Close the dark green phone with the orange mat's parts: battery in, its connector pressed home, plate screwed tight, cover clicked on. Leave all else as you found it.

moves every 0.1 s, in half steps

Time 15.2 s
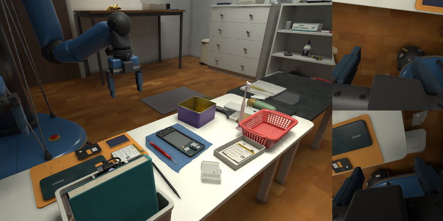C527 R415561332500600500416500446094e344519366 L468568417500600500416500445094e397535444

hold
B501503501
B503512504
B506523507
B509534510
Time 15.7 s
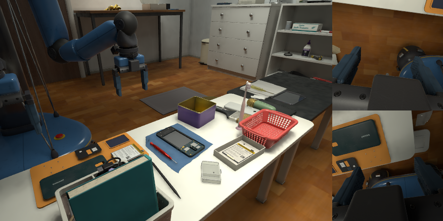C527 R423561336500600500417500444094e350519368 L474568421501600500417500444094e402535446

B512544513
B514552516
B515557517
B516560518
B516561519
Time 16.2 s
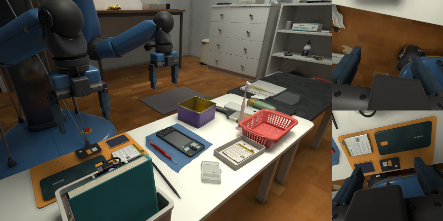C527 R459561353500600500421500439094e383519379 L505568441500600500421500439094e429535460

B515559519
B514556517
B513551515
B512543513
B509533511
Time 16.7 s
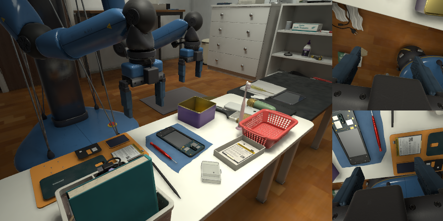C527 R492561370500600500425500434094e415519393 L532569461500600500425500434094e456535477

B506523508
B503512504
B504505502
B510505503
B519511506
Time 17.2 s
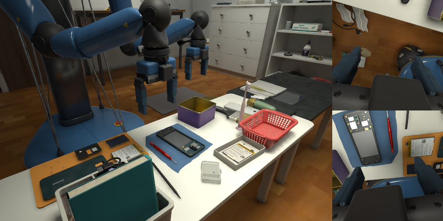C527 R500561373500600500426500433094e424519395 L539568464501600500426500433094e464535480

B526517510
B530520512
B531520511
B529519510
B524515509
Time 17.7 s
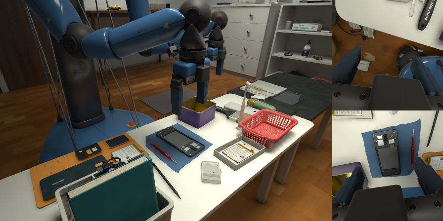C527 R523561372500600500429500430094e445519392 L558569465500600500429500430094e481535478

B516510507
B507504503
hold
hold
hold
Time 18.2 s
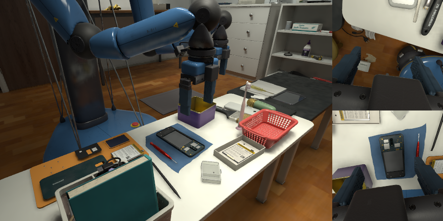C527 R526561372500600500429500429094e450519391 L560568465500600500429500429094e486535478

hold
hold
hold
hold
R500496500 L500496500
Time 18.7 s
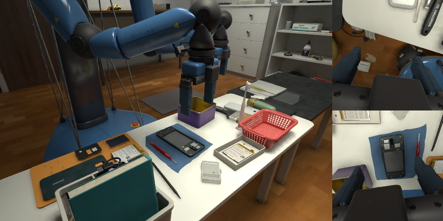C527 R526561372500600500429500429094e450519391 L561568465500600500429500429094e486535478

R500484500e500484500 L500484500e500484500
R500466500e500466500 L500466500e500466500
R500458500e500458500 L500458500e500458500
R498460501e500460500 L498460501e500460500
R500470500e498468501 L500470500e498468501
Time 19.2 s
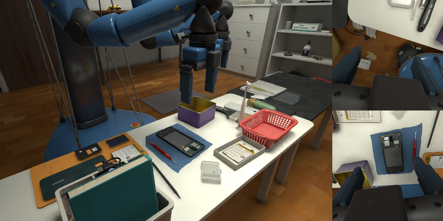C527 R526552372500600500429500429094e450511391 L561559465500600500429500429094e486527478

Le498484501
R500498500
hold
hold
hold
R476510496500502500500
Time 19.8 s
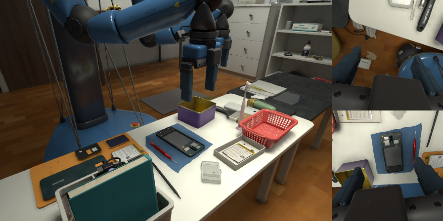C527 R526551372500600500429500429094e450509391 L561558465500600500429500429094e486525478

R450524490500504500500
R426536486500506500500
R409544483500508500500
R398550481500508500500
R398550481500508500500
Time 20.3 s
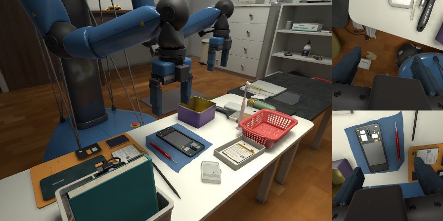C527 R505561368500600500425500434094e431519393 L561558465500600500429500429094e486525478

R398550481500508500500
R400548481501508502500
R409544483499506502500
R419540484498506501500
R439530489500506500500
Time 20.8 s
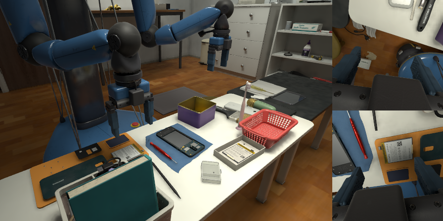C527 R479574364500600500421500439094e408525399 L561558465500600500429500429094e486525478

R459520492
R480510495
R494502500
hold
hold
hold
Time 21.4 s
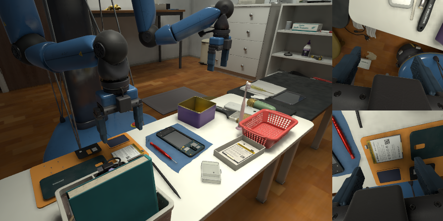C527 R473577363500600500420500440094e403526401 L561558465500600500429500429094e486525478

R501518498500500500495
R505536497
R507544496500498500495
R505546497
R503540497500498500497
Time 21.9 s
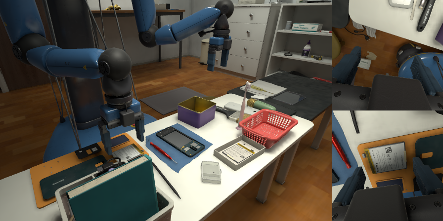C527 R475587362500600500420500439087e405525400 L561558465500600500429500429094e486525478

R501530498
R500524500
R500520500
R500512500
R500502500
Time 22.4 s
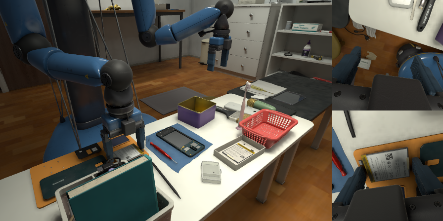C527 R475593362500600500421500439087e405525400 L561558465500600500429500429094e486525478

hold
R500498500500500500495
hold
R500500500499500498495
hold
R500500500500500500495
hold
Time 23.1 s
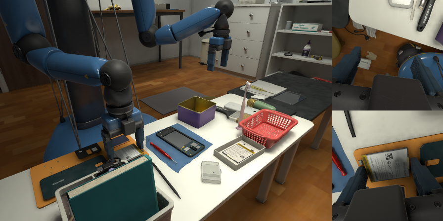C527 R475593362500600500421500439082e405525400 L561558465500600500429500429094e486525478

R500498500500500500495
hold
R500500500500500500495
hold
R500500500500500500495
R500500500500500500504
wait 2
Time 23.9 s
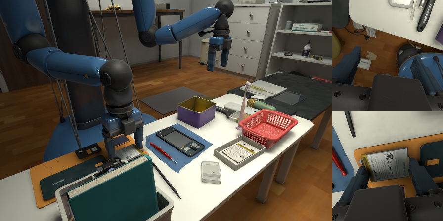C527 R475592362500600500421500439076e405525400 L561558465500600500429500429094e486525478

R500478500500504500500
R505456503500510500500
R521458511500528500500
R541472520500548500500
R555486527501562502500
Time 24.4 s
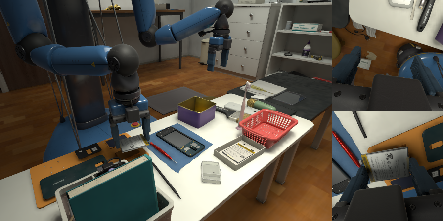C527 R481584365500600500407500463076e407525399 L561558465500600500429500429094e486525478

R564496533500570500500
R569498534500574500500
R569498534500576500500
R571498533499576498500
R569500534501574498500
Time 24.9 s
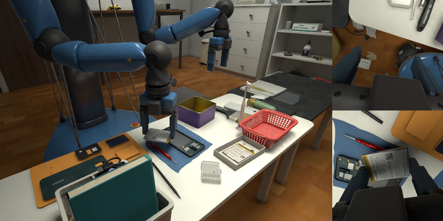C527 R501584374499600499406500533076e422522396 L561558465500600500429500429094e486525478

R564498533501572498500
R560498530499566498500
R545502523500550500500
R531508515500534500500
R517514508499518498500
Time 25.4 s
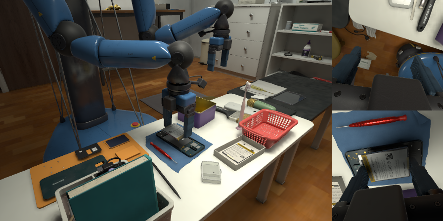C527 R513586380500600500432500573076e435518396 L561558465500600500429500429094e486525478

R505518503
R500512500
hold
hold
R500512508
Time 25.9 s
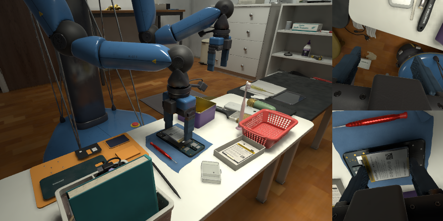C527 R514588380500600500433501574076e436517396 L561558465500600500429500429094e486525478

R502524514
R503522510
R501516502
R500510500
R500506500
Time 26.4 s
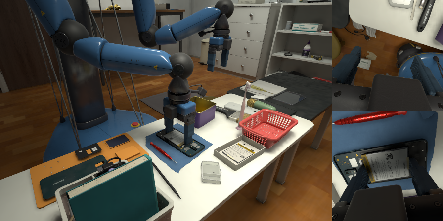C527 R514593382500600500433501574076e437517396 L561558465500600500429500429094e486525478

hold
R500502500
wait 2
R498500501500500500510
R498500501500500500506
hold
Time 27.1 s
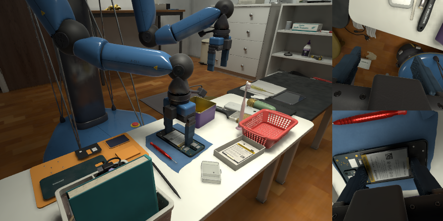C527 R514594382500600500433500574085e437517396 L561558465500600500429500429094e486525478

R500500500
hold
R500494500
R499490498
R497490497
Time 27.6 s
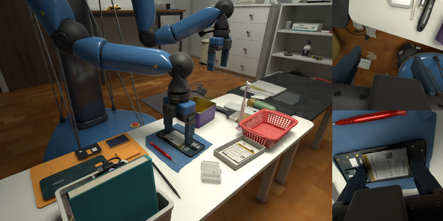C527 R514592382500600500433500574082e437517396 L561558465500600500429500429094e486525478

R495490495
R495494495
hold
hold
R501500502500500500464
hold
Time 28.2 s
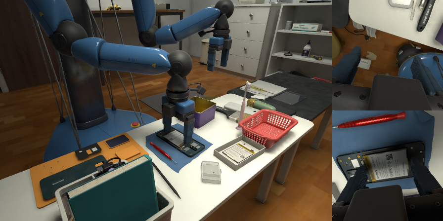C527 R513591381500600500433500574082e436518396 L561558465500600500429500429094e486525478

R500498500
hold
hold
R500500500
R500502500
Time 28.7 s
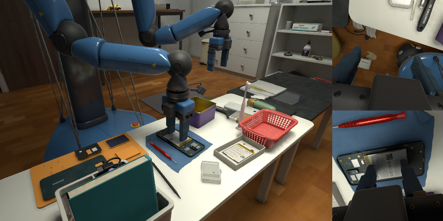C527 R513591381500600500433500574046e436518396 L561558465500600500429500429094e486525478

R500506500
R500510500
R500512500
R498512501
R494510502
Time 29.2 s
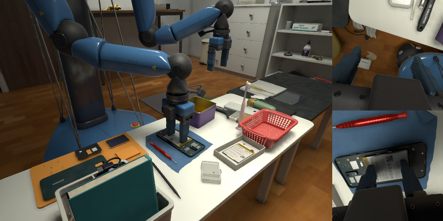C527 R513593381500600500433501574046e436517396 L561558465500600500429500429094e486525478

R494514502
hold
hold
hold
R496506501
R498500501
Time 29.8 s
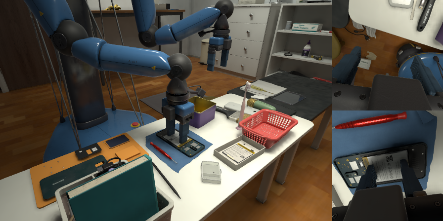C527 R513593381500600500433500574046e436517396 L561558465500600500429500429094e486525478

R500492500
R502484499
hold
R500496500
hold
hold
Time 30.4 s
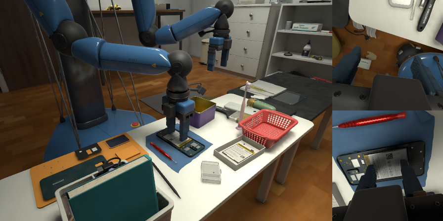C527 R513591381500600500433500574046e436517396 L561558465500600500429500429094e486525478

R499490498494484502484
R500484494488466501500
R502488483482446501500
R503494472475430500500
R504498468473422501500
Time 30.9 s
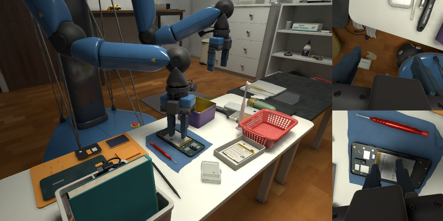C527 R513589377503599484407509534030e434518398 L561558465500600500429500429094e486525478

R504498468471422501500
R506498467471422501500
R506500467471422501500
R506500469473422501500
R507498471473426501500
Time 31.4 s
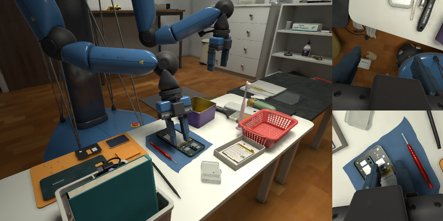C527 R515589368521592467409506459030e426521399 L561558465500600500429500429094e486525478

R505500478477438500500
R504502484484452500500
R504508491490472501500
R501518496496490501500
R499516498
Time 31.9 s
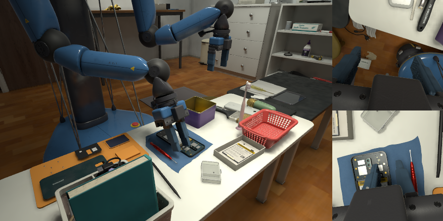C527 R516591365531589465426500433030e421523399 L561558465500600500429500429094e486525478

R499510498499500498500
R498508501
R496510501500500500500
R494512502
R494514502
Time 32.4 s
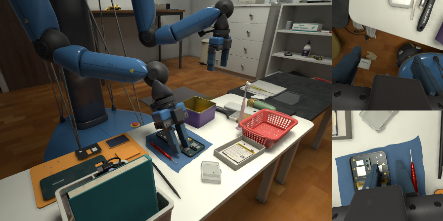C527 R516592365533588465426501433030e420523399 L561558465500600500429500429094e486525478

R494514502
hold
R496508501
R498500501
R500492500
R502486499
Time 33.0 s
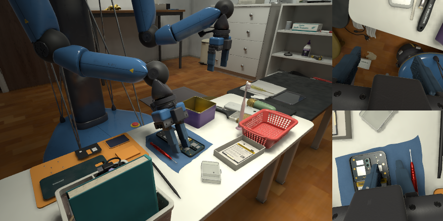C527 R516592365532588465426500433030e420523399 L561558465500600500429500429094e486525478

R502488499
hold
hold
R498476501
R488454501502500501540
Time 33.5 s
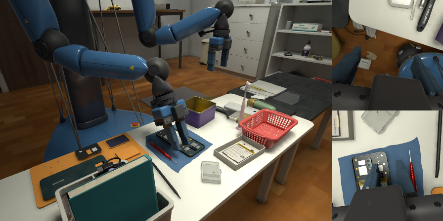C527 R516588365531588465426500433030e420523399 L561558465500600500429500429094e486525478

R446458500508502506540
R402474499514504513540
R383486502519504516540
R376490501519504518530
R374492502519504518500
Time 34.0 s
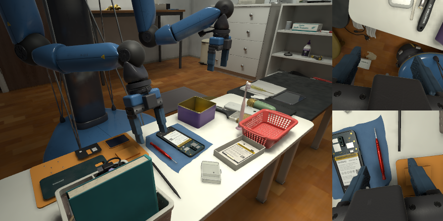C527 R491581365521595477424501435079e402526402 L561558465500600500429500429094e486525478

R374492502519504516500
R374492502519504516500
R376490501517504518500
R383490502517504518500
R395492503516504514500
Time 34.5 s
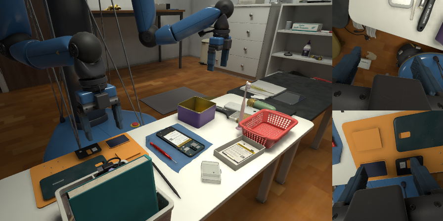C527 R457578366506600493422501438080e386524411 L561558465500600500429500429094e486525478

R420496502511504512500
R447498502506502509500
R473498501503502505500
R491498498
R498500499501500502500
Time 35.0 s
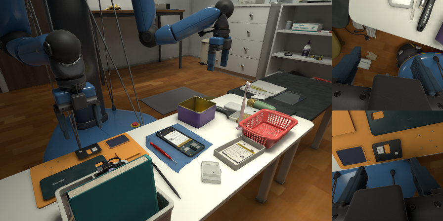C527 R445577366501600500420500440080e382523416 L561558465500600500429500429094e486525478

hold
hold
R503518497500500500497
R505538495500500500497
R504548493
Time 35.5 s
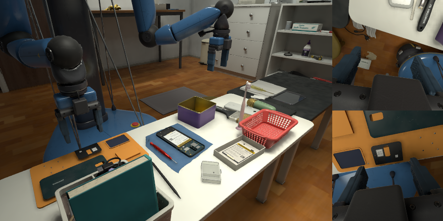C527 R445581366500600500420500439080e383523416 L561558465500600500429500429094e486525478

R504548493
R503540495
R501530498
R500524500
R500520500
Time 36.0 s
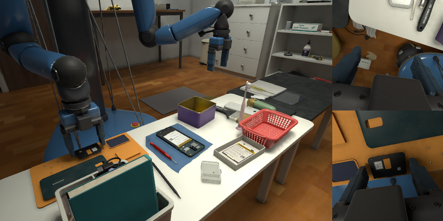C527 R446592365500600500420500439077e384524415 L561558465500600500429500429094e486525478

R500512500
hold
hold
R500498500500500500496
hold
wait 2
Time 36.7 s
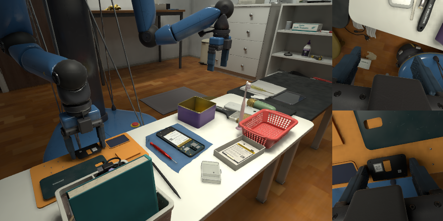C527 R446593365500600500420500439077e384524415 L561558465500600500429500429094e486525478

hold
R500500500500500500496
hold
R500500500500500500496
hold
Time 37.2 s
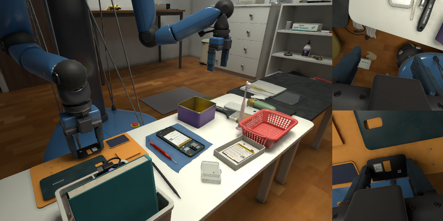C527 R446593365500600500420500439067e384524415 L561558465500600500429500429094e486525478

R500500500500500500496
hold
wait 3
R502476499
R508456500
R537460501500498500500
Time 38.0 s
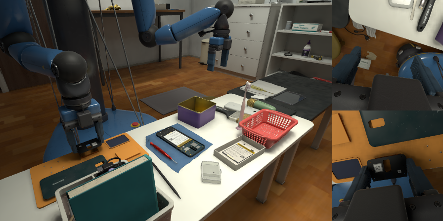C527 R448587365500600500420500439067e384524415 L561558465500600500429500429094e486525478

R571470502500496500500
R598482503
R613494503502496499500
R619496504
R619496504499496498500
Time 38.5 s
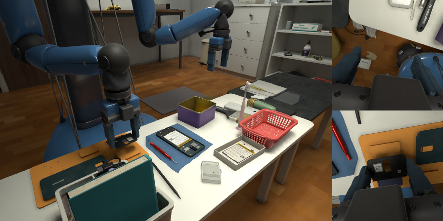C527 R477584365499600500423499437067e402526401 L561558465500600500429500429094e486525478

R621496503499496498500
R621494503
R619494504502496499500
R619496504
R613496503499496498500
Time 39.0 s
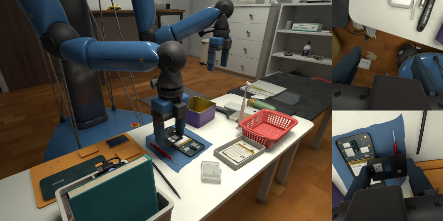C527 R510583366499600500425500434067e432519392 L561558465500600500429500429094e486525478

R604496502
R583498501499498498500
R558504501
R529514501
R510518499
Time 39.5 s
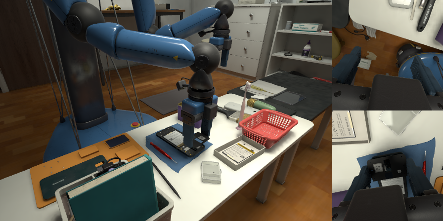C527 R527585366500600500426500433067e452507388 L561558465500600500429500429094e486525478

R502512499
hold
hold
hold
R491510506
R485520514
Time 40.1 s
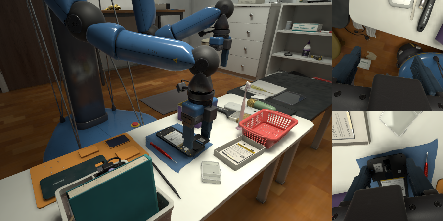C527 R526587367500600500426500433067e452507388 L561558465500600500429500429094e486525478

R486522516
R489520513
R492518508
R497514503
R500508500
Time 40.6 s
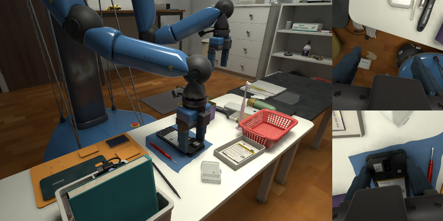C527 R524592370500600500426500433067e450508389 L561558465500600500429500429094e486525478

R500506500
hold
R500502500
hold
hold
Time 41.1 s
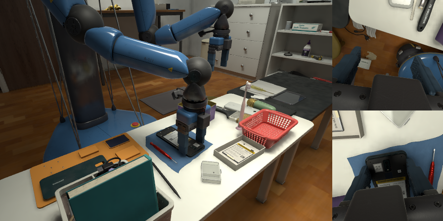C527 R524593370500600500426500433067e451508389 L561558465500600500429500429094e486525478

hold
R500498500500500500510
R500500500500500500505
R500500500
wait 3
R500496500
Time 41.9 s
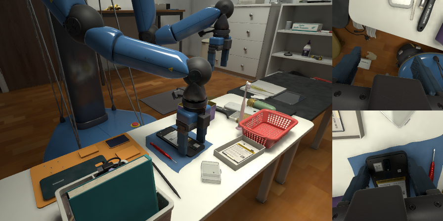C527 R524593370500600500426500433072e451508389 L561558465500600500429500429094e486525478

R500492500
R500490500
R500492500
R500494500
hold
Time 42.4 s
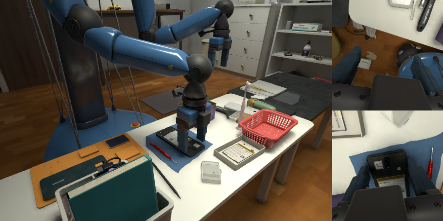C527 R524591370500600500426500433072e450509390 L561558465500600500429500429094e486525478

hold
R500500500500500500460
hold
hold
hold
hold
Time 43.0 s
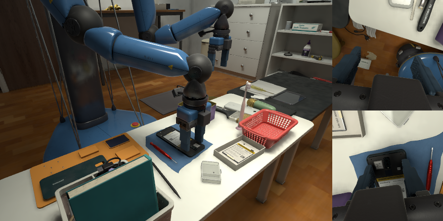C527 R524591370500600500426500433045e450508389 L561558465500600500429500429094e486525478

hold
hold
hold
hold
R500506500
R498512501
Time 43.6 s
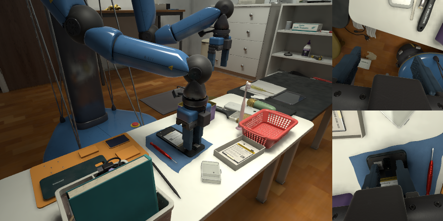C527 R524592370500600500426500433032e450508389 L561558465500600500429500429094e486525478

R498512501
R498512501
R496508501
R494510502
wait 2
R498506501
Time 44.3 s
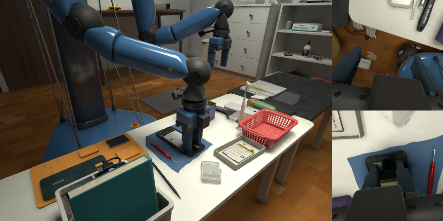C527 R524594370500600500426500433032e451508389 L561558465500600500429500429094e486525478

R500500500
R500492500
R500484500
hold
hold
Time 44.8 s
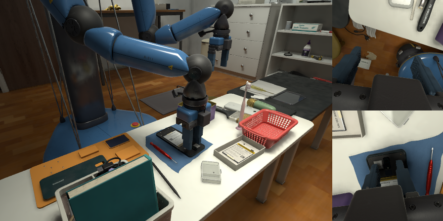C527 R524591370500600500426500433032e450509390 L561558465500600500429500429094e486525478

hold
hold
R500498500
R500494500500500500490 L497500497500500500460
R500476500 L485504473500500500460
R498454499 L472508447500502500460
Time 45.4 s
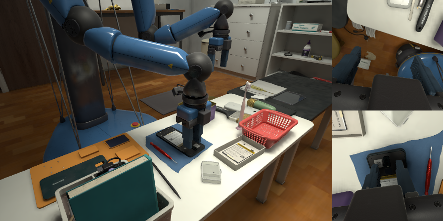C527 R524589370500600500426500433025e449509390 L559559463500600500429500429094e485525477

R479446491502502491500 L462512434
R459446484502506483500 L458514428500502500460
R445446479501508479500 L457512422498502501460
R433446474501508473500 L453514415498502501466
R422448469502510467500 L449516408
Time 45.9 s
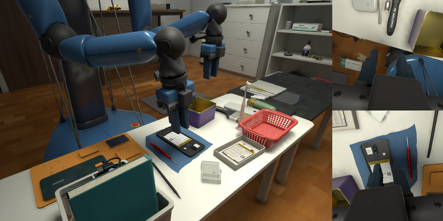C527 R512574365517599500424513437022e427520393 L548563442500600500428501431030e479526477

R415448467501512465500 L443518401500502500500
R410444466501512463500 L442518397
R410442464501512463500 L443518395498502501500
R410442464501514463500 L443520393
R417444466501512465500 L441520395498502501500
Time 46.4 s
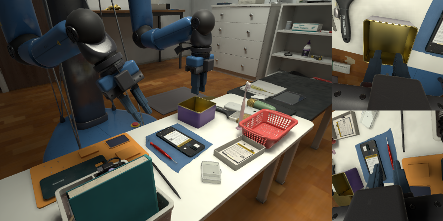C527 R488558356550587497426541446022e397526405 L532568414501600501427501432024e480525473

R425450468502510468500 L441518395498504501500
R444462475500508477500 L443518393
R463476485500506485500 L443518393499502502500
R481488491500504492500 L443518393499502502500
R493496496 L443518395498502501500
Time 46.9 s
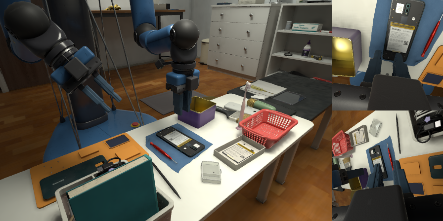C527 R474549351566575494432555451022e389524416 L515573385500600501425501434024e484523458

L447516400498502501500
R500500500 L451514409498502501500
L463510429498502501500
L475506451
L487504474
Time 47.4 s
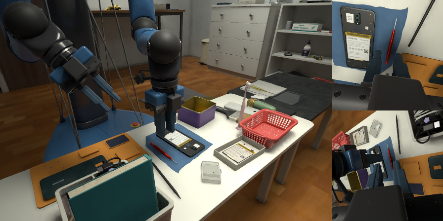C527 R474549350566575493432555451022e389524416 L503577364501600501424501435024e484517441

hold
hold
L500498500
L500502500
L500518500
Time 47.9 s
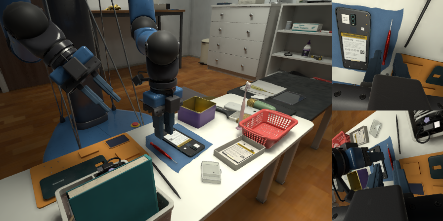C527 R474549351566575493432555451022e389524416 L503577363500600500424500435024e484516440

L502536499
L502550499
L502556499
L500546500
L500532500500498500500
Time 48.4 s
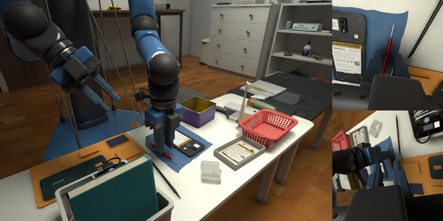C527 R474549351566575493432555451022e389524416 L503590363500600500424500435024e485516439

L500526500
L500520500
L500510500
L500502500
hold
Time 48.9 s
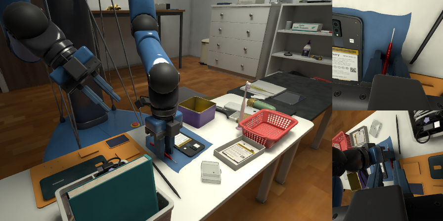C527 R474549351566575493432555451022e389524416 L503595363500600500424500434024e485515437

L500500500498500501476
hold
hold
hold
hold
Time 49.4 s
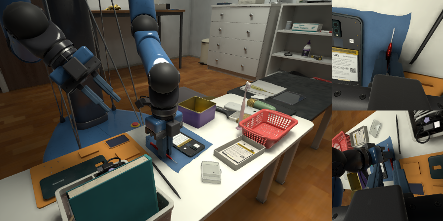C527 R474549351566575493432555451022e389524416 L503595362500600500424500434009e485515438

hold
hold
hold
L500476500
L500450500
L498432499
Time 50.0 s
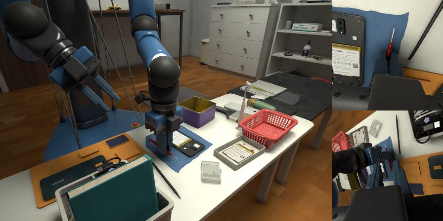C527 R474549350566575493432555451022e389524416 L503589362500600499424500434008e485516439

L495426497502498501500
L489438490504488514500
L481458484504474530500
L479472483504464540500
L477478483506458546500
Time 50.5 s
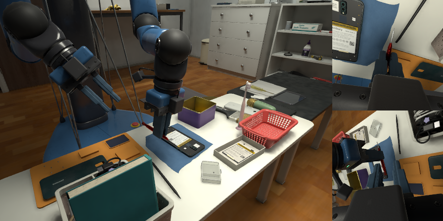C527 R474549350566575493432555451022e389524416 L499575360481598501438488422008e488514436

L476480479507456550500
L475480476505454550500
L474480474505454550500
L474480474504456548500
L479480475505458544500
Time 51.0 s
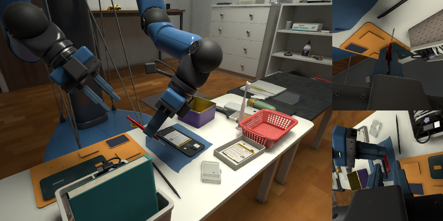C527 R474549351566575493432555451022e389524416 L492570353440579489486476404008e496510432

L482484478504462540500
L487488483502472531500
L491492490501482520500
L497494495501490510500
hold
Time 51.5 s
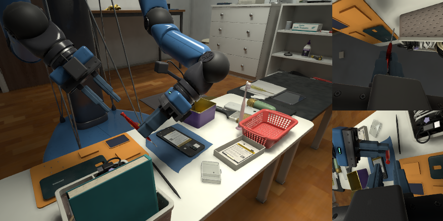C527 R474549351566575493432555451022e389524416 L489567349426563475515479403008e498510433

L500500500
hold
R502502499
R513514501
R525526500
R534536497
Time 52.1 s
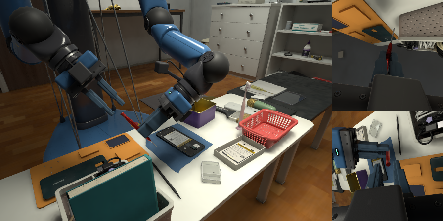C527 R477552350566575493432555451022e389524415 L489567349426563475515479403008e498510433

R538542496
R534538497
R529532499
R522524498
R514516498
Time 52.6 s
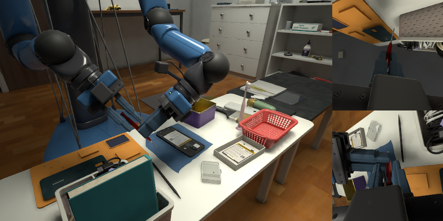C527 R486562350566575493432555451022e392525410 L489567349426563475515479403008e498510433

R506508500
hold
R500500500
R500500500500500500478
hold
hold
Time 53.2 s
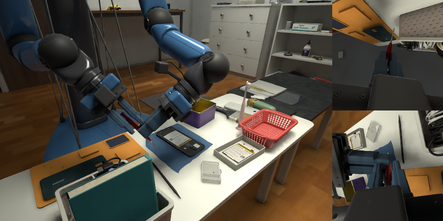C527 R487563349566575493432555451015e392525410 L489567349426563475515479403008e498510433

R500498500
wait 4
L498500501500500500522
hold
hold
hold
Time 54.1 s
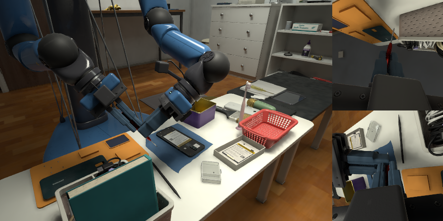C527 R487563349566575493432555451009e392525410 L489566349426563475515479403015e498510433

hold
hold
hold
hold
L516486504
L532474512
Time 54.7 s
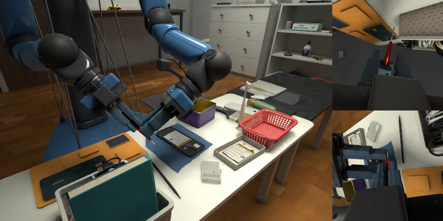C527 R487563349566575493432555451009e392525410 L491565350426563475515479403030e498510433

L539472523498502494500
L534478535498508484540
L523494548492516463540
R495500503501498502500 L511514559488524445540
R475498521498492515500 L505522565488528437540
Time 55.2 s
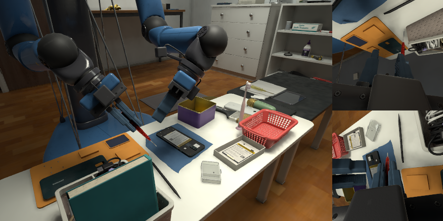C527 R486563350564577494432553450009e392525410 L498563362447582478493470405040e494516444

R449496542496484532500 L505524565487528435540
R422496566495476551500 L505524565485530436540
R400496582494468564500 L505522565485530436526
R395494581494468566500 L505520565487528433500
R401494573495470561500 L505518565487528433500
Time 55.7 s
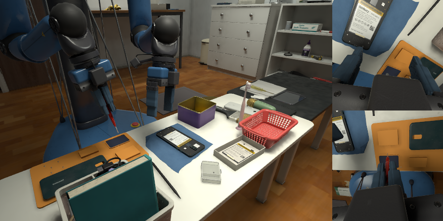C527 R462562370519598500430514430009e387525411 L500569380498596473450476417088e479525468

R429504554498478546500 L506516563485528436500
R457516532499486529500 L505514559486526438500
R477530516500494515500 L504514548487524443500
R491538506 L503518536490520455500
R498536501 L502534524495510474500
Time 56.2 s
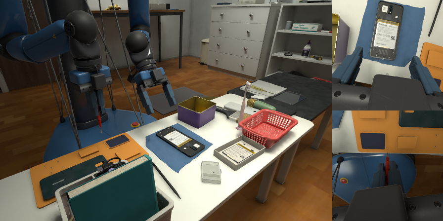C527 R454568376500600500435500424009e383524411 L501574394537583458426499433088e473524497

R500530500500500500500 L500548515497504490500
R500518500 L500546506
L499536502
L500520500
hold
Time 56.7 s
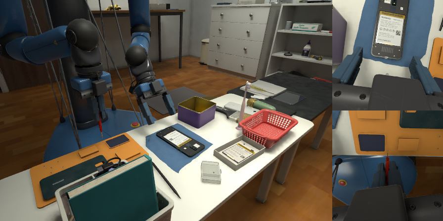C527 R454572376500600500435500424009e383524411 L501583395538582457425500434088e474524499

hold
hold
L506514492
L510528485500498500500
L512532484
L512530484
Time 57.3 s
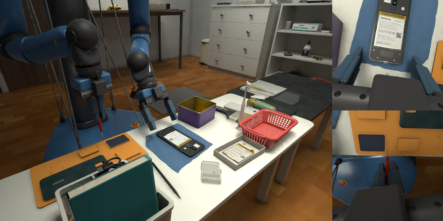C527 R454572376500600500435500424009e383524411 L503588392539582457426500433088e474524495

L512524489
L508516492
L505510495
hold
hold
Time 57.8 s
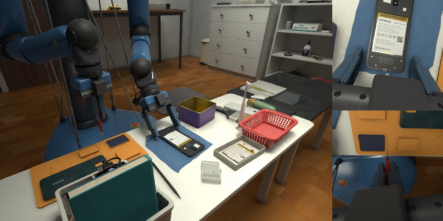C527 R454572376500600500435500424009e383524411 L505592390539582457426500433088e474525492

L501498502500500500495
hold
L500500500501498502495
hold
L500500500500500500500
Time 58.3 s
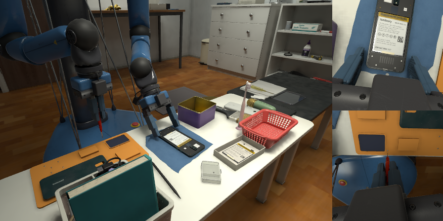C527 R454572376500600500435500424009e383524411 L505592390538582458426500432083e474525492

L498500501500502500495
hold
L500498500500500500495
hold
hold
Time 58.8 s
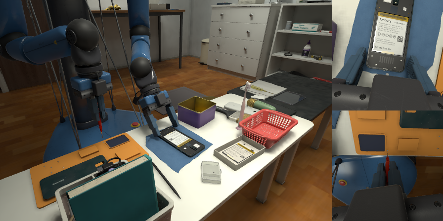C527 R454572376500600500435500424009e383524411 L505592390538582458426500433078e473525492

L500500500500500500495
hold
L500500500500500500495
hold
L500500500500500500495
hold
L500500500500500500504
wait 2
R501512502
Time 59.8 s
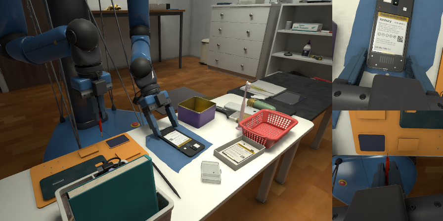C527 R454572376500600500435500424009e383524411 L505592390538582458426500433073e473525492

R499522502
R498518501
R500512500
hold
hold
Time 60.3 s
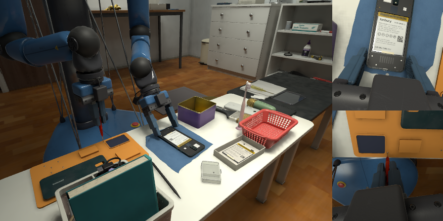C527 R454576376500600500435500424009e382524411 L505592390538582458426500433073e473525492

hold
R500502500
R500504500
hold
hold
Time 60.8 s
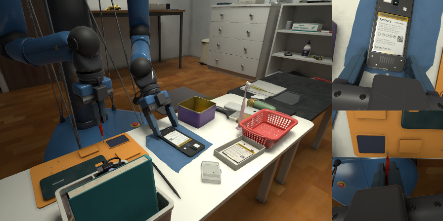C527 R454576377500600500435500424009e382524411 L505592390538582458426500433073e473525492

R498500499
R498496499
R500492500
R500490500
R500490500
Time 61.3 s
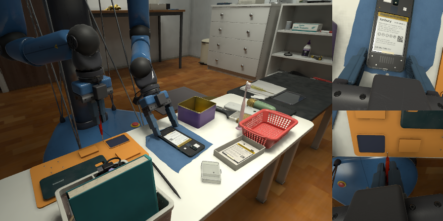C527 R453574376500600500435500424009e382524411 L505592390538582458426500433073e473525492

R500490500
R500492500
hold
hold
hold
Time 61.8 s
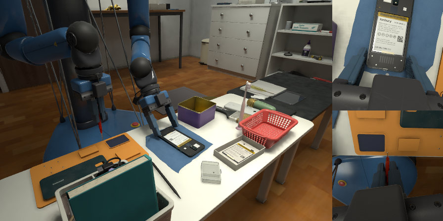C527 R453573376500600500435500424009e382524411 L505592390538582458426500433073e473525492

R502482499500480500500
R508466500500456500500
R535470501500432500500
R565482502500412500500
R581488501501402502500
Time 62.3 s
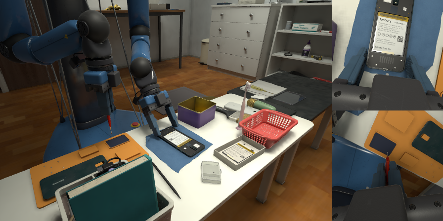C527 R463567377500600500489500401009e389525407 L505592390538582458426500433073e473525492

R587492500500400500500
R587494500500398500500
R587494502500398500500
R587496502501400498500
R587498502501400498500
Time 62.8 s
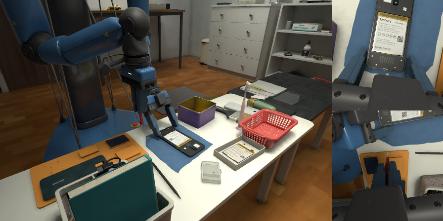C527 R488566376500600500576501435009e411525399 L505592390538582458426500433073e473525492

R587498502499398498500
R587500502500398500500
R587502502500400500500
R587504502499400498500
R585504502501400498500
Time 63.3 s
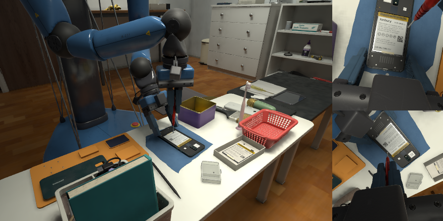C527 R512567377499600500597501526009e433518395 L505592390538582458426500433073e473525492

R582504503501404498500
R569504503499420498500
R550506501499436498500
R529514501499450498500
R515522500499462498500
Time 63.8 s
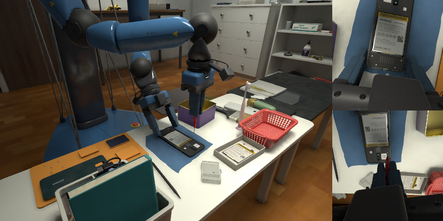C527 R526570377500600500561500579009e448510393 L505592390538582458426500433073e473525492

R506524500500470500500
R502520499500476500500
R500512500
hold
R498500501500500500500
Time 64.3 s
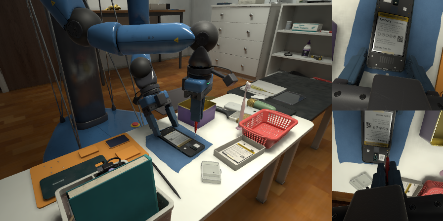C527 R527573377500600500549500587009e449510393 L505592390538582458426500433073e473525492

hold
hold
hold
R501500502
R499502504
R499502502
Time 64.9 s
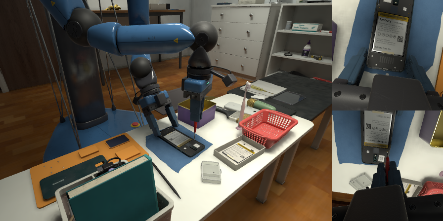C527 R527574378500600500549500587009e449510393 L505592390538582458426500433073e473525492

R498502499
R499502496
R499502498
R500502500
R500504500
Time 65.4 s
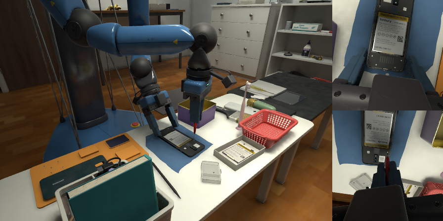C527 R527574377500600500549500587009e448510393 L505592390538582458426500433073e473525492

hold
hold
hold
hold
R500498500
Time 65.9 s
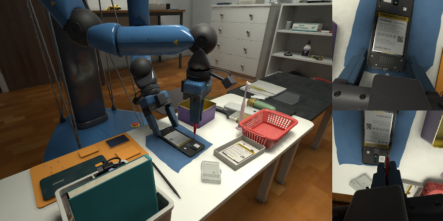C527 R527575377500600500549500587009e449510393 L505592390538582458426500433073e473525492

R500496500
R500494500
R500492500
R500490500
hold
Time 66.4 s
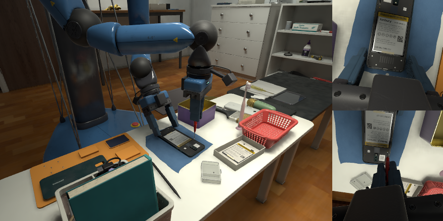C527 R527573377500600500549500587009e448510393 L505592390538582458426500433073e473525492

hold
hold
R501504504
R499506504
R499506502499498498500
R499504498
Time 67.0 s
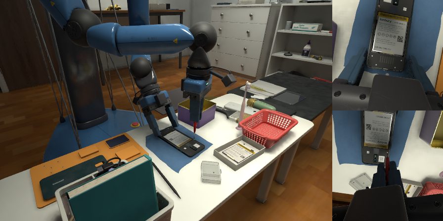C527 R526574378500600500549500587009e448511394 L505592390538582458426500433073e473525492

hold
R499502498
R500504500
R500504500
hold
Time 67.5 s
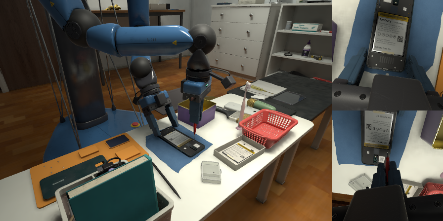C527 R526575377500600500549500587009e448511393 L505592390538582458426500433073e473525492

R500500500
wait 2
R500502500500550500500
R500504500502598499500
R500506500502612499500
R500504500500614500500
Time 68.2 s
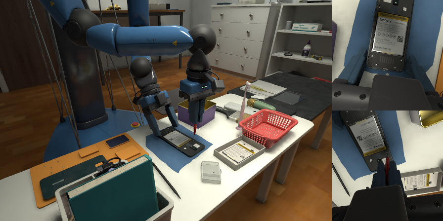C527 R526575377500600500589500546009e448510393 L505592390538582458426500433073e473525492

R500504500500614500500
R500504500500614500500
R500504500500614500500
R500504500501614498500
R498504501501614498500
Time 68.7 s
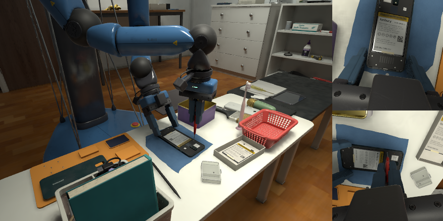C527 R526575377500600500582500443009e448510393 L505592390538582458426500433073e473525492

R498504501500614500500
R501504502500614500500
R501504502502614499500
R500504500502616499500
R500504500502614499500
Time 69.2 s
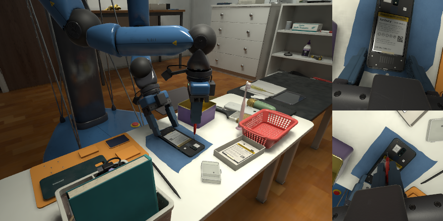C527 R526575377500600500488500401009e448510393 L505592390538582458426500433073e473525492

R501504502500614500500
R501504502500614500500
R500504500499614498500
R500506500501614498500
R500504500502614499500
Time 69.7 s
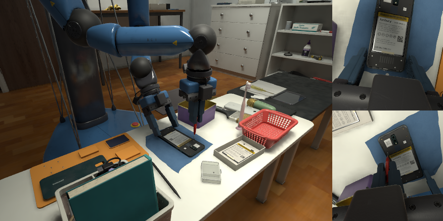C527 R526575378500600500407500464009e448510393 L505592390538582458426500433073e473525492

R500504500500614500500
R501504502500614500500
R501504502499614498500
R500504500499614498500
R500504500501614498500
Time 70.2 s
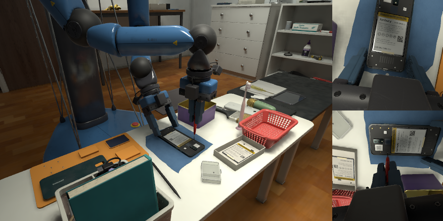C527 R526575378500600499425500566009e448510393 L505592390538582458426500433073e473525492

R500504500502616499500
R500504500500608500500
R500504500500566500500
R500504500499522498500
hold
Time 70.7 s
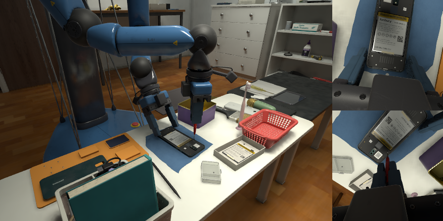C527 R526575377500600500489500599009e448510393 L505592390538582458426500433073e473525492

hold
R500500500500488500500
R500496500500470500500
R500496500500434500500
R501498502500402500500
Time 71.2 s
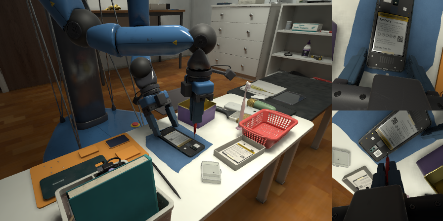C527 R526575377500600500463500593009e448510393 L505592390538582458426500433073e473525492

R501498502500388500500
R500500500500384500500
R500500500500384500500
R500500500500386500500
R500498500500384500500
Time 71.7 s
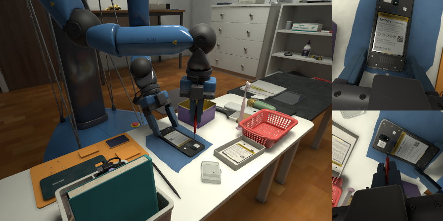C527 R527575378501600500400501510009e448511393 L505592390538582458426500433073e473525492

R498498501500384500500
R498500501500384500500
R500500500498384501500
R500500500498384501500
R500500500500384500500
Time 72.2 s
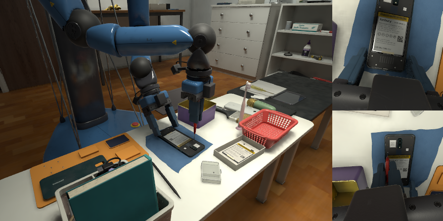C527 R526575378501600500448500415009e448511393 L505592390538582458426500433073e473525492

R499500498500384500500
R499498498500384500500
R500498500498384501500
R500500500498384501500
R500500500500386500500
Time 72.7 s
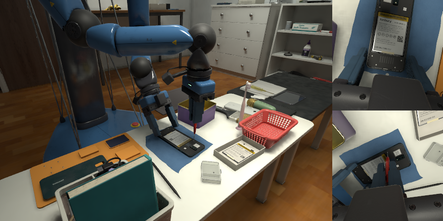C527 R526575378500600500554500416009e448511393 L505592390538582458426500433073e473525492

R500500500500386500500
R500500500500384500500
R500500500500384500500
R502498499500384500500
R502498499500384500500
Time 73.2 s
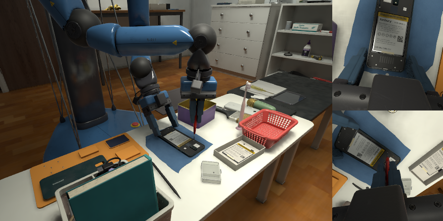C527 R526575377500600500599500510009e448510393 L505592390538582458426500433073e473525492

R500500500499384498500
R498500501499388498500
R500504500500410500500
R500506500500446500500
R500504500500516500500
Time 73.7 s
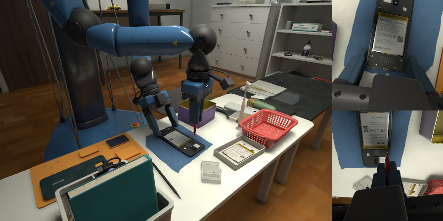C527 R526575377500600500555500583009e448510393 L505592390538582458426500433073e473525492

R500504500500580500500
R500504500500608500500
R500504500500616500500
R500504500500616500500
R500504500500616500500
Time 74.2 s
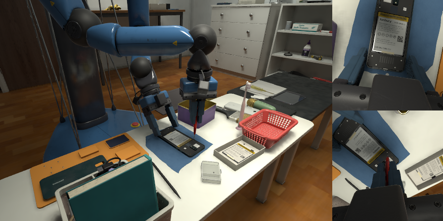C527 R526575377500600500600500505009e448510393 L505592390538582458426500433073e473525492

R498504501500616500500
R499504502500616500500
R499504502500616500500
R500504500502616499500
R500504500501616498500
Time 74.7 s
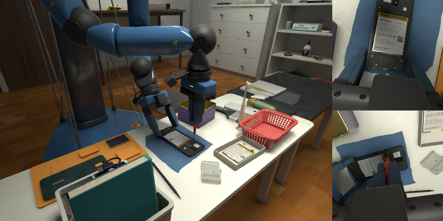C527 R526575377500600500551500414009e448510393 L505592390538582458426500433073e473525492

R501504502500616500500
R501504502500616500500
R500504500502616499500
R500504500501616498500
R501504502499616498500
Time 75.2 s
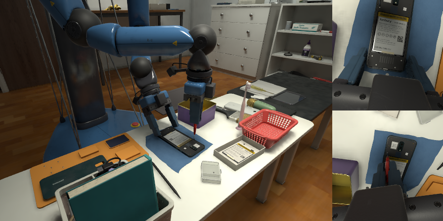C527 R526575377500600500447500415009e448510393 L505592390538582458426500433073e473525492

R501504502500616500500
R501504502502616499500
R500504500502616499500
R500504500500616500500
R500504500499616498500
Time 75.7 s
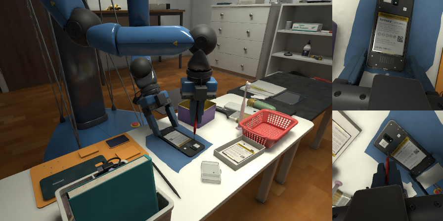C527 R526575377500600500400500507009e449510393 L505592390538582458426500433073e473525492

R501504502499616498500
R500504500501616498500
R500504500502616499500
R500504500500616500500
R500504500500608500500
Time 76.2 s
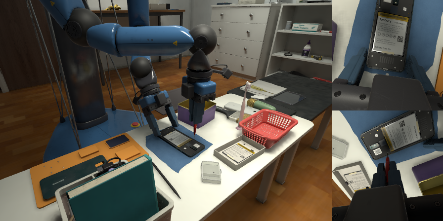C527 R526575377500600500460500592009e449510393 L505592390538582458426500433073e473525492

R500504500499566498500
R500504500499524498500
hold
hold
R500500500500490500500
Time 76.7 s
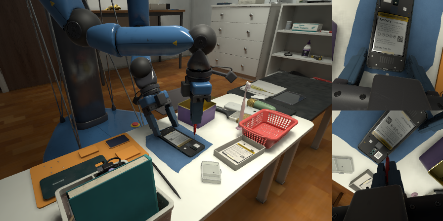C527 R526575377500600500488500599009e448510393 L505592390538582458426500433073e473525492

R500496500500472500500
R501496502500436500500
R501498502500402500500
R500498500500388500500
R500500500500384500500
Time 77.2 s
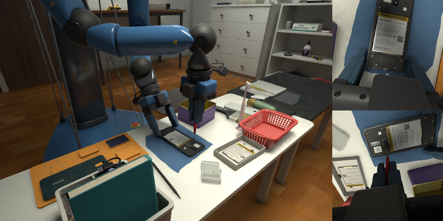C527 R527575378500600500428500569009e448510393 L505592390538582458426500433073e473525492

R500500500500384500500
R500500500500384500500
R500498500500384500500
R498500501500384500500
R498500501500384500500
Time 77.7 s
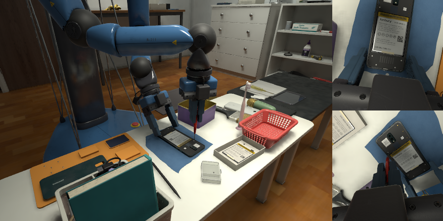C527 R526575378501600500406501465009e448511393 L505592390538582458426500433073e473525492

R500500500500384500500
R500498500498384501500
R500498500498384501500
R500500500500386500500
R500500500500386500500
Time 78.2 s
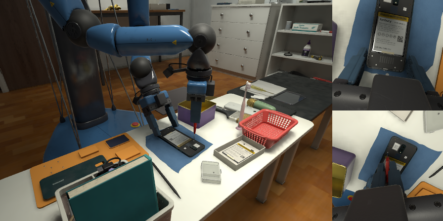C527 R526575378500600500489500401009e448511393 L505592390538582458426500433073e473525492

R499500498500384500500
R500500500498384501500
R500500500498384501500
R500498500500384500500
R500498500500384500500
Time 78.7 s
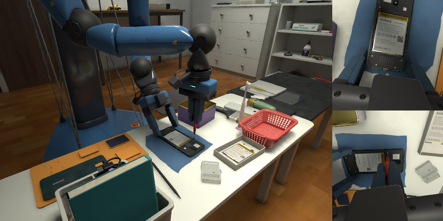C527 R526575378500600500584500446009e448511393 L505592390538582458426500433073e473525492

R502500499500384500500
R500500500500384500500
R500498500500384500500
R500500500500384500500
R500500500500388500500
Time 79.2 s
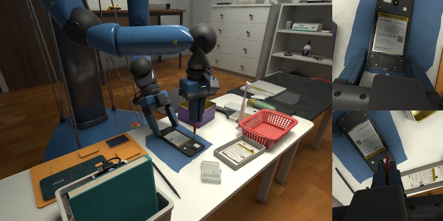C527 R526575378500600500585500552009e448510393 L505592390538582458426500433073e473525492

R500504500499410498500
R500506500499446498500
R500504500500516500500
R500504500500580500500
R500504500500608500500
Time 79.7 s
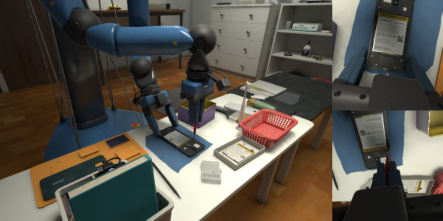C527 R526575377500600500576500565009e448510393 L505592390538582458426500433073e473525492

R500504500500614500500
R500504500500616500500
R500504500500616500500
R500504500502616499500
R498504501502616499500
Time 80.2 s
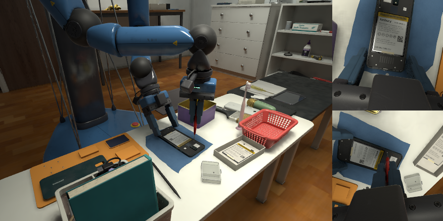C527 R526575377500600500593500463009e448510393 L505592390538582458426500433073e473525492

R498504501500616500500
R499504502500616500500
R501504502500616500500
R500504500502616499500
R500504500501616498500
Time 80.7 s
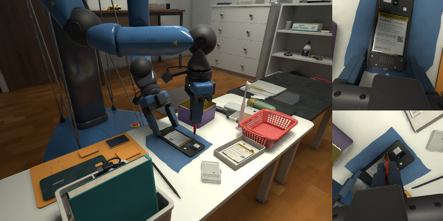C527 R526575377500600500510500400009e448510393 L505592390538582458426500433073e473525492

R501504502499614498500
R501504502500616500500
R500504500502616499500
R500504500502616499500
R500504500500616500500
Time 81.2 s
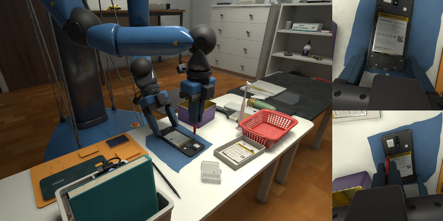C527 R526575378500600500416500445009e448510393 L505592390538582458426500433073e473525492

R501504502499616498500
R500504500499616498500
R500504500502616499500
R500504500502616499500
R500504500499616498500
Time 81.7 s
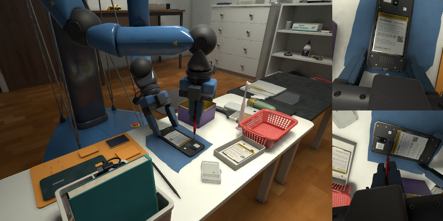C527 R526575378500600500413500549009e448510393 L505592390538582458426500433073e473525492

R501504502499616498500
R502504499500616500500
R502504499502606499500
R500504500499566498500
R500504500499524498500
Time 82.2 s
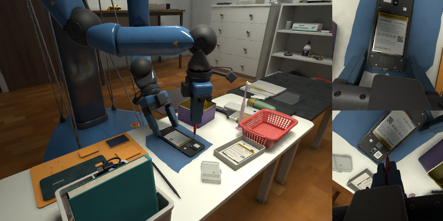C527 R526575378500600500487500599009e448510393 L505592390538582458426500433073e473525492

hold
hold
R500500500500490500500
R500496500500472500500
R501496502500436500500
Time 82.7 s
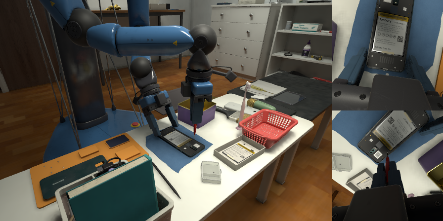C527 R527575377500600500478500598009e448510393 L505592390538582458426500433073e473525492

R501498502500402500500
R500498500500388500500
R500498500500384500500
R500500500500384500500
R498500501500384500500
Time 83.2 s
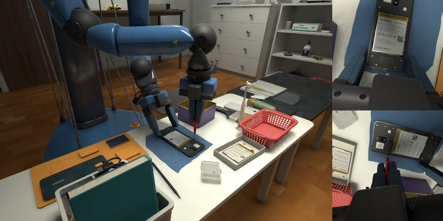C527 R527575378500600500405500531009e448510393 L505592390538582458426500433073e473525492

R498500501500384500500
R500500500500384500500
R500500500500384500500
R500498500500384500500
R499498498500384500500
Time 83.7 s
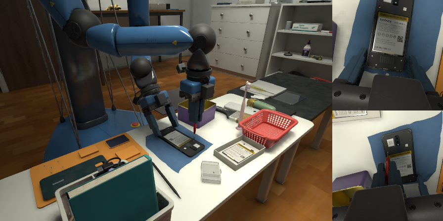C527 R526575378500600500430500428009e448511393 L505592390538582458426500433073e473525492

R499500498500384500500
R500500500500384500500
R500500500498384501500
R500498500498384501500
R500498500500384500500
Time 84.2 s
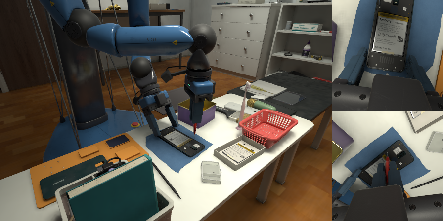C527 R526575378500600500534500406009e448510393 L505592390538582458426500433073e473525492

R500500500500384500500
R500500500500386500500
R500500500500384500500
R500500500500384500500
R500500500500384500500
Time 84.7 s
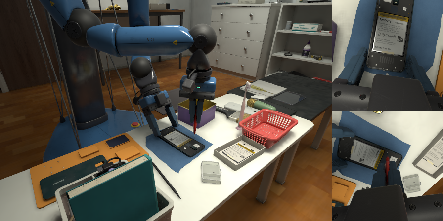C527 R526575378500600500599500488009e448510393 L505592390538582458426500433073e473525492

R502498499499384498500
R500498500499384498500
R500500500500388500500
R500504500500410500500
R500506500500446500500
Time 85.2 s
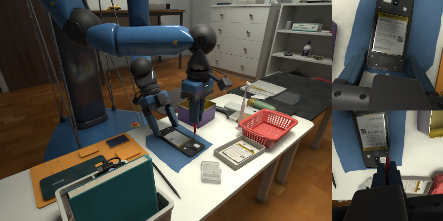C527 R527575377500600500561500579009e448510393 L505592390538582458426500433073e473525492

R500506500500516500500
R500504500500580500500
R500504500500608500500
R500504500500616500500
R498504501500616500500
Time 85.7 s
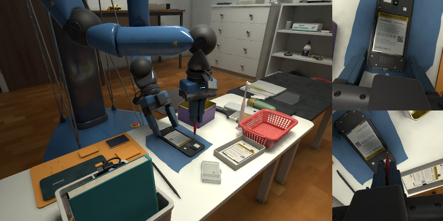C527 R527575377500600500596500527009e448510393 L505592390538582458426500433073e473525492

R498504501500616500500
R498504501500616500500
R500504500500616500500
R501504502502616499500
R501504502502616499500
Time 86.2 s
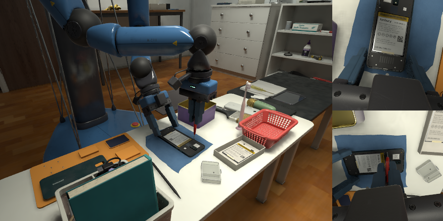C527 R526575377500600500568500427009e448510393 L505592390538582458426500433073e473525492

R498504501500616500500
R498504501500616500500
R501504502500616500500
R501504502502616499500
R500504500501616498500
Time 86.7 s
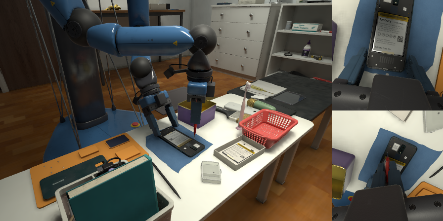C527 R526575378500600500467500406009e448510393 L505592390538582458426500433073e473525492

R500504500500616500500
R500504500500616500500
R501504502499616498500
R501504502501616498500
R500504500502616499500
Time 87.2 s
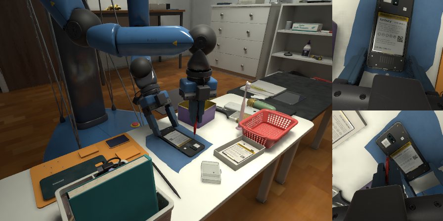C527 R526575378500600500401500486009e448510393 L505592390538582458426500433073e473525492

R500504500502616499500
R500504500500616500500
R501504502500616500500
R501504502499614498500
R500504500499614498500
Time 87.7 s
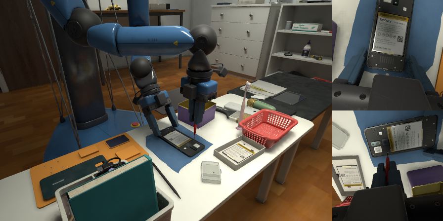C527 R527575378500600500441500581009e449510393 L505592390538582458426500433073e473525492

R500504500501608498500
R500504500502568499500
R500504500500526500500
hold
hold
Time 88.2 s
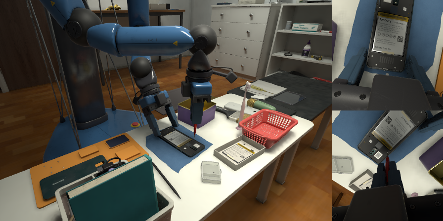C527 R527575377500600500489500599009e449510393 L505592390538582458426500433073e473525492

R500500500499490498500
R500496500499472498500
R501496502500436500500
R501498502500402500500
R500498500500388500500
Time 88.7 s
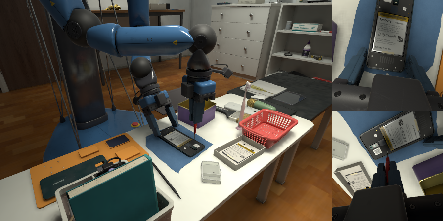C527 R527575378501600500445501583009e448511393 L505592390538582458426500433073e473525492

R498498501500384500500
R500500500500384500500
R500500500500384500500
R500498500500384500500
R498500501498384501500
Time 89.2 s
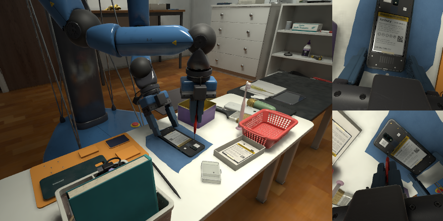C527 R526575378501600500401501487009e448511393 L505592390538582458426500433073e473525492

R500500500498384501500
R500500500500384500500
R500500500500386500500
R500500500500384500500
R500498500498384501500
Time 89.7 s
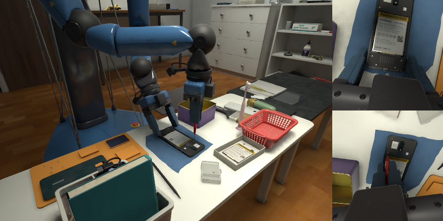C527 R526575378501600500468501405009e448511393 L505592390538582458426500433073e473525492

R499498498498384501500
R500500500500384500500
R500500500500384500500
R500500500500384500500
R500500500498384501500
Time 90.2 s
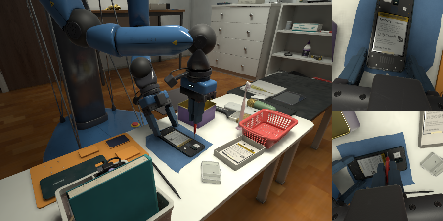C527 R526575378500600500571500429009e448510393 L505592390538582458426500433073e473525492

R500498500498384501500
R500498500500384500500
R500500500500384500500
R500500500500384500500
R500500500500384500500
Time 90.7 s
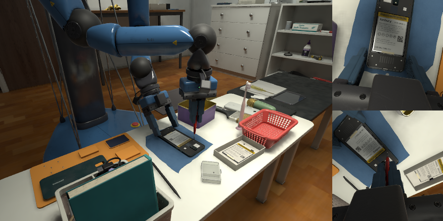C527 R526575378500600500595500532009e448510393 L505592390538582458426500433073e473525492

R500500500500388500500
R500502500500412500500
R500506500500446500500
R500506500500514500500
R500504500500580500500
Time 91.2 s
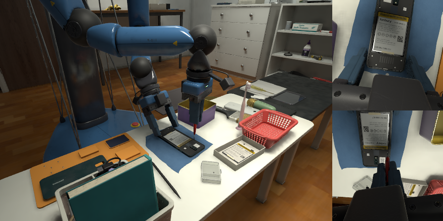C527 R526575378500600500562500578009e448510393 L505592390538582458426500433073e473525492

R500504500500610500500
R500504500499616498500
R498504501499616498500
R498504501502616499500
R500504500502616499500
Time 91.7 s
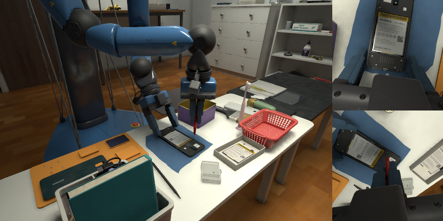C527 R526575377501600500599499484009e448510393 L505592390538582458426500433073e473525492

R500504500500616500500
R498504501500616500500
R498504501502616499500
R500504500502616499500
R501504502502616499500
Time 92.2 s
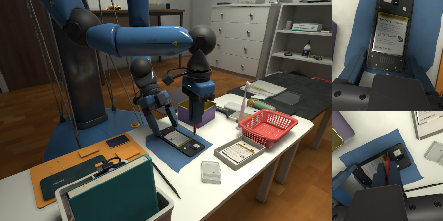C527 R526575377500600500531500405009e448510393 L505592390538582458426500433073e473525492

R501504502500616500500
R499504502500616500500
R498504501502616499500
R498504501502616499500
R500504500500616500500
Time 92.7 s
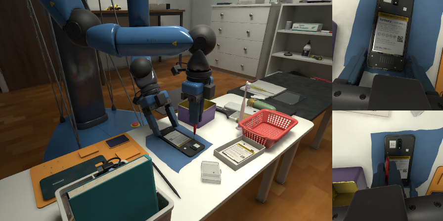C527 R526575378500600500430500428009e448510393 L505592390538582458426500433073e473525492

R501504502500616500500
R501504502502616499500
R500504500502616499500
R498504501500616500500
R498502501500616500500
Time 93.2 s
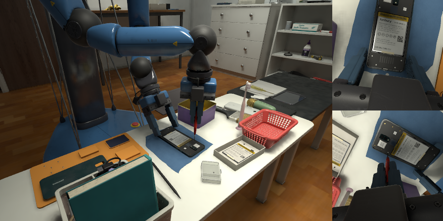C527 R527576378500600500404500529008e448510393 L505592390538582458426500433074e473525492

R498502501500614500500
R500502500500614500500
R500502500500614500500
R499502498500606500500
R499502498500566500500
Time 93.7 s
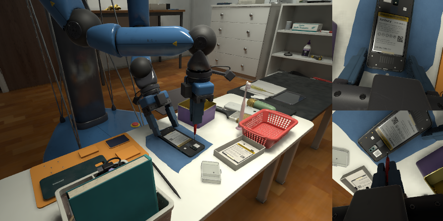C527 R527576378501600500479500598008e448510393 L505592390538582458426500433074e473525492

R498502501500524500500
hold
hold
R500498500501488502500
R500494500501470502500
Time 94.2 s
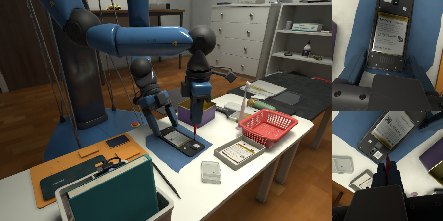C527 R527575378500600500486500599008e448510393 L505592390538582458426500433073e473525492

R498494501500434500500
R500496500500400500500
R500500500500386500500
R500500500500384500500
R500500500500384500500
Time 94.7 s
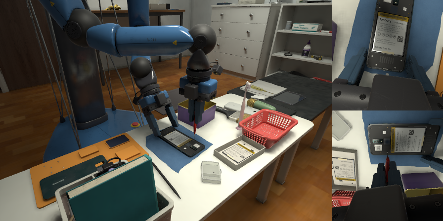C527 R526575378500600500414500551008e448510393 L505592390538582458426500433073e473525492

R500498500500384500500
R500498500500386500500
R498500501500386500500
R500500500500384500500
R500500500500384500500
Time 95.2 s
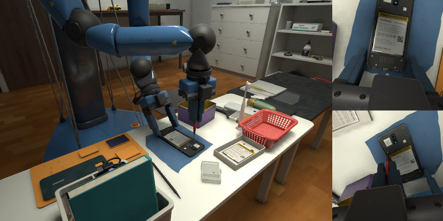C527 R526575378500600500416500446008e448511393 L505592390538582458426500433073e473525492

R500498500500384500500
R499500498500384500500
R499500498500384500500
R500500500498384501500
R500498500498384501500
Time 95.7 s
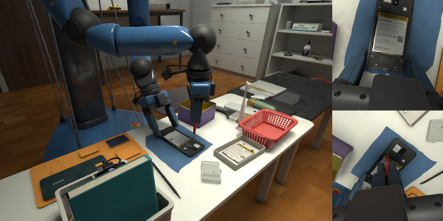C527 R526575377500600500512500401008e448510393 L505592390538582458426500433073e473525492

R500498500500384500500
R500500500500384500500
R500500500500384500500
R500500500500384500500
R500500500500384500500
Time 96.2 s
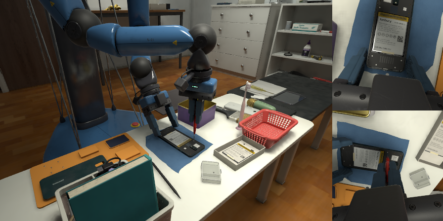C527 R526575377500600500594500467008e448510393 L505592390538582458426500433073e473525492

R500500500500384500500
R500498500499384498500
R500498500499384498500
R500500500500390500500
R500504500500412500500
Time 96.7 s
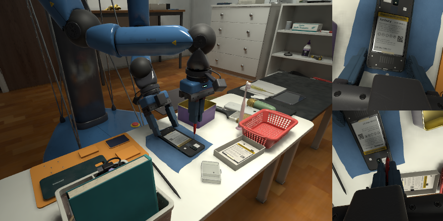C527 R526575377500600500573500569008e448511393 L505592390538582458426500433073e473525492

R500506500500446500500
R500506500500514500500
R500504500500580500500
R500504500500610500500
R500504500500614500500
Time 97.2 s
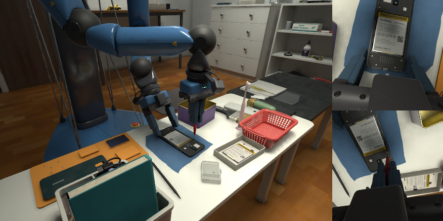C527 R526575377500600500589500546008e448510393 L505592390538582458426500433074e473525492

R498504501500614500500
R498504501500616500500
R498504501500616500500
R498504501501614502500
R498504501502614501500
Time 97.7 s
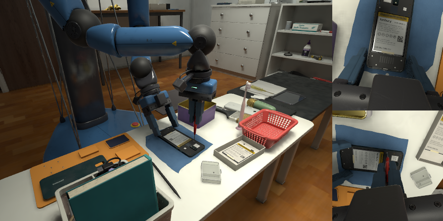C527 R526575377500600500582499443008e448510393 L505592390538582458426500433074e473525492

R498504501502614499500
R498504501500614500500
R498504501500614500500
R500504500500616500500
R500504500500616500500
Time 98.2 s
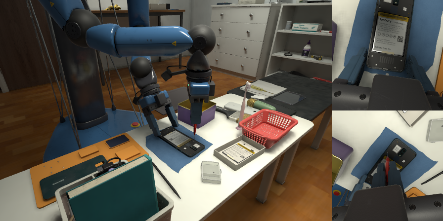C527 R526576377501600500488500401008e448511393 L505592390538582458426500433074e473525492

R498504501502614499500
R498504501502614499500
R500504500500614500500
R501504502500614500500
R501504502502614499500
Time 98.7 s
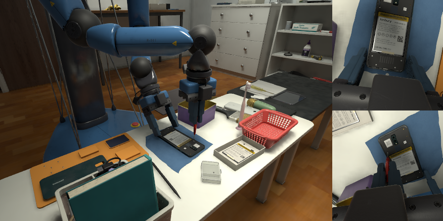C527 R526575378500600499406500465008e448510393 L505592390538582458426500433074e473525492

R500504500502614499500
R500504500502616499500
R498504501500614500500
R498502501500614500500
R500502500500614500500
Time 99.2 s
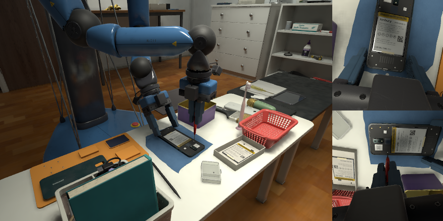C527 R526576378501600500426501567008e448511393 L505592390538582458426500433074e473525492

R499502498501612502500
R500502500500606500500
R498502501500566500500
R498502501500522500500
hold
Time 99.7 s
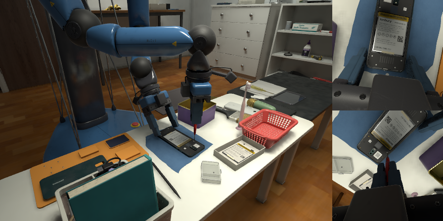C527 R527576378501600500490500599008e448511393 L505592390538582458426500433073e473525492

hold
R498476499501482502500
R486454495501462502500
R450456482500436500500
R407472471500414500500
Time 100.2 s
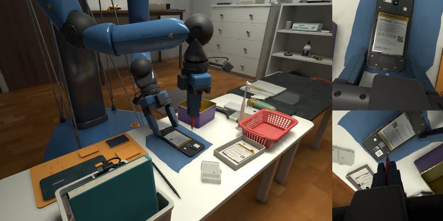C527 R522569376501600500462500593008e443513393 L505592390538582458426500433073e473525492

R385484464500404500500
R378492462499404502500
R378496460499404502500
R378498460501404502500
R380500461501406502500
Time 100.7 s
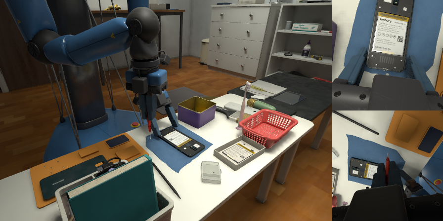C527 R489566366501600501404501527008e416524396 L505592390538582458426500433073e473525492

R383500463498410501500
R385502464498412501500
R387504464499412502500
R391504463499414502500
R393506464499416502500
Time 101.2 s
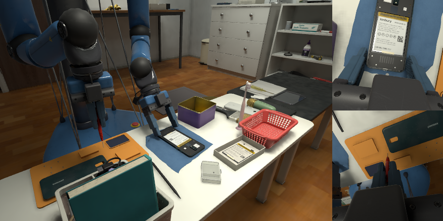C527 R458566356501600501415501447008e397526405 L505592390538582458426500433073e473525492

R396506467499420502500
R403506470498426501500
R423508475498436501500
R452516484499448502500
R475524492499460502500
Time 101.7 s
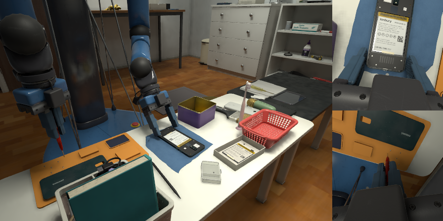C527 R436569349501600501464501407008e391525414 L505592390538582458426500433073e473525492

R489526497498470501500
R498520499498480501500
R500510500
R500502500500498500500
hold
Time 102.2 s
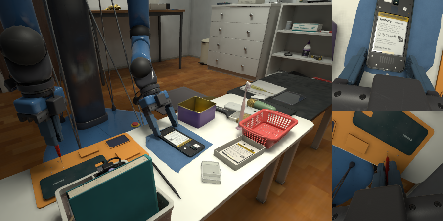C527 R434573349500600500480500402008e391525415 L505592390538582458426500433073e473525492

hold
R500504500
R500510500
R500512500
R500510500
hold
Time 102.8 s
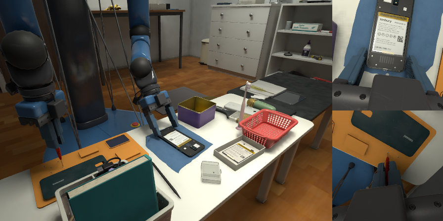C527 R434576349500600500480500402008e391525415 L505592390538582458426500433073e473525492

hold
hold
R502476499500484500500
R511456501500464500500
R549460506500440500500
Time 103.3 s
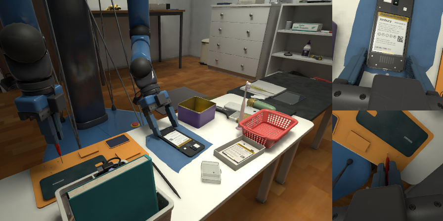C527 R435571349500600500493500400008e391525415 L505592390538582458426500433073e473525492

R590474513500418500500
R610484517500408500500
R616490517502408499500
R619494518502408499500
R619496518501408498500
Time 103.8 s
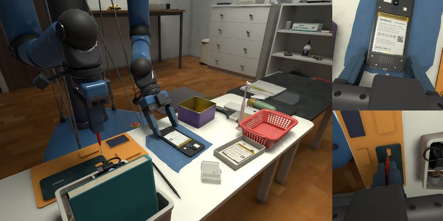C527 R464567353499600500570500429008e403526400 L505592390538582458426500433073e473525492

R619498518501408498500
R618500517499408498500
R619500518499408498500
R621502518500408500500
R618504517500410500500
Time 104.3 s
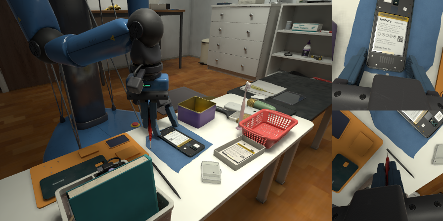C527 R497567358499600500600501509008e426521391 L505592390538582458426500433073e473525492

R614506518501412498500
R599506515501422498500
R580506512499436498500
R552512507499452498500
R525520502499464498500
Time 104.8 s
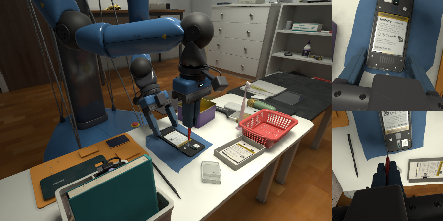C527 R521569361499600500572501569008e446511387 L505592390538582458426500433073e473525492

R510524499501472498500
R502522499502478499500
R500514500500488500500
hold
hold
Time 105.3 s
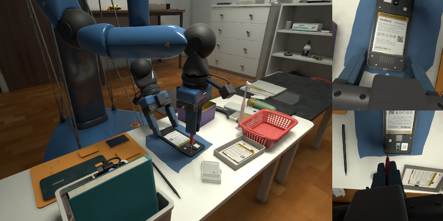C527 R522574361500600500559500581008e447510387 L505592390538582458426500433073e473525492

hold
R501500502
R501500504
R501502502
R499502498
R499502496
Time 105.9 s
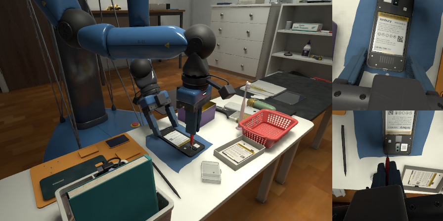C527 R522574362500600500559500580008e447510387 L505592390538582458426500433073e473525492

R499502498
R498504501
R498504501
hold
hold
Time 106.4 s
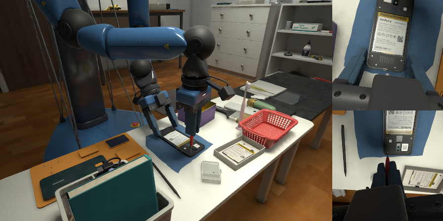C527 R522575361500600500559500580008e447510387 L505592390538582458426500433073e473525492

R500498500
R500494500
R501494502
R501496504
R500498500
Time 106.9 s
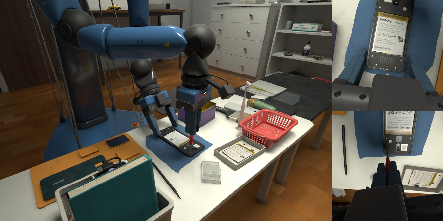C527 R522574362500600500560500580008e446510387 L505592390538582458426500433073e473525492

R499500496
R499502498
R500504500
R500504500
R500504500
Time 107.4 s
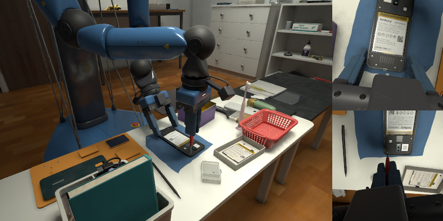C527 R522575361500600500559500580008e446510387 L505592390538582458426500433073e473525492

hold
hold
hold
R500502500500548500500
R500504500500598500500
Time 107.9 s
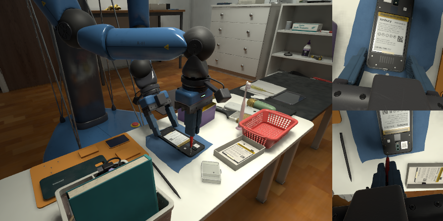C527 R522575361500600500578500563008e447510387 L505592390538582458426500433073e473525492

R500504500500612500500
R500504500500612500500
R500504500500614500500
R498504501500614500500
R498504501500614500500
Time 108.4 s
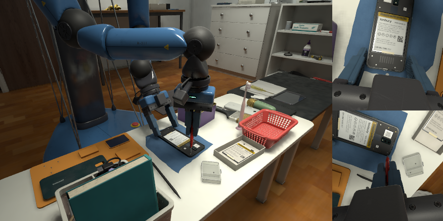C527 R522575361500600500592500461008e447510387 L505592390538582458426500433073e474525492

R500504500500614500500
R500504500500614500500
R500504500500614500500
R498504501500614500500
R498504501500614500500
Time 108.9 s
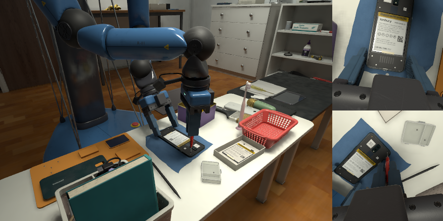C527 R522575361500600500507500400008e447510387 L505592390538582458426500433073e473525492

R498504501500614500500
R500504500500614500500
R500504500500614500500
R500504500499614498500
R498504501499614498500
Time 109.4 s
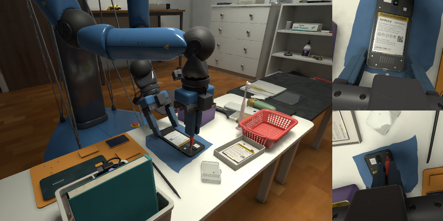C527 R522575361500600500415500447008e447510387 L505592390538582458426500433073e473525492

R500504500502614499500
R500504500502614499500
R500504500500614500500
R499504502500614500500
R500504500500614500500
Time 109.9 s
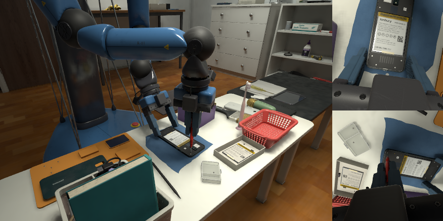C527 R522575361500600500414500551008e447510387 L505592390538582458426500433073e474525492

R500504500500614500500
R500504500499614498500
R498504501499614498500
R500504500500606500500
R500504500500566500500
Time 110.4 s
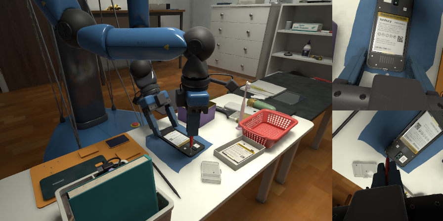C527 R522575361500600500497500600008e447510387 L505592390538582458426500433073e473525492

hold
hold
hold
R500498500500488500500
R500496500500470500500
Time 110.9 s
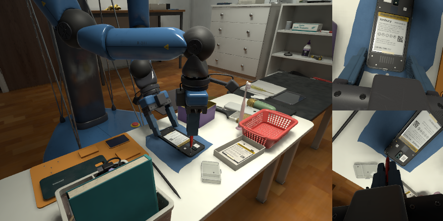C527 R522575361500600500495500600008e446510387 L505592390538582458426500433073e473525492

R500496500500436500500
R500498500500402500500
R500498500500386500500
R500498500500386500500
R500500500500386500500
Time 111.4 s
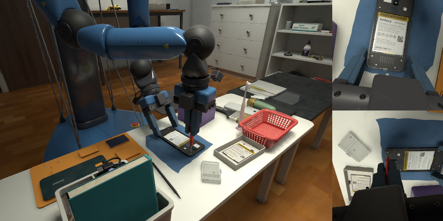C527 R522575361500600500415500553008e446511387 L505592390538582458426500433073e473525492

R500500500500384500500
R500500500500384500500
R500500500500384500500
R498500501500384500500
R498498501500384500500
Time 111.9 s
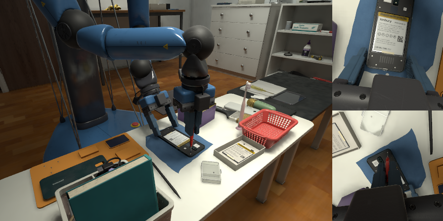C527 R522575361501600500415501447008e446511387 L505592390538582458426500433073e473525492

R500498500500384500500
R500500500498384501500
R500500500498384501500
R500500500500384500500
R500500500500384500500
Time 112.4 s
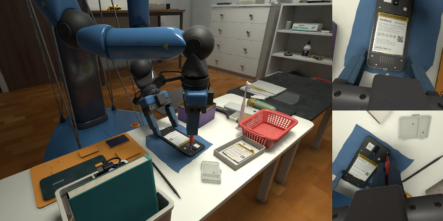C527 R522575361501600500510500401008e446511387 L505592390538582458426500433073e473525492

R500500500500386500500
R500498500498384501500
R500498500498384501500
R500500500500384500500
R500500500500384500500
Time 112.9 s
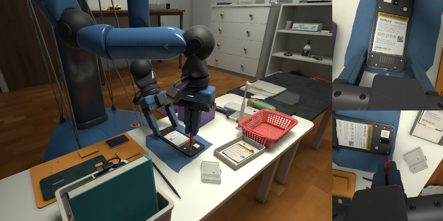C527 R522575361500600500594500465008e446511387 L505592390538582458426500433073e473525492

R500500500500384500500
R500500500500384500500
R500498500500384500500
R500498500500388500500
R500502500500410500500
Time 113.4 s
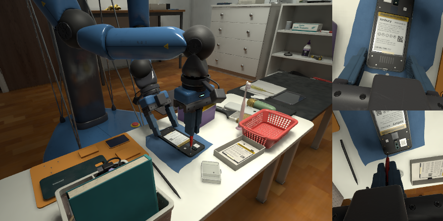C527 R522575361500600500575500566008e446510387 L505592390538582458426500433073e473525492

R500506500499446498500
R500506500499516498500
R500504500500580500500
R500504500500608500500
R500504500500616500500
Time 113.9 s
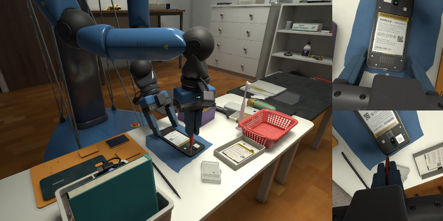C527 R522575361501600500597500525008e446511387 L505592390538582458426500433073e473525492

R500504500500616500500
R500504500500614500500
R500504500500614500500
R500504500500616500500
R500504500500616500500
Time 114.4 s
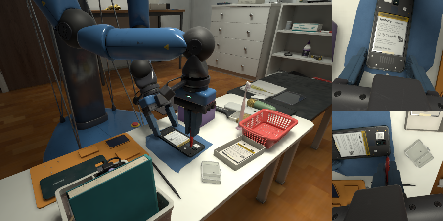C527 R522575361500600500567500426008e446510387 L505592390538582458426500433073e473525492

R500504500500616500500
R500504500500616500500
R498504501499614498500
R498504501499616498500
R500504500502616499500
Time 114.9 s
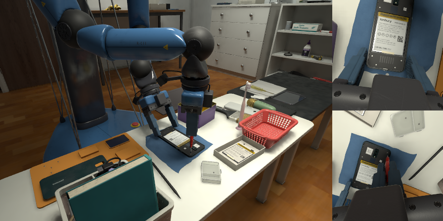C527 R522575361500600500465500406008e446511387 L505592390538582458426500433073e474525492

R500504500502616499500
R500504500500616500500
R500504500500616500500
R500504500500614500500
R500504500500614500500
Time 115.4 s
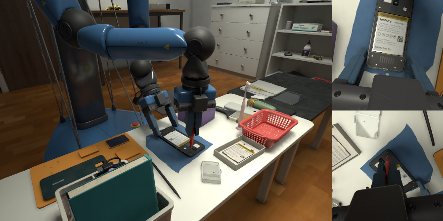C527 R522575361500600500401500487008e447510387 L505592390538582458426500433073e474525492

R500504500499616498500
R498504501499616498500
R498504501500616500500
R500504500502616499500
R500504500500614500500
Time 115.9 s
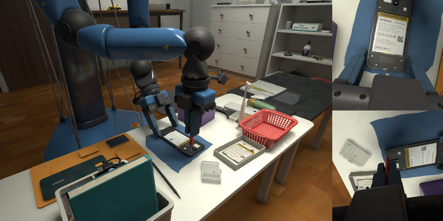C527 R522575361500600500443500582008e446510387 L505592390538582458426500433073e473525492

R500504500500616500500
R500504500499608498500
R500504500499566498500
R500504500500524500500
hold
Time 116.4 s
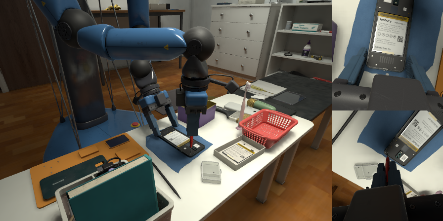C527 R522575361500600500501500600008e446510387 L505592390538582458426500433073e473525492

hold
R500498500500490500500
R500494500500472500500
R500496500499436498500
R501498502500402500500
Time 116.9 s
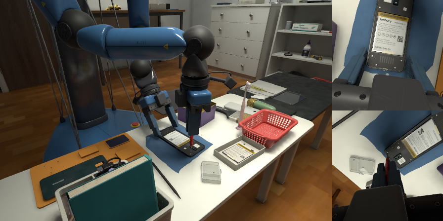C527 R522575361501600500466500594008e446511387 L505592390538582458426500433073e473525492

R500500500500388500500
R500500500500384500500
R500500500500384500500
R500498500500384500500
R500498500500384500500
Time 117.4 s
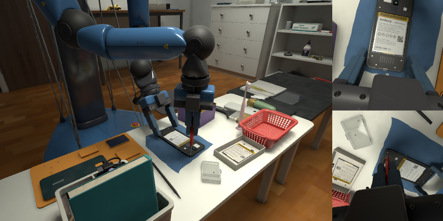C527 R522575361501600500401501511008e446511387 L505592390538582458426500433073e473525492

R500500500500384500500
R500500500500384500500
R500498500498384501500
R500498500498384501500
R498500501500384500500
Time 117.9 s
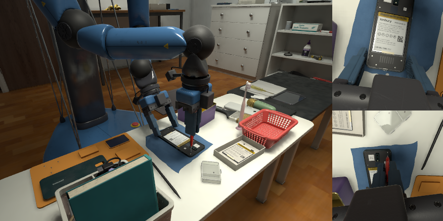C527 R522575361500600500446500416008e446511387 L505592390538582458426500433073e473525492

R500500500500384500500
R500500500500384500500
R500500500500384500500
R500500500498384501500
R500500500498384501500
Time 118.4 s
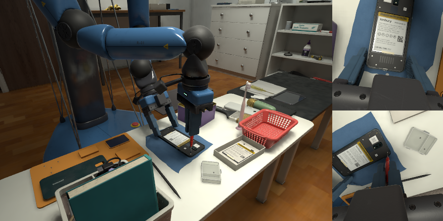C527 R522575361500600500552500415008e446511387 L505592390538582458426500433073e473525492

R500498500500384500500
R500498500500384500500
R500500500500386500500
R500500500500384500500
R500498500500384500500
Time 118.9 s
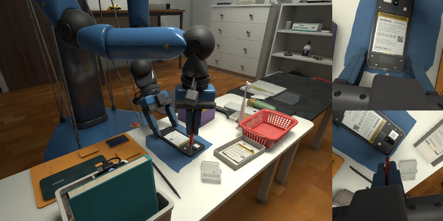C527 R522575361500600500600500509008e446510387 L505592390538582458426500433073e473525492

R500498500500384500500
R500500500500388500500
R500504500499410498500
R500506500499446498500
R500506500500516500500
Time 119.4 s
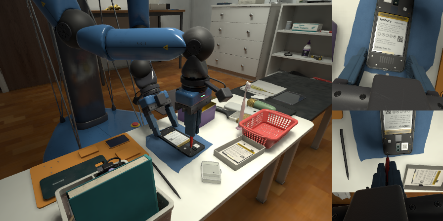C527 R522575361501600500567500574008e446511387 L505592390538582458426500433073e473525492

R500504500500580500500
R500504500500608500500
R500504500500614500500
R500504500500616500500
R500504500500616500500
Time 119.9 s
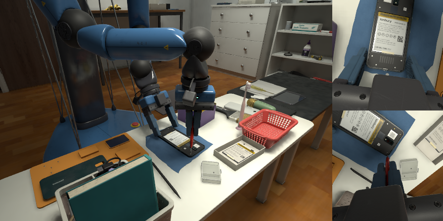C527 R522575361500600500598500482008e446510387 L505592390538582458426500433073e473525492

R500504500500616500500
R498504501500616500500
R498504501500616500500
R500504500502616499500
R500504500502616499500
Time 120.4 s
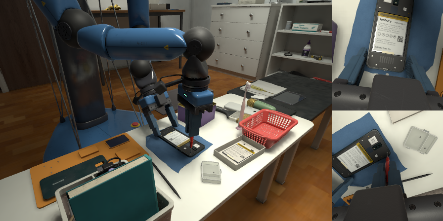C527 R522575361500600500529500404008e446510387 L505592390538582458426500433073e473525492

R500504500500616500500
R499504502500616500500
R501504502500614500500
R500504500500614500500
R500504500501616498500
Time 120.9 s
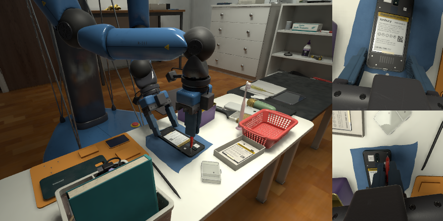C527 R522575361500600500429500429008e447510387 L505592390538582458426500433073e474525492

R498504501501616498500
R498504501500616500500
R501504502500616500500
R501504502500616500500
R500504500502616499500
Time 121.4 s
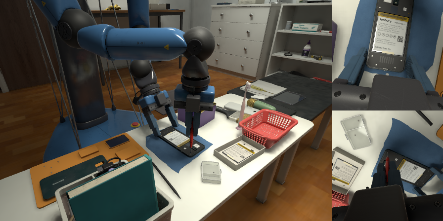C527 R522575361500600499405500531008e447510387 L505592390538582458426500433073e473525492

R500504500501616498500
R500504500499614498500
R501504502500614500500
R501504502502616499500
R500504500500608500500
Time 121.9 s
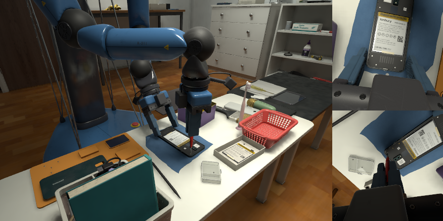C527 R522575361500600500482500598008e447510387 L505592390538582458426500433073e473525492

R500504500500566500500
R500504500499524498500
hold
hold
R500498500500490500500
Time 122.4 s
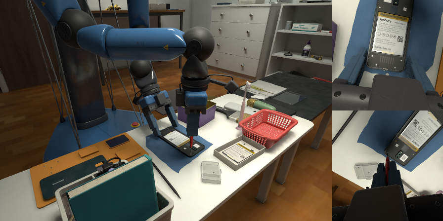C527 R522575361500600500500500600008e446511387 L505592390538582458426500433073e473525492

R500494500500472500500
R501496502500436500500
R501498502500402500500
R500500500500386500500
R500500500500384500500
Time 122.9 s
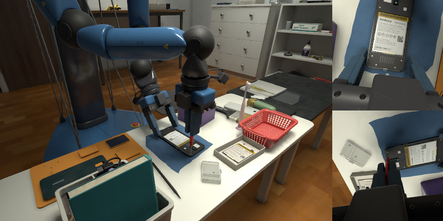C527 R522575362501600500429500570008e446511387 L505592390538582458426500433073e473525492

R500500500500384500500
R500498500500384500500
R500498500500384500500
R500500500500386500500
R500500500498384501500
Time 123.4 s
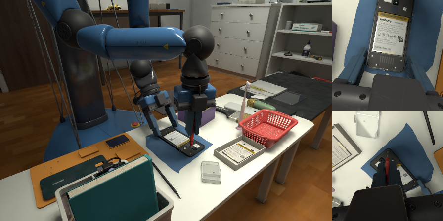C527 R522575362501600500405501467008e446511387 L505592390538582458426500433073e473525492

R500500500498384501500
R500500500500384500500
R500498500500384500500
R500498500500384500500
R498500501498384501500
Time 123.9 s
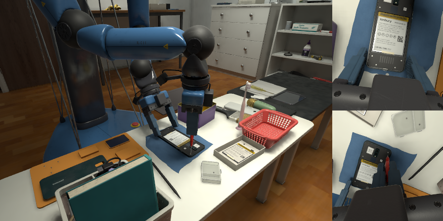C527 R522575362501600500488500401008e446511387 L505592390538582458426500433073e473525492

R500500500498384501500
R500500500500384500500
R500500500500384500500
R500500500498384501500
R500498500498384501500
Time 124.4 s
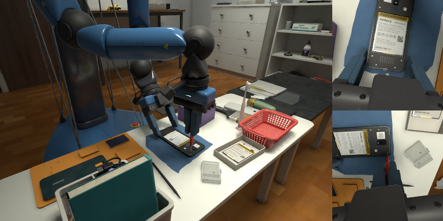C527 R522575362500600500584500445008e446511387 L505592390538582458426500433073e473525492

R500498500500384500500
R500500500500384500500
R500500500500384500500
R500500500500384500500
R500500500500388500500
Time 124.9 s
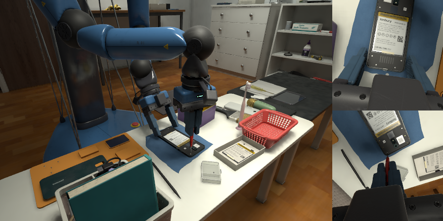C527 R522575362500600500586500551008e446511387 L505592390538582458426500433073e473525492

R500502500500410500500
R500504500500446500500
R500504500500516500500
R500504500500580500500
R500504500500608500500
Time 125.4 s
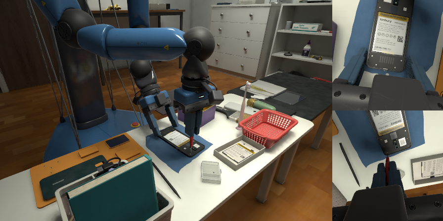C527 R522575361500600500589500545008e446510387 L505592390538582458426500433073e473525492

R500504500500614500500
R500504500500616500500
R498504501500616500500
R498504501500614500500
R500504500500614500500
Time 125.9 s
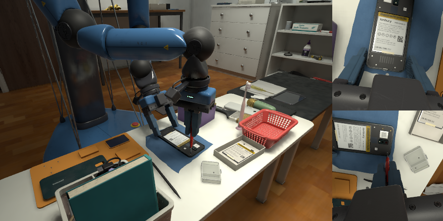C527 R522575361500600500581500442008e446510387 L505592390538582458426500433073e473525492

R500504500500614500500
R500504500500614500500
R498504501500614500500
R498504501501614498500
R498504501501614498500
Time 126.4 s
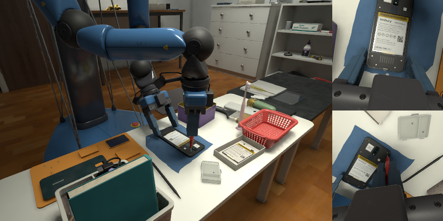C527 R522575361501600500486500401008e446511387 L505592390538582458426500433073e473525492

R500504500500614500500
R501504502501614502500
R501504502502614499500
R500504500501616498500
R498504501502616499500
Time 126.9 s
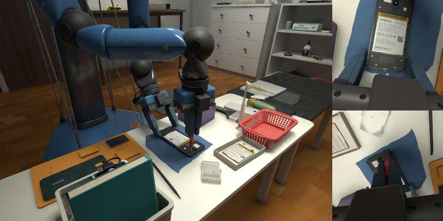C527 R522575361500600500406500467008e446511387 L505592390538582458426500433073e473525492

R500504500502614499500
R501504502500614500500
R501504502500614500500
R500504500502614499500
R498504501502614499500
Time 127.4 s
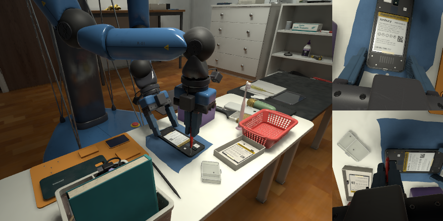C527 R522575361500600500427500568008e447510387 L505592390538582458426500433073e473525492

R499504502500614500500
R501504502500614500500
R500504500500608500500
R500504500502568499500
hold
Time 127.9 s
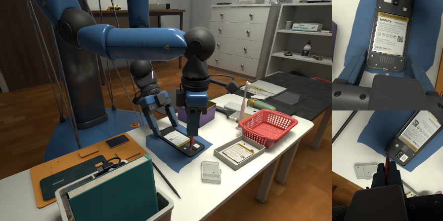C527 R522575361500600500501500600008e447510387 L505592390538582458426500433073e473525492

R499504502499504498500
hold
hold
R500498500500488500500
R500494500500470500500
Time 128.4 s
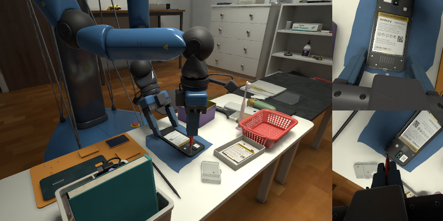C527 R522575361501600499495501600008e446511387 L505592390538582458426500433073e473525492

R500496500500434500500
R500498500501402502500
R500500500501388502500
R500498500500384500500
R500498500500384500500
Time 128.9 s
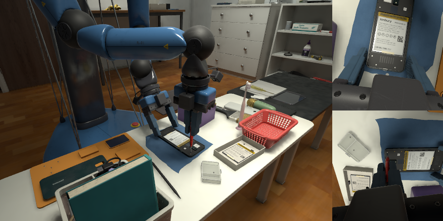C527 R522575361500600500415500553008e446511387 L505592390538582458426500433073e473525492

R500500500500384500500
R500500500500384500500
R500500500500384500500
R500500500500384500500
R500500500500384500500
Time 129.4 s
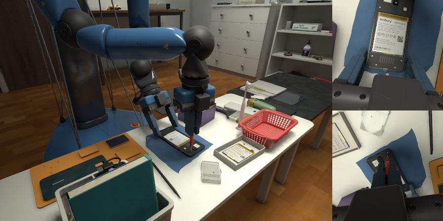C527 R522575361500600500415500447008e446511387 L505592390538582458426500433073e473525492

R500498500500384500500
R500498500498384501500
R500500500498384501500
R500500500500384500500
R500498500500384500500
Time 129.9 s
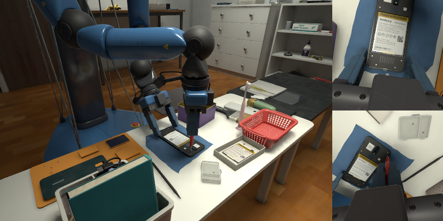C527 R522575361500600500510500400008e446511387 L505592390538582458426500433073e473525492

R500498500500384500500
R500500500500384500500
R500500500498384501500
R500500500498384501500
R500500500500384500500
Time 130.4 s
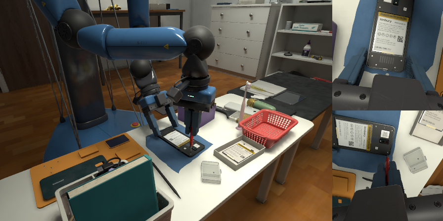C527 R522575361500600500594500465008e446511387 L505592390538582458426500433073e473525492

R500500500500384500500
R500498500500384500500
R501498502500384500500
R500500500500388500500
R500504500500410500500
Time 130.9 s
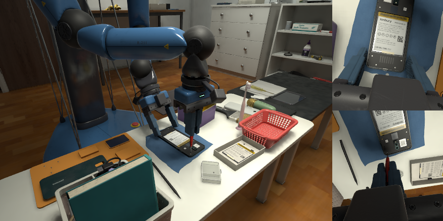C527 R522575361500600500575500566008e446510387 L505592390538582458426500433073e473525492

R500506500500446500500
R500504500500516500500
R500504500500580500500
R500504500499608498500
R498504501499614498500
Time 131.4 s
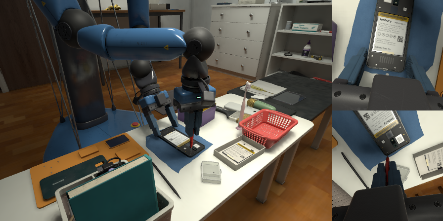C527 R522575361501600500597500525008e446510387 L505592390538582458426500433073e473525492

R498504501500616500500
R500504500502616499500
R500504500502614499500
R498504501500616500500
R499504502500616500500
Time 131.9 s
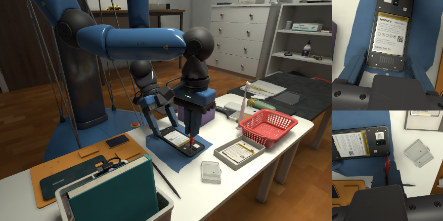C527 R522575361500600499567499425008e446511387 L505592390538582458426500433073e473525492

R501504502502616499500
R500504500502614499500
R498504501502614499500
R498504501502616499500
R498504501502616499500
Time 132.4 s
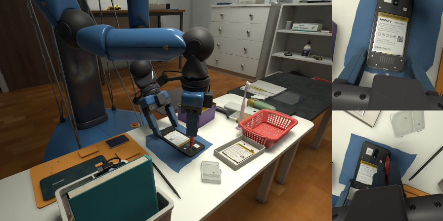C527 R522575361501600500465500406008e446511387 L505592390538582458426500433073e473525492

R501504502502614499500
R501504502500614500500
R499504502500614500500
R498504501502616499500
R498504501502616499500
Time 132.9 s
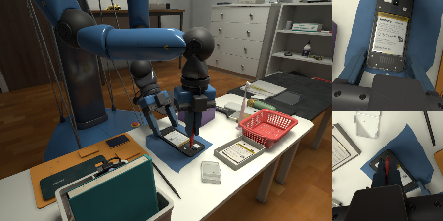C527 R522575361500600500401500488008e446511387 L505592390538582458426500433074e473525492

R500502500502616499500
R500504500500614500500
R500504500500614500500
R498502501500614500500
R498502501502614499500
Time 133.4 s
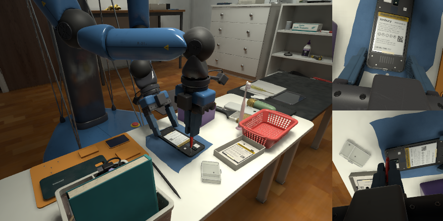C527 R522575361500600500444500583008e446510387 L505592390538582458426500433074e473525492

R500504500502614499500
R500504500500606500500
R498502501500564500500
R498502501500522500500 L500500500500500500500
R500504500
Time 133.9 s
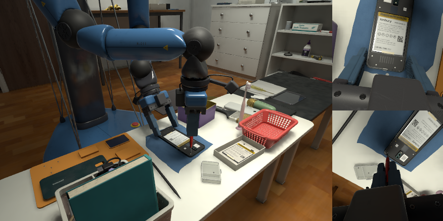C527 R522575361500600500502500600008e446511387 L505592390538582458426500433073e473525492

hold
hold
R498478501500484500500
R487454499500462500500
R449456495500436500500
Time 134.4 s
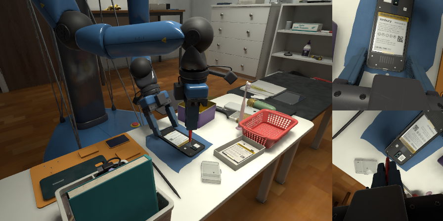C527 R520569361501600500482500598008e445511387 L505592390538582458426500433073e473525492

R407472491500414500500
R383484489500406500500
R375492489501404502500
R375496487499404502500
R375498487499402502500
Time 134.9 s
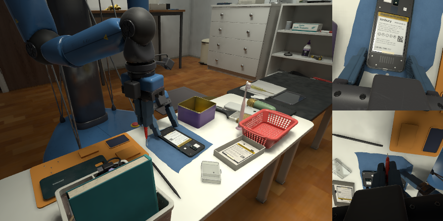C527 R487566359501600500412501548008e419523393 L505592390538582458426500433073e473525492

R375498487499402502500
R375500489501404502500
R377502489501408502500
R383504489499412502500
R388506490499414502500
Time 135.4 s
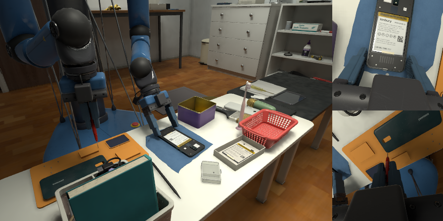C527 R454566356501600500407501463008e396526405 L505592390538582458426500433073e473525492

R390506490499414502500
R396506490498420501500
R404506490498426501500
R426510493499438502500
R453516496499452502500
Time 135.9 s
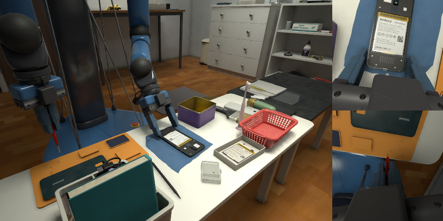C527 R430569354501600500450501413008e388523420 L505592390538582458426500433073e473525492

R479524497499464502500
R494526500501472502500
R498518501500480500500
R500508500
hold
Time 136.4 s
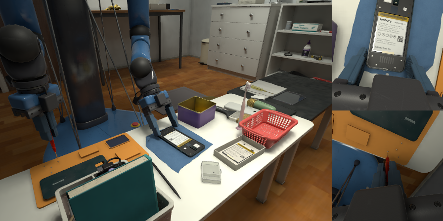C527 R428573354500600500468500405008e387523422 L505592390538582458426500433073e473525492

hold
R500506500
R498510501
R498512501
R500510500
hold
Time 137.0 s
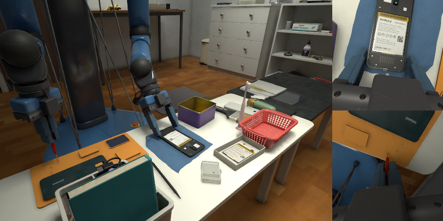C527 R428576354500600500467500405008e387523422 L505592390538582458426500433073e473525492

hold
hold
R502476499500482500500
R511454501500462500500
R550460510500440500500
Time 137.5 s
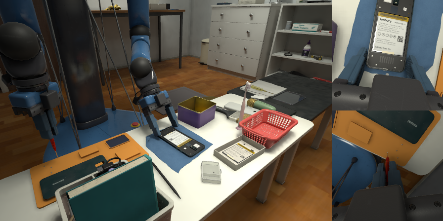C527 R429571354500600500481500402008e387523421 L505592390538582458426500433073e473525492

R593476515500420500500
R614486518500414500500
R619492520502414499500
R622494522502414499500
R622494522502414499500
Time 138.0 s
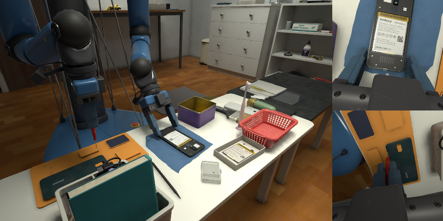C527 R459567359499600500557500418008e396526405 L505592390538582458426500433073e473525492

R621496520501414498500
R621498520499416498500
R621498520499414498500
R621500520502414499500
R621502520502416499500
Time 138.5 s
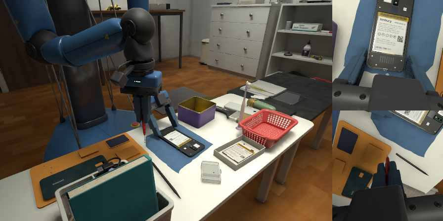C527 R492566364499600500599501486008e420523394 L505592390538582458426500433073e473525492

R621504520499414498500
R621504520499414498500
R617504519501418498500
R604504516501428498500
R585504515499438498500
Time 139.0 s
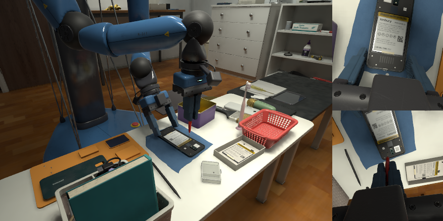C527 R524568369499600500580501560008e447511390 L505592390538582458426500433073e473525492

R556512508499450498500
R528520505499462498500
R511524501499470498500
R504522499499476498500
R501514498500486500500
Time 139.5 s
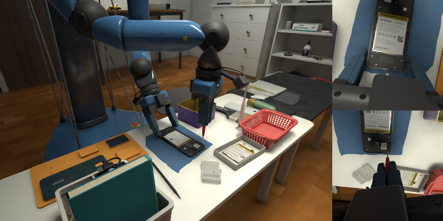C527 R532573371500600500554500584008e455505390 L505592390538582458426500433073e473525492

hold
hold
hold
R499500502
R499502504
hold
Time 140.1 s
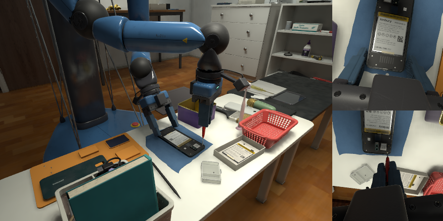C527 R532574371500600500552500585008e455505390 L505592390538582458426500433073e473525492

R499502498
R499504498
R499504498
hold
R500502500
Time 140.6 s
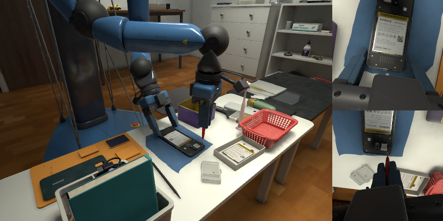C527 R532575371500600500552500585008e455505390 L505592390538582458426500433073e473525492

R500502500
hold
R500500500
hold
R500500500502508499500
R500502500502548499500
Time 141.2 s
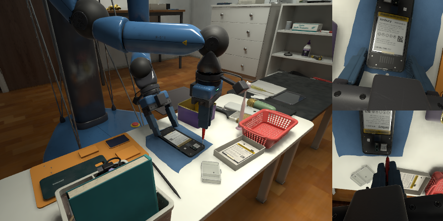C527 R532575371500600500559500581008e455505389 L505592390538582458426500433073e473525492

R500504500500592500500
R500504500500610500500
R500504500500614500500
R500504500500614500500
R500504500500614500500
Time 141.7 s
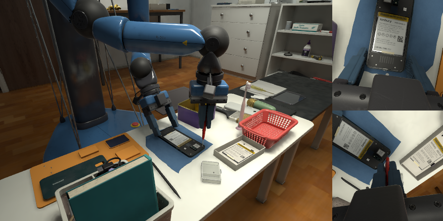C527 R532575371500600500599500490008e455504389 L505592390538582458426500433073e473525492

R500504500500614500500
R500504500500614500500
R498504501500614500500
R498504501500614500500
R498504501500612500500
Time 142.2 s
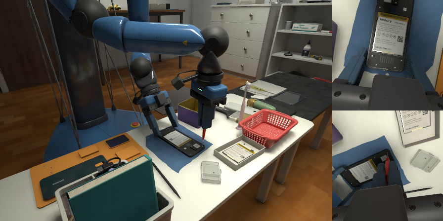C527 R532575370500600500537500407008e455505389 L505592390538582458426500433073e473525492

R500504500500614500500
R500504500500614500500
R498504501500614500500
R498504501500614500500
R498504501500614500500
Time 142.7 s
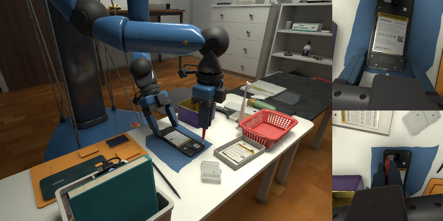C527 R532575370500600500435500424008e456504389 L505592390538582458426500433073e473525492

R498504501500614500500
R498504501500614500500
R500504500500614500500
R500504500500614500500
R498504501499614498500
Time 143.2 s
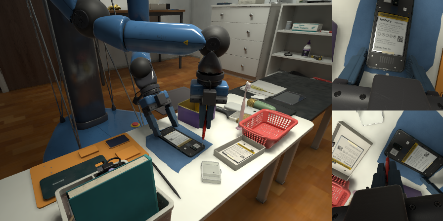C527 R532575370499600500403499522008e456504389 L505592390538582458426500433073e473525492

R498504501499614498500
R498504501500614500500
R500504500500614500500
R500504500500614500500
R498504501500606500500
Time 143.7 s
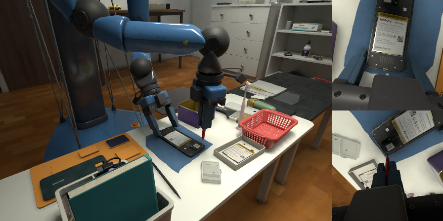C527 R532575370500600500474500597008e456504389 L505592390538582458426500433073e473525492

R498504501500566500500
hold
hold
R498504501500500500500
R498502501500498500500
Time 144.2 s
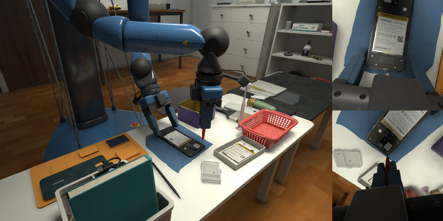C527 R532575370500600500493500600008e455504389 L505592390538582458426500433073e473525492

R500498500500488500500
R500496500500472500500
R500496500500436500500
R500498500500402500500
R500498500500386500500
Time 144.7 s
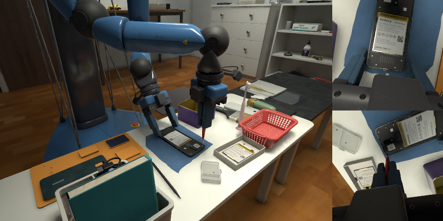C527 R532575370500600500439500579008e455505389 L505592390538582458426500433073e473525492

R500498500500384500500
R500500500500386500500
R500500500500384500500
R500500500500384500500
R500498500500384500500
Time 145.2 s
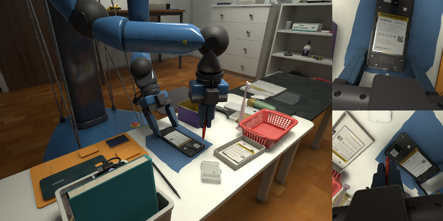C527 R532575370500600500402500481008e455505389 L505592390538582458426500433073e473525492

R500498500500384500500
R500500500500384500500
R500500500501384502500
R500500500501384502500
R500498500500384500500
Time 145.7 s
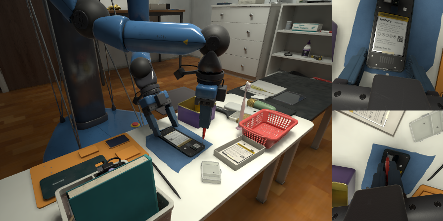C527 R532575370500600500474500403008e456504389 L505592390538582458426500433073e473525492

R498500501500384500500
R498500501500384500500
R500500500500386500500
R500498500500386500500
R500498500500384500500
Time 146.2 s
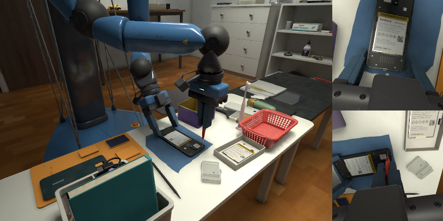C527 R532575370500600500575500434008e455505389 L505592390538582458426500433073e473525492

R500500500500384500500
R500500500500384500500
R501498502500384500500
R501500502500384500500
R500500500500384500500
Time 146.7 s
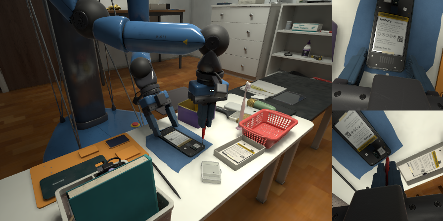C527 R532575371500600500592501539008e455505390 L505592390538582458426500433073e473525492

R500500500502388499500
R500502500502410499500
R499506498499446498500
R500504500499516498500
R498504501500580500500
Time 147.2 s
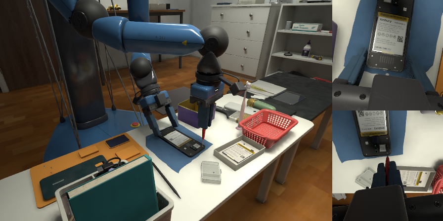C527 R532575371501600500572500569008e455505389 L505592390538582458426500433073e473525492

R500504500500608500500
R500504500500616500500
R498504501501616502500
R498504501500616500500
R498504501500616500500
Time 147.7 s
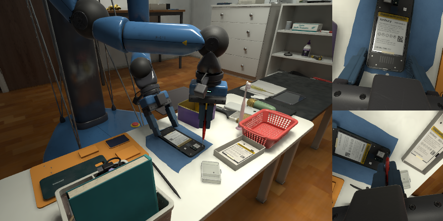C527 R532575371500600500595499469008e455505389 L505592390538582458426500433073e473525492

R498504501500614500500
R500504500502614499500
R500504500502616499500
R498504501500616500500
R498504501500616500500
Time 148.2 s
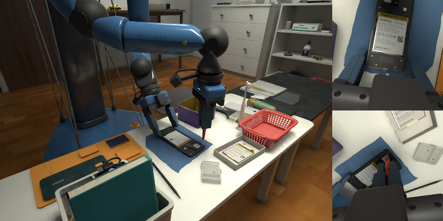C527 R532575370500600499517499401008e455505389 L505592390538582458426500433073e473525492

R498504501502616499500
R500504500502616499500
R500504500500616500500
R500504500500616500500
R498504501500616500500
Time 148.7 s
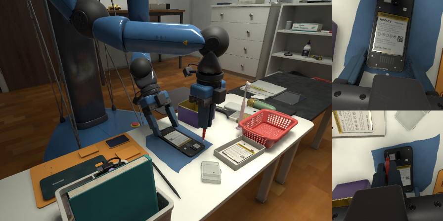C527 R532575370500600500420500440008e455504389 L505592390538582458426500433073e473525492

R498504501500616500500
R498504501500616500500
R498504501500616500500
R500504500500616500500
R500504500500616500500
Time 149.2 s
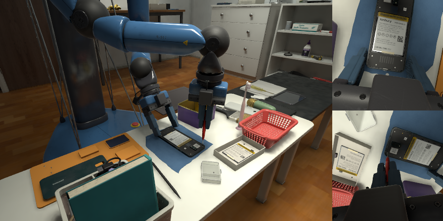C527 R532575370499600500410500543008e456504389 L505592390538582458426500433073e473525492

R498504501499614498500
R498504501499614498500
R500504500500616500500
R500504500500608500500
R500504500500566500500
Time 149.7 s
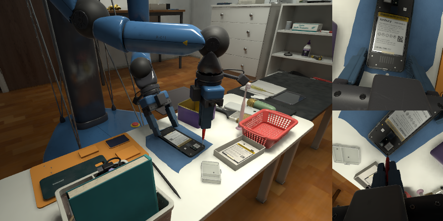C527 R532575370500600500488500599008e456504389 L505592390538582458426500433073e473525492

R498504501500524500500
hold
hold
R500500500500490500500
R500494500500472500500
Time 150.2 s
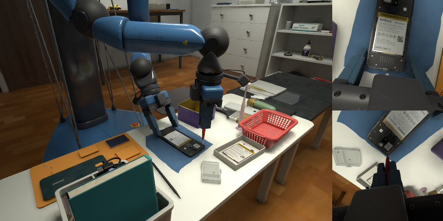C527 R532575370500600500486500599008e455504389 L505592390538582458426500433073e473525492

R500496500500436500500
R500498500500402500500
R500498500500388500500
R500498500500384500500
R500500500500384500500
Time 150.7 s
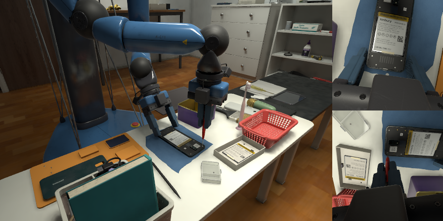C527 R532575370500600500411500545008e455505390 L505592390538582458426500433073e473525492

R500500500500384500500
R500500500500384500500
R500498500500384500500
R500498500501384502500
R500500500501384502500
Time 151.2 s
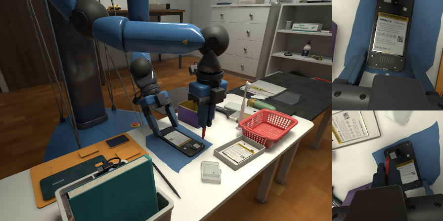C527 R532575370500600500420500440008e455505389 L505592390538582458426500433073e473525492

R500500500500384500500
R500500500500384500500
R500498500500384500500
R501498502500384500500
R500500500500384500500
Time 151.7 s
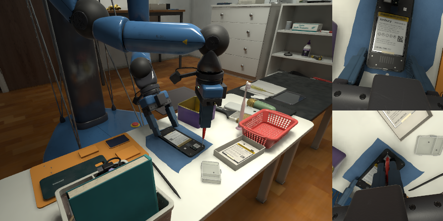C527 R532575371500600500519500402008e455505389 L505592390538582458426500433073e473525492

R500500500500384500500
R500500500500384500500
R500500500500386500500
R500498500500386500500
R500498500500384500500
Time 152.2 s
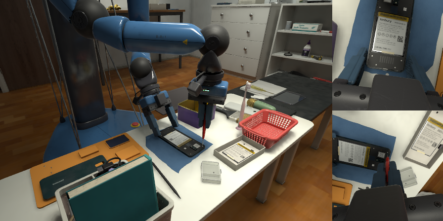C527 R532575371500600500596500473008e455505389 L505592390538582458426500433073e473525492

R498500501500384500500
R500500500500384500500
R500500500500384500500
R500500500500388500500
R500502500500410500500
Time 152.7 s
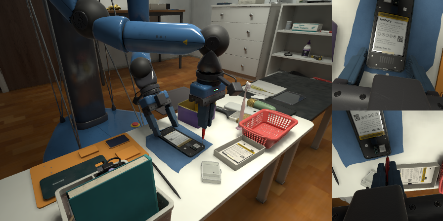C527 R532575371500600500570500572008e455505389 L505592390538582458426500433073e473525492

R500506500500444500500
R500506500500514500500
R498504501500582500500
R498504501499610498500
R498504501500616500500
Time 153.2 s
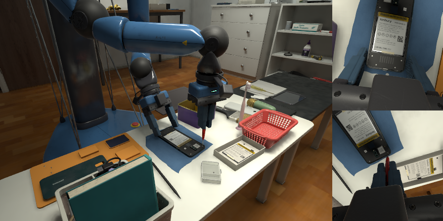C527 R532575371500600500594500533008e455505389 L505592390538582458426500433073e473525492

R500504500502616499500
R500504500500616500500
R498504501500616500500
R498504501500616500500
R498504501500616500500
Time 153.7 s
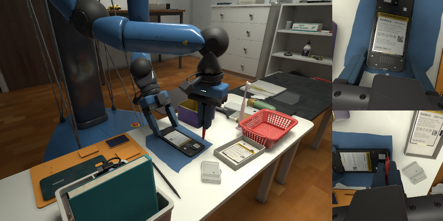C527 R532575370500600500573500432008e455505389 L505592390538582458426500433073e473525492

R500504500500616500500
R500504500502616499500
R498504501502616499500
R498504501500616500500
R498504501500616500500
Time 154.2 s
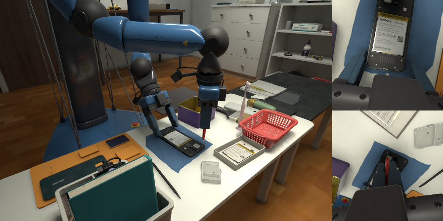C527 R532575370500600500474500404008e455504389 L505592390538582458426500433073e473525492

R498504501500616500500
R498504501500616500500
R498504501500616500500
R498504501502616499500
R500504500502616499500
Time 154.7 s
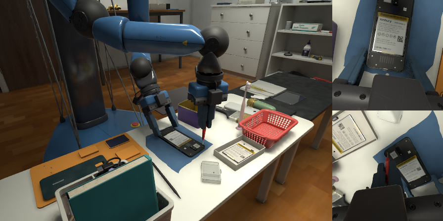C527 R532575370500600500402500478008e455505389 L505592390538582458426500433073e473525492

R500504500500616500500
R499504502500616500500
R499504502500616500500
R498504501500616500500
R498504501500616500500
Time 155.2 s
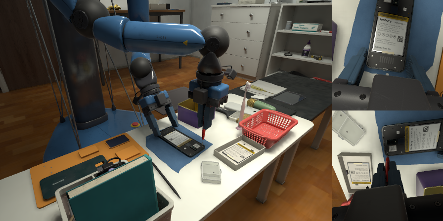C527 R532575370500600500435500576008e456504389 L505592390538582458426500433073e473525492

R498504501499618498500
R501504502499610498500 L500500500
R501504502502568499500
R500504500
hold
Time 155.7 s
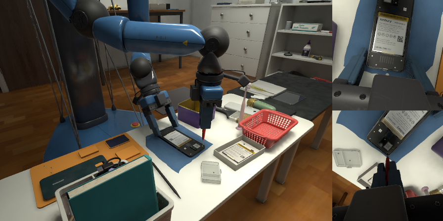C527 R532575370500600500492500600008e456504389 L505592390538582458426500433073e473525492

R498504501500502500500
hold
R498502501500500500500
R498498501500490500500
R500496500500472500500
R500496500500436500500
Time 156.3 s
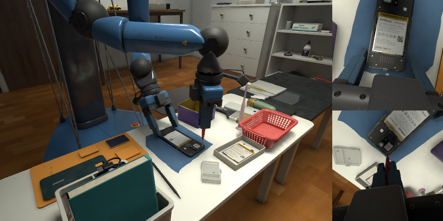C527 R532575370500600500482500598008e455505389 L505592390538582458426500433073e473525492

R500496500500402500500
R500498500500388500500
R500498500500386500500
R500500500500384500500
R500500500500384500500
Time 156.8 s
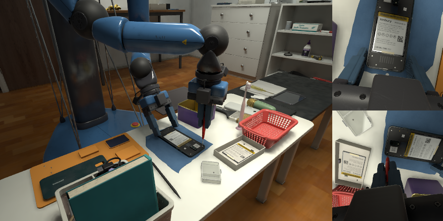C527 R532575370500600500406500535008e455505390 L505592390538582458426500433073e473525492

R500500500500384500500
R500500500501384502500
R500500500501384502500
R500498500500384500500
R500498500500384500500
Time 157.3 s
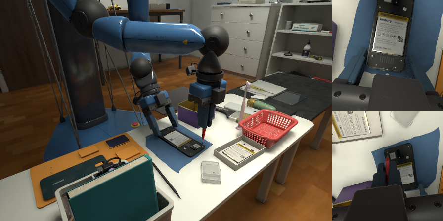C527 R532575370500600500427500431008e455505389 L505592390538582458426500433073e473525492

R500500500500384500500
R501500502500384500500
R500500500500384500500
R500498500500384500500
R500498500500384500500
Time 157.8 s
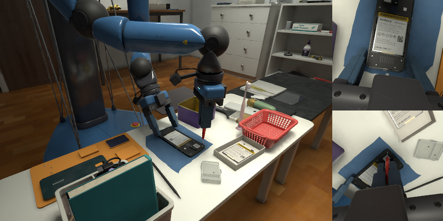C527 R532575371500600500530500405008e455505389 L505592390538582458426500433073e473525492

R500500500500386500500
R500500500500384500500
R500500500500384500500
R500498500500384500500
R500498500500384500500
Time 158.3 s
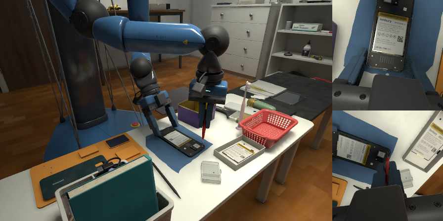C527 R532575371500600500599500484008e455505389 L505592390538582458426500433073e473525492

R500500500500384500500
R500500500500384500500
R500500500500388500500
R500502500500410500500
R500506500500446500500
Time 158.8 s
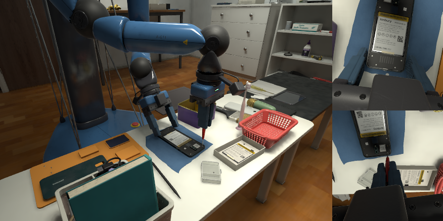C527 R532575370500600500565500576008e455504389 L505592390538582458426500433073e473525492

R500506500500516500500
R498504501500580500500
R498504501499608498500
R498504501499616498500
R498504501502616499500
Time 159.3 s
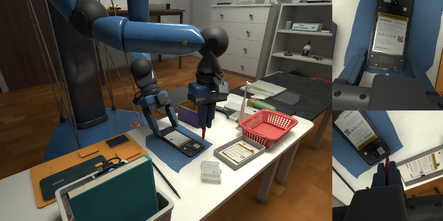C527 R532575370500600499597500523008e455505390 L505592390538582458426500433073e473525492

R500504500502616499500
R501504502500616500500
R501504502500616500500
R498504501502616499500
R498504501502616499500
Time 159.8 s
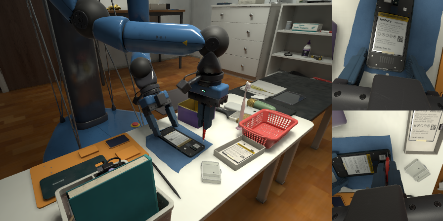C527 R532575370500600500565500424008e455505389 L505592390538582458426500433073e473525492

R498504501502616499500
R499504502500616500500
R499504502500616500500
R498504501502616499500
R498504501502616499500
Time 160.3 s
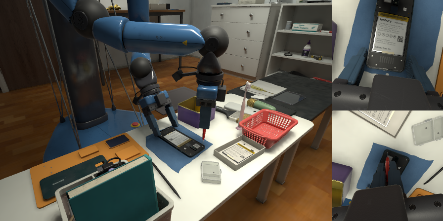C527 R532575370500600499463499407008e455505390 L505592390538582458426500433073e473525492

R498504501502616499500
R499504502502616499500
R499504502502616499500
R499504502502616499500
R498504501502614499500
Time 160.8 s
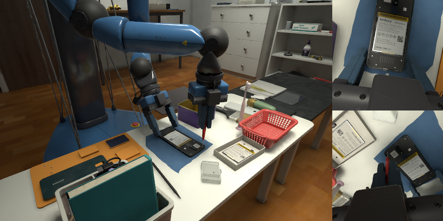C527 R532575370500600500401500490008e455505390 L505592390538582458426500433073e473525492

R500504500502614499500
R501504502500616500500
R499504502500616500500
R499504502502616499500
R498504501502616499500
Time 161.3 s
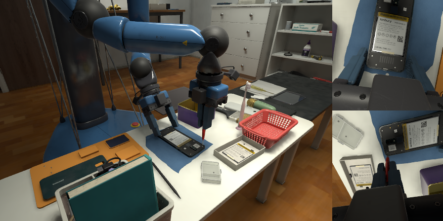C527 R532575371500600500444500583008e455505389 L505592390538582458426500433073e473525492

R498504501500608500500
R498504501500568500500
hold
R500502500502506499500
hold
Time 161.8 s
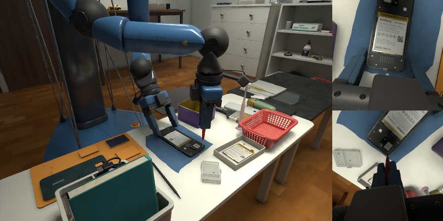C527 R532575370500600500493500600008e455505389 L505592390538582458426500433073e473525492

hold
R499498502500490500500
R499496502500472500500
R500496500500436500500
R500496500500402500500
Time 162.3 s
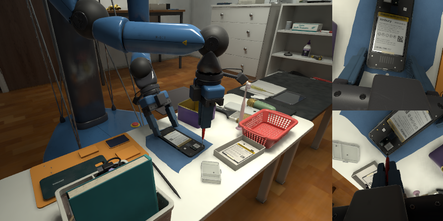C527 R532575371500600500467500594008e455505389 L505592390538582458426500433073e473525492

R500498500500386500500
R500500500500384500500
R500500500500384500500
R500500500500384500500
R500500500500384500500
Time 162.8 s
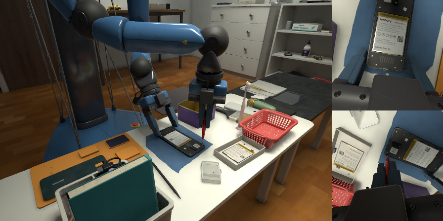C527 R532575371500600500401500513008e455505390 L505592390538582458426500433073e474525492

R500500500500386500500
R500498500500384500500
R500498500500384500500
R500500500500384500500
R500500500500384500500
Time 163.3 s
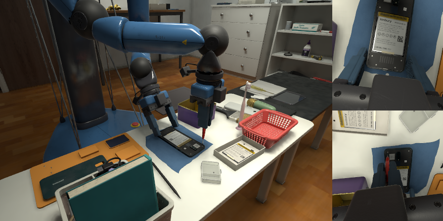C527 R532575371500600500444500417008e455505390 L505592390538582458426500433073e473525492

R500500500500384500500
R500498500500384500500
R500498500500384500500
R500500500500384500500
R500500500498386501500
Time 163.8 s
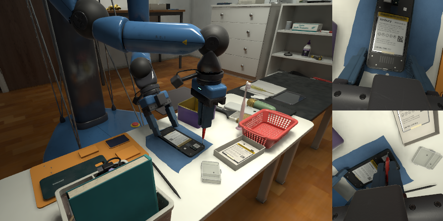C527 R532575371500600501550500413008e455505389 L505592390538582458426500433073e473525492

R500500500498384501500
R500500500500384500500
R500498500500384500500
R500498500500384500500
R500500500500384500500
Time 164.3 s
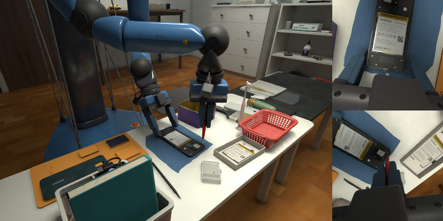C527 R532575371500600500600500506008e455505390 L505592390538582458426500433073e473525492

R500500500500384500500
R500500500500388500500
R500504500500410500500
R500506500500446500500
R500504500502516499500
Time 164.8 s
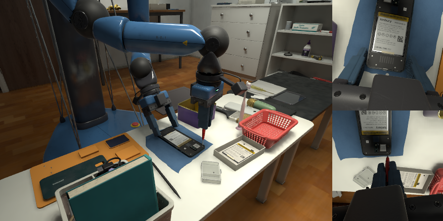C527 R532575371500600500559500581008e455504389 L505592390538582458426500433073e473525492

R498504501502580499500
R498504501500608500500
R498504501500614500500
R498504501500616500500
R498504501500616500500
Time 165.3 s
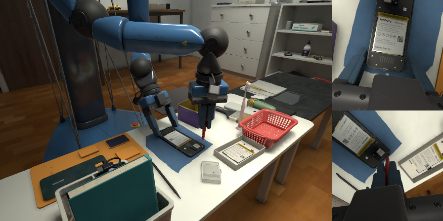C527 R532575370501600500600499501008e455505389 L505592390538582458426500433073e473525492

R501504502500616500500
R501504502502616501500
R498504501502614499500
R498504501500614500500
R498504501500616500500
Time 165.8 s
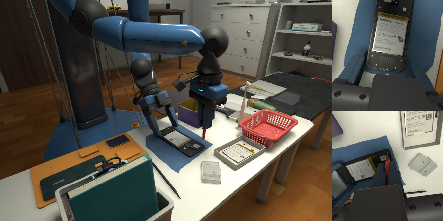C527 R532575370500600500548499412008e455505389 L505592390538582458426500433073e473525492

R498504501502616499500
R498504501502616499500
R499504502502616499500
R499504502502614499500
R499504502500614500500
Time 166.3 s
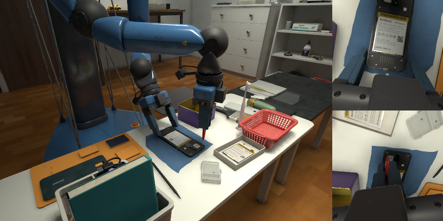C527 R532576370501600500444500417008e455505389 L505592390538582458426500433073e473525492

R500504500502616499500
R498504501502616499500
R498504501502616499500
R498504501500616500500
R498502501500616500500
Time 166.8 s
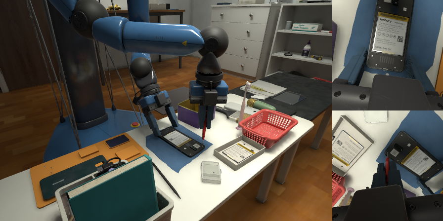C527 R532576370500600500401500512008e455505389 L505592390538582458426500433074e473525492

R500504500500614500500
R500504500502614499500
R498504501502614499500
R498504501500616500500
R499502502500608500500
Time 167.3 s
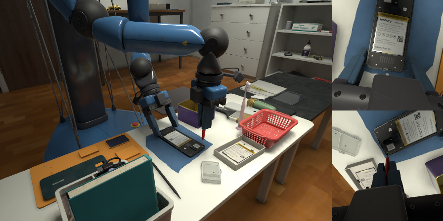C527 R532576370500600500465500594008e455505389 L505592390538582458426500433074e473525492

R501504502500566500500
R500504500
hold
hold
R498498501500490500500
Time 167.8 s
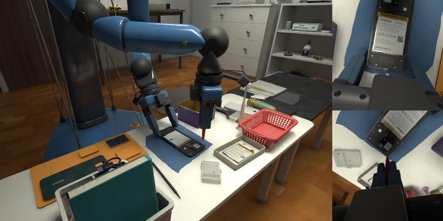C527 R532576371500600500493500600008e455505389 L505592390538582458426500433073e473525492

R498496501500472500500
R500494500500434500500
R502496499500400500500
R500498500500386500500
R500500500500386500500
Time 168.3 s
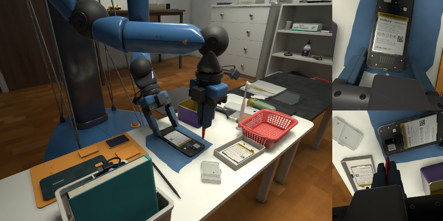C527 R532575371500600500430500572008e455505390 L505592390538582458426500433073e474525492

R500500500500386500500
R500498500500384500500
R500498500501384502500
R500500500501384502500
R500500500500384500500
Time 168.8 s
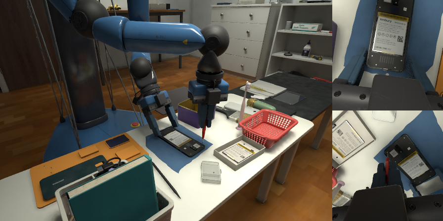C527 R532575371500600500405500470008e455505389 L505592390538582458426500433073e474525492

R500500500500384500500
R500500500500384500500
R500498500500384500500
R500500500500384500500
R500500500500384500500
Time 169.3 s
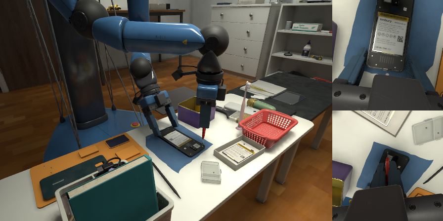C527 R532575371500600500485500401008e455505390 L505592390538582458426500433073e474525492

R500500500500384500500
R500498500500384500500
R500498500500384500500
R500500500500384500500
R500500500500384500500
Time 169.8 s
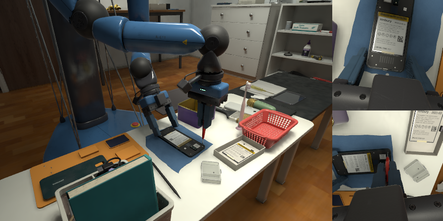C527 R532575371500600500582500443008e455505389 L505592390538582458426500433073e474525492

R500500500500384500500
R500498500500384500500
R500498500500384500500
R500500500500384500500
R500502500500388500500
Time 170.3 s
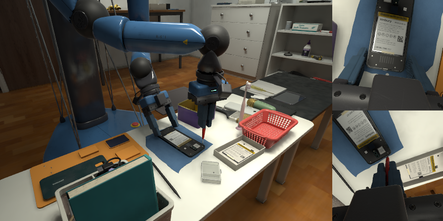C527 R532575371500600500587500549008e455504389 L505592390538582458426500433073e474525492

R500504500499410498500
R500504500499446498500
R498504501500516500500
R500504500500582500500
R500504500500608500500
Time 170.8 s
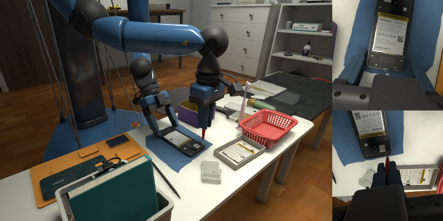C527 R532576371500600500579500561008e455505390 L505592390538582458426500433073e473525492

R498504501502614499500
R498504501502616499500
R498502501500616500500
R500502500501614502500
R500504500501614502500
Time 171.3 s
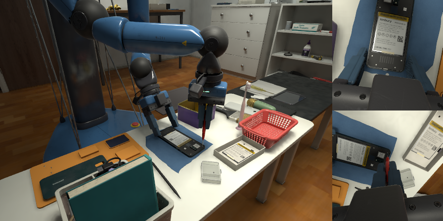C527 R532575371500600500591500459008e455505389 L505592390538582458426500433074e473525492

R500504500500616500500
R498504501500616500500
R498504501500614500500
R498504501500614500500
R498504501502614499500
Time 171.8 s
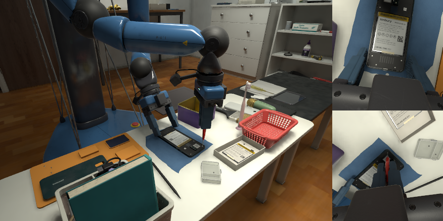C527 R532576370500600500505500400008e455504389 L505592390538582458426500433074e473525492

R498504501502614499500
R498502501500614500500
R498504501500614500500
R500504500500614500500
R500502500502614499500
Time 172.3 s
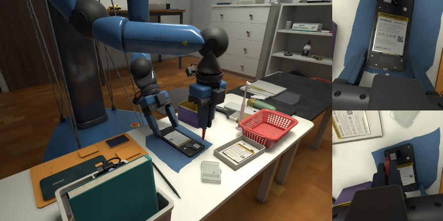C527 R532576370500600500414500449008e455505389 L505592390538582458426500433074e473525492

R498504501502614499500
R498504501500614500500
R498502501500614500500
R500502500500614500500
R500504500500612500500
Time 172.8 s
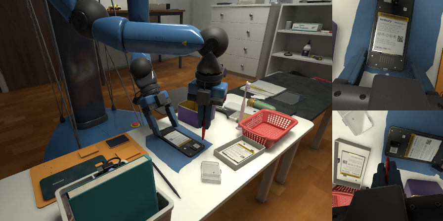C527 R532576370500600500415500553008e455505389 L505592390538582458426500433074e473525492

R500504500500612500500
R498504501502614499500
R498504501502606499500
R500502500500566500500
hold
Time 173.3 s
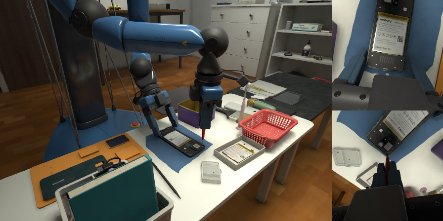C527 R532575370500600500492500600008e455505389 L505592390538582458426500433073e473525492

R501504502500504500500
hold
hold
R498478501500484500500
R489456497500464500500
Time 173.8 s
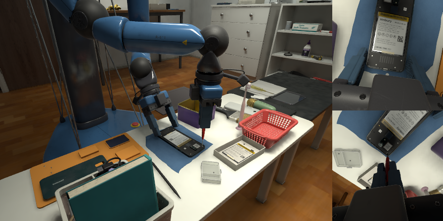C527 R532574371500600500489500599008e455505390 L505592390538582458426500433073e473525492

R451456486500440500500
R408470474500422500500
R387484470501416502500
R382492467501416502500
R382496467501416502500
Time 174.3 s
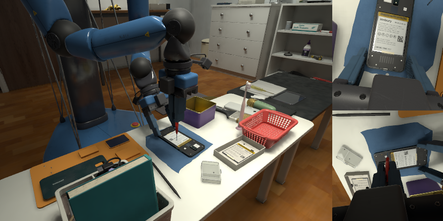C527 R508566364501600500428501570008e433518391 L505592390538582458426500433073e473525492

R380496467501416502500
R382498467499416502500
R381500465499416502500
R379500466501414502500
R380502467501414502500
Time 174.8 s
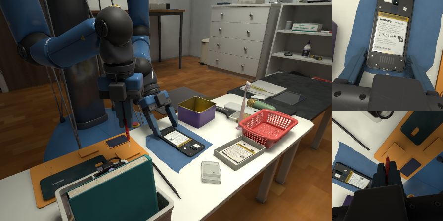C527 R475566356501600501400501497008e409525397 L505592390538582458426500433073e473525492

R380504467498416501500
R380504467498416501500
R384506466499418502500
R386506468499420502500
R398504473499428502500
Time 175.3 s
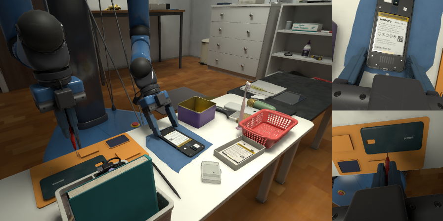C527 R443567347501600501431501427008e394525409 L505592390538582458426500433073e473525492

R413506477499438502500
R440514483499450502500
R468520490498460501500
R486524495498468501500
R495524497500476500500
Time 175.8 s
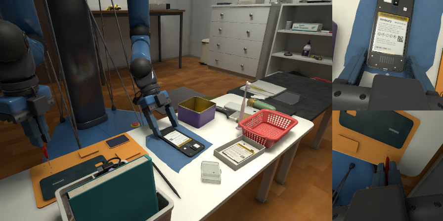C527 R429571344500600500470500405008e393525414 L505592390538582458426500433073e474525492

R499516498500486500500
hold
hold
hold
R500504500
R500510500
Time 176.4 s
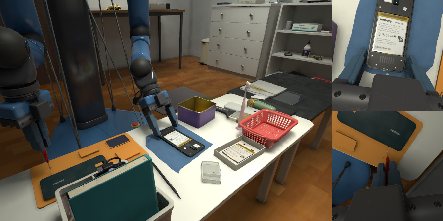C527 R429574344500600500476500403008e393525414 L505592390538582458426500433073e474525492

R498512501500498500500
R500510500
hold
hold
hold
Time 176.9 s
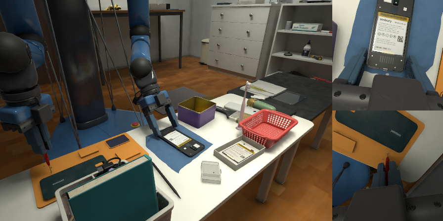C527 R429576344500600500476500403008e393525415 L505592390538582458426500433073e474525492

R501476502500484500500
R509454504500464500500
R549458514500440500500
R589474524501416502500
R608486532501406502500
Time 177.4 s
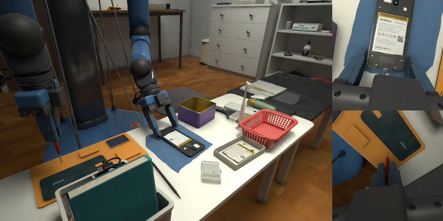C527 R439568347499600500521500402008e394525410 L505592390539582458426500433073e474525492

R614492532502406499500
R616494534501406498500
R616494534501406498500
R616498534501406498500
R616500534501406498500
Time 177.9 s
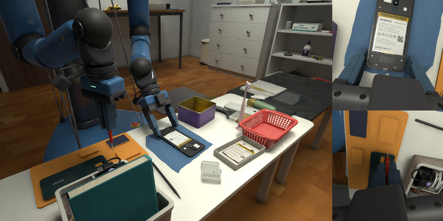C527 R471566355499600500590500456008e406525398 L505592390538582458426500433073e474525492

R616502534501406498500
R616502534500406500500
R618504533500406500500
R614506532501408498500
R598506528501420498500
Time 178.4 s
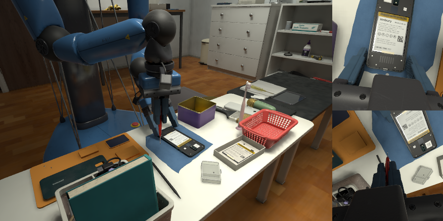C527 R503567364499600500590501543008e429520392 L505592390538582458426500433073e474525492

R580506522499434498500
R552512515499448498500
R527520507501462498500
R511524501501472498500
R502524499500478500500
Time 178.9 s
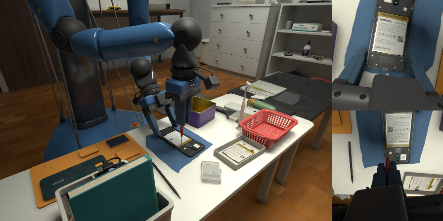C527 R516572368500600500561500579008e439515391 L505592390538582458426500433073e474525492

R498514499500488500500
hold
R500500500
hold
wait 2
R501500502
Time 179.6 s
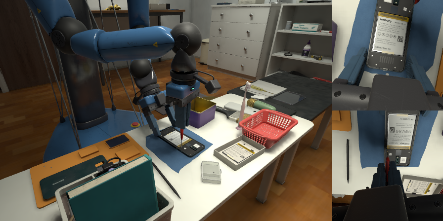C527 R516573368500600500557500582008e439515391 L505592390538582458426500433073e474525492

R501502504
R500504500
hold
R497502497
R498502499
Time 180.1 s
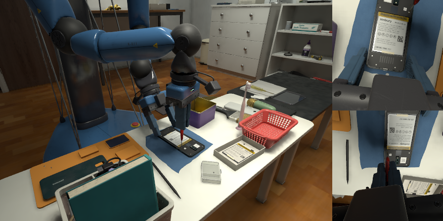C527 R516574368500600500557500582008e439515391 L505592390538582458426500433073e474525492

R500504500
R500504500
R500502500
hold
hold
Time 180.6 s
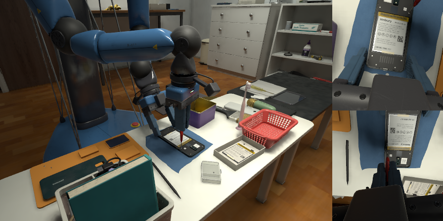C527 R515575368500600500557500582008e439515391 L505592390538582458426500433073e474525492

R500502500500548500500
R500504500500596500500
R500504500500612500500
R500504500500614500500
R500504500500614500500
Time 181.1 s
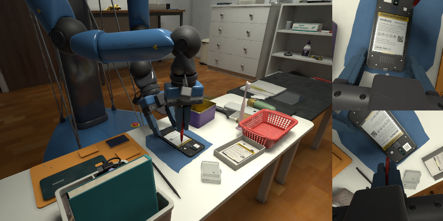C527 R516575368500600500600500506008e439515391 L505592390539582458426500433073e474525492

R500504500500614500500
R500504500500614500500
R500504500500614500500
R500504500500614500500
R500504500500614500500
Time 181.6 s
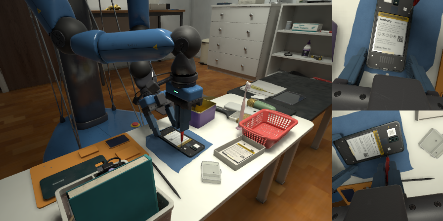C527 R516575368500600500552500415008e439515391 L505592390539582458426500433073e474525492

R500504500500614500500
R500504500500614500500
R500504500500614500500
R498504501500614500500
R498504501500614500500
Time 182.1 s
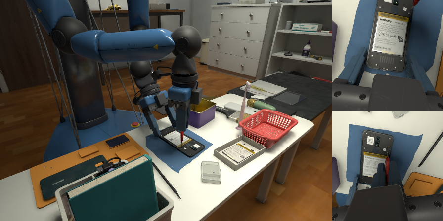C527 R516575368500600499448500414008e439515391 L505592390539582458426500433073e474525492

R498504501502614499500
R500504500502614499500
R500504500500614500500
R500504500500614500500
R501504502500614500500
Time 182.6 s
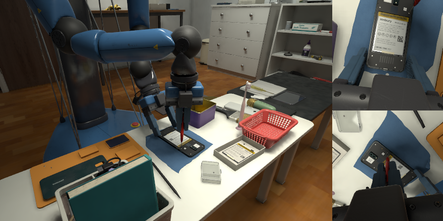C527 R516575368500600500400500506008e439515391 L505592390539582458426500433073e474525492

R500504500500614500500
R498504501500614500500
R498504501499614498500
R500504500500614500500
R500504500500614500500
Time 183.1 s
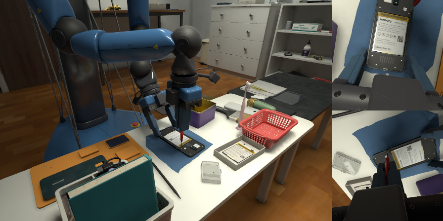C527 R516575368500600500459500591008e439515391 L505592390539582458426500433073e474525492

R500504500500606500500
R500504500500566500500
R500504500500524500500
hold
hold
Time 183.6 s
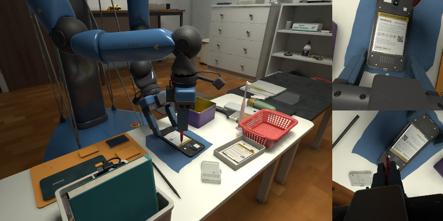C527 R516575368500600500499500600008e439515391 L505592390539582458426500433073e474525492

R498500501500488500500
R500496500500470500500
R500496500500434500500
R500496500500402500500
R500498500500388500500
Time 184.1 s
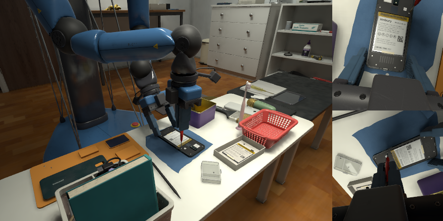C527 R516575368500600500443500582008e439515391 L505592390538582458426500433073e474525492

R500500500500384500500
R500500500500384500500
R501500502500384500500
R501498502500384500500
R500498500500384500500
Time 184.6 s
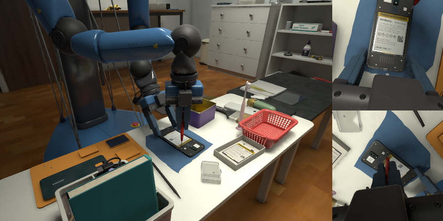C527 R516575368500600500401500485008e439515391 L505592390538582458426500433073e474525492

R500500500501384502500
R498500501501384502500
R500500500500384500500
R500500500500384500500
R500500500500386500500
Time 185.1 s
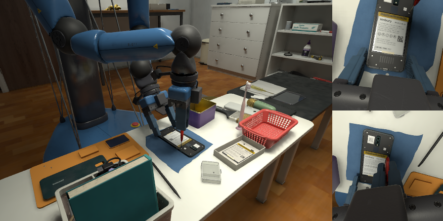C527 R516575368500600500469500405008e439515391 L505592390538582458426500433073e474525492

R500498500500384500500
R500498500500384500500
R500500500500384500500
R500500500500384500500
R500500500500384500500
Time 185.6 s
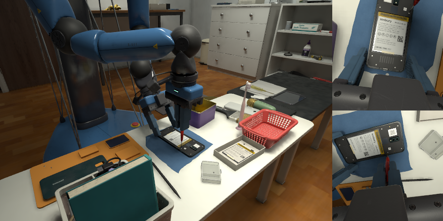C527 R516575368500600500572500430008e439515391 L505592390538582458426500433073e474525492

R500500500500384500500
R500500500500384500500
R500498500500384500500
R500498500500384500500
R500500500500384500500
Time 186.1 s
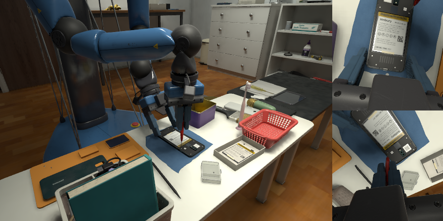C527 R516575368500600500594500534008e439515391 L505592390538582458426500433073e474525492

R500500500500388500500
R500502500500410500500
R500506500500446500500
R500506500499516498500
R500504500499580498500
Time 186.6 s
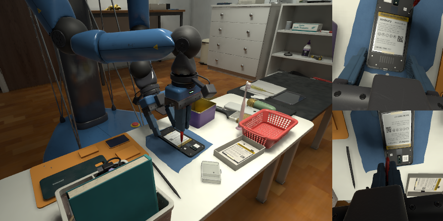C527 R516575368500600500576500565008e439515391 L505592390539582458426500433073e474525492

R498504501500608500500
R498504501500616500500
R498504501500616500500
R500504500500616500500
R500504500500616500500
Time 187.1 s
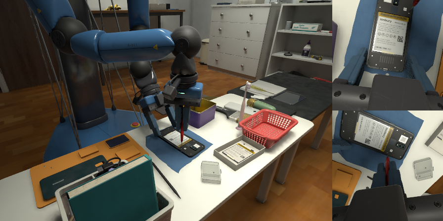C527 R516575368500600500593500464008e439515391 L505592390539582458426500433073e474525492

R498504501500616500500
R498504501502616499500
R498504501502616499500
R498504501500616500500
R500504500500616500500
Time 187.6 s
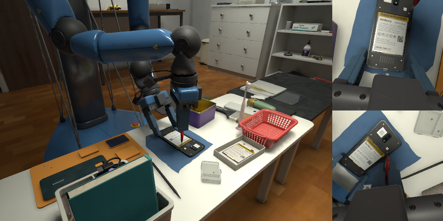C527 R516575368500600499512499401008e439515391 L505592390539582458426500433073e474525492

R500504500502616499500
R498504501502616499500
R498504501500616500500
R500504500500616500500
R500504500500616500500
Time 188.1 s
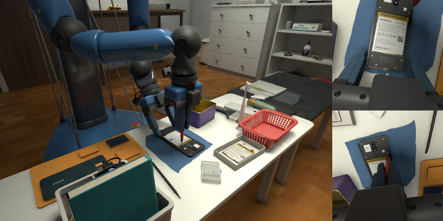C527 R516575368500600500417500444008e439515391 L505592390539582458426500433073e474525492

R500504500500616500500
R498504501500616500500
R498504501499616498500
R500504500499616498500
R500504500500616500500
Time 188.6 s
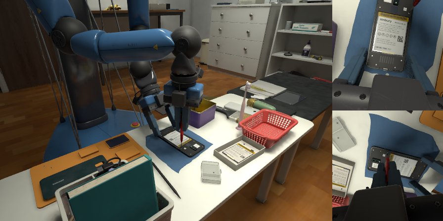C527 R516575368500600500412500547008e439515391 L505592390539582458426500433073e474525492

R500504500500616500500
R500504500500616500500
R500504500499616498500
R498504501499608498500
R498504501500568500500
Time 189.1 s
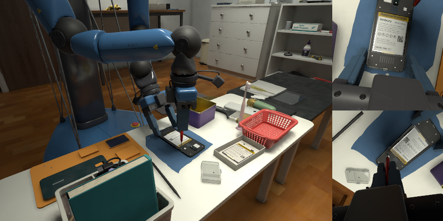C527 R516575368500600500493500600008e439515391 L505592390539582458426500433073e474525492

R500504500500526500500
hold
hold
R500500500500490500500
R500496500500472500500
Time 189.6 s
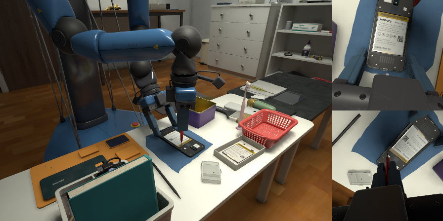C527 R516575368500600500491500600008e439515391 L505592390538582458426500433073e474525492

R500496500500436500500
R500498500500402500500
R498498501500388500500
R500498500502384499500
R500500500502384499500
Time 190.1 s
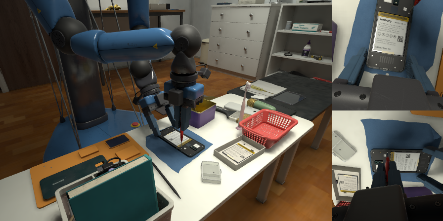C527 R516575368500600500413500550008e439515391 L505592390538582458426500433073e474525492

R500500500500384500500
R500500500500384500500
R500500500500384500500
R500500500500384500500
R500500500500384500500
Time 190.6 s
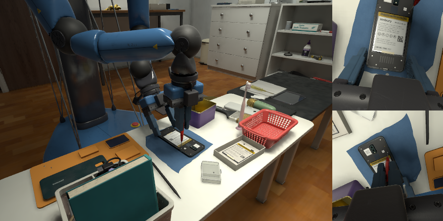C527 R516575368500600500417500444008e439515391 L505592390538582458426500433073e473525492

R500498500500386500500
R500498500500384500500
R500500500500384500500
R500500500500384500500
R500500500500384500500
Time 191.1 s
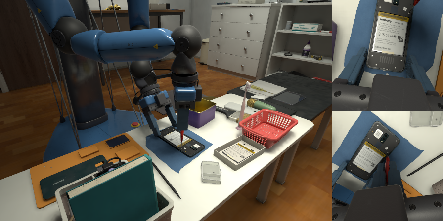C527 R516575368500600501513501401008e439515391 L505592390538582458426500433073e473525492

R500498500500384500500
R500498500499384498500
R500500500499384498500
R498500501500384500500
R500500500498384501500
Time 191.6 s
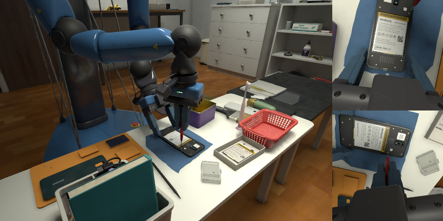C527 R515575368500600500595500468008e439515391 L505592390538582458426500433073e473525492

R500500500500384500500
R501500502500384500500
R500498500500384500500
R500500500500388500500
R500504500500412500500
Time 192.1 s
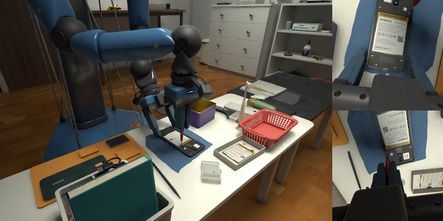C527 R516575368500600500573500568008e439515391 L505592390538582458426500433073e473525492

R500506500500446500500
R500504500500514500500
R500504500500580500500
R500504500500610500500
R500504500499616498500
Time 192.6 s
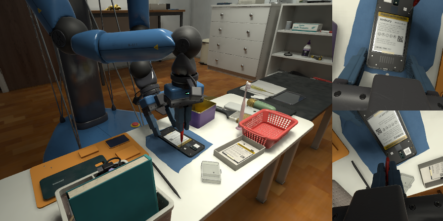C527 R516575368500600500596500528008e439515391 L505592390539582458426500433073e474525492

R498504501499616498500
R498504501500616500500
R500504500500616500500
R500504500500616500500
R500504500502616499500
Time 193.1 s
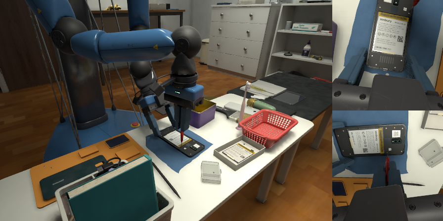C527 R516575368500600500570500428008e439515391 L505592390539582458426500433073e474525492

R500504500502616499500
R500504500500616500500
R499504502500616500500
R499504502500616500500
R500504500500616500500
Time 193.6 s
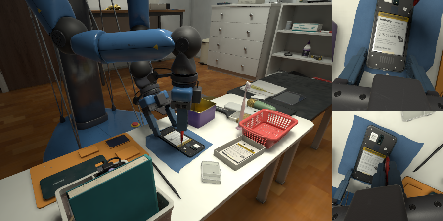C527 R516575368500600499469499405008e439515391 L505592390538582458426500433073e474525492

R500504500502616499500
R498504501502616499500
R498504501500616500500
R501504502500616500500
R501504502500616500500
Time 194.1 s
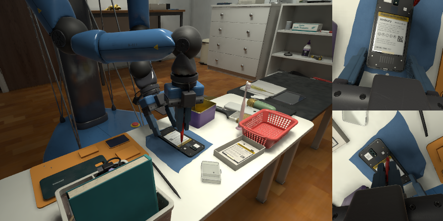C527 R516575368500600500401499484008e439515391 L505592390539582458426500433073e474525492

R500504500499616498500
R498504501499616498500
R498504501502616499500
R501504502502616499500
R501504502500616500500
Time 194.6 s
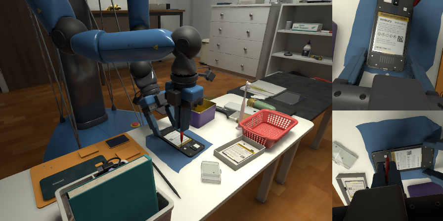C527 R516575368500600500440500580008e439515391 L505592390539582458426500433073e474525492

R501504502500616500500
R498504501500608500500
R498504501499568498500
hold
R500504500502506499500
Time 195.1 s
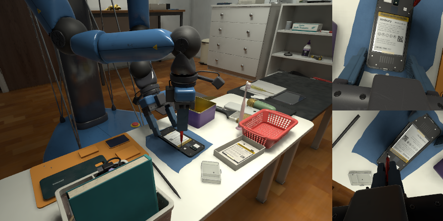C527 R515575368500600499497501600008e439515391 L505592390538582458426500433073e474525492

hold
hold
R501500502500490500500
R501496502500472500500
R500496500500436500500
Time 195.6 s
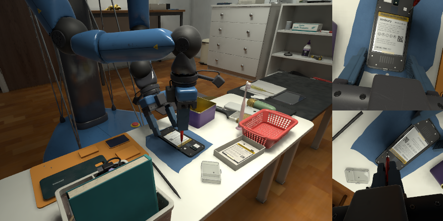C527 R516575368500600500481500598008e439515391 L505592390538582458426500433073e474525492

R498498501500402500500
R498498501500388500500
R500498500500386500500
R500500500500386500500
R500500500500384500500
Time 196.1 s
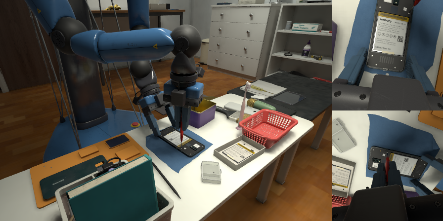C527 R515575368500600500405500530008e439515391 L505592390538582458426500433073e473525492

R500500500500384500500
R500500500500384500500
R500500500500384500500
R500500500500384500500
R500500500501384502500
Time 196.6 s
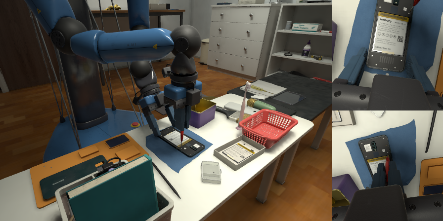C527 R516575368500600500431500427008e439515391 L505592390538582458426500433073e473525492

R500500500500384500500
R500498500500384500500
R500498500500384500500
R500498500500384500500
R500500500500384500500
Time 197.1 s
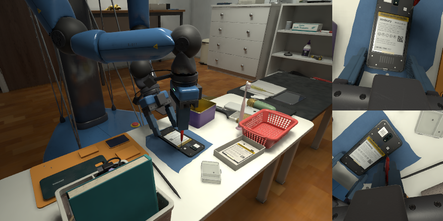C527 R516575368500600500535500406008e439515391 L505592390538582458426500433073e473525492

R500500500500384500500
R500500500500384500500
R500500500499384498500
R500498500499384498500
R500498500500384500500
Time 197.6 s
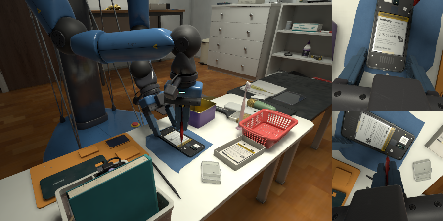C527 R516575368500600500599500490008e439515391 L505592390538582458426500433073e473525492

R500500500500384500500
R500500500500384500500
R500500500500390500500
R500504500500410500500
R500506500500444500500
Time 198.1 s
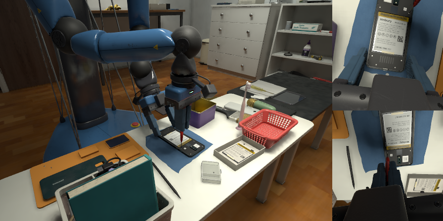C527 R516575368500600500565500576008e439515391 L505592390538582458426500433073e473525492

R500504500500516500500
R500504500500582500500
R498504501500608500500
R498504501500614500500
R500504500500616500500
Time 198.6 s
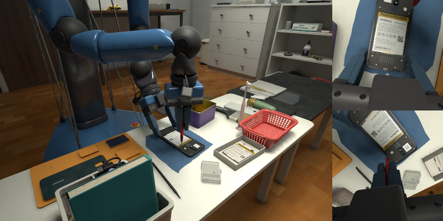C527 R516575368500600500600500507008e439515391 L505592390539582458426500433073e474525492

R500504500500616500500
R498504501500616500500
R498504501500616500500
R500504500500616500500
R500504500500616500500
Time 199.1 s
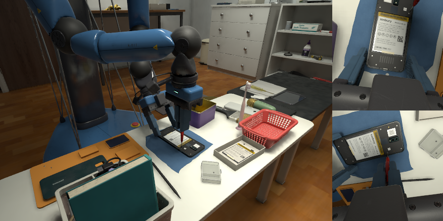C527 R516575368500600500552500415008e439515391 L505592390539582458426500433073e474525492

R498504501500616500500
R499504502500616500500
R501504502500616500500
R500504500502616499500
R498504501502616499500
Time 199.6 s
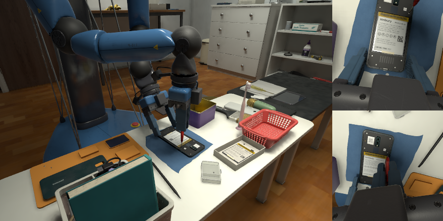C527 R516575368500600500449500414008e439515391 L505592390539582458426500433073e474525492

R498504501500616500500
R498504501500618500500
R498504501502618499500
R498504501502616499500
R501504502500616500500
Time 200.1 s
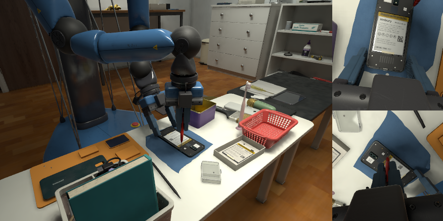C527 R516575368500600500400500506008e439515391 L505592390538582458426500433073e474525492

R501504502500616500500
R498504501500616500500
R498504501502616499500
R498504501502616499500
R499504502500616500500
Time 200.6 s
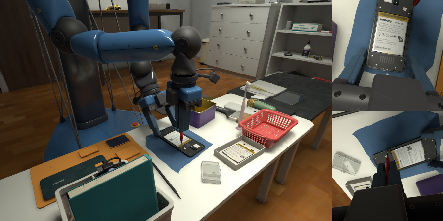C527 R516575368500600500459500591008e439515391 L505592390538582458426500433073e474525492

R499504502500608500500
R500504500500568500500
R500504500
R498504501500506500500
hold
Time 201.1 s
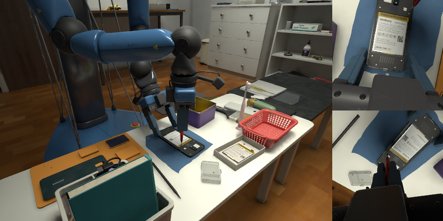C527 R516575368500600500498500600008e439515391 L505592390538582458426500433073e474525492

hold
R500500500500490500500
R500496500500472500500
R500496500500436500500
R501498502500402500500
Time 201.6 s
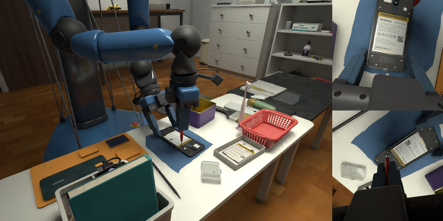C527 R516575368500600500462501593008e439515391 L505592390538582458426500433073e473525492

R500500500501388502500
R500500500501386502500
R500498500502384499500
R500498500502384499500
R500500500500384500500
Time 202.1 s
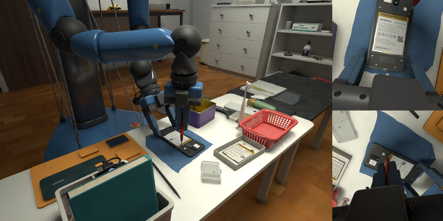C527 R516575368500600500400500508008e439515391 L505592390538582458426500433073e473525492

R500500500500384500500
R500500500500384500500
R500500500500384500500
R500498500500384500500
R500498500500386500500
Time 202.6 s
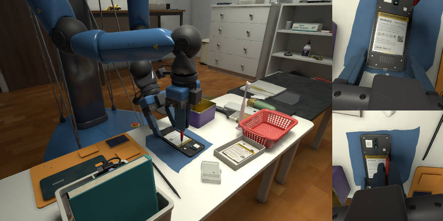C527 R516575368500600500449500414008e439515391 L505592390538582458426500433073e474525492

R500500500500384500500
R500500500500384500500
R500500500500384500500
R500498500500384500500
R500498500500384500500
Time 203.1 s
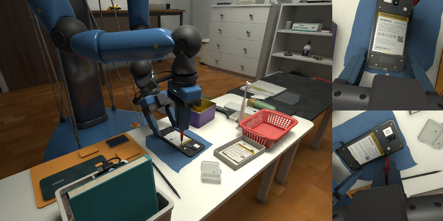C527 R516575368500600500555500416008e439515391 L505592390538582458426500433073e474525492

R500500500500384500500
R500500500500384500500
R500500500500384500500
R500500500499384498500
R500500500499384498500
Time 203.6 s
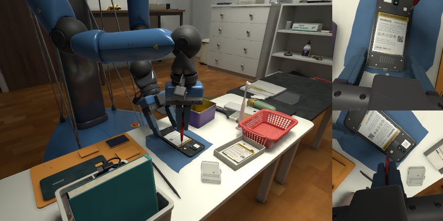C527 R516575368500600500599500512008e439515391 L505592390538582458426500433073e474525492

R498498501500384500500
R498500501500390500500
R500504500500410500500
R500506500500446500500
R500504500500516500500
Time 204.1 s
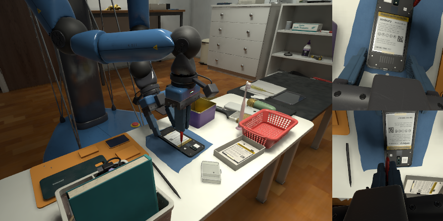C527 R515575368500600500565500576008e439515391 L505592390538582458426500433073e474525492

R500504500500580500500
R500504500500608500500
R500504500500616500500
R501504502500616500500
R499504502500616500500
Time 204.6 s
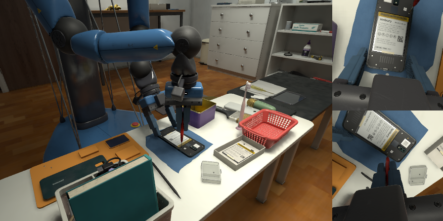C527 R516575368500600500599500485008e439515391 L505592390538582458426500433073e473525492

R498504501500616500500
R500504500502616499500
R500504500502616499500
R498504501500616500500
R498504501500616500500
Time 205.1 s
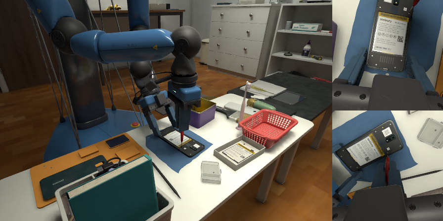C527 R516575368500600500533500405008e439515391 L505592390538582458426500433074e474525492

R500504500500616500500
R500504500500616500500
R498504501500616500500
R498504501502616499500
R498504501502614499500
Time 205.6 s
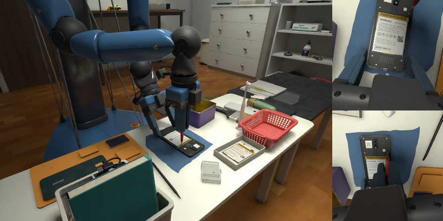C527 R516575368500600500431500428008e439515391 L505592390538582458426500433074e474525492

R500504500500614500500
R501504502500616500500
R499504502500616500500
R498504501500614500500
R500504500502614499500
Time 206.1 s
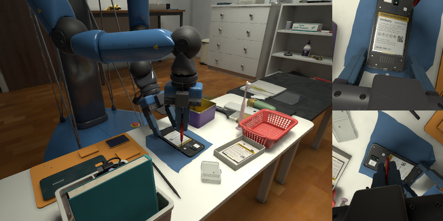C527 R516575368500600500404500527008e439515391 L505592390538582458426500433074e474525492

R500504500502616499500
R498504501500616500500
R498504501500614500500
R500504500500614500500
R500504500500606500500
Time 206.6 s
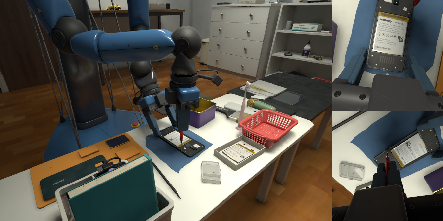C527 R516575368500600500479500598008e439515391 L505592390538582458426500433074e473525492

R500504500500566500500
R498504501500524500500
hold
hold
R498480501500486500500
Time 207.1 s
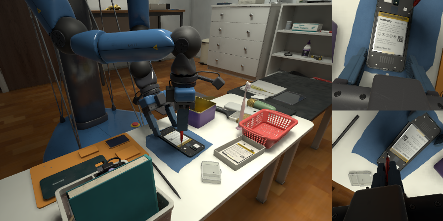C527 R515575368500600500497500600008e439515391 L505592390538582458426500433073e474525492

R489458499500466500500
R454458489500438500500
R412470480501414502500
R390482473501404502500
R381490471501404502500
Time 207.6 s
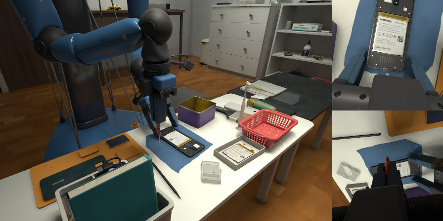C527 R496566363501600500433500574008e425521393 L505592390538582458426500433073e473525492

R379496472501404502500
R381498471500404500500
R383498473498406501500
R384500475499406502500
R388502474499410502500
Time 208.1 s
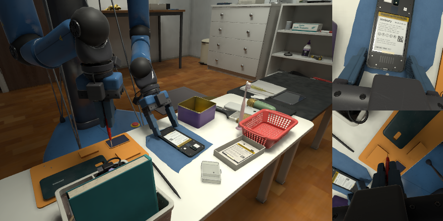C527 R463566356501600500400501493008e402526401 L505592390538582458426500433073e473525492

R394504474499414502500
R396506476499416502500
R399506477499418502500
R403506476499422502500
R410506478499428502500
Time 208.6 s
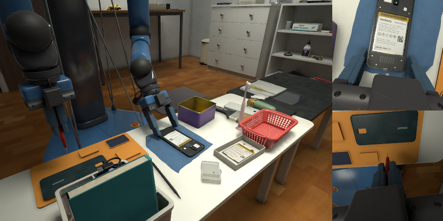C527 R436567350500600500433500425008e391525413 L505592390538582458426500433073e473525492

R423508483500436500500
R451514488500450500500
R476522494499462502500
R489526497499470502500
R498522499500478500500
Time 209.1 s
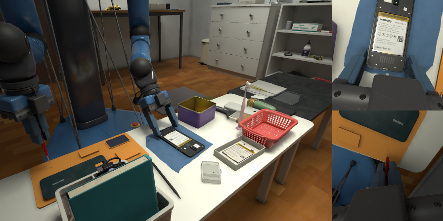C527 R426572348500600500468500405008e391524419 L505592390538582458426500433073e474525492

R500512500
hold
R500500500498500501500
hold
R500498500500498500500
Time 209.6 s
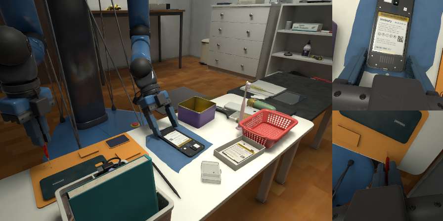C527 R426573348500600500471500404008e390524419 L505592390538582458426500433073e474525492

hold
hold
R502506499
R502512499
R500512500
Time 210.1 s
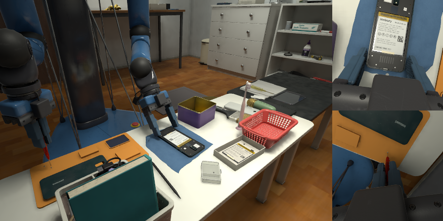C527 R427575348500600500471500404008e390524419 L505592390538582458426500433073e474525492

R500510500
hold
hold
hold
R500476500500484500500
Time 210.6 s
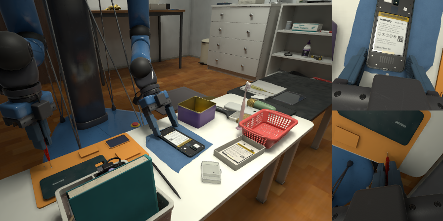C527 R427575348500600500473500404008e390524419 L505592390538582458426500433073e473525492

R511454503500464500500
R551458513500440500500
R591476524500420500500
R613486528502414499500
R618492531502414499500
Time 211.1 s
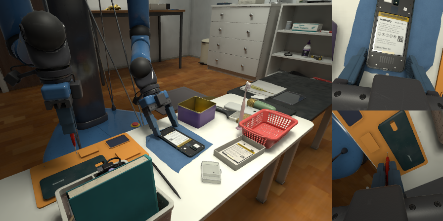C527 R447567353499600500538500408008e392525411 L505592390538582458426500433073e473525492

R620494533502416499500
R620496533502416499500
R620496531501414498500
R618498531501414498500
R620500531501416498500
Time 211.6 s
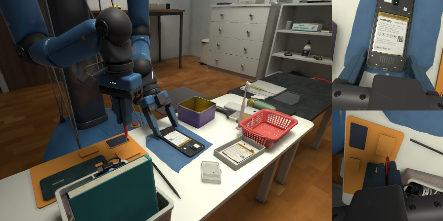C527 R480566362499600500594501465008e408525398 L505592390538582458426500433073e474525492

R620502531499416498500
R620502531499416498500
R620504531501416498500
R620504531502414499500
R615504530500416500500
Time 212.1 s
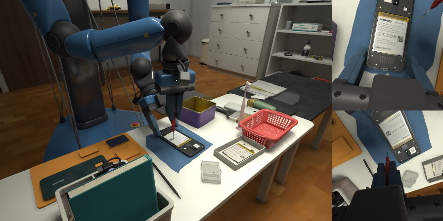C527 R513567370499600500590501544008e434518392 L505592390538582458426500433073e474525492

R602504527499428498500
R584504521501440498500
R555512514501450498500
R529520507499460498500
R511524501499470498500
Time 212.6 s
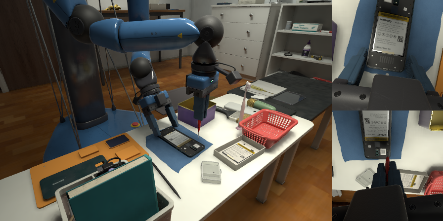C527 R529571374500600500557500582008e451508392 L505592390538582458426500433073e474525492

R502524499500478500500
R499516498500488500500
hold
hold
hold
R500502500
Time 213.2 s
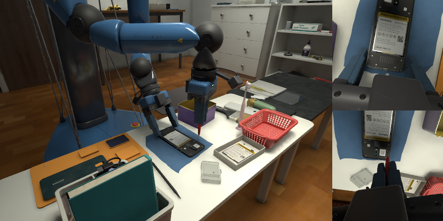C527 R529574374500600500551500586008e452508391 L505592390538582458426500433073e473525492

R500504500
R500504500
hold
R500502500
R500504500
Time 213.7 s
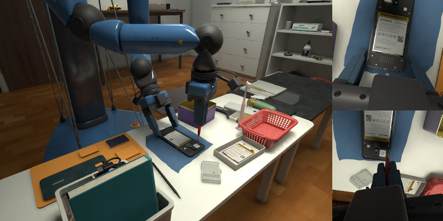C527 R529575374500600500551500586008e452508391 L505592390538582458426500433073e474525492

hold
hold
hold
R500502500500548500500
R500504500500596500500
R500504500500612500500
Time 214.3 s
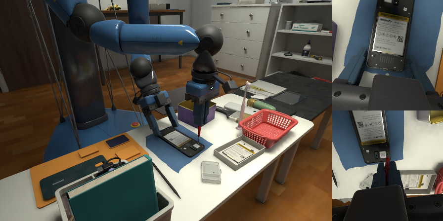C527 R529575374500600500578500563008e452507391 L505592390538582458426500433073e473525492

R498504501500612500500
R498504501500612500500
R500504500500614500500
R500504500500614500500
R500504500500614500500
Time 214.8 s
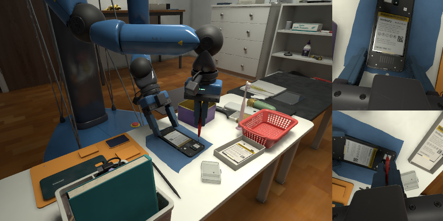C527 R529575374500600500592500460008e452507391 L505592390538582458426500433073e473525492

R500504500500614500500
R500504500500614500500
R500504500499614498500
R500504500499614498500
R500504500500614500500
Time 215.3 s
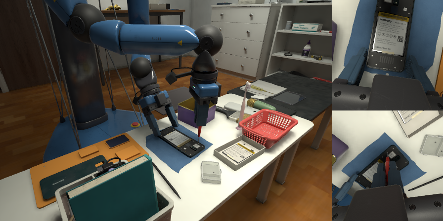C527 R529575374500600500507500400008e452508391 L505592390538582458426500433073e473525492

R500504500500614500500
R500504500500614500500
R498504501499614498500
R498504501499614498500
R500504500500614500500
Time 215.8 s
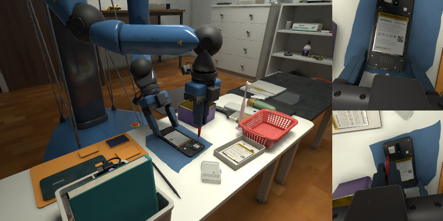C527 R529575374500600500415500447008e452508391 L505592390538582458426500433073e473525492

R500504500500614500500
R500504500500612500500
R500504500500612500500
R500504500499614498500
R498504501499614498500
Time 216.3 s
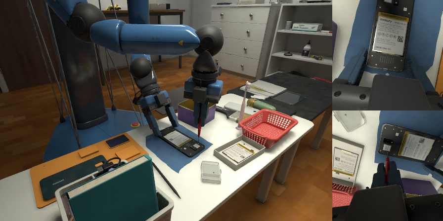C527 R529575374500600500414500551008e452507391 L505592390538582458426500433073e473525492

R498504501500614500500
R500504500500614500500
R500504500500606500500
R500504500500566500500
hold
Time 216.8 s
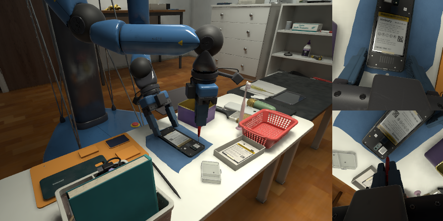C527 R529575374500600500489500599008e452507391 L505592390538582458426500433073e473525492

R498504501499504498500
hold
R500504500
R500504500500496500500
R500500500500488500500
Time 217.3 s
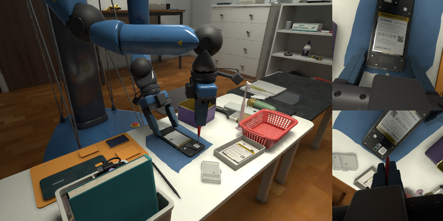C527 R529575374500600500490500600008e452508391 L505592390538582458426500433073e473525492

R500496500500472500500
R500496500500434500500
R500498500500400500500
R500500500500388500500
R500500500500386500500
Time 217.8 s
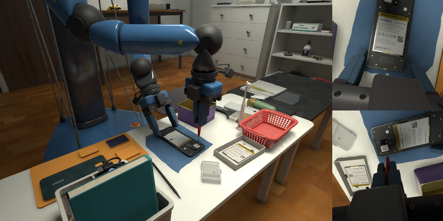C527 R529575374500600500429500570008e452508391 L505592390538582458426500433073e474525492

R500498500500384500500
R500498500500384500500
R500500500500384500500
R500500500500384500500
R500500500500384500500
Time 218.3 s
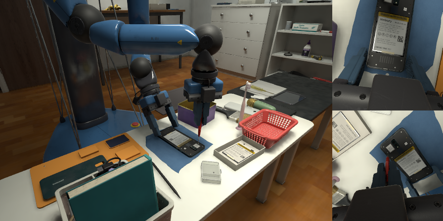C527 R529575374500600500405500468008e452508391 L505592390538582458426500433073e474525492

R500500500500384500500
R500500500500384500500
R500498500500384500500
R500498500500384500500
R500500500498384501500
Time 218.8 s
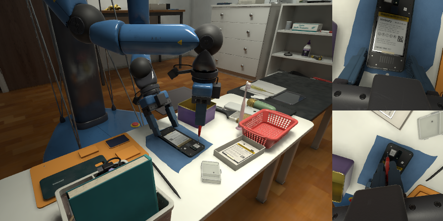C527 R529575374500600500487501401008e452508391 L505592390538582458426500433073e474525492

R500500500498384501500
R500500500500384500500
R500498500500384500500
R500498500500384500500
R498500501500384500500
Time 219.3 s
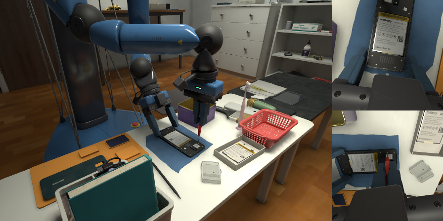C527 R529575374500600500584500445008e452508391 L505592390538582458426500433073e474525492

R498500501500384500500
R500500500500384500500
R500500500500386500500
R500500500500384500500
R500500500500388500500
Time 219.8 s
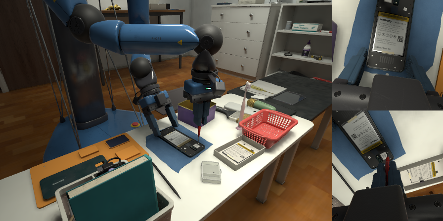C527 R529575374500600500586500550008e452508391 L505592390538582458426500433073e474525492

R500502500500410500500
R500506500500446500500
R500504500500516500500
R500504500500580500500
R500504500500608500500
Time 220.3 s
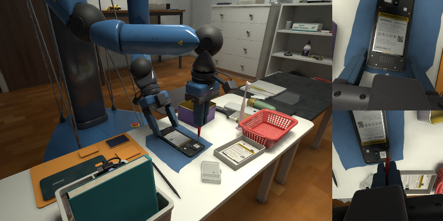C527 R529575374500600500577500563008e452507391 L505592390538582458426500433073e473525492

R500504500499616498500
R500504500499616498500
R500504500500616500500
R500504500500616500500
R500504500500616500500
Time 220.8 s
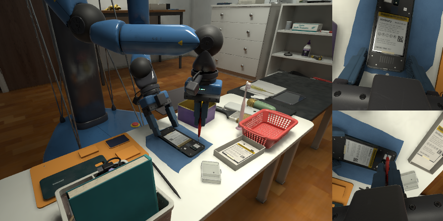C527 R529575374500600500592500461008e452507391 L505592390538582458426500433073e473525492

R500504500500616500500
R500504500500616500500
R500504500499616498500
R500504500499616498500
R498504501500616500500
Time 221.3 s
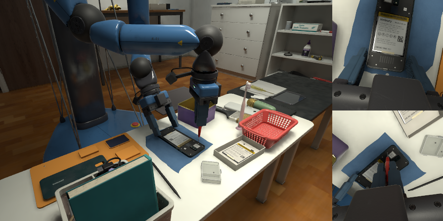C527 R529575374500600500508500400008e452507391 L505592390538582458426500433073e473525492

R500504500500616500500
R500504500500616500500
R500504500500616500500
R498504501499616498500
R498504499499616498500
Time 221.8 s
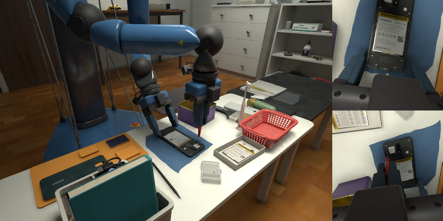C527 R529575374500600500415500447008e452507391 L505592390538582458426500433073e473525492

R499504498502616499500
R500504500502616499500
R500504500500616500500
R500504500498616501500
R500504500500616500500
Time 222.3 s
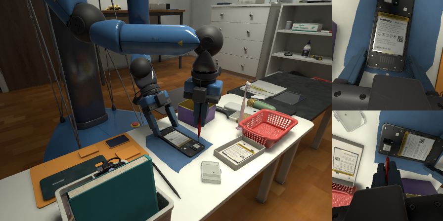C527 R529575374500600500414500550008e452507391 L505592390538582458426500433073e473525492

R498504501499616498500
R498504501499616498500
R500504500500608500500
R500504500500568500500
R500504500500524500500
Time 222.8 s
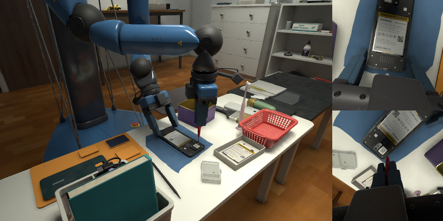C527 R529575374500600500489500599008e452508391 L505592390538582458426500433073e473525492

hold
hold
R500500500500490500500
R500496500500472500500
R500496500500436500500
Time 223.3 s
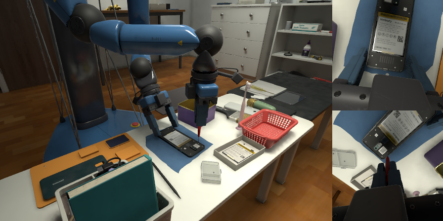C527 R529575374500600500480500598008e452508391 L505592390538582458426500433073e473525492

R500498500500402500500
R500498500500388500500
R500498500500386500500
R500500500500384500500
R498500501500384500500
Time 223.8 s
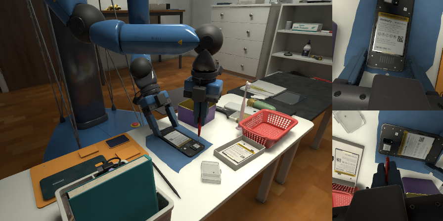C527 R529575374500600500406500533008e452508391 L505592390538582458426500433073e474525492

R498500501500384500500
R500500500500384500500
R500500500500384500500
R500498500500384500500
R500500500500384500500
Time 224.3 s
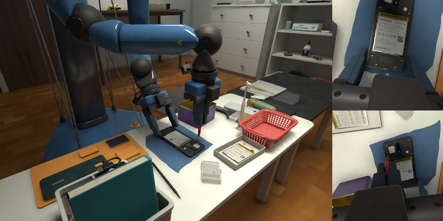C527 R529575374500600500429500430008e451508391 L505592390538582458426500433073e474525492

R500500500501384502500
R500500500500384500500
R500498500500384500500
R500498500500384500500
R500500500500384500500
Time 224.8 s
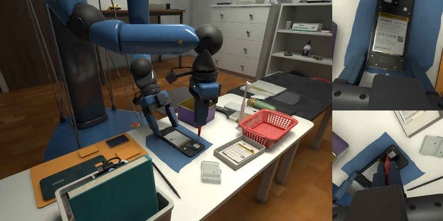C527 R529575374500600500532500405008e452508391 L505592390538582458426500433073e474525492

R500500500500386500500
R500500500500384500500
R500500500500384500500
R500498500499384498500
R500498500499384498500
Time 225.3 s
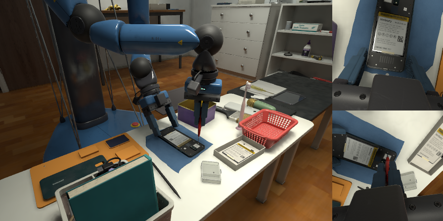C527 R529575374500600500599500486008e452508391 L505592390538582458426500433073e474525492

R500500500500384500500
R500500500500384500500
R500500500500388500500
R500504500500410500500
R500506500500446500500
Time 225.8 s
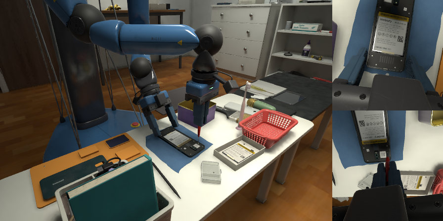C527 R529575374500600500563500578008e452508391 L505592390538582458426500433073e474525492

R500504500500516500500
R500504500500580500500
R500504500500608500500
R500504500500616500500
R498504501500616500500
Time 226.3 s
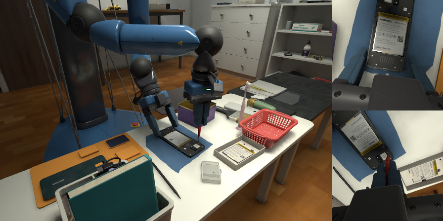C527 R529575374500600500597500525008e452507391 L505592390538582458426500433073e473525492

R498504501500616500500
R500504500500616500500
R500504500500616500500
R500504500500616500500
R498504501500616500500
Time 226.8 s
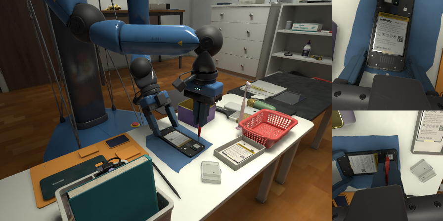C527 R529575374500600500567500426008e452507391 L505592390538582458426500433073e473525492

R500504500500616500500
R500504500500616500500
R500504500500616500500
R498504501500616500500
R500504500500614500500
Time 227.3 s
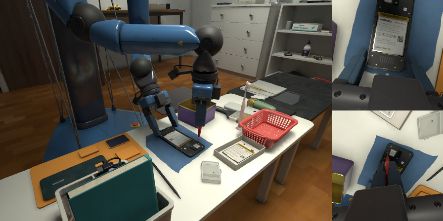C527 R529575374500600500465500406008e452507391 L505592390538582458426500433073e473525492

R500504500500616500500
R500504500500616500500
R498504501499616498500
R498504499499616498500
R499504498500616500500
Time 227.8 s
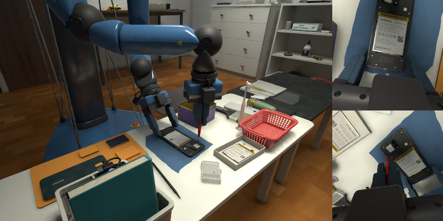C527 R529575374500600500401500487008e452508391 L505592390538582458426500433073e473525492

R500504500500616500500
R500504500500616500500
R498504501500614500500
R498504501500614500500
R500504500500616500500
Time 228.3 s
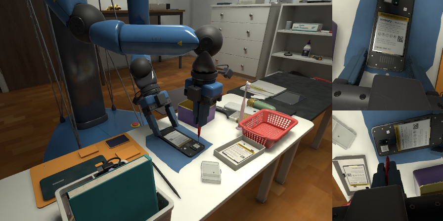C527 R529575374500600500442500582008e452508391 L505592390538582458426500433073e473525492

R500504500500610500500
R500504500500568500500
R498504501500524500500
hold
hold
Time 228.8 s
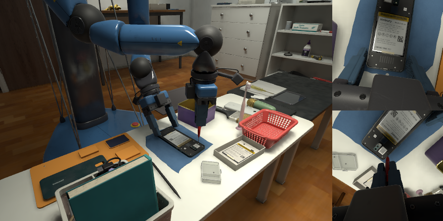C527 R529575374500600500490500600008e452508391 L505592390538582458426500433073e473525492

R500500500500490500500
R500496500500472500500
R500496500500436500500
R499498498500402500500
R499498498500388500500
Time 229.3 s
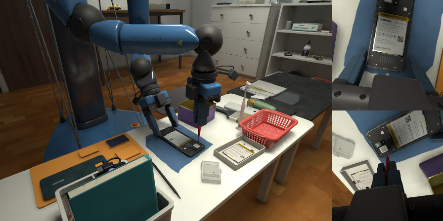C527 R529575374500600500446500584008e452508391 L505592390538582458426500433073e474525492

R500498500500384500500
R500500500500384500500
R500500500500384500500
R500500500500384500500
R500500500500384500500
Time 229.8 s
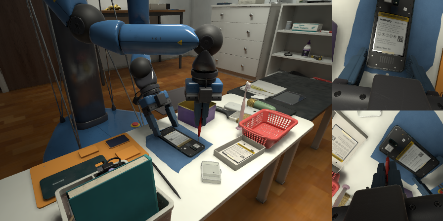C527 R529575374500600500401500489008e452508391 L505592390538582458426500433073e474525492

R498500501500384500500
R500498500500384500500
R500498500500386500500
R500500500500384500500
R500500500500384500500
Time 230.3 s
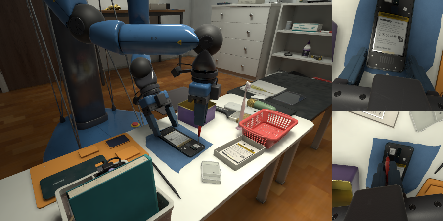C527 R529575374500600500466500406008e452508391 L505592390538582458426500433073e473525492

R500500500500384500500
R500500500500384500500
R500500500500384500500
R500498500500384500500
R500498500500384500500
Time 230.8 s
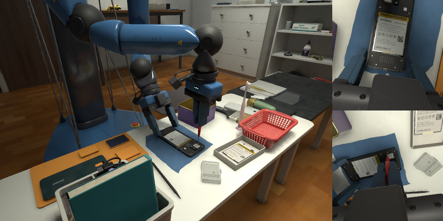C527 R529575374500600500569500428008e452508391 L505592390538582458426500433073e474525492

R500500500500384500500
R501500502499384498500
R501498502499384498500
R500500500500384500500
R500500500500384500500
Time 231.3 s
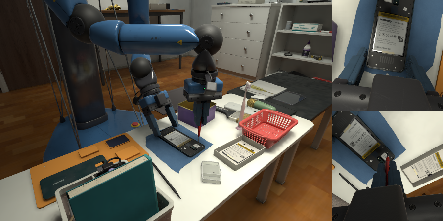C527 R529575374500600500595500530008e452508391 L505592390538582458426500433073e474525492

R500500500500388500500
R498502501500412500500
R500506500500446500500
R500506500500514500500
R500504500500580500500
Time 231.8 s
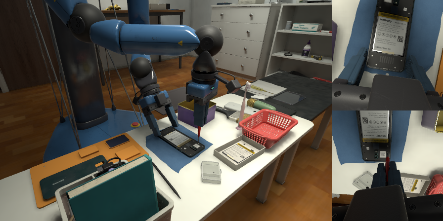C527 R529575374500600500564500577008e452507391 L505592390538582458426500433073e473525492

R498504501500610500500
R500504500500616500500
R500504500500616500500
R499504498500616500500
R498504499500616500500
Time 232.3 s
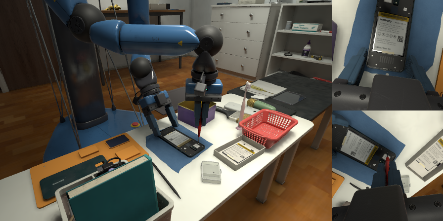C527 R529575374500600500598500482008e452507391 L505592390538582458426500433073e473525492

R498504501500616500500
R500504500498616501500
R500504500500616500500
R499504498500616500500
R498504499500616500500
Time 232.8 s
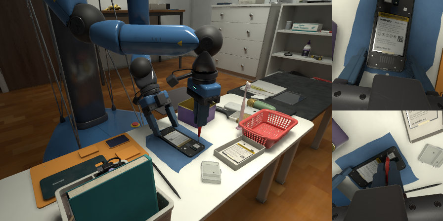C527 R529575374500600500529500404008e452507391 L505592390538582458426500433073e473525492

R498504501500616500500
R498504501500616500500
R500504500500616500500
R500504500500616500500
R500504500500616500500
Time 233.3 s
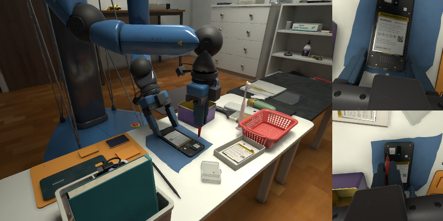C527 R529575374500600500429500430008e452507391 L505592390538582458426500433073e473525492

R498504501500616500500
R498504499500616500500
R499504498500616500500
R500504500500616500500
R500504500500616500500
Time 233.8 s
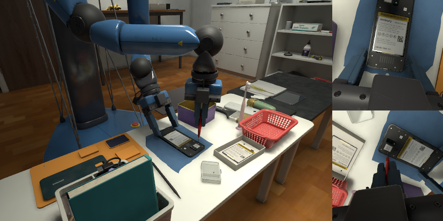C527 R529575374500600500405500530008e452507391 L505592390538582458426500433073e473525492

R498504501499616498500
R498504501499616498500
R500504500500616500500
R500504500500608500500
R500504500500568500500
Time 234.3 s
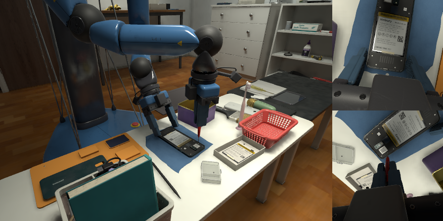C527 R529575374500600500480500598008e452508391 L505592390538582458426500433073e473525492

R500504500500526500500
hold
hold
R500500500500490500500
R499496498500472500500
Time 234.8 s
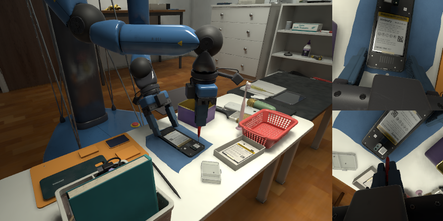C527 R529575374500600500487500599008e452507391 L505592390538582458426500433073e473525492

R498496499500436500500
R498498501500402500500
R500500500500388500500
R500500500500384500500
R500498500500384500500
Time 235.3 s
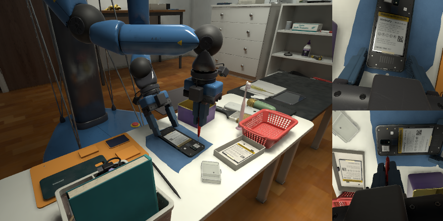C527 R529575374500600500415500553008e452508391 L505592390538582458426500433073e474525492

R500498500500384500500
R500500500500384500500
R500500500500384500500
R500500500500384500500
R500500500500384500500
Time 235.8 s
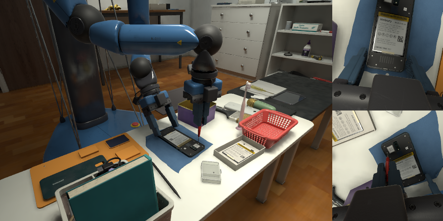C527 R529575374500600500415500447008e451508391 L505592390538582458426500433073e474525492

R500500500500384500500
R500500500500386500500
R500498500500386500500
R500498500500384500500
R500500500500384500500
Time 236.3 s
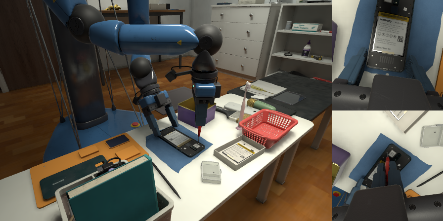C527 R529575374500600500509500400008e451508391 L505592390538582458426500433073e474525492

R500500500498384501500
R500498500498384501500
R501500502500384500500
R500500500500384500500
R500500500500384500500
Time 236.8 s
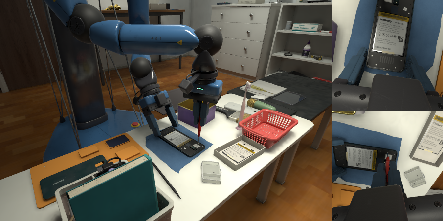C527 R529575374500600500593500464008e452508391 L505592390538582458426500433073e474525492

R500500500500384500500
R500498500500384500500
R500498500500384500500
R500500500500388500500
R500504500500410500500
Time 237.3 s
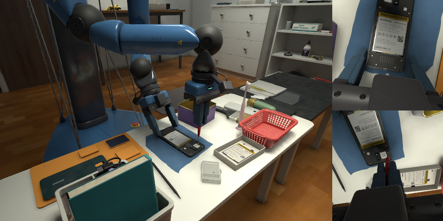C527 R529575374500600500574500568008e452508391 L505592390538582458426500433073e474525492

R500506500500446500500
R500504500500516500500
R500504500500580500500
R500504500500610500500
R498504501500616500500
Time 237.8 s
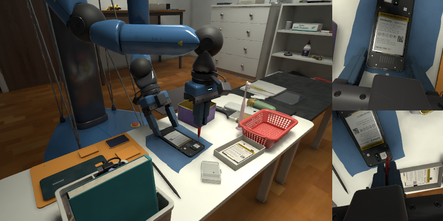C527 R529575374500600500589500545008e452507391 L505592390538582458426500433073e473525492

R498504501500616500500
R500504500500616500500
R500504500500616500500
R500504500500616500500
R500504500500616500500
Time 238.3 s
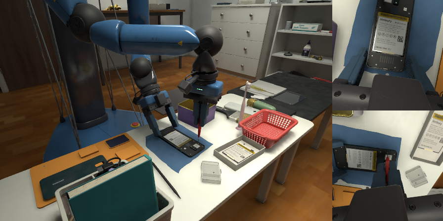C527 R529575374500600500581500442008e452507391 L505592390538582458426500433073e473525492

R499504498500616500500
R499504498499616498500
R500504500499616498500
R498504501500616500500
R498504501500616500500
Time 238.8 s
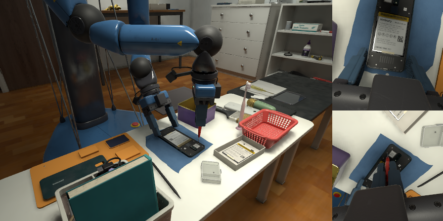C527 R529575374500600500486500401008e452508391 L505592390538582458426500433073e473525492

R500504500500616500500
R500504500500616500500
R500504500500616500500
R498504501500616500500
R498504499500616500500
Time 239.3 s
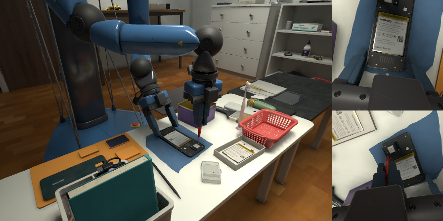C527 R529575374500600500406500466008e452507391 L505592390538582458426500433074e473525492

R498504499500616500500
R498504501500616500500
R498504501500616500500
R500504500500616500500
R500504500500616500500
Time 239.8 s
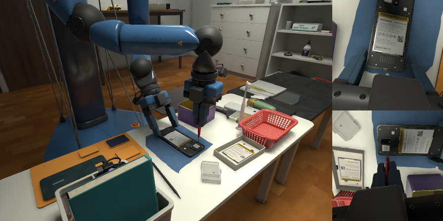C527 R529575374500600500426500568008e452507391 L505592390538582458426500433074e473525492

R498504501500616500500
R498504501500608500500
R498504501500568500500
hold
hold
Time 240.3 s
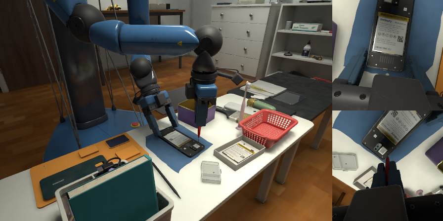C527 R529575374500600500490500600008e452508391 L505592390538582458426500433073e473525492

hold
hold
R498478499500486500500
R487456497500466500500
R447458489501442502500
R405472477501424502500
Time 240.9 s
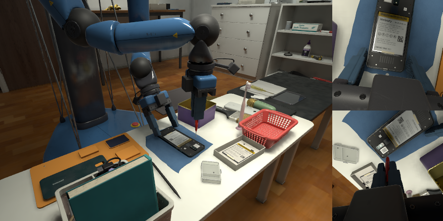C527 R524569373500600500465500594008e446511392 L505592390538582458426500433073e474525492

R383486471501416504500
R376492470501416504500
R376496470501418504500
R376496470501418504500
R376498470502416506500
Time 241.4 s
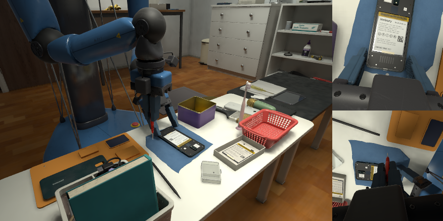C527 R491566365499600500409499541008e419523395 L505592390538582458426500433073e473525492

R376500470502416506500
R376500470503418503500
R374502471503418503500
R376504470503418503500
R381506471503420503500
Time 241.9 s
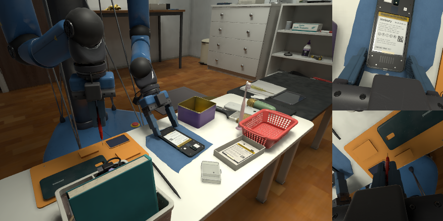C527 R457566358497600501407497464008e397526404 L505592390538582458426500433073e473525492

R385506472501422504500
R387506472501424504500
R394506474503430505500
R405504477501438504500
R429510483501448504500
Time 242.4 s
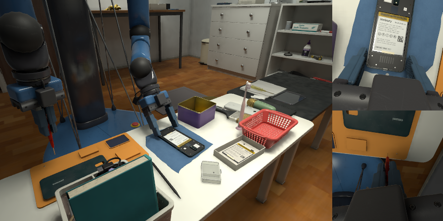C527 R428567351495600500450498413008e390524417 L505592390538582458426500433073e473525492

R458520490501458504500
R480524495501466502500
R493524498502474499500
R500518500500484500500
hold
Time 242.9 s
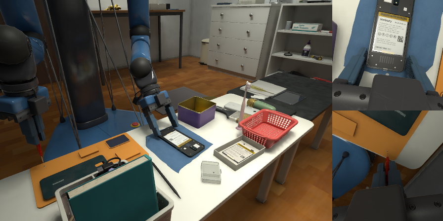C527 R422573349493600500477498403008e390524420 L505592390538582458426500433073e474525492

R500500500500498500500
hold
hold
R500506500
R500512500
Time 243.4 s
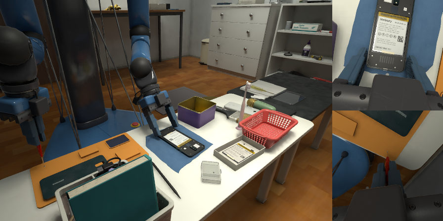C527 R422574349493600500478498402008e390524420 L505592390538582458426500433073e474525492

R501512502
R499508502
R500504500
hold
hold
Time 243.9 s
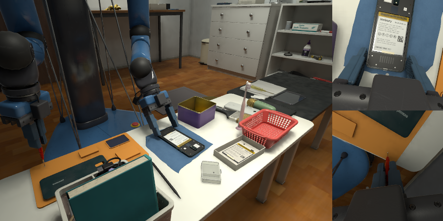C527 R422576350493600500478498402008e390524420 L505592390538582458426500433073e474525492

hold
R502476499500482500500
R513452503502462501500
R554458510504438501500
R599476515506416498500
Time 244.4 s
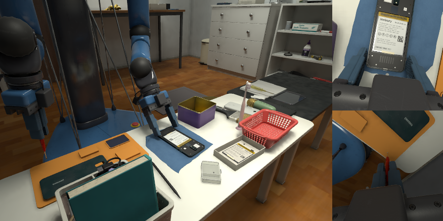C527 R428569351493600499506499400008e390524417 L505592390538582458426500433073e474525492

R621488518505408497500
R625492521505410497500
R625494521507410496500
R627494520507410496500
R627496520505410497500
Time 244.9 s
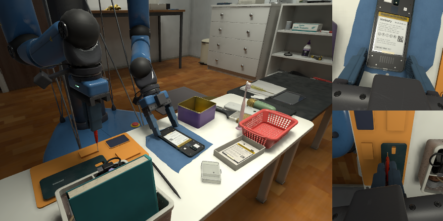C527 R462566355496600499580503441008e401526401 L505592390538582458426500433073e474525492

R627500520503410497500
R627502520503408497500
R627502520503408497500
R627504520503410495500
R623506521503412495500
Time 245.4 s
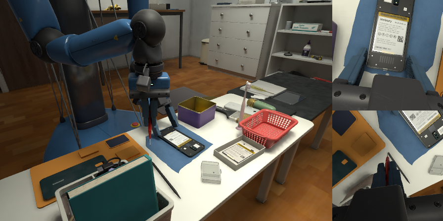C527 R497567361498600500597502524008e425521392 L505592390538582458426500433073e474525492

R610504519501420496500
R593504515501432496500
R563512510501446498500
R535520505501460498500
R515524500499470498500
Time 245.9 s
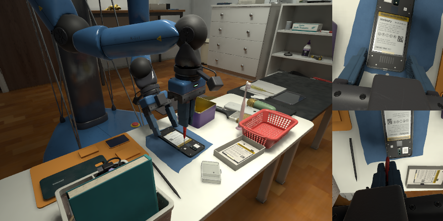C527 R518570364500600500567500574008e442513389 L505592390538582458426500433073e474525492

R504522499499478498500
R500514500500488500500
R500506500500496500500
hold
hold
hold
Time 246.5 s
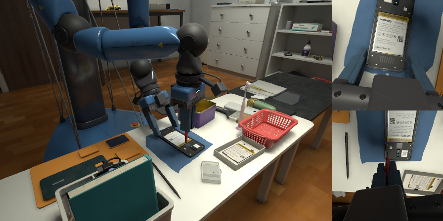C527 R519574364500600500559500581008e443513389 L505592390538582458426500433073e474525492

hold
R500502500
R500504500
R500504500
R498504501
R498504501
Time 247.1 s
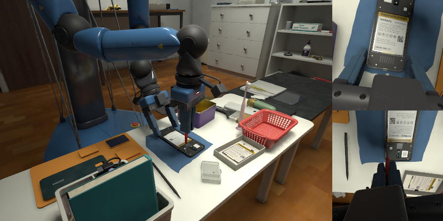C527 R519575364500600500559500581008e442513389 L505592390538582458426500433073e474525492

hold
hold
hold
R500502500500548500500
R500504500500596500500
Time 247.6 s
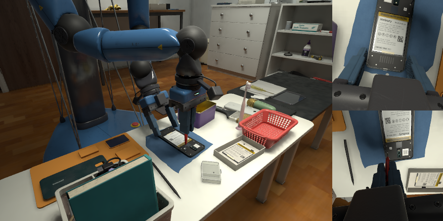C527 R518575364500600500577500564008e442513389 L505592390538582458426500433073e474525492

R500504500500612500500
R500504500500614500500
R500504500500614500500
R500504500500614500500
R500504500500614500500
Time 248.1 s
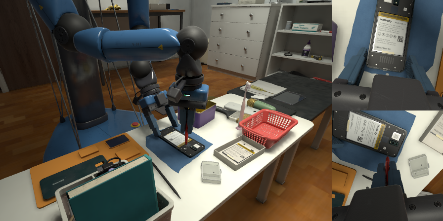C527 R519575364500600500592500461008e443513389 L505592390539582458426500433073e474525492

R500504500500614500500
R500504500500614500500
R498504501500614500500
R498504501500612500500
R498504501500614500500
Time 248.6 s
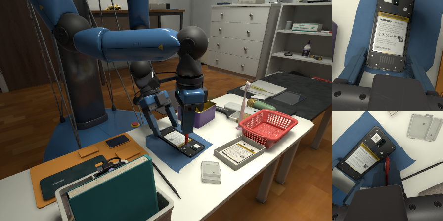C527 R519575364500600500509500400008e443513389 L505592390539582458426500433073e474525492

R500504500500614500500
R500504500500614500500
R498504501500614500500
R498504501500614500500
R498504501500614500500
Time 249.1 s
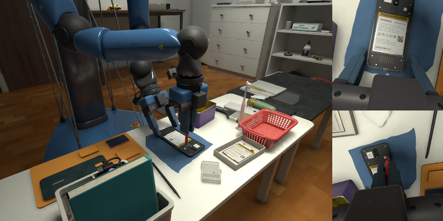C527 R519575364500600500416500446008e443513389 L505592390539582458426500433073e474525492

R500504500500614500500
R500504500500614500500
R498504501500614500500
R498504501499614498500
R498504501499614498500
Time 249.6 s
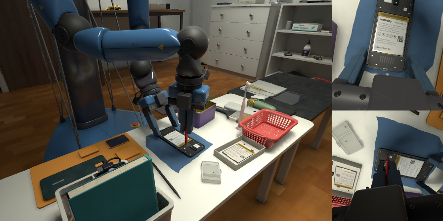C527 R519575364500600500413500550008e443513389 L505592390539582458426500433073e474525492

R500504500500614500500
R500504500500614500500
R500504500500614500500
R498504501499606498500
R498504501499566498500
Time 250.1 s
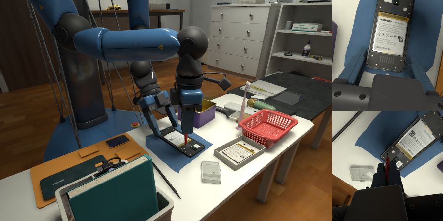C527 R518575364500600500496500600008e443513389 L505592390539582458426500433073e474525492

hold
R500504500
hold
R500504500500498500500
R500500500500488500500
R500496500500470500500
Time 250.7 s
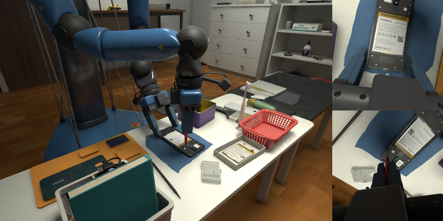C527 R519575364500600500494500600008e443513389 L505592390539582458426500433073e474525492

R500496500500434500500
R500498500500402500500
R500498500500388500500
R500498500500384500500
R500500500500384500500
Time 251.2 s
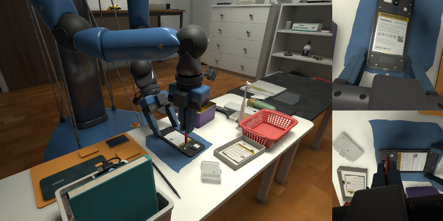C527 R519575364500600500414500552008e442513389 L505592390538582458426500433073e474525492

R500500500500384500500
R500500500500384500500
R500500500500384500500
R500500500501384502500
R500498500500384500500
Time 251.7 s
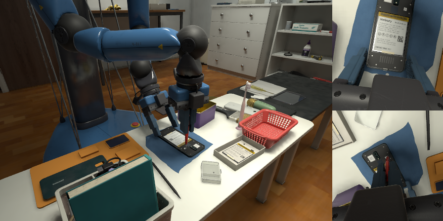C527 R519575364500600500416500446008e443513389 L505592390538582458426500433073e473525492

R500498500500384500500
R498500501500384500500
R501500502500386500500
R500500500500384500500
R500498500500384500500
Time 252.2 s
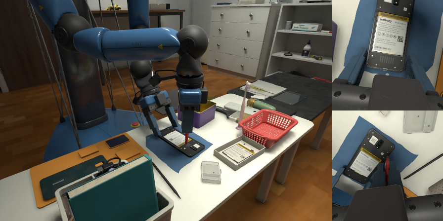C527 R519575364500600500511500401008e443513389 L505592390538582458426500433073e473525492

R500500500500384500500
R500500500500384500500
R500500500500384500500
R500500500500384500500
R500500500499384498500
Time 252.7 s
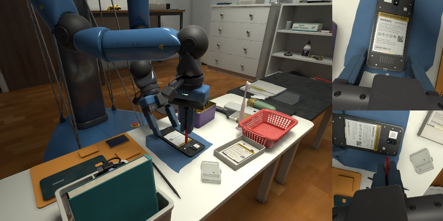C527 R519575364500600500594500466008e443513389 L505592390538582458426500433073e473525492

R500498500499384498500
R498498501500384500500
R500500500500384500500
R500500500500390500500
R500502500500412500500
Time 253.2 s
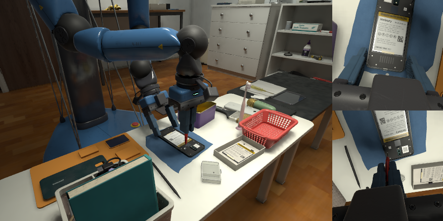C527 R519575364500600500575500566008e443513389 L505592390538582458426500433073e473525492

R500506500500444500500
R500506500500514500500
R500504500500582500500
R500504500500610500500
R498504501500614500500
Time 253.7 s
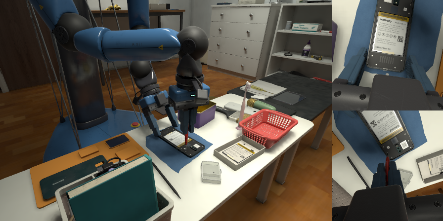C527 R519575364500600500597500526008e443513389 L505592390539582458426500433073e474525492

R498504501500616500500
R498504501500616500500
R500504500500616500500
R500504500500616500500
R500504500500616500500
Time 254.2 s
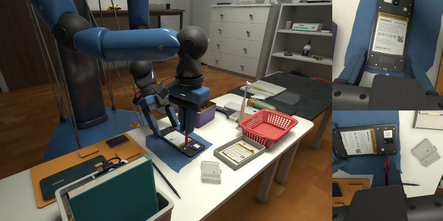C527 R519575364500600500568500427008e443513389 L505592390539582458426500433073e474525492

R500504500500616500500
R500504500500616500500
R500504500500616500500
R498504501500616500500
R498504501500616500500
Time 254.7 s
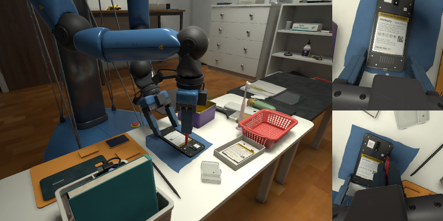C527 R519575364500600500467500406008e443513389 L505592390539582458426500433073e474525492

R498504501500616500500
R500504500500616500500
R500504500500616500500
R498504501500616500500
R498504501500616500500
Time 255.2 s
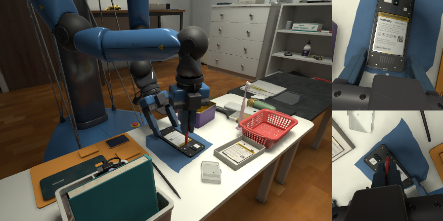C527 R519575364500600500401500486008e443513389 L505592390539582458426500433073e474525492

R500504500500616500500
R500504500500616500500
R498504501499618498500
R498504501499616498500
R500504500500616500500
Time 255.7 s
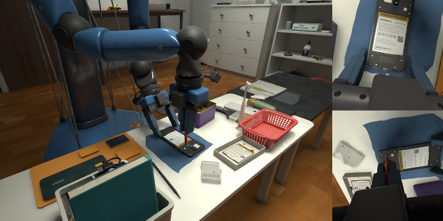C527 R519575364500600500441500581008e442513389 L505592390539582458426500433073e474525492

R500504500500616500500
R500504500500608500500
R498504501500568500500
R500504500500526500500
hold
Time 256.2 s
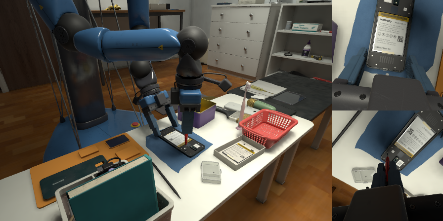C527 R519575364500600500500500600008e443513389 L505592390539582458426500433073e474525492

hold
R498500501499490498500
R498496501499472498500
R500496500500436500500
R500496500501402502500
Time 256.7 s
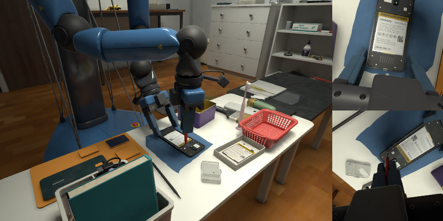C527 R518575364500600500464500593008e442513389 L505592390538582458426500433073e474525492

R500498500500388500500
R500500500500384500500
R500500500500384500500
R500498500500384500500
R500500500500384500500
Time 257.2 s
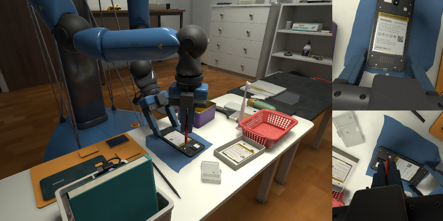C527 R518575364500600500400500510008e442513389 L505592390538582458426500433073e473525492

R500500500500384500500
R500498500500384500500
R500498500500386500500
R500500500500386500500
R500500500500384500500
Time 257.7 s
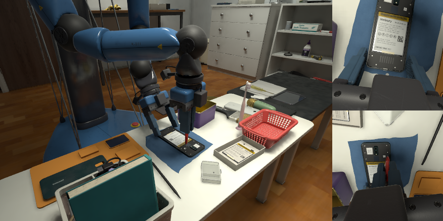C527 R519575364500600500447500415008e442513389 L505592390538582458426500433073e474525492

R500500500500384500500
R500500500500384500500
R500500500498384501500
R500498500498384501500
R500498500500384500500
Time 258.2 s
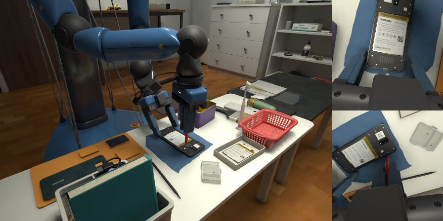C527 R519575364500600500553500415008e443513389 L505592390538582458426500433073e474525492

R500500500500384500500
R500500500500384500500
R500500500500384500500
R500500500500384500500
R498500501500384500500
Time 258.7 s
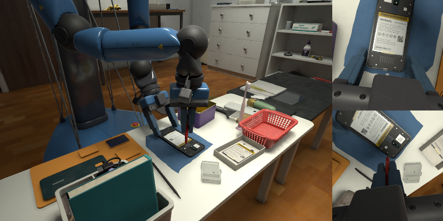C527 R519575364500600500599500510008e443513389 L505592390538582458426500433073e474525492

R498498501500384500500
R500500500500388500500
R500504500500412500500
R500506500500446500500
R500504500500514500500
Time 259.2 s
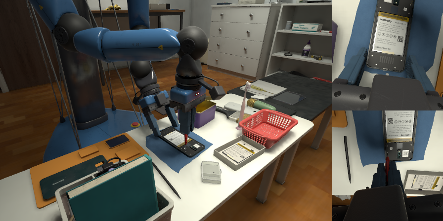C527 R519575364500600500566500575008e443513389 L505592390539582458426500433073e474525492

R500504500500580500500
R500504500500610500500
R500504500500616500500
R500504500500616500500
R500504500500616500500
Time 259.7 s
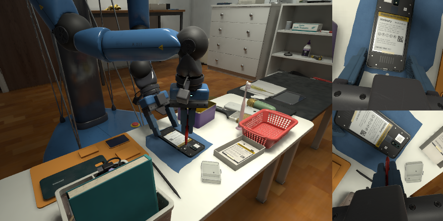C527 R519575364500600500599500483008e443513389 L505592390539582458426500433073e474525492

R498504501500616500500
R498504501500616500500
R500504500500616500500
R500504500500616500500
R500504500500616500500
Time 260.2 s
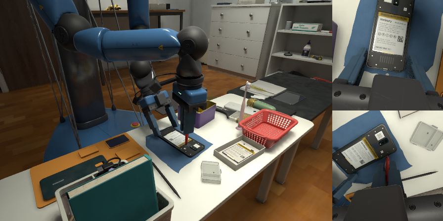C527 R519575364500600500531500405008e443513389 L505592390539582458426500433073e474525492

R500504500500616500500
R500504500500616500500
R498504501500616500500
R498504501500618500500
R498504501500618500500
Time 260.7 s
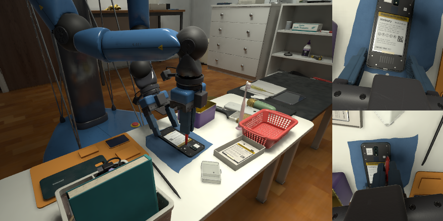C527 R519575364500600500430500429008e443513389 L505592390539582458426500433073e474525492

R500504500500616500500
R500504500500616500500
R500504500500616500500
R498504501500616500500
R498504501500616500500
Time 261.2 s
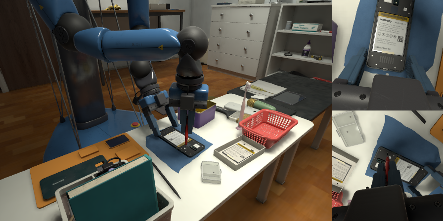C527 R519575364500600500404500529008e443513389 L505592390539582458426500433073e474525492

R498504501500616500500
R500504500500616500500
R500504500500616500500
R498504501500616500500
R498504501500608500500
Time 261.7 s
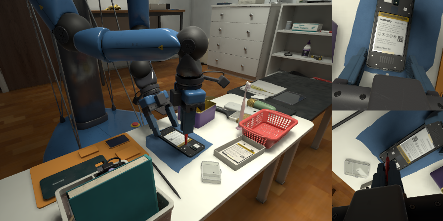C527 R519575364500600500481500598008e443513389 L505592390539582458426500433073e474525492

R500504500500568500500
R500504500500524500500
hold
hold
R498500501499490498500
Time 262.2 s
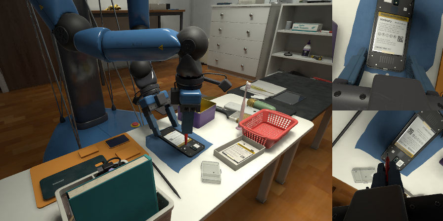C527 R519575364500600500498500600008e443513389 L505592390539582458426500433073e474525492

R500496500499472498500
R500496500500438500500
R500496500501404502500
R500498500500388500500
R500500500500384500500
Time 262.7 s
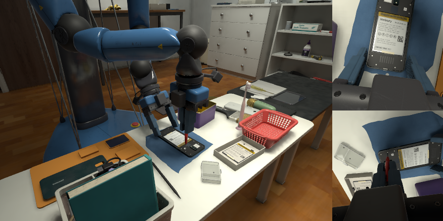C527 R519575364500600500428500569008e443513389 L505592390538582458426500433073e473525492

R500500500500384500500
R500498500500384500500
R500498500500384500500
R500500500500384500500
R500500500500384500500
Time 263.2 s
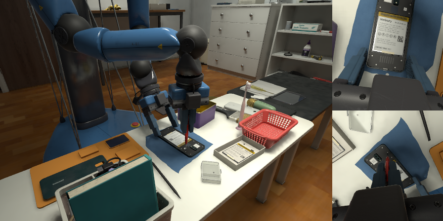C527 R519575364500600500406500466008e442513389 L505592390538582458426500433073e474525492

R500500500500384500500
R500500500500384500500
R500500500500384500500
R500498500500384500500
R500498500500384500500
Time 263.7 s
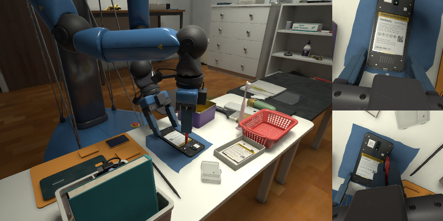C527 R519575364500600500489500401008e442513389 L505592390538582458426500433073e474525492

R500500500500386500500
R500500500498384501500
R500500500498384501500
R500500500500384500500
R500500500500384500500
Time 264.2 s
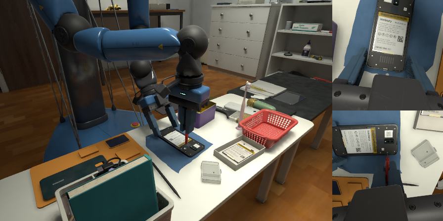C527 R519575364500600500584500446008e443513389 L505592390538582458426500433073e474525492

R498500501500384500500
R498500501500384500500
R500498500500384500500
R500498500500384500500
R500500500500388500500
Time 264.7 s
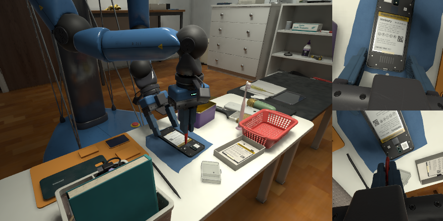C527 R518575364500600500586500552008e443513389 L505592390538582458426500433073e474525492

R500504500500410500500
R500506500500446500500
R500504500500516500500
R500504500500582500500
R500504500500610500500
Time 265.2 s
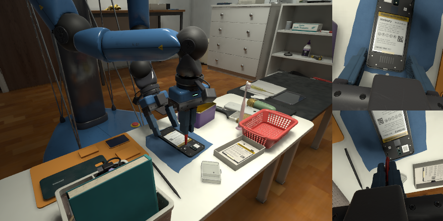C527 R519575364500600500589500546008e443513389 L505592390539582458426500433073e474525492

R500504500500614500500
R500504500500614500500
R500504500500616500500
R500504500499616498500
R500504500499616498500
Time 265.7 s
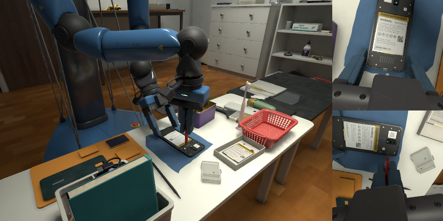C527 R519575364500600500582500443008e443513389 L505592390539582458426500433073e474525492

R500504500500616500500
R500504500500616500500
R500504500500616500500
R500504500500616500500
R500504500500616500500
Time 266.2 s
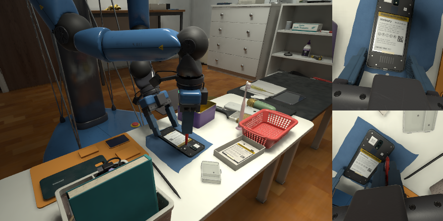C527 R519575364500600500488500401008e443513389 L505592390539582458426500433073e474525492

R498504501499616498500
R498504501499616498500
R500504500500616500500
R500504500500616500500
R500504500500616500500
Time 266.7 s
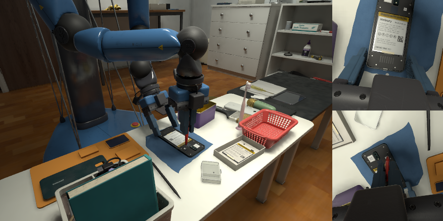C527 R519575364500600500406500465008e443513389 L505592390539582458426500433073e474525492

R500504500500616500500
R500504500500616500500
R498504501499616498500
R498504501499616498500
R500504500500616500500
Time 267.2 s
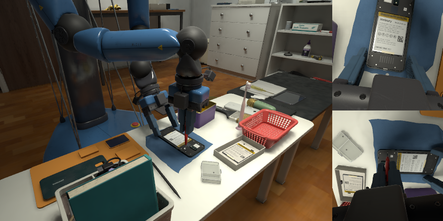C527 R519575364500600500426500567008e443513389 L505592390539582458426500433073e474525492

R500504500500616500500
R498504501500616500500
R498504501500608500500
R500504500500568500500
R500504500500524500500
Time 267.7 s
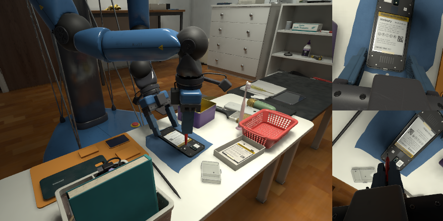C527 R519575364500600500499500600008e443513389 L505592390539582458426500433073e474525492

hold
hold
R498500501500490500500
R498496501500472500500
R500496500500436500500
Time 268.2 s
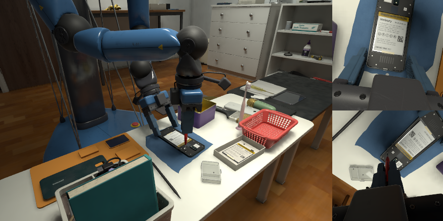C527 R518575364500600500483500598008e443513389 L505592390538582458426500433073e473525492

R500496500500402500500
R500498500500388500500
R500500500502386499500
R500500500502384499500
R499500498500384500500
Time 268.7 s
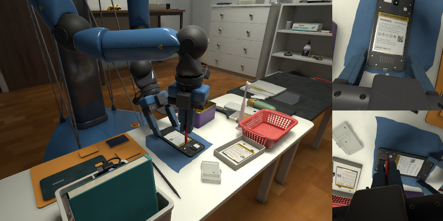C527 R518575364500600500405500531008e443513389 L505592390538582458426500433073e473525492

R500500500500384500500
R500498500500384500500
R500498500500384500500
R500500500500384500500
R500500500500384500500
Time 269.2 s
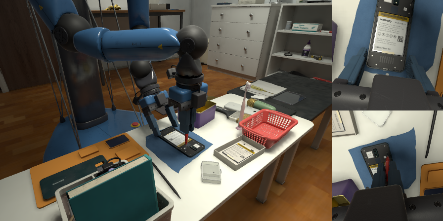C527 R519575364500600500430500429008e443513389 L505592390538582458426500433073e473525492

R500500500500386500500
R500500500500384500500
R500500500500384500500
R500498500500384500500
R500498500500384500500
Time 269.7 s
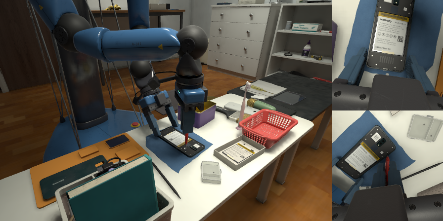C527 R519575364500600500533500406008e443513389 L505592390538582458426500433073e473525492

R500500500500384500500
R498500501500384500500
R500500500500384500500
R500500500500384500500
R501498502499384498500
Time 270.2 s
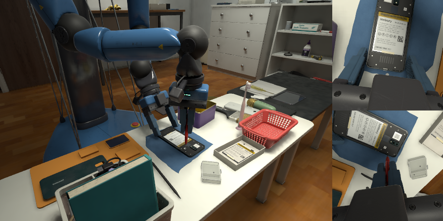C527 R519575364500600500599500488008e443513389 L505592390538582458426500433073e473525492

R499500502499384498500
R500500500500384500500
R501500498500388500500
R500502500500412500500
R498506501500446500500
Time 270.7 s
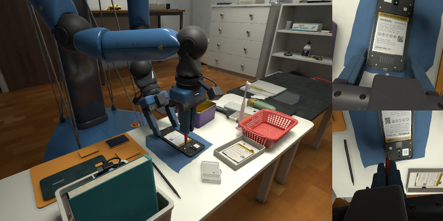C527 R518575364500600500567500574008e443513389 L505592390538582458426500433073e474525492

R500506500500514500500
R500504500500580500500
R500504500500610500500
R500504500500616500500
R500504500500616500500
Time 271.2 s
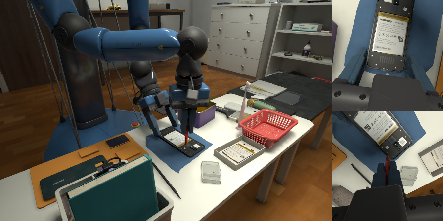C527 R519575364500600500600500505008e443513389 L505592390539582458426500433073e474525492

R498504501500616500500
R498504501500616500500
R500504500500616500500
R500504500500616500500
R500504500500616500500
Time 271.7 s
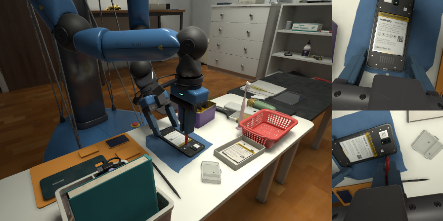C527 R519575364500600500551500414008e443513389 L505592390539582458426500433073e474525492

R500504500500616500500
R500504500500618500500
R498504501500618500500
R498504501500616500500
R498504501502616499500
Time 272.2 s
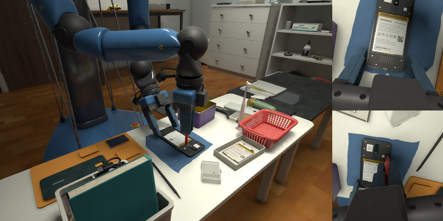C527 R519575364500600500447500415008e443513389 L505592390539582458426500433073e474525492

R499504498502616499500
R500504500500616500500
R500504500500616500500
R498504501500616500500
R498504501500616500500
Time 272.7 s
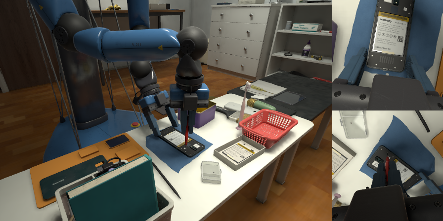C527 R519575364500600500400500508008e443513389 L505592390538582458426500433074e474525492

R498504501500614500500
R500504500500614500500
R500504500500614500500
R500504500500614500500
R498504501500614500500
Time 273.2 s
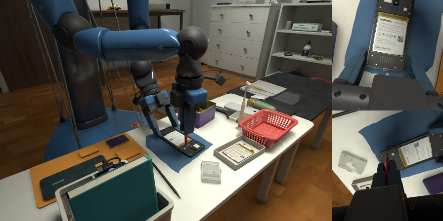C527 R519575364500600500462500592008e443513389 L505592390539582458426500433074e474525492

R498504501500606500500
R500504500500566500500
hold
hold
R500504500500500500500
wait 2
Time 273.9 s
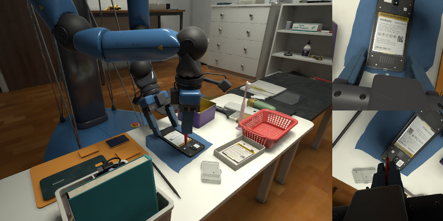C527 R519575364500600500501500600008e443513389 L505592390539582458426500433073e474525492

R500480500 L500500500500500500490
R498456499500498500500
R490442494495488497500
R480444489491474496500 L500500500500500500515
R473464482481452492500
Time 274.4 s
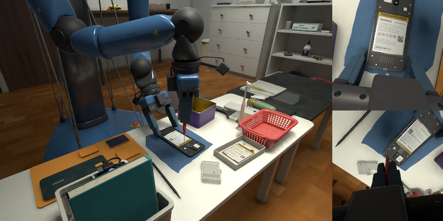C527 R516565363502600497491504600008e439515390 L505592390538582458426500433073e473525492

R467484478474432488500
R461496477469424485500
R458500474469424485500
R457502476469422485500
R457502478467422486500 L498496501
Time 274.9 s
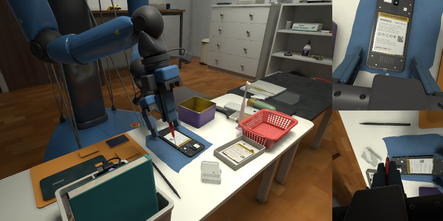C527 R505563357525594478433533566008e417523396 L505592390538582458426500433088e474525492

R459500478467422484500 L492476508
R459500480469422485500 L484454517
R458500482469424485500 L480442511502498506500
R459500484471426485500 L481438499504494515460
R461500485472430487500 L486450479507484535460
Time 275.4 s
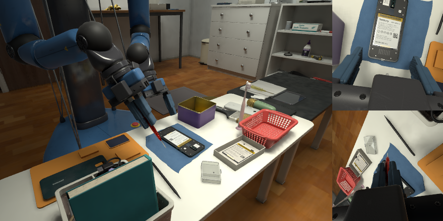C527 R494563352554582482416554494008e395526405 L501580392535585460428497431088e474524495

R463500487472434489500 L490464455513474559460
R471500491479448491500 L494472437516470570460
R481502492486464493500 L496472431517470572463
R491502496491480496500 L496468429514470571500
L496466429514470571500
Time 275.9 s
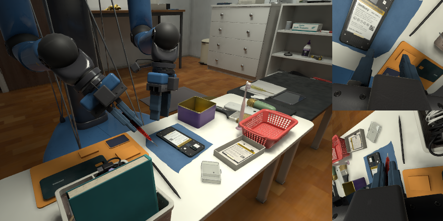C527 R487563349566575493432555451008e392525410 L499572376485596476460472413048e480524465

L496464429517470572500
L497462426516470570500
L498462430513472567500
L500464436512474561500
L501472448508478547500
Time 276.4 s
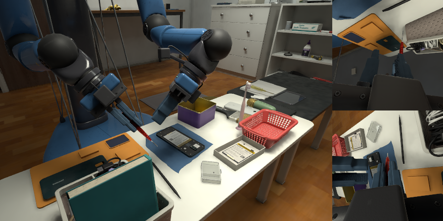C527 R487563349566575493433555451008e392525410 L498562357435572478504475403030e497513439

L501480465506484531500
L499490482502492516500
hold
L500500500500500500500
hold
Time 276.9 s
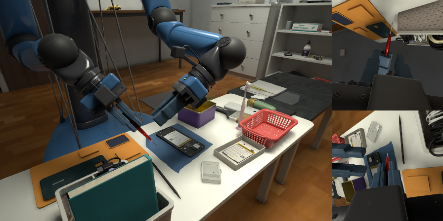C527 R487563349566575493433555451008e392525410 L498559352426562475515479403030e501509435

L498502501500500500496
L487512497
L473522491
L468526488
L468526490
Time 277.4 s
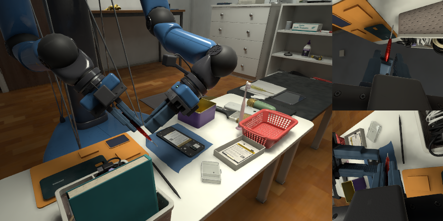C527 R487563349566575493433555451008e392525410 L492564350426562475515479403026e500509434

L473520493
L480516495
L491508496
hold
hold
L500500500500500500474
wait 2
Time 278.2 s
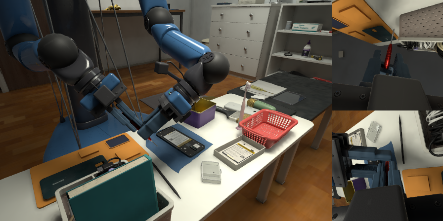C527 R487563349566575493433555451008e392525410 L489567349426562475515479403026e498509433

hold
hold
hold
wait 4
R500498500500500500516
hold
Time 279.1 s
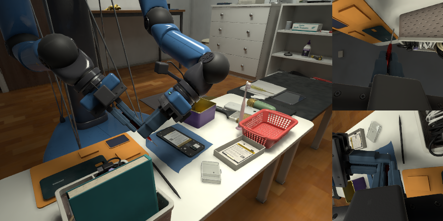C527 R487563349566575493432555451008e392525410 L489567349426562475515479403009e498509433

hold
hold
hold
hold
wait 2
R482482503
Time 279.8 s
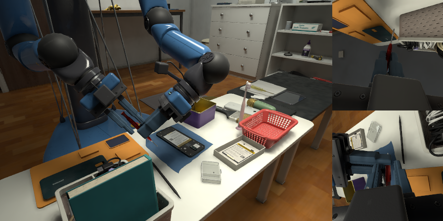C527 R487563349566575493432555451024e392525410 L489567349426562475515479403009e498509433

R464460503
R450444505
R444440507499494502540
R448472507492474510540
R455510510484450519540 L501500502499502498500
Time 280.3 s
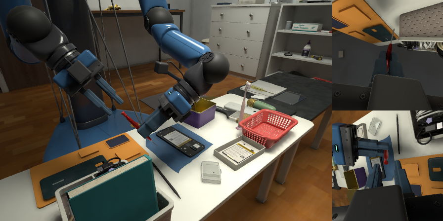C527 R474551351564577497435551444024e390524415 L489567349426562475515479403009e498509433

R459534509477436525540 L506504507499510488500
R461544508476430525540 L510510514498520478500
R460546506476428525539 L514514521495532466500
R461546502476428527500 L519518526495542456500
R462546498474428527500 L524520529496546452500
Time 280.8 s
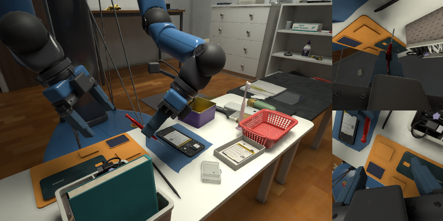C527 R463562353540591513478523405086e394525409 L492570353440579488486475404009e496510432

R462544496474428527500 L526518526495546450500
R463542491476428525500 L527516524495544450500
R467542484476430525500 L525518523493544450500
R473538474477436525500 L524520521494546452500
R479532468481444522500 L523520517496544453500
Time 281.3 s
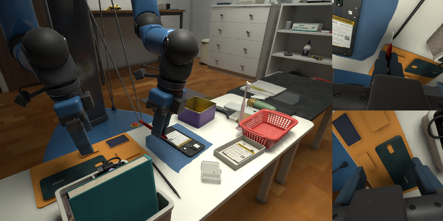C527 R453574349509599507541503409086e397526405 L499575360481598501438488423009e488514436

R487524473485458514500 L520528513497532464500
R493514481490472509500 L514542515498518478500
R497506490 L509556510499508490500
R499502498498498501500 L503562505
R500500500 L500552500
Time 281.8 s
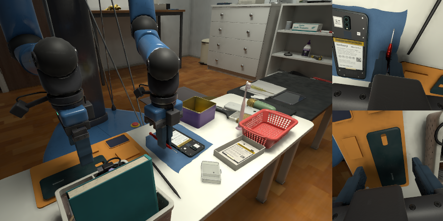C527 R451578345500600500560500420086e398526404 L503588363500600501424501435009e485516439

L500536500498500501500
L500524500
L498518501500500500513
hold
L500502500
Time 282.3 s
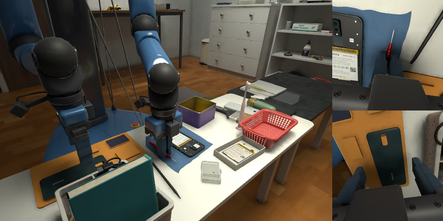C527 R451578345500600500560500420086e398526404 L503595363500600501424500435009e485515437

hold
hold
L500498500
hold
hold
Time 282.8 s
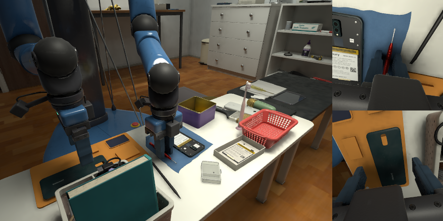C527 R451578345500600500560500420086e398526404 L503595363500600501424500435022e485515437

hold
R492516494 L500474500
R484532488500498500500 L501444502
R480540487 L504424507
R482544486 L509416520500500500540
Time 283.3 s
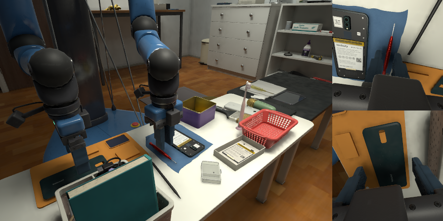C527 R449584343500600501561500420086e398526404 L503584363500600500424500435022e484516440

R487538491 L528428551498496499540
R493528496 L545452583497492495540
R498524499 L554470602496492493540
R500520500498500501496 L560480608494490493540
R500510500 L560484610494490493540
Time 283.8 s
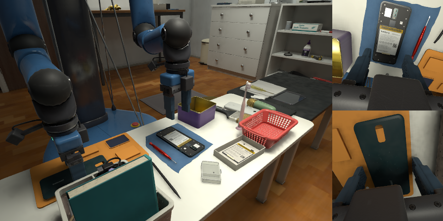C527 R447593341500600500561500420086e398526404 L515571385504600495429500430066e483523461

R500502500 L560484610496492493528
L560484610496492493500
R500500500500500500496 L559484613496490493500
L559484613496490493500
R500500500500500500496 L560484608496490493500
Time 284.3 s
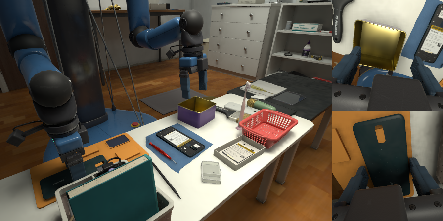C527 R447593341500600500561500420078e398526404 L532566415511599491435500424094e475526480

L556484603496492493500
R500500500500500500496 L550486596496492493500
L538490575498492494500
R500498500500500500496 L528494551499496496500
L515496525499498498500
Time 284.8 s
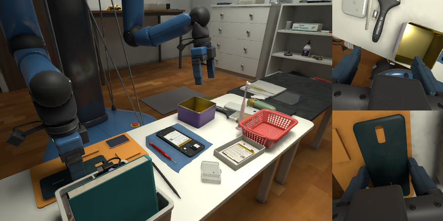C527 R447593341500600500561500420073e398526404 L544563437516598487439499420094e468525484

L504498509
hold
hold
R501478502500502500500
R505456505500510500500
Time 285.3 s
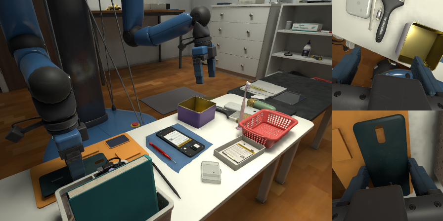C527 R447590341500600500559500419073e398526404 L545563438516598487440500420094e467525484

R524456527500528500500
R546468550501546502500
R572480560502560501500
R590488559502570499500
R601492554501576498500
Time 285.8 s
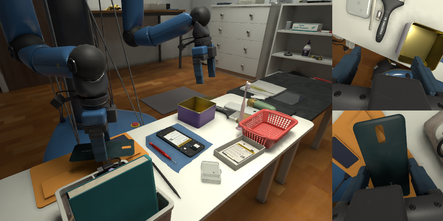C527 R465583355499600500510500401073e399526403 L545563438516598488440500420094e467525484

R605492547501576498500
R608490542502576499500
R610490539502576499500
R607492536499572498500
R599492532499566498500
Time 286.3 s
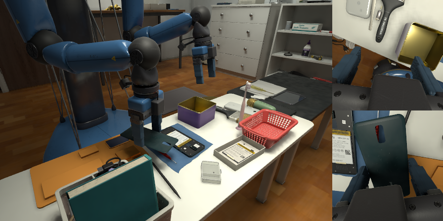C527 R494581365499600499443499418073e418523395 L545563438517598488440500420094e467525484

R578494523501554498500 L500500500
R554500515502538499500
R527512507500518500500
R509518502
R502514501
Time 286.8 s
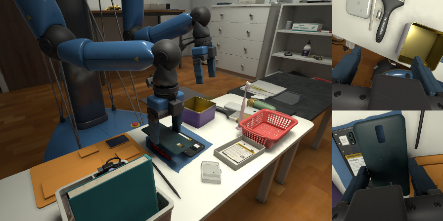C527 R504583368500600500426500433073e428520393 L545563438516598488440500420094e467525484

R500504500
hold
hold
hold
R514504515
R529508532
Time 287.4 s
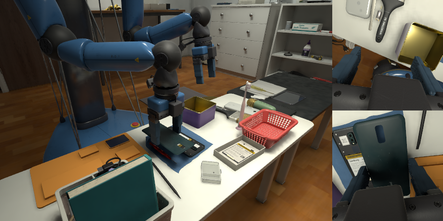C527 R505584369500600500426500433073e429520394 L545563438517598488440500420094e467525484

R538510542
R541512545
R532516537
R520516522
R509516510
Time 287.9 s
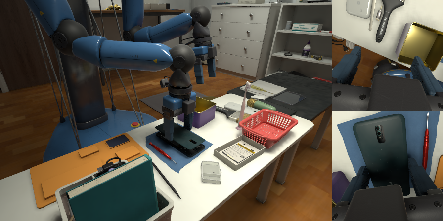C527 R514588379499600500426499433073e437517395 L545563438516598487440500420094e467525484

R503518503
R501520502
R500516500
R500510500
R500506500
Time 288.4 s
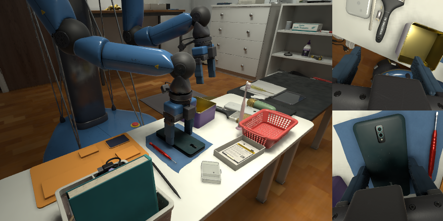C527 R515592380500600500426500433073e438516395 L545563438516598487440500420094e467525484

R500504500
R500502500
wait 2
R500500500500500500510
R500500500500500500507
hold
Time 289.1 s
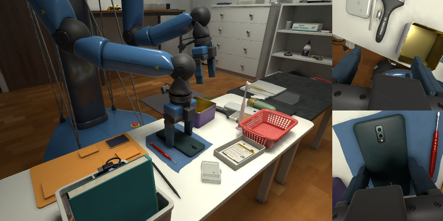C527 R515593380500600500426500433074e439516395 L545563438516598487440500420094e467525484

hold
hold
hold
R500496500
R500490500
R500488500
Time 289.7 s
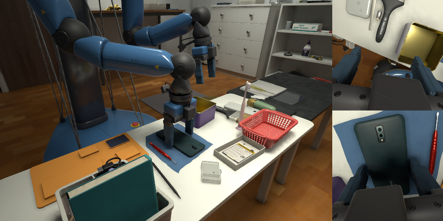C527 R515592380500600500426500433080e438516395 L545563438516598487440500420094e467525484

R502490499
hold
hold
R499498498500500500470
hold
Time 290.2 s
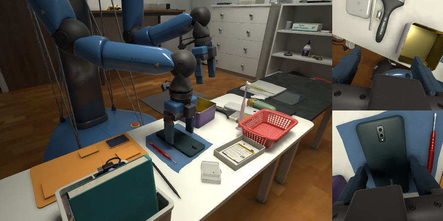C527 R515591379500600500426500433080e438516395 L545563438516598487440500420094e467525484

R500500500
hold
hold
hold
R500500500
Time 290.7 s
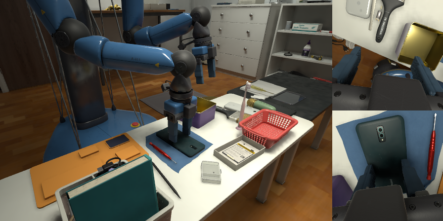C527 R515591379500600500426500433050e438516395 L545563438516598487440500420094e467525484

R500506500
R498512501
R496514501
R496512501
R494514502
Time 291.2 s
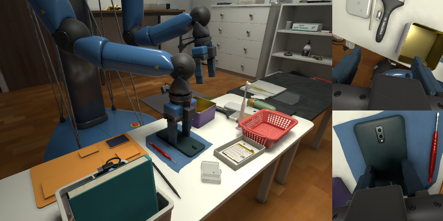C527 R515593379500600500426500433050e438516395 L544563438517598487440500420094e467525484

R492516502
R492518502
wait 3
R492520502
hold
hold
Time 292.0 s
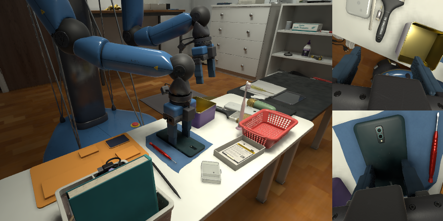C527 R515593379500600500426500433050e438516395 L544563438517598487440500420094e467525484

R496510501
R498502501
R500492500
R502484499
R502484499
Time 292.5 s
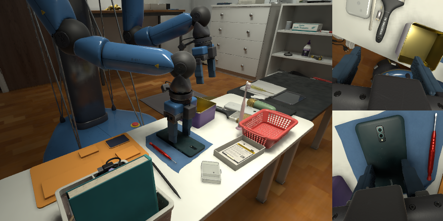C527 R515591379500600500426500433050e438516395 L545563438516598487440500420094e467525484

hold
R500500500
hold
hold
R500476500500500500520
R496450499
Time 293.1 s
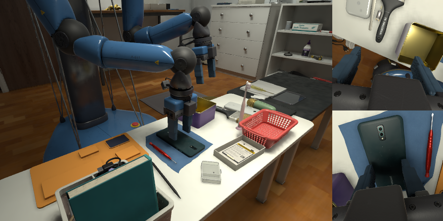C527 R515587379500600500426500433050e438516395 L545563438516598487440500420094e467525484

R478428493
R453420486500500500540
R422438477500500500534
R397464471
R388474467
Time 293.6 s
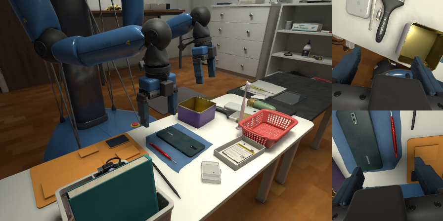C527 R496571374501600500426500433094e422522397 L545563438516598487440500420094e467525484

R388476467
R388476467
R388476467
R395478470
R408480472
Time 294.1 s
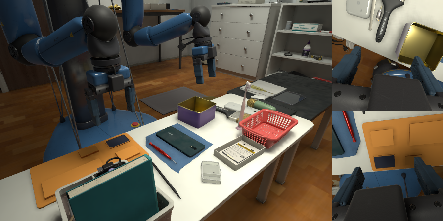C527 R467564366501600500426501433094e400526403 L545563438516598487440500420094e467525484

R430484479
R453490487
R476496494
hold
hold
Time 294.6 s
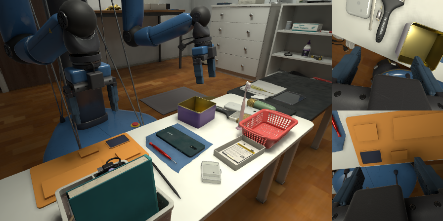C527 R458562363500600500426500433094e394526406 L545563438516598487440500420094e467525484

hold
hold
hold
hold
hold
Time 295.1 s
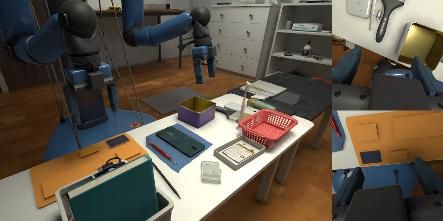C527 R458562363500600500426500433094e394526406 L545563438516598487440500420094e467525484

hold
hold
hold
hold
hold
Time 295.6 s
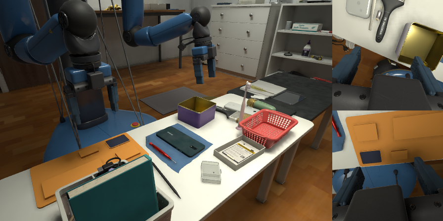C527 R458562363500600500426500433094e394526406 L545563438516598487440500420094e467525484

done
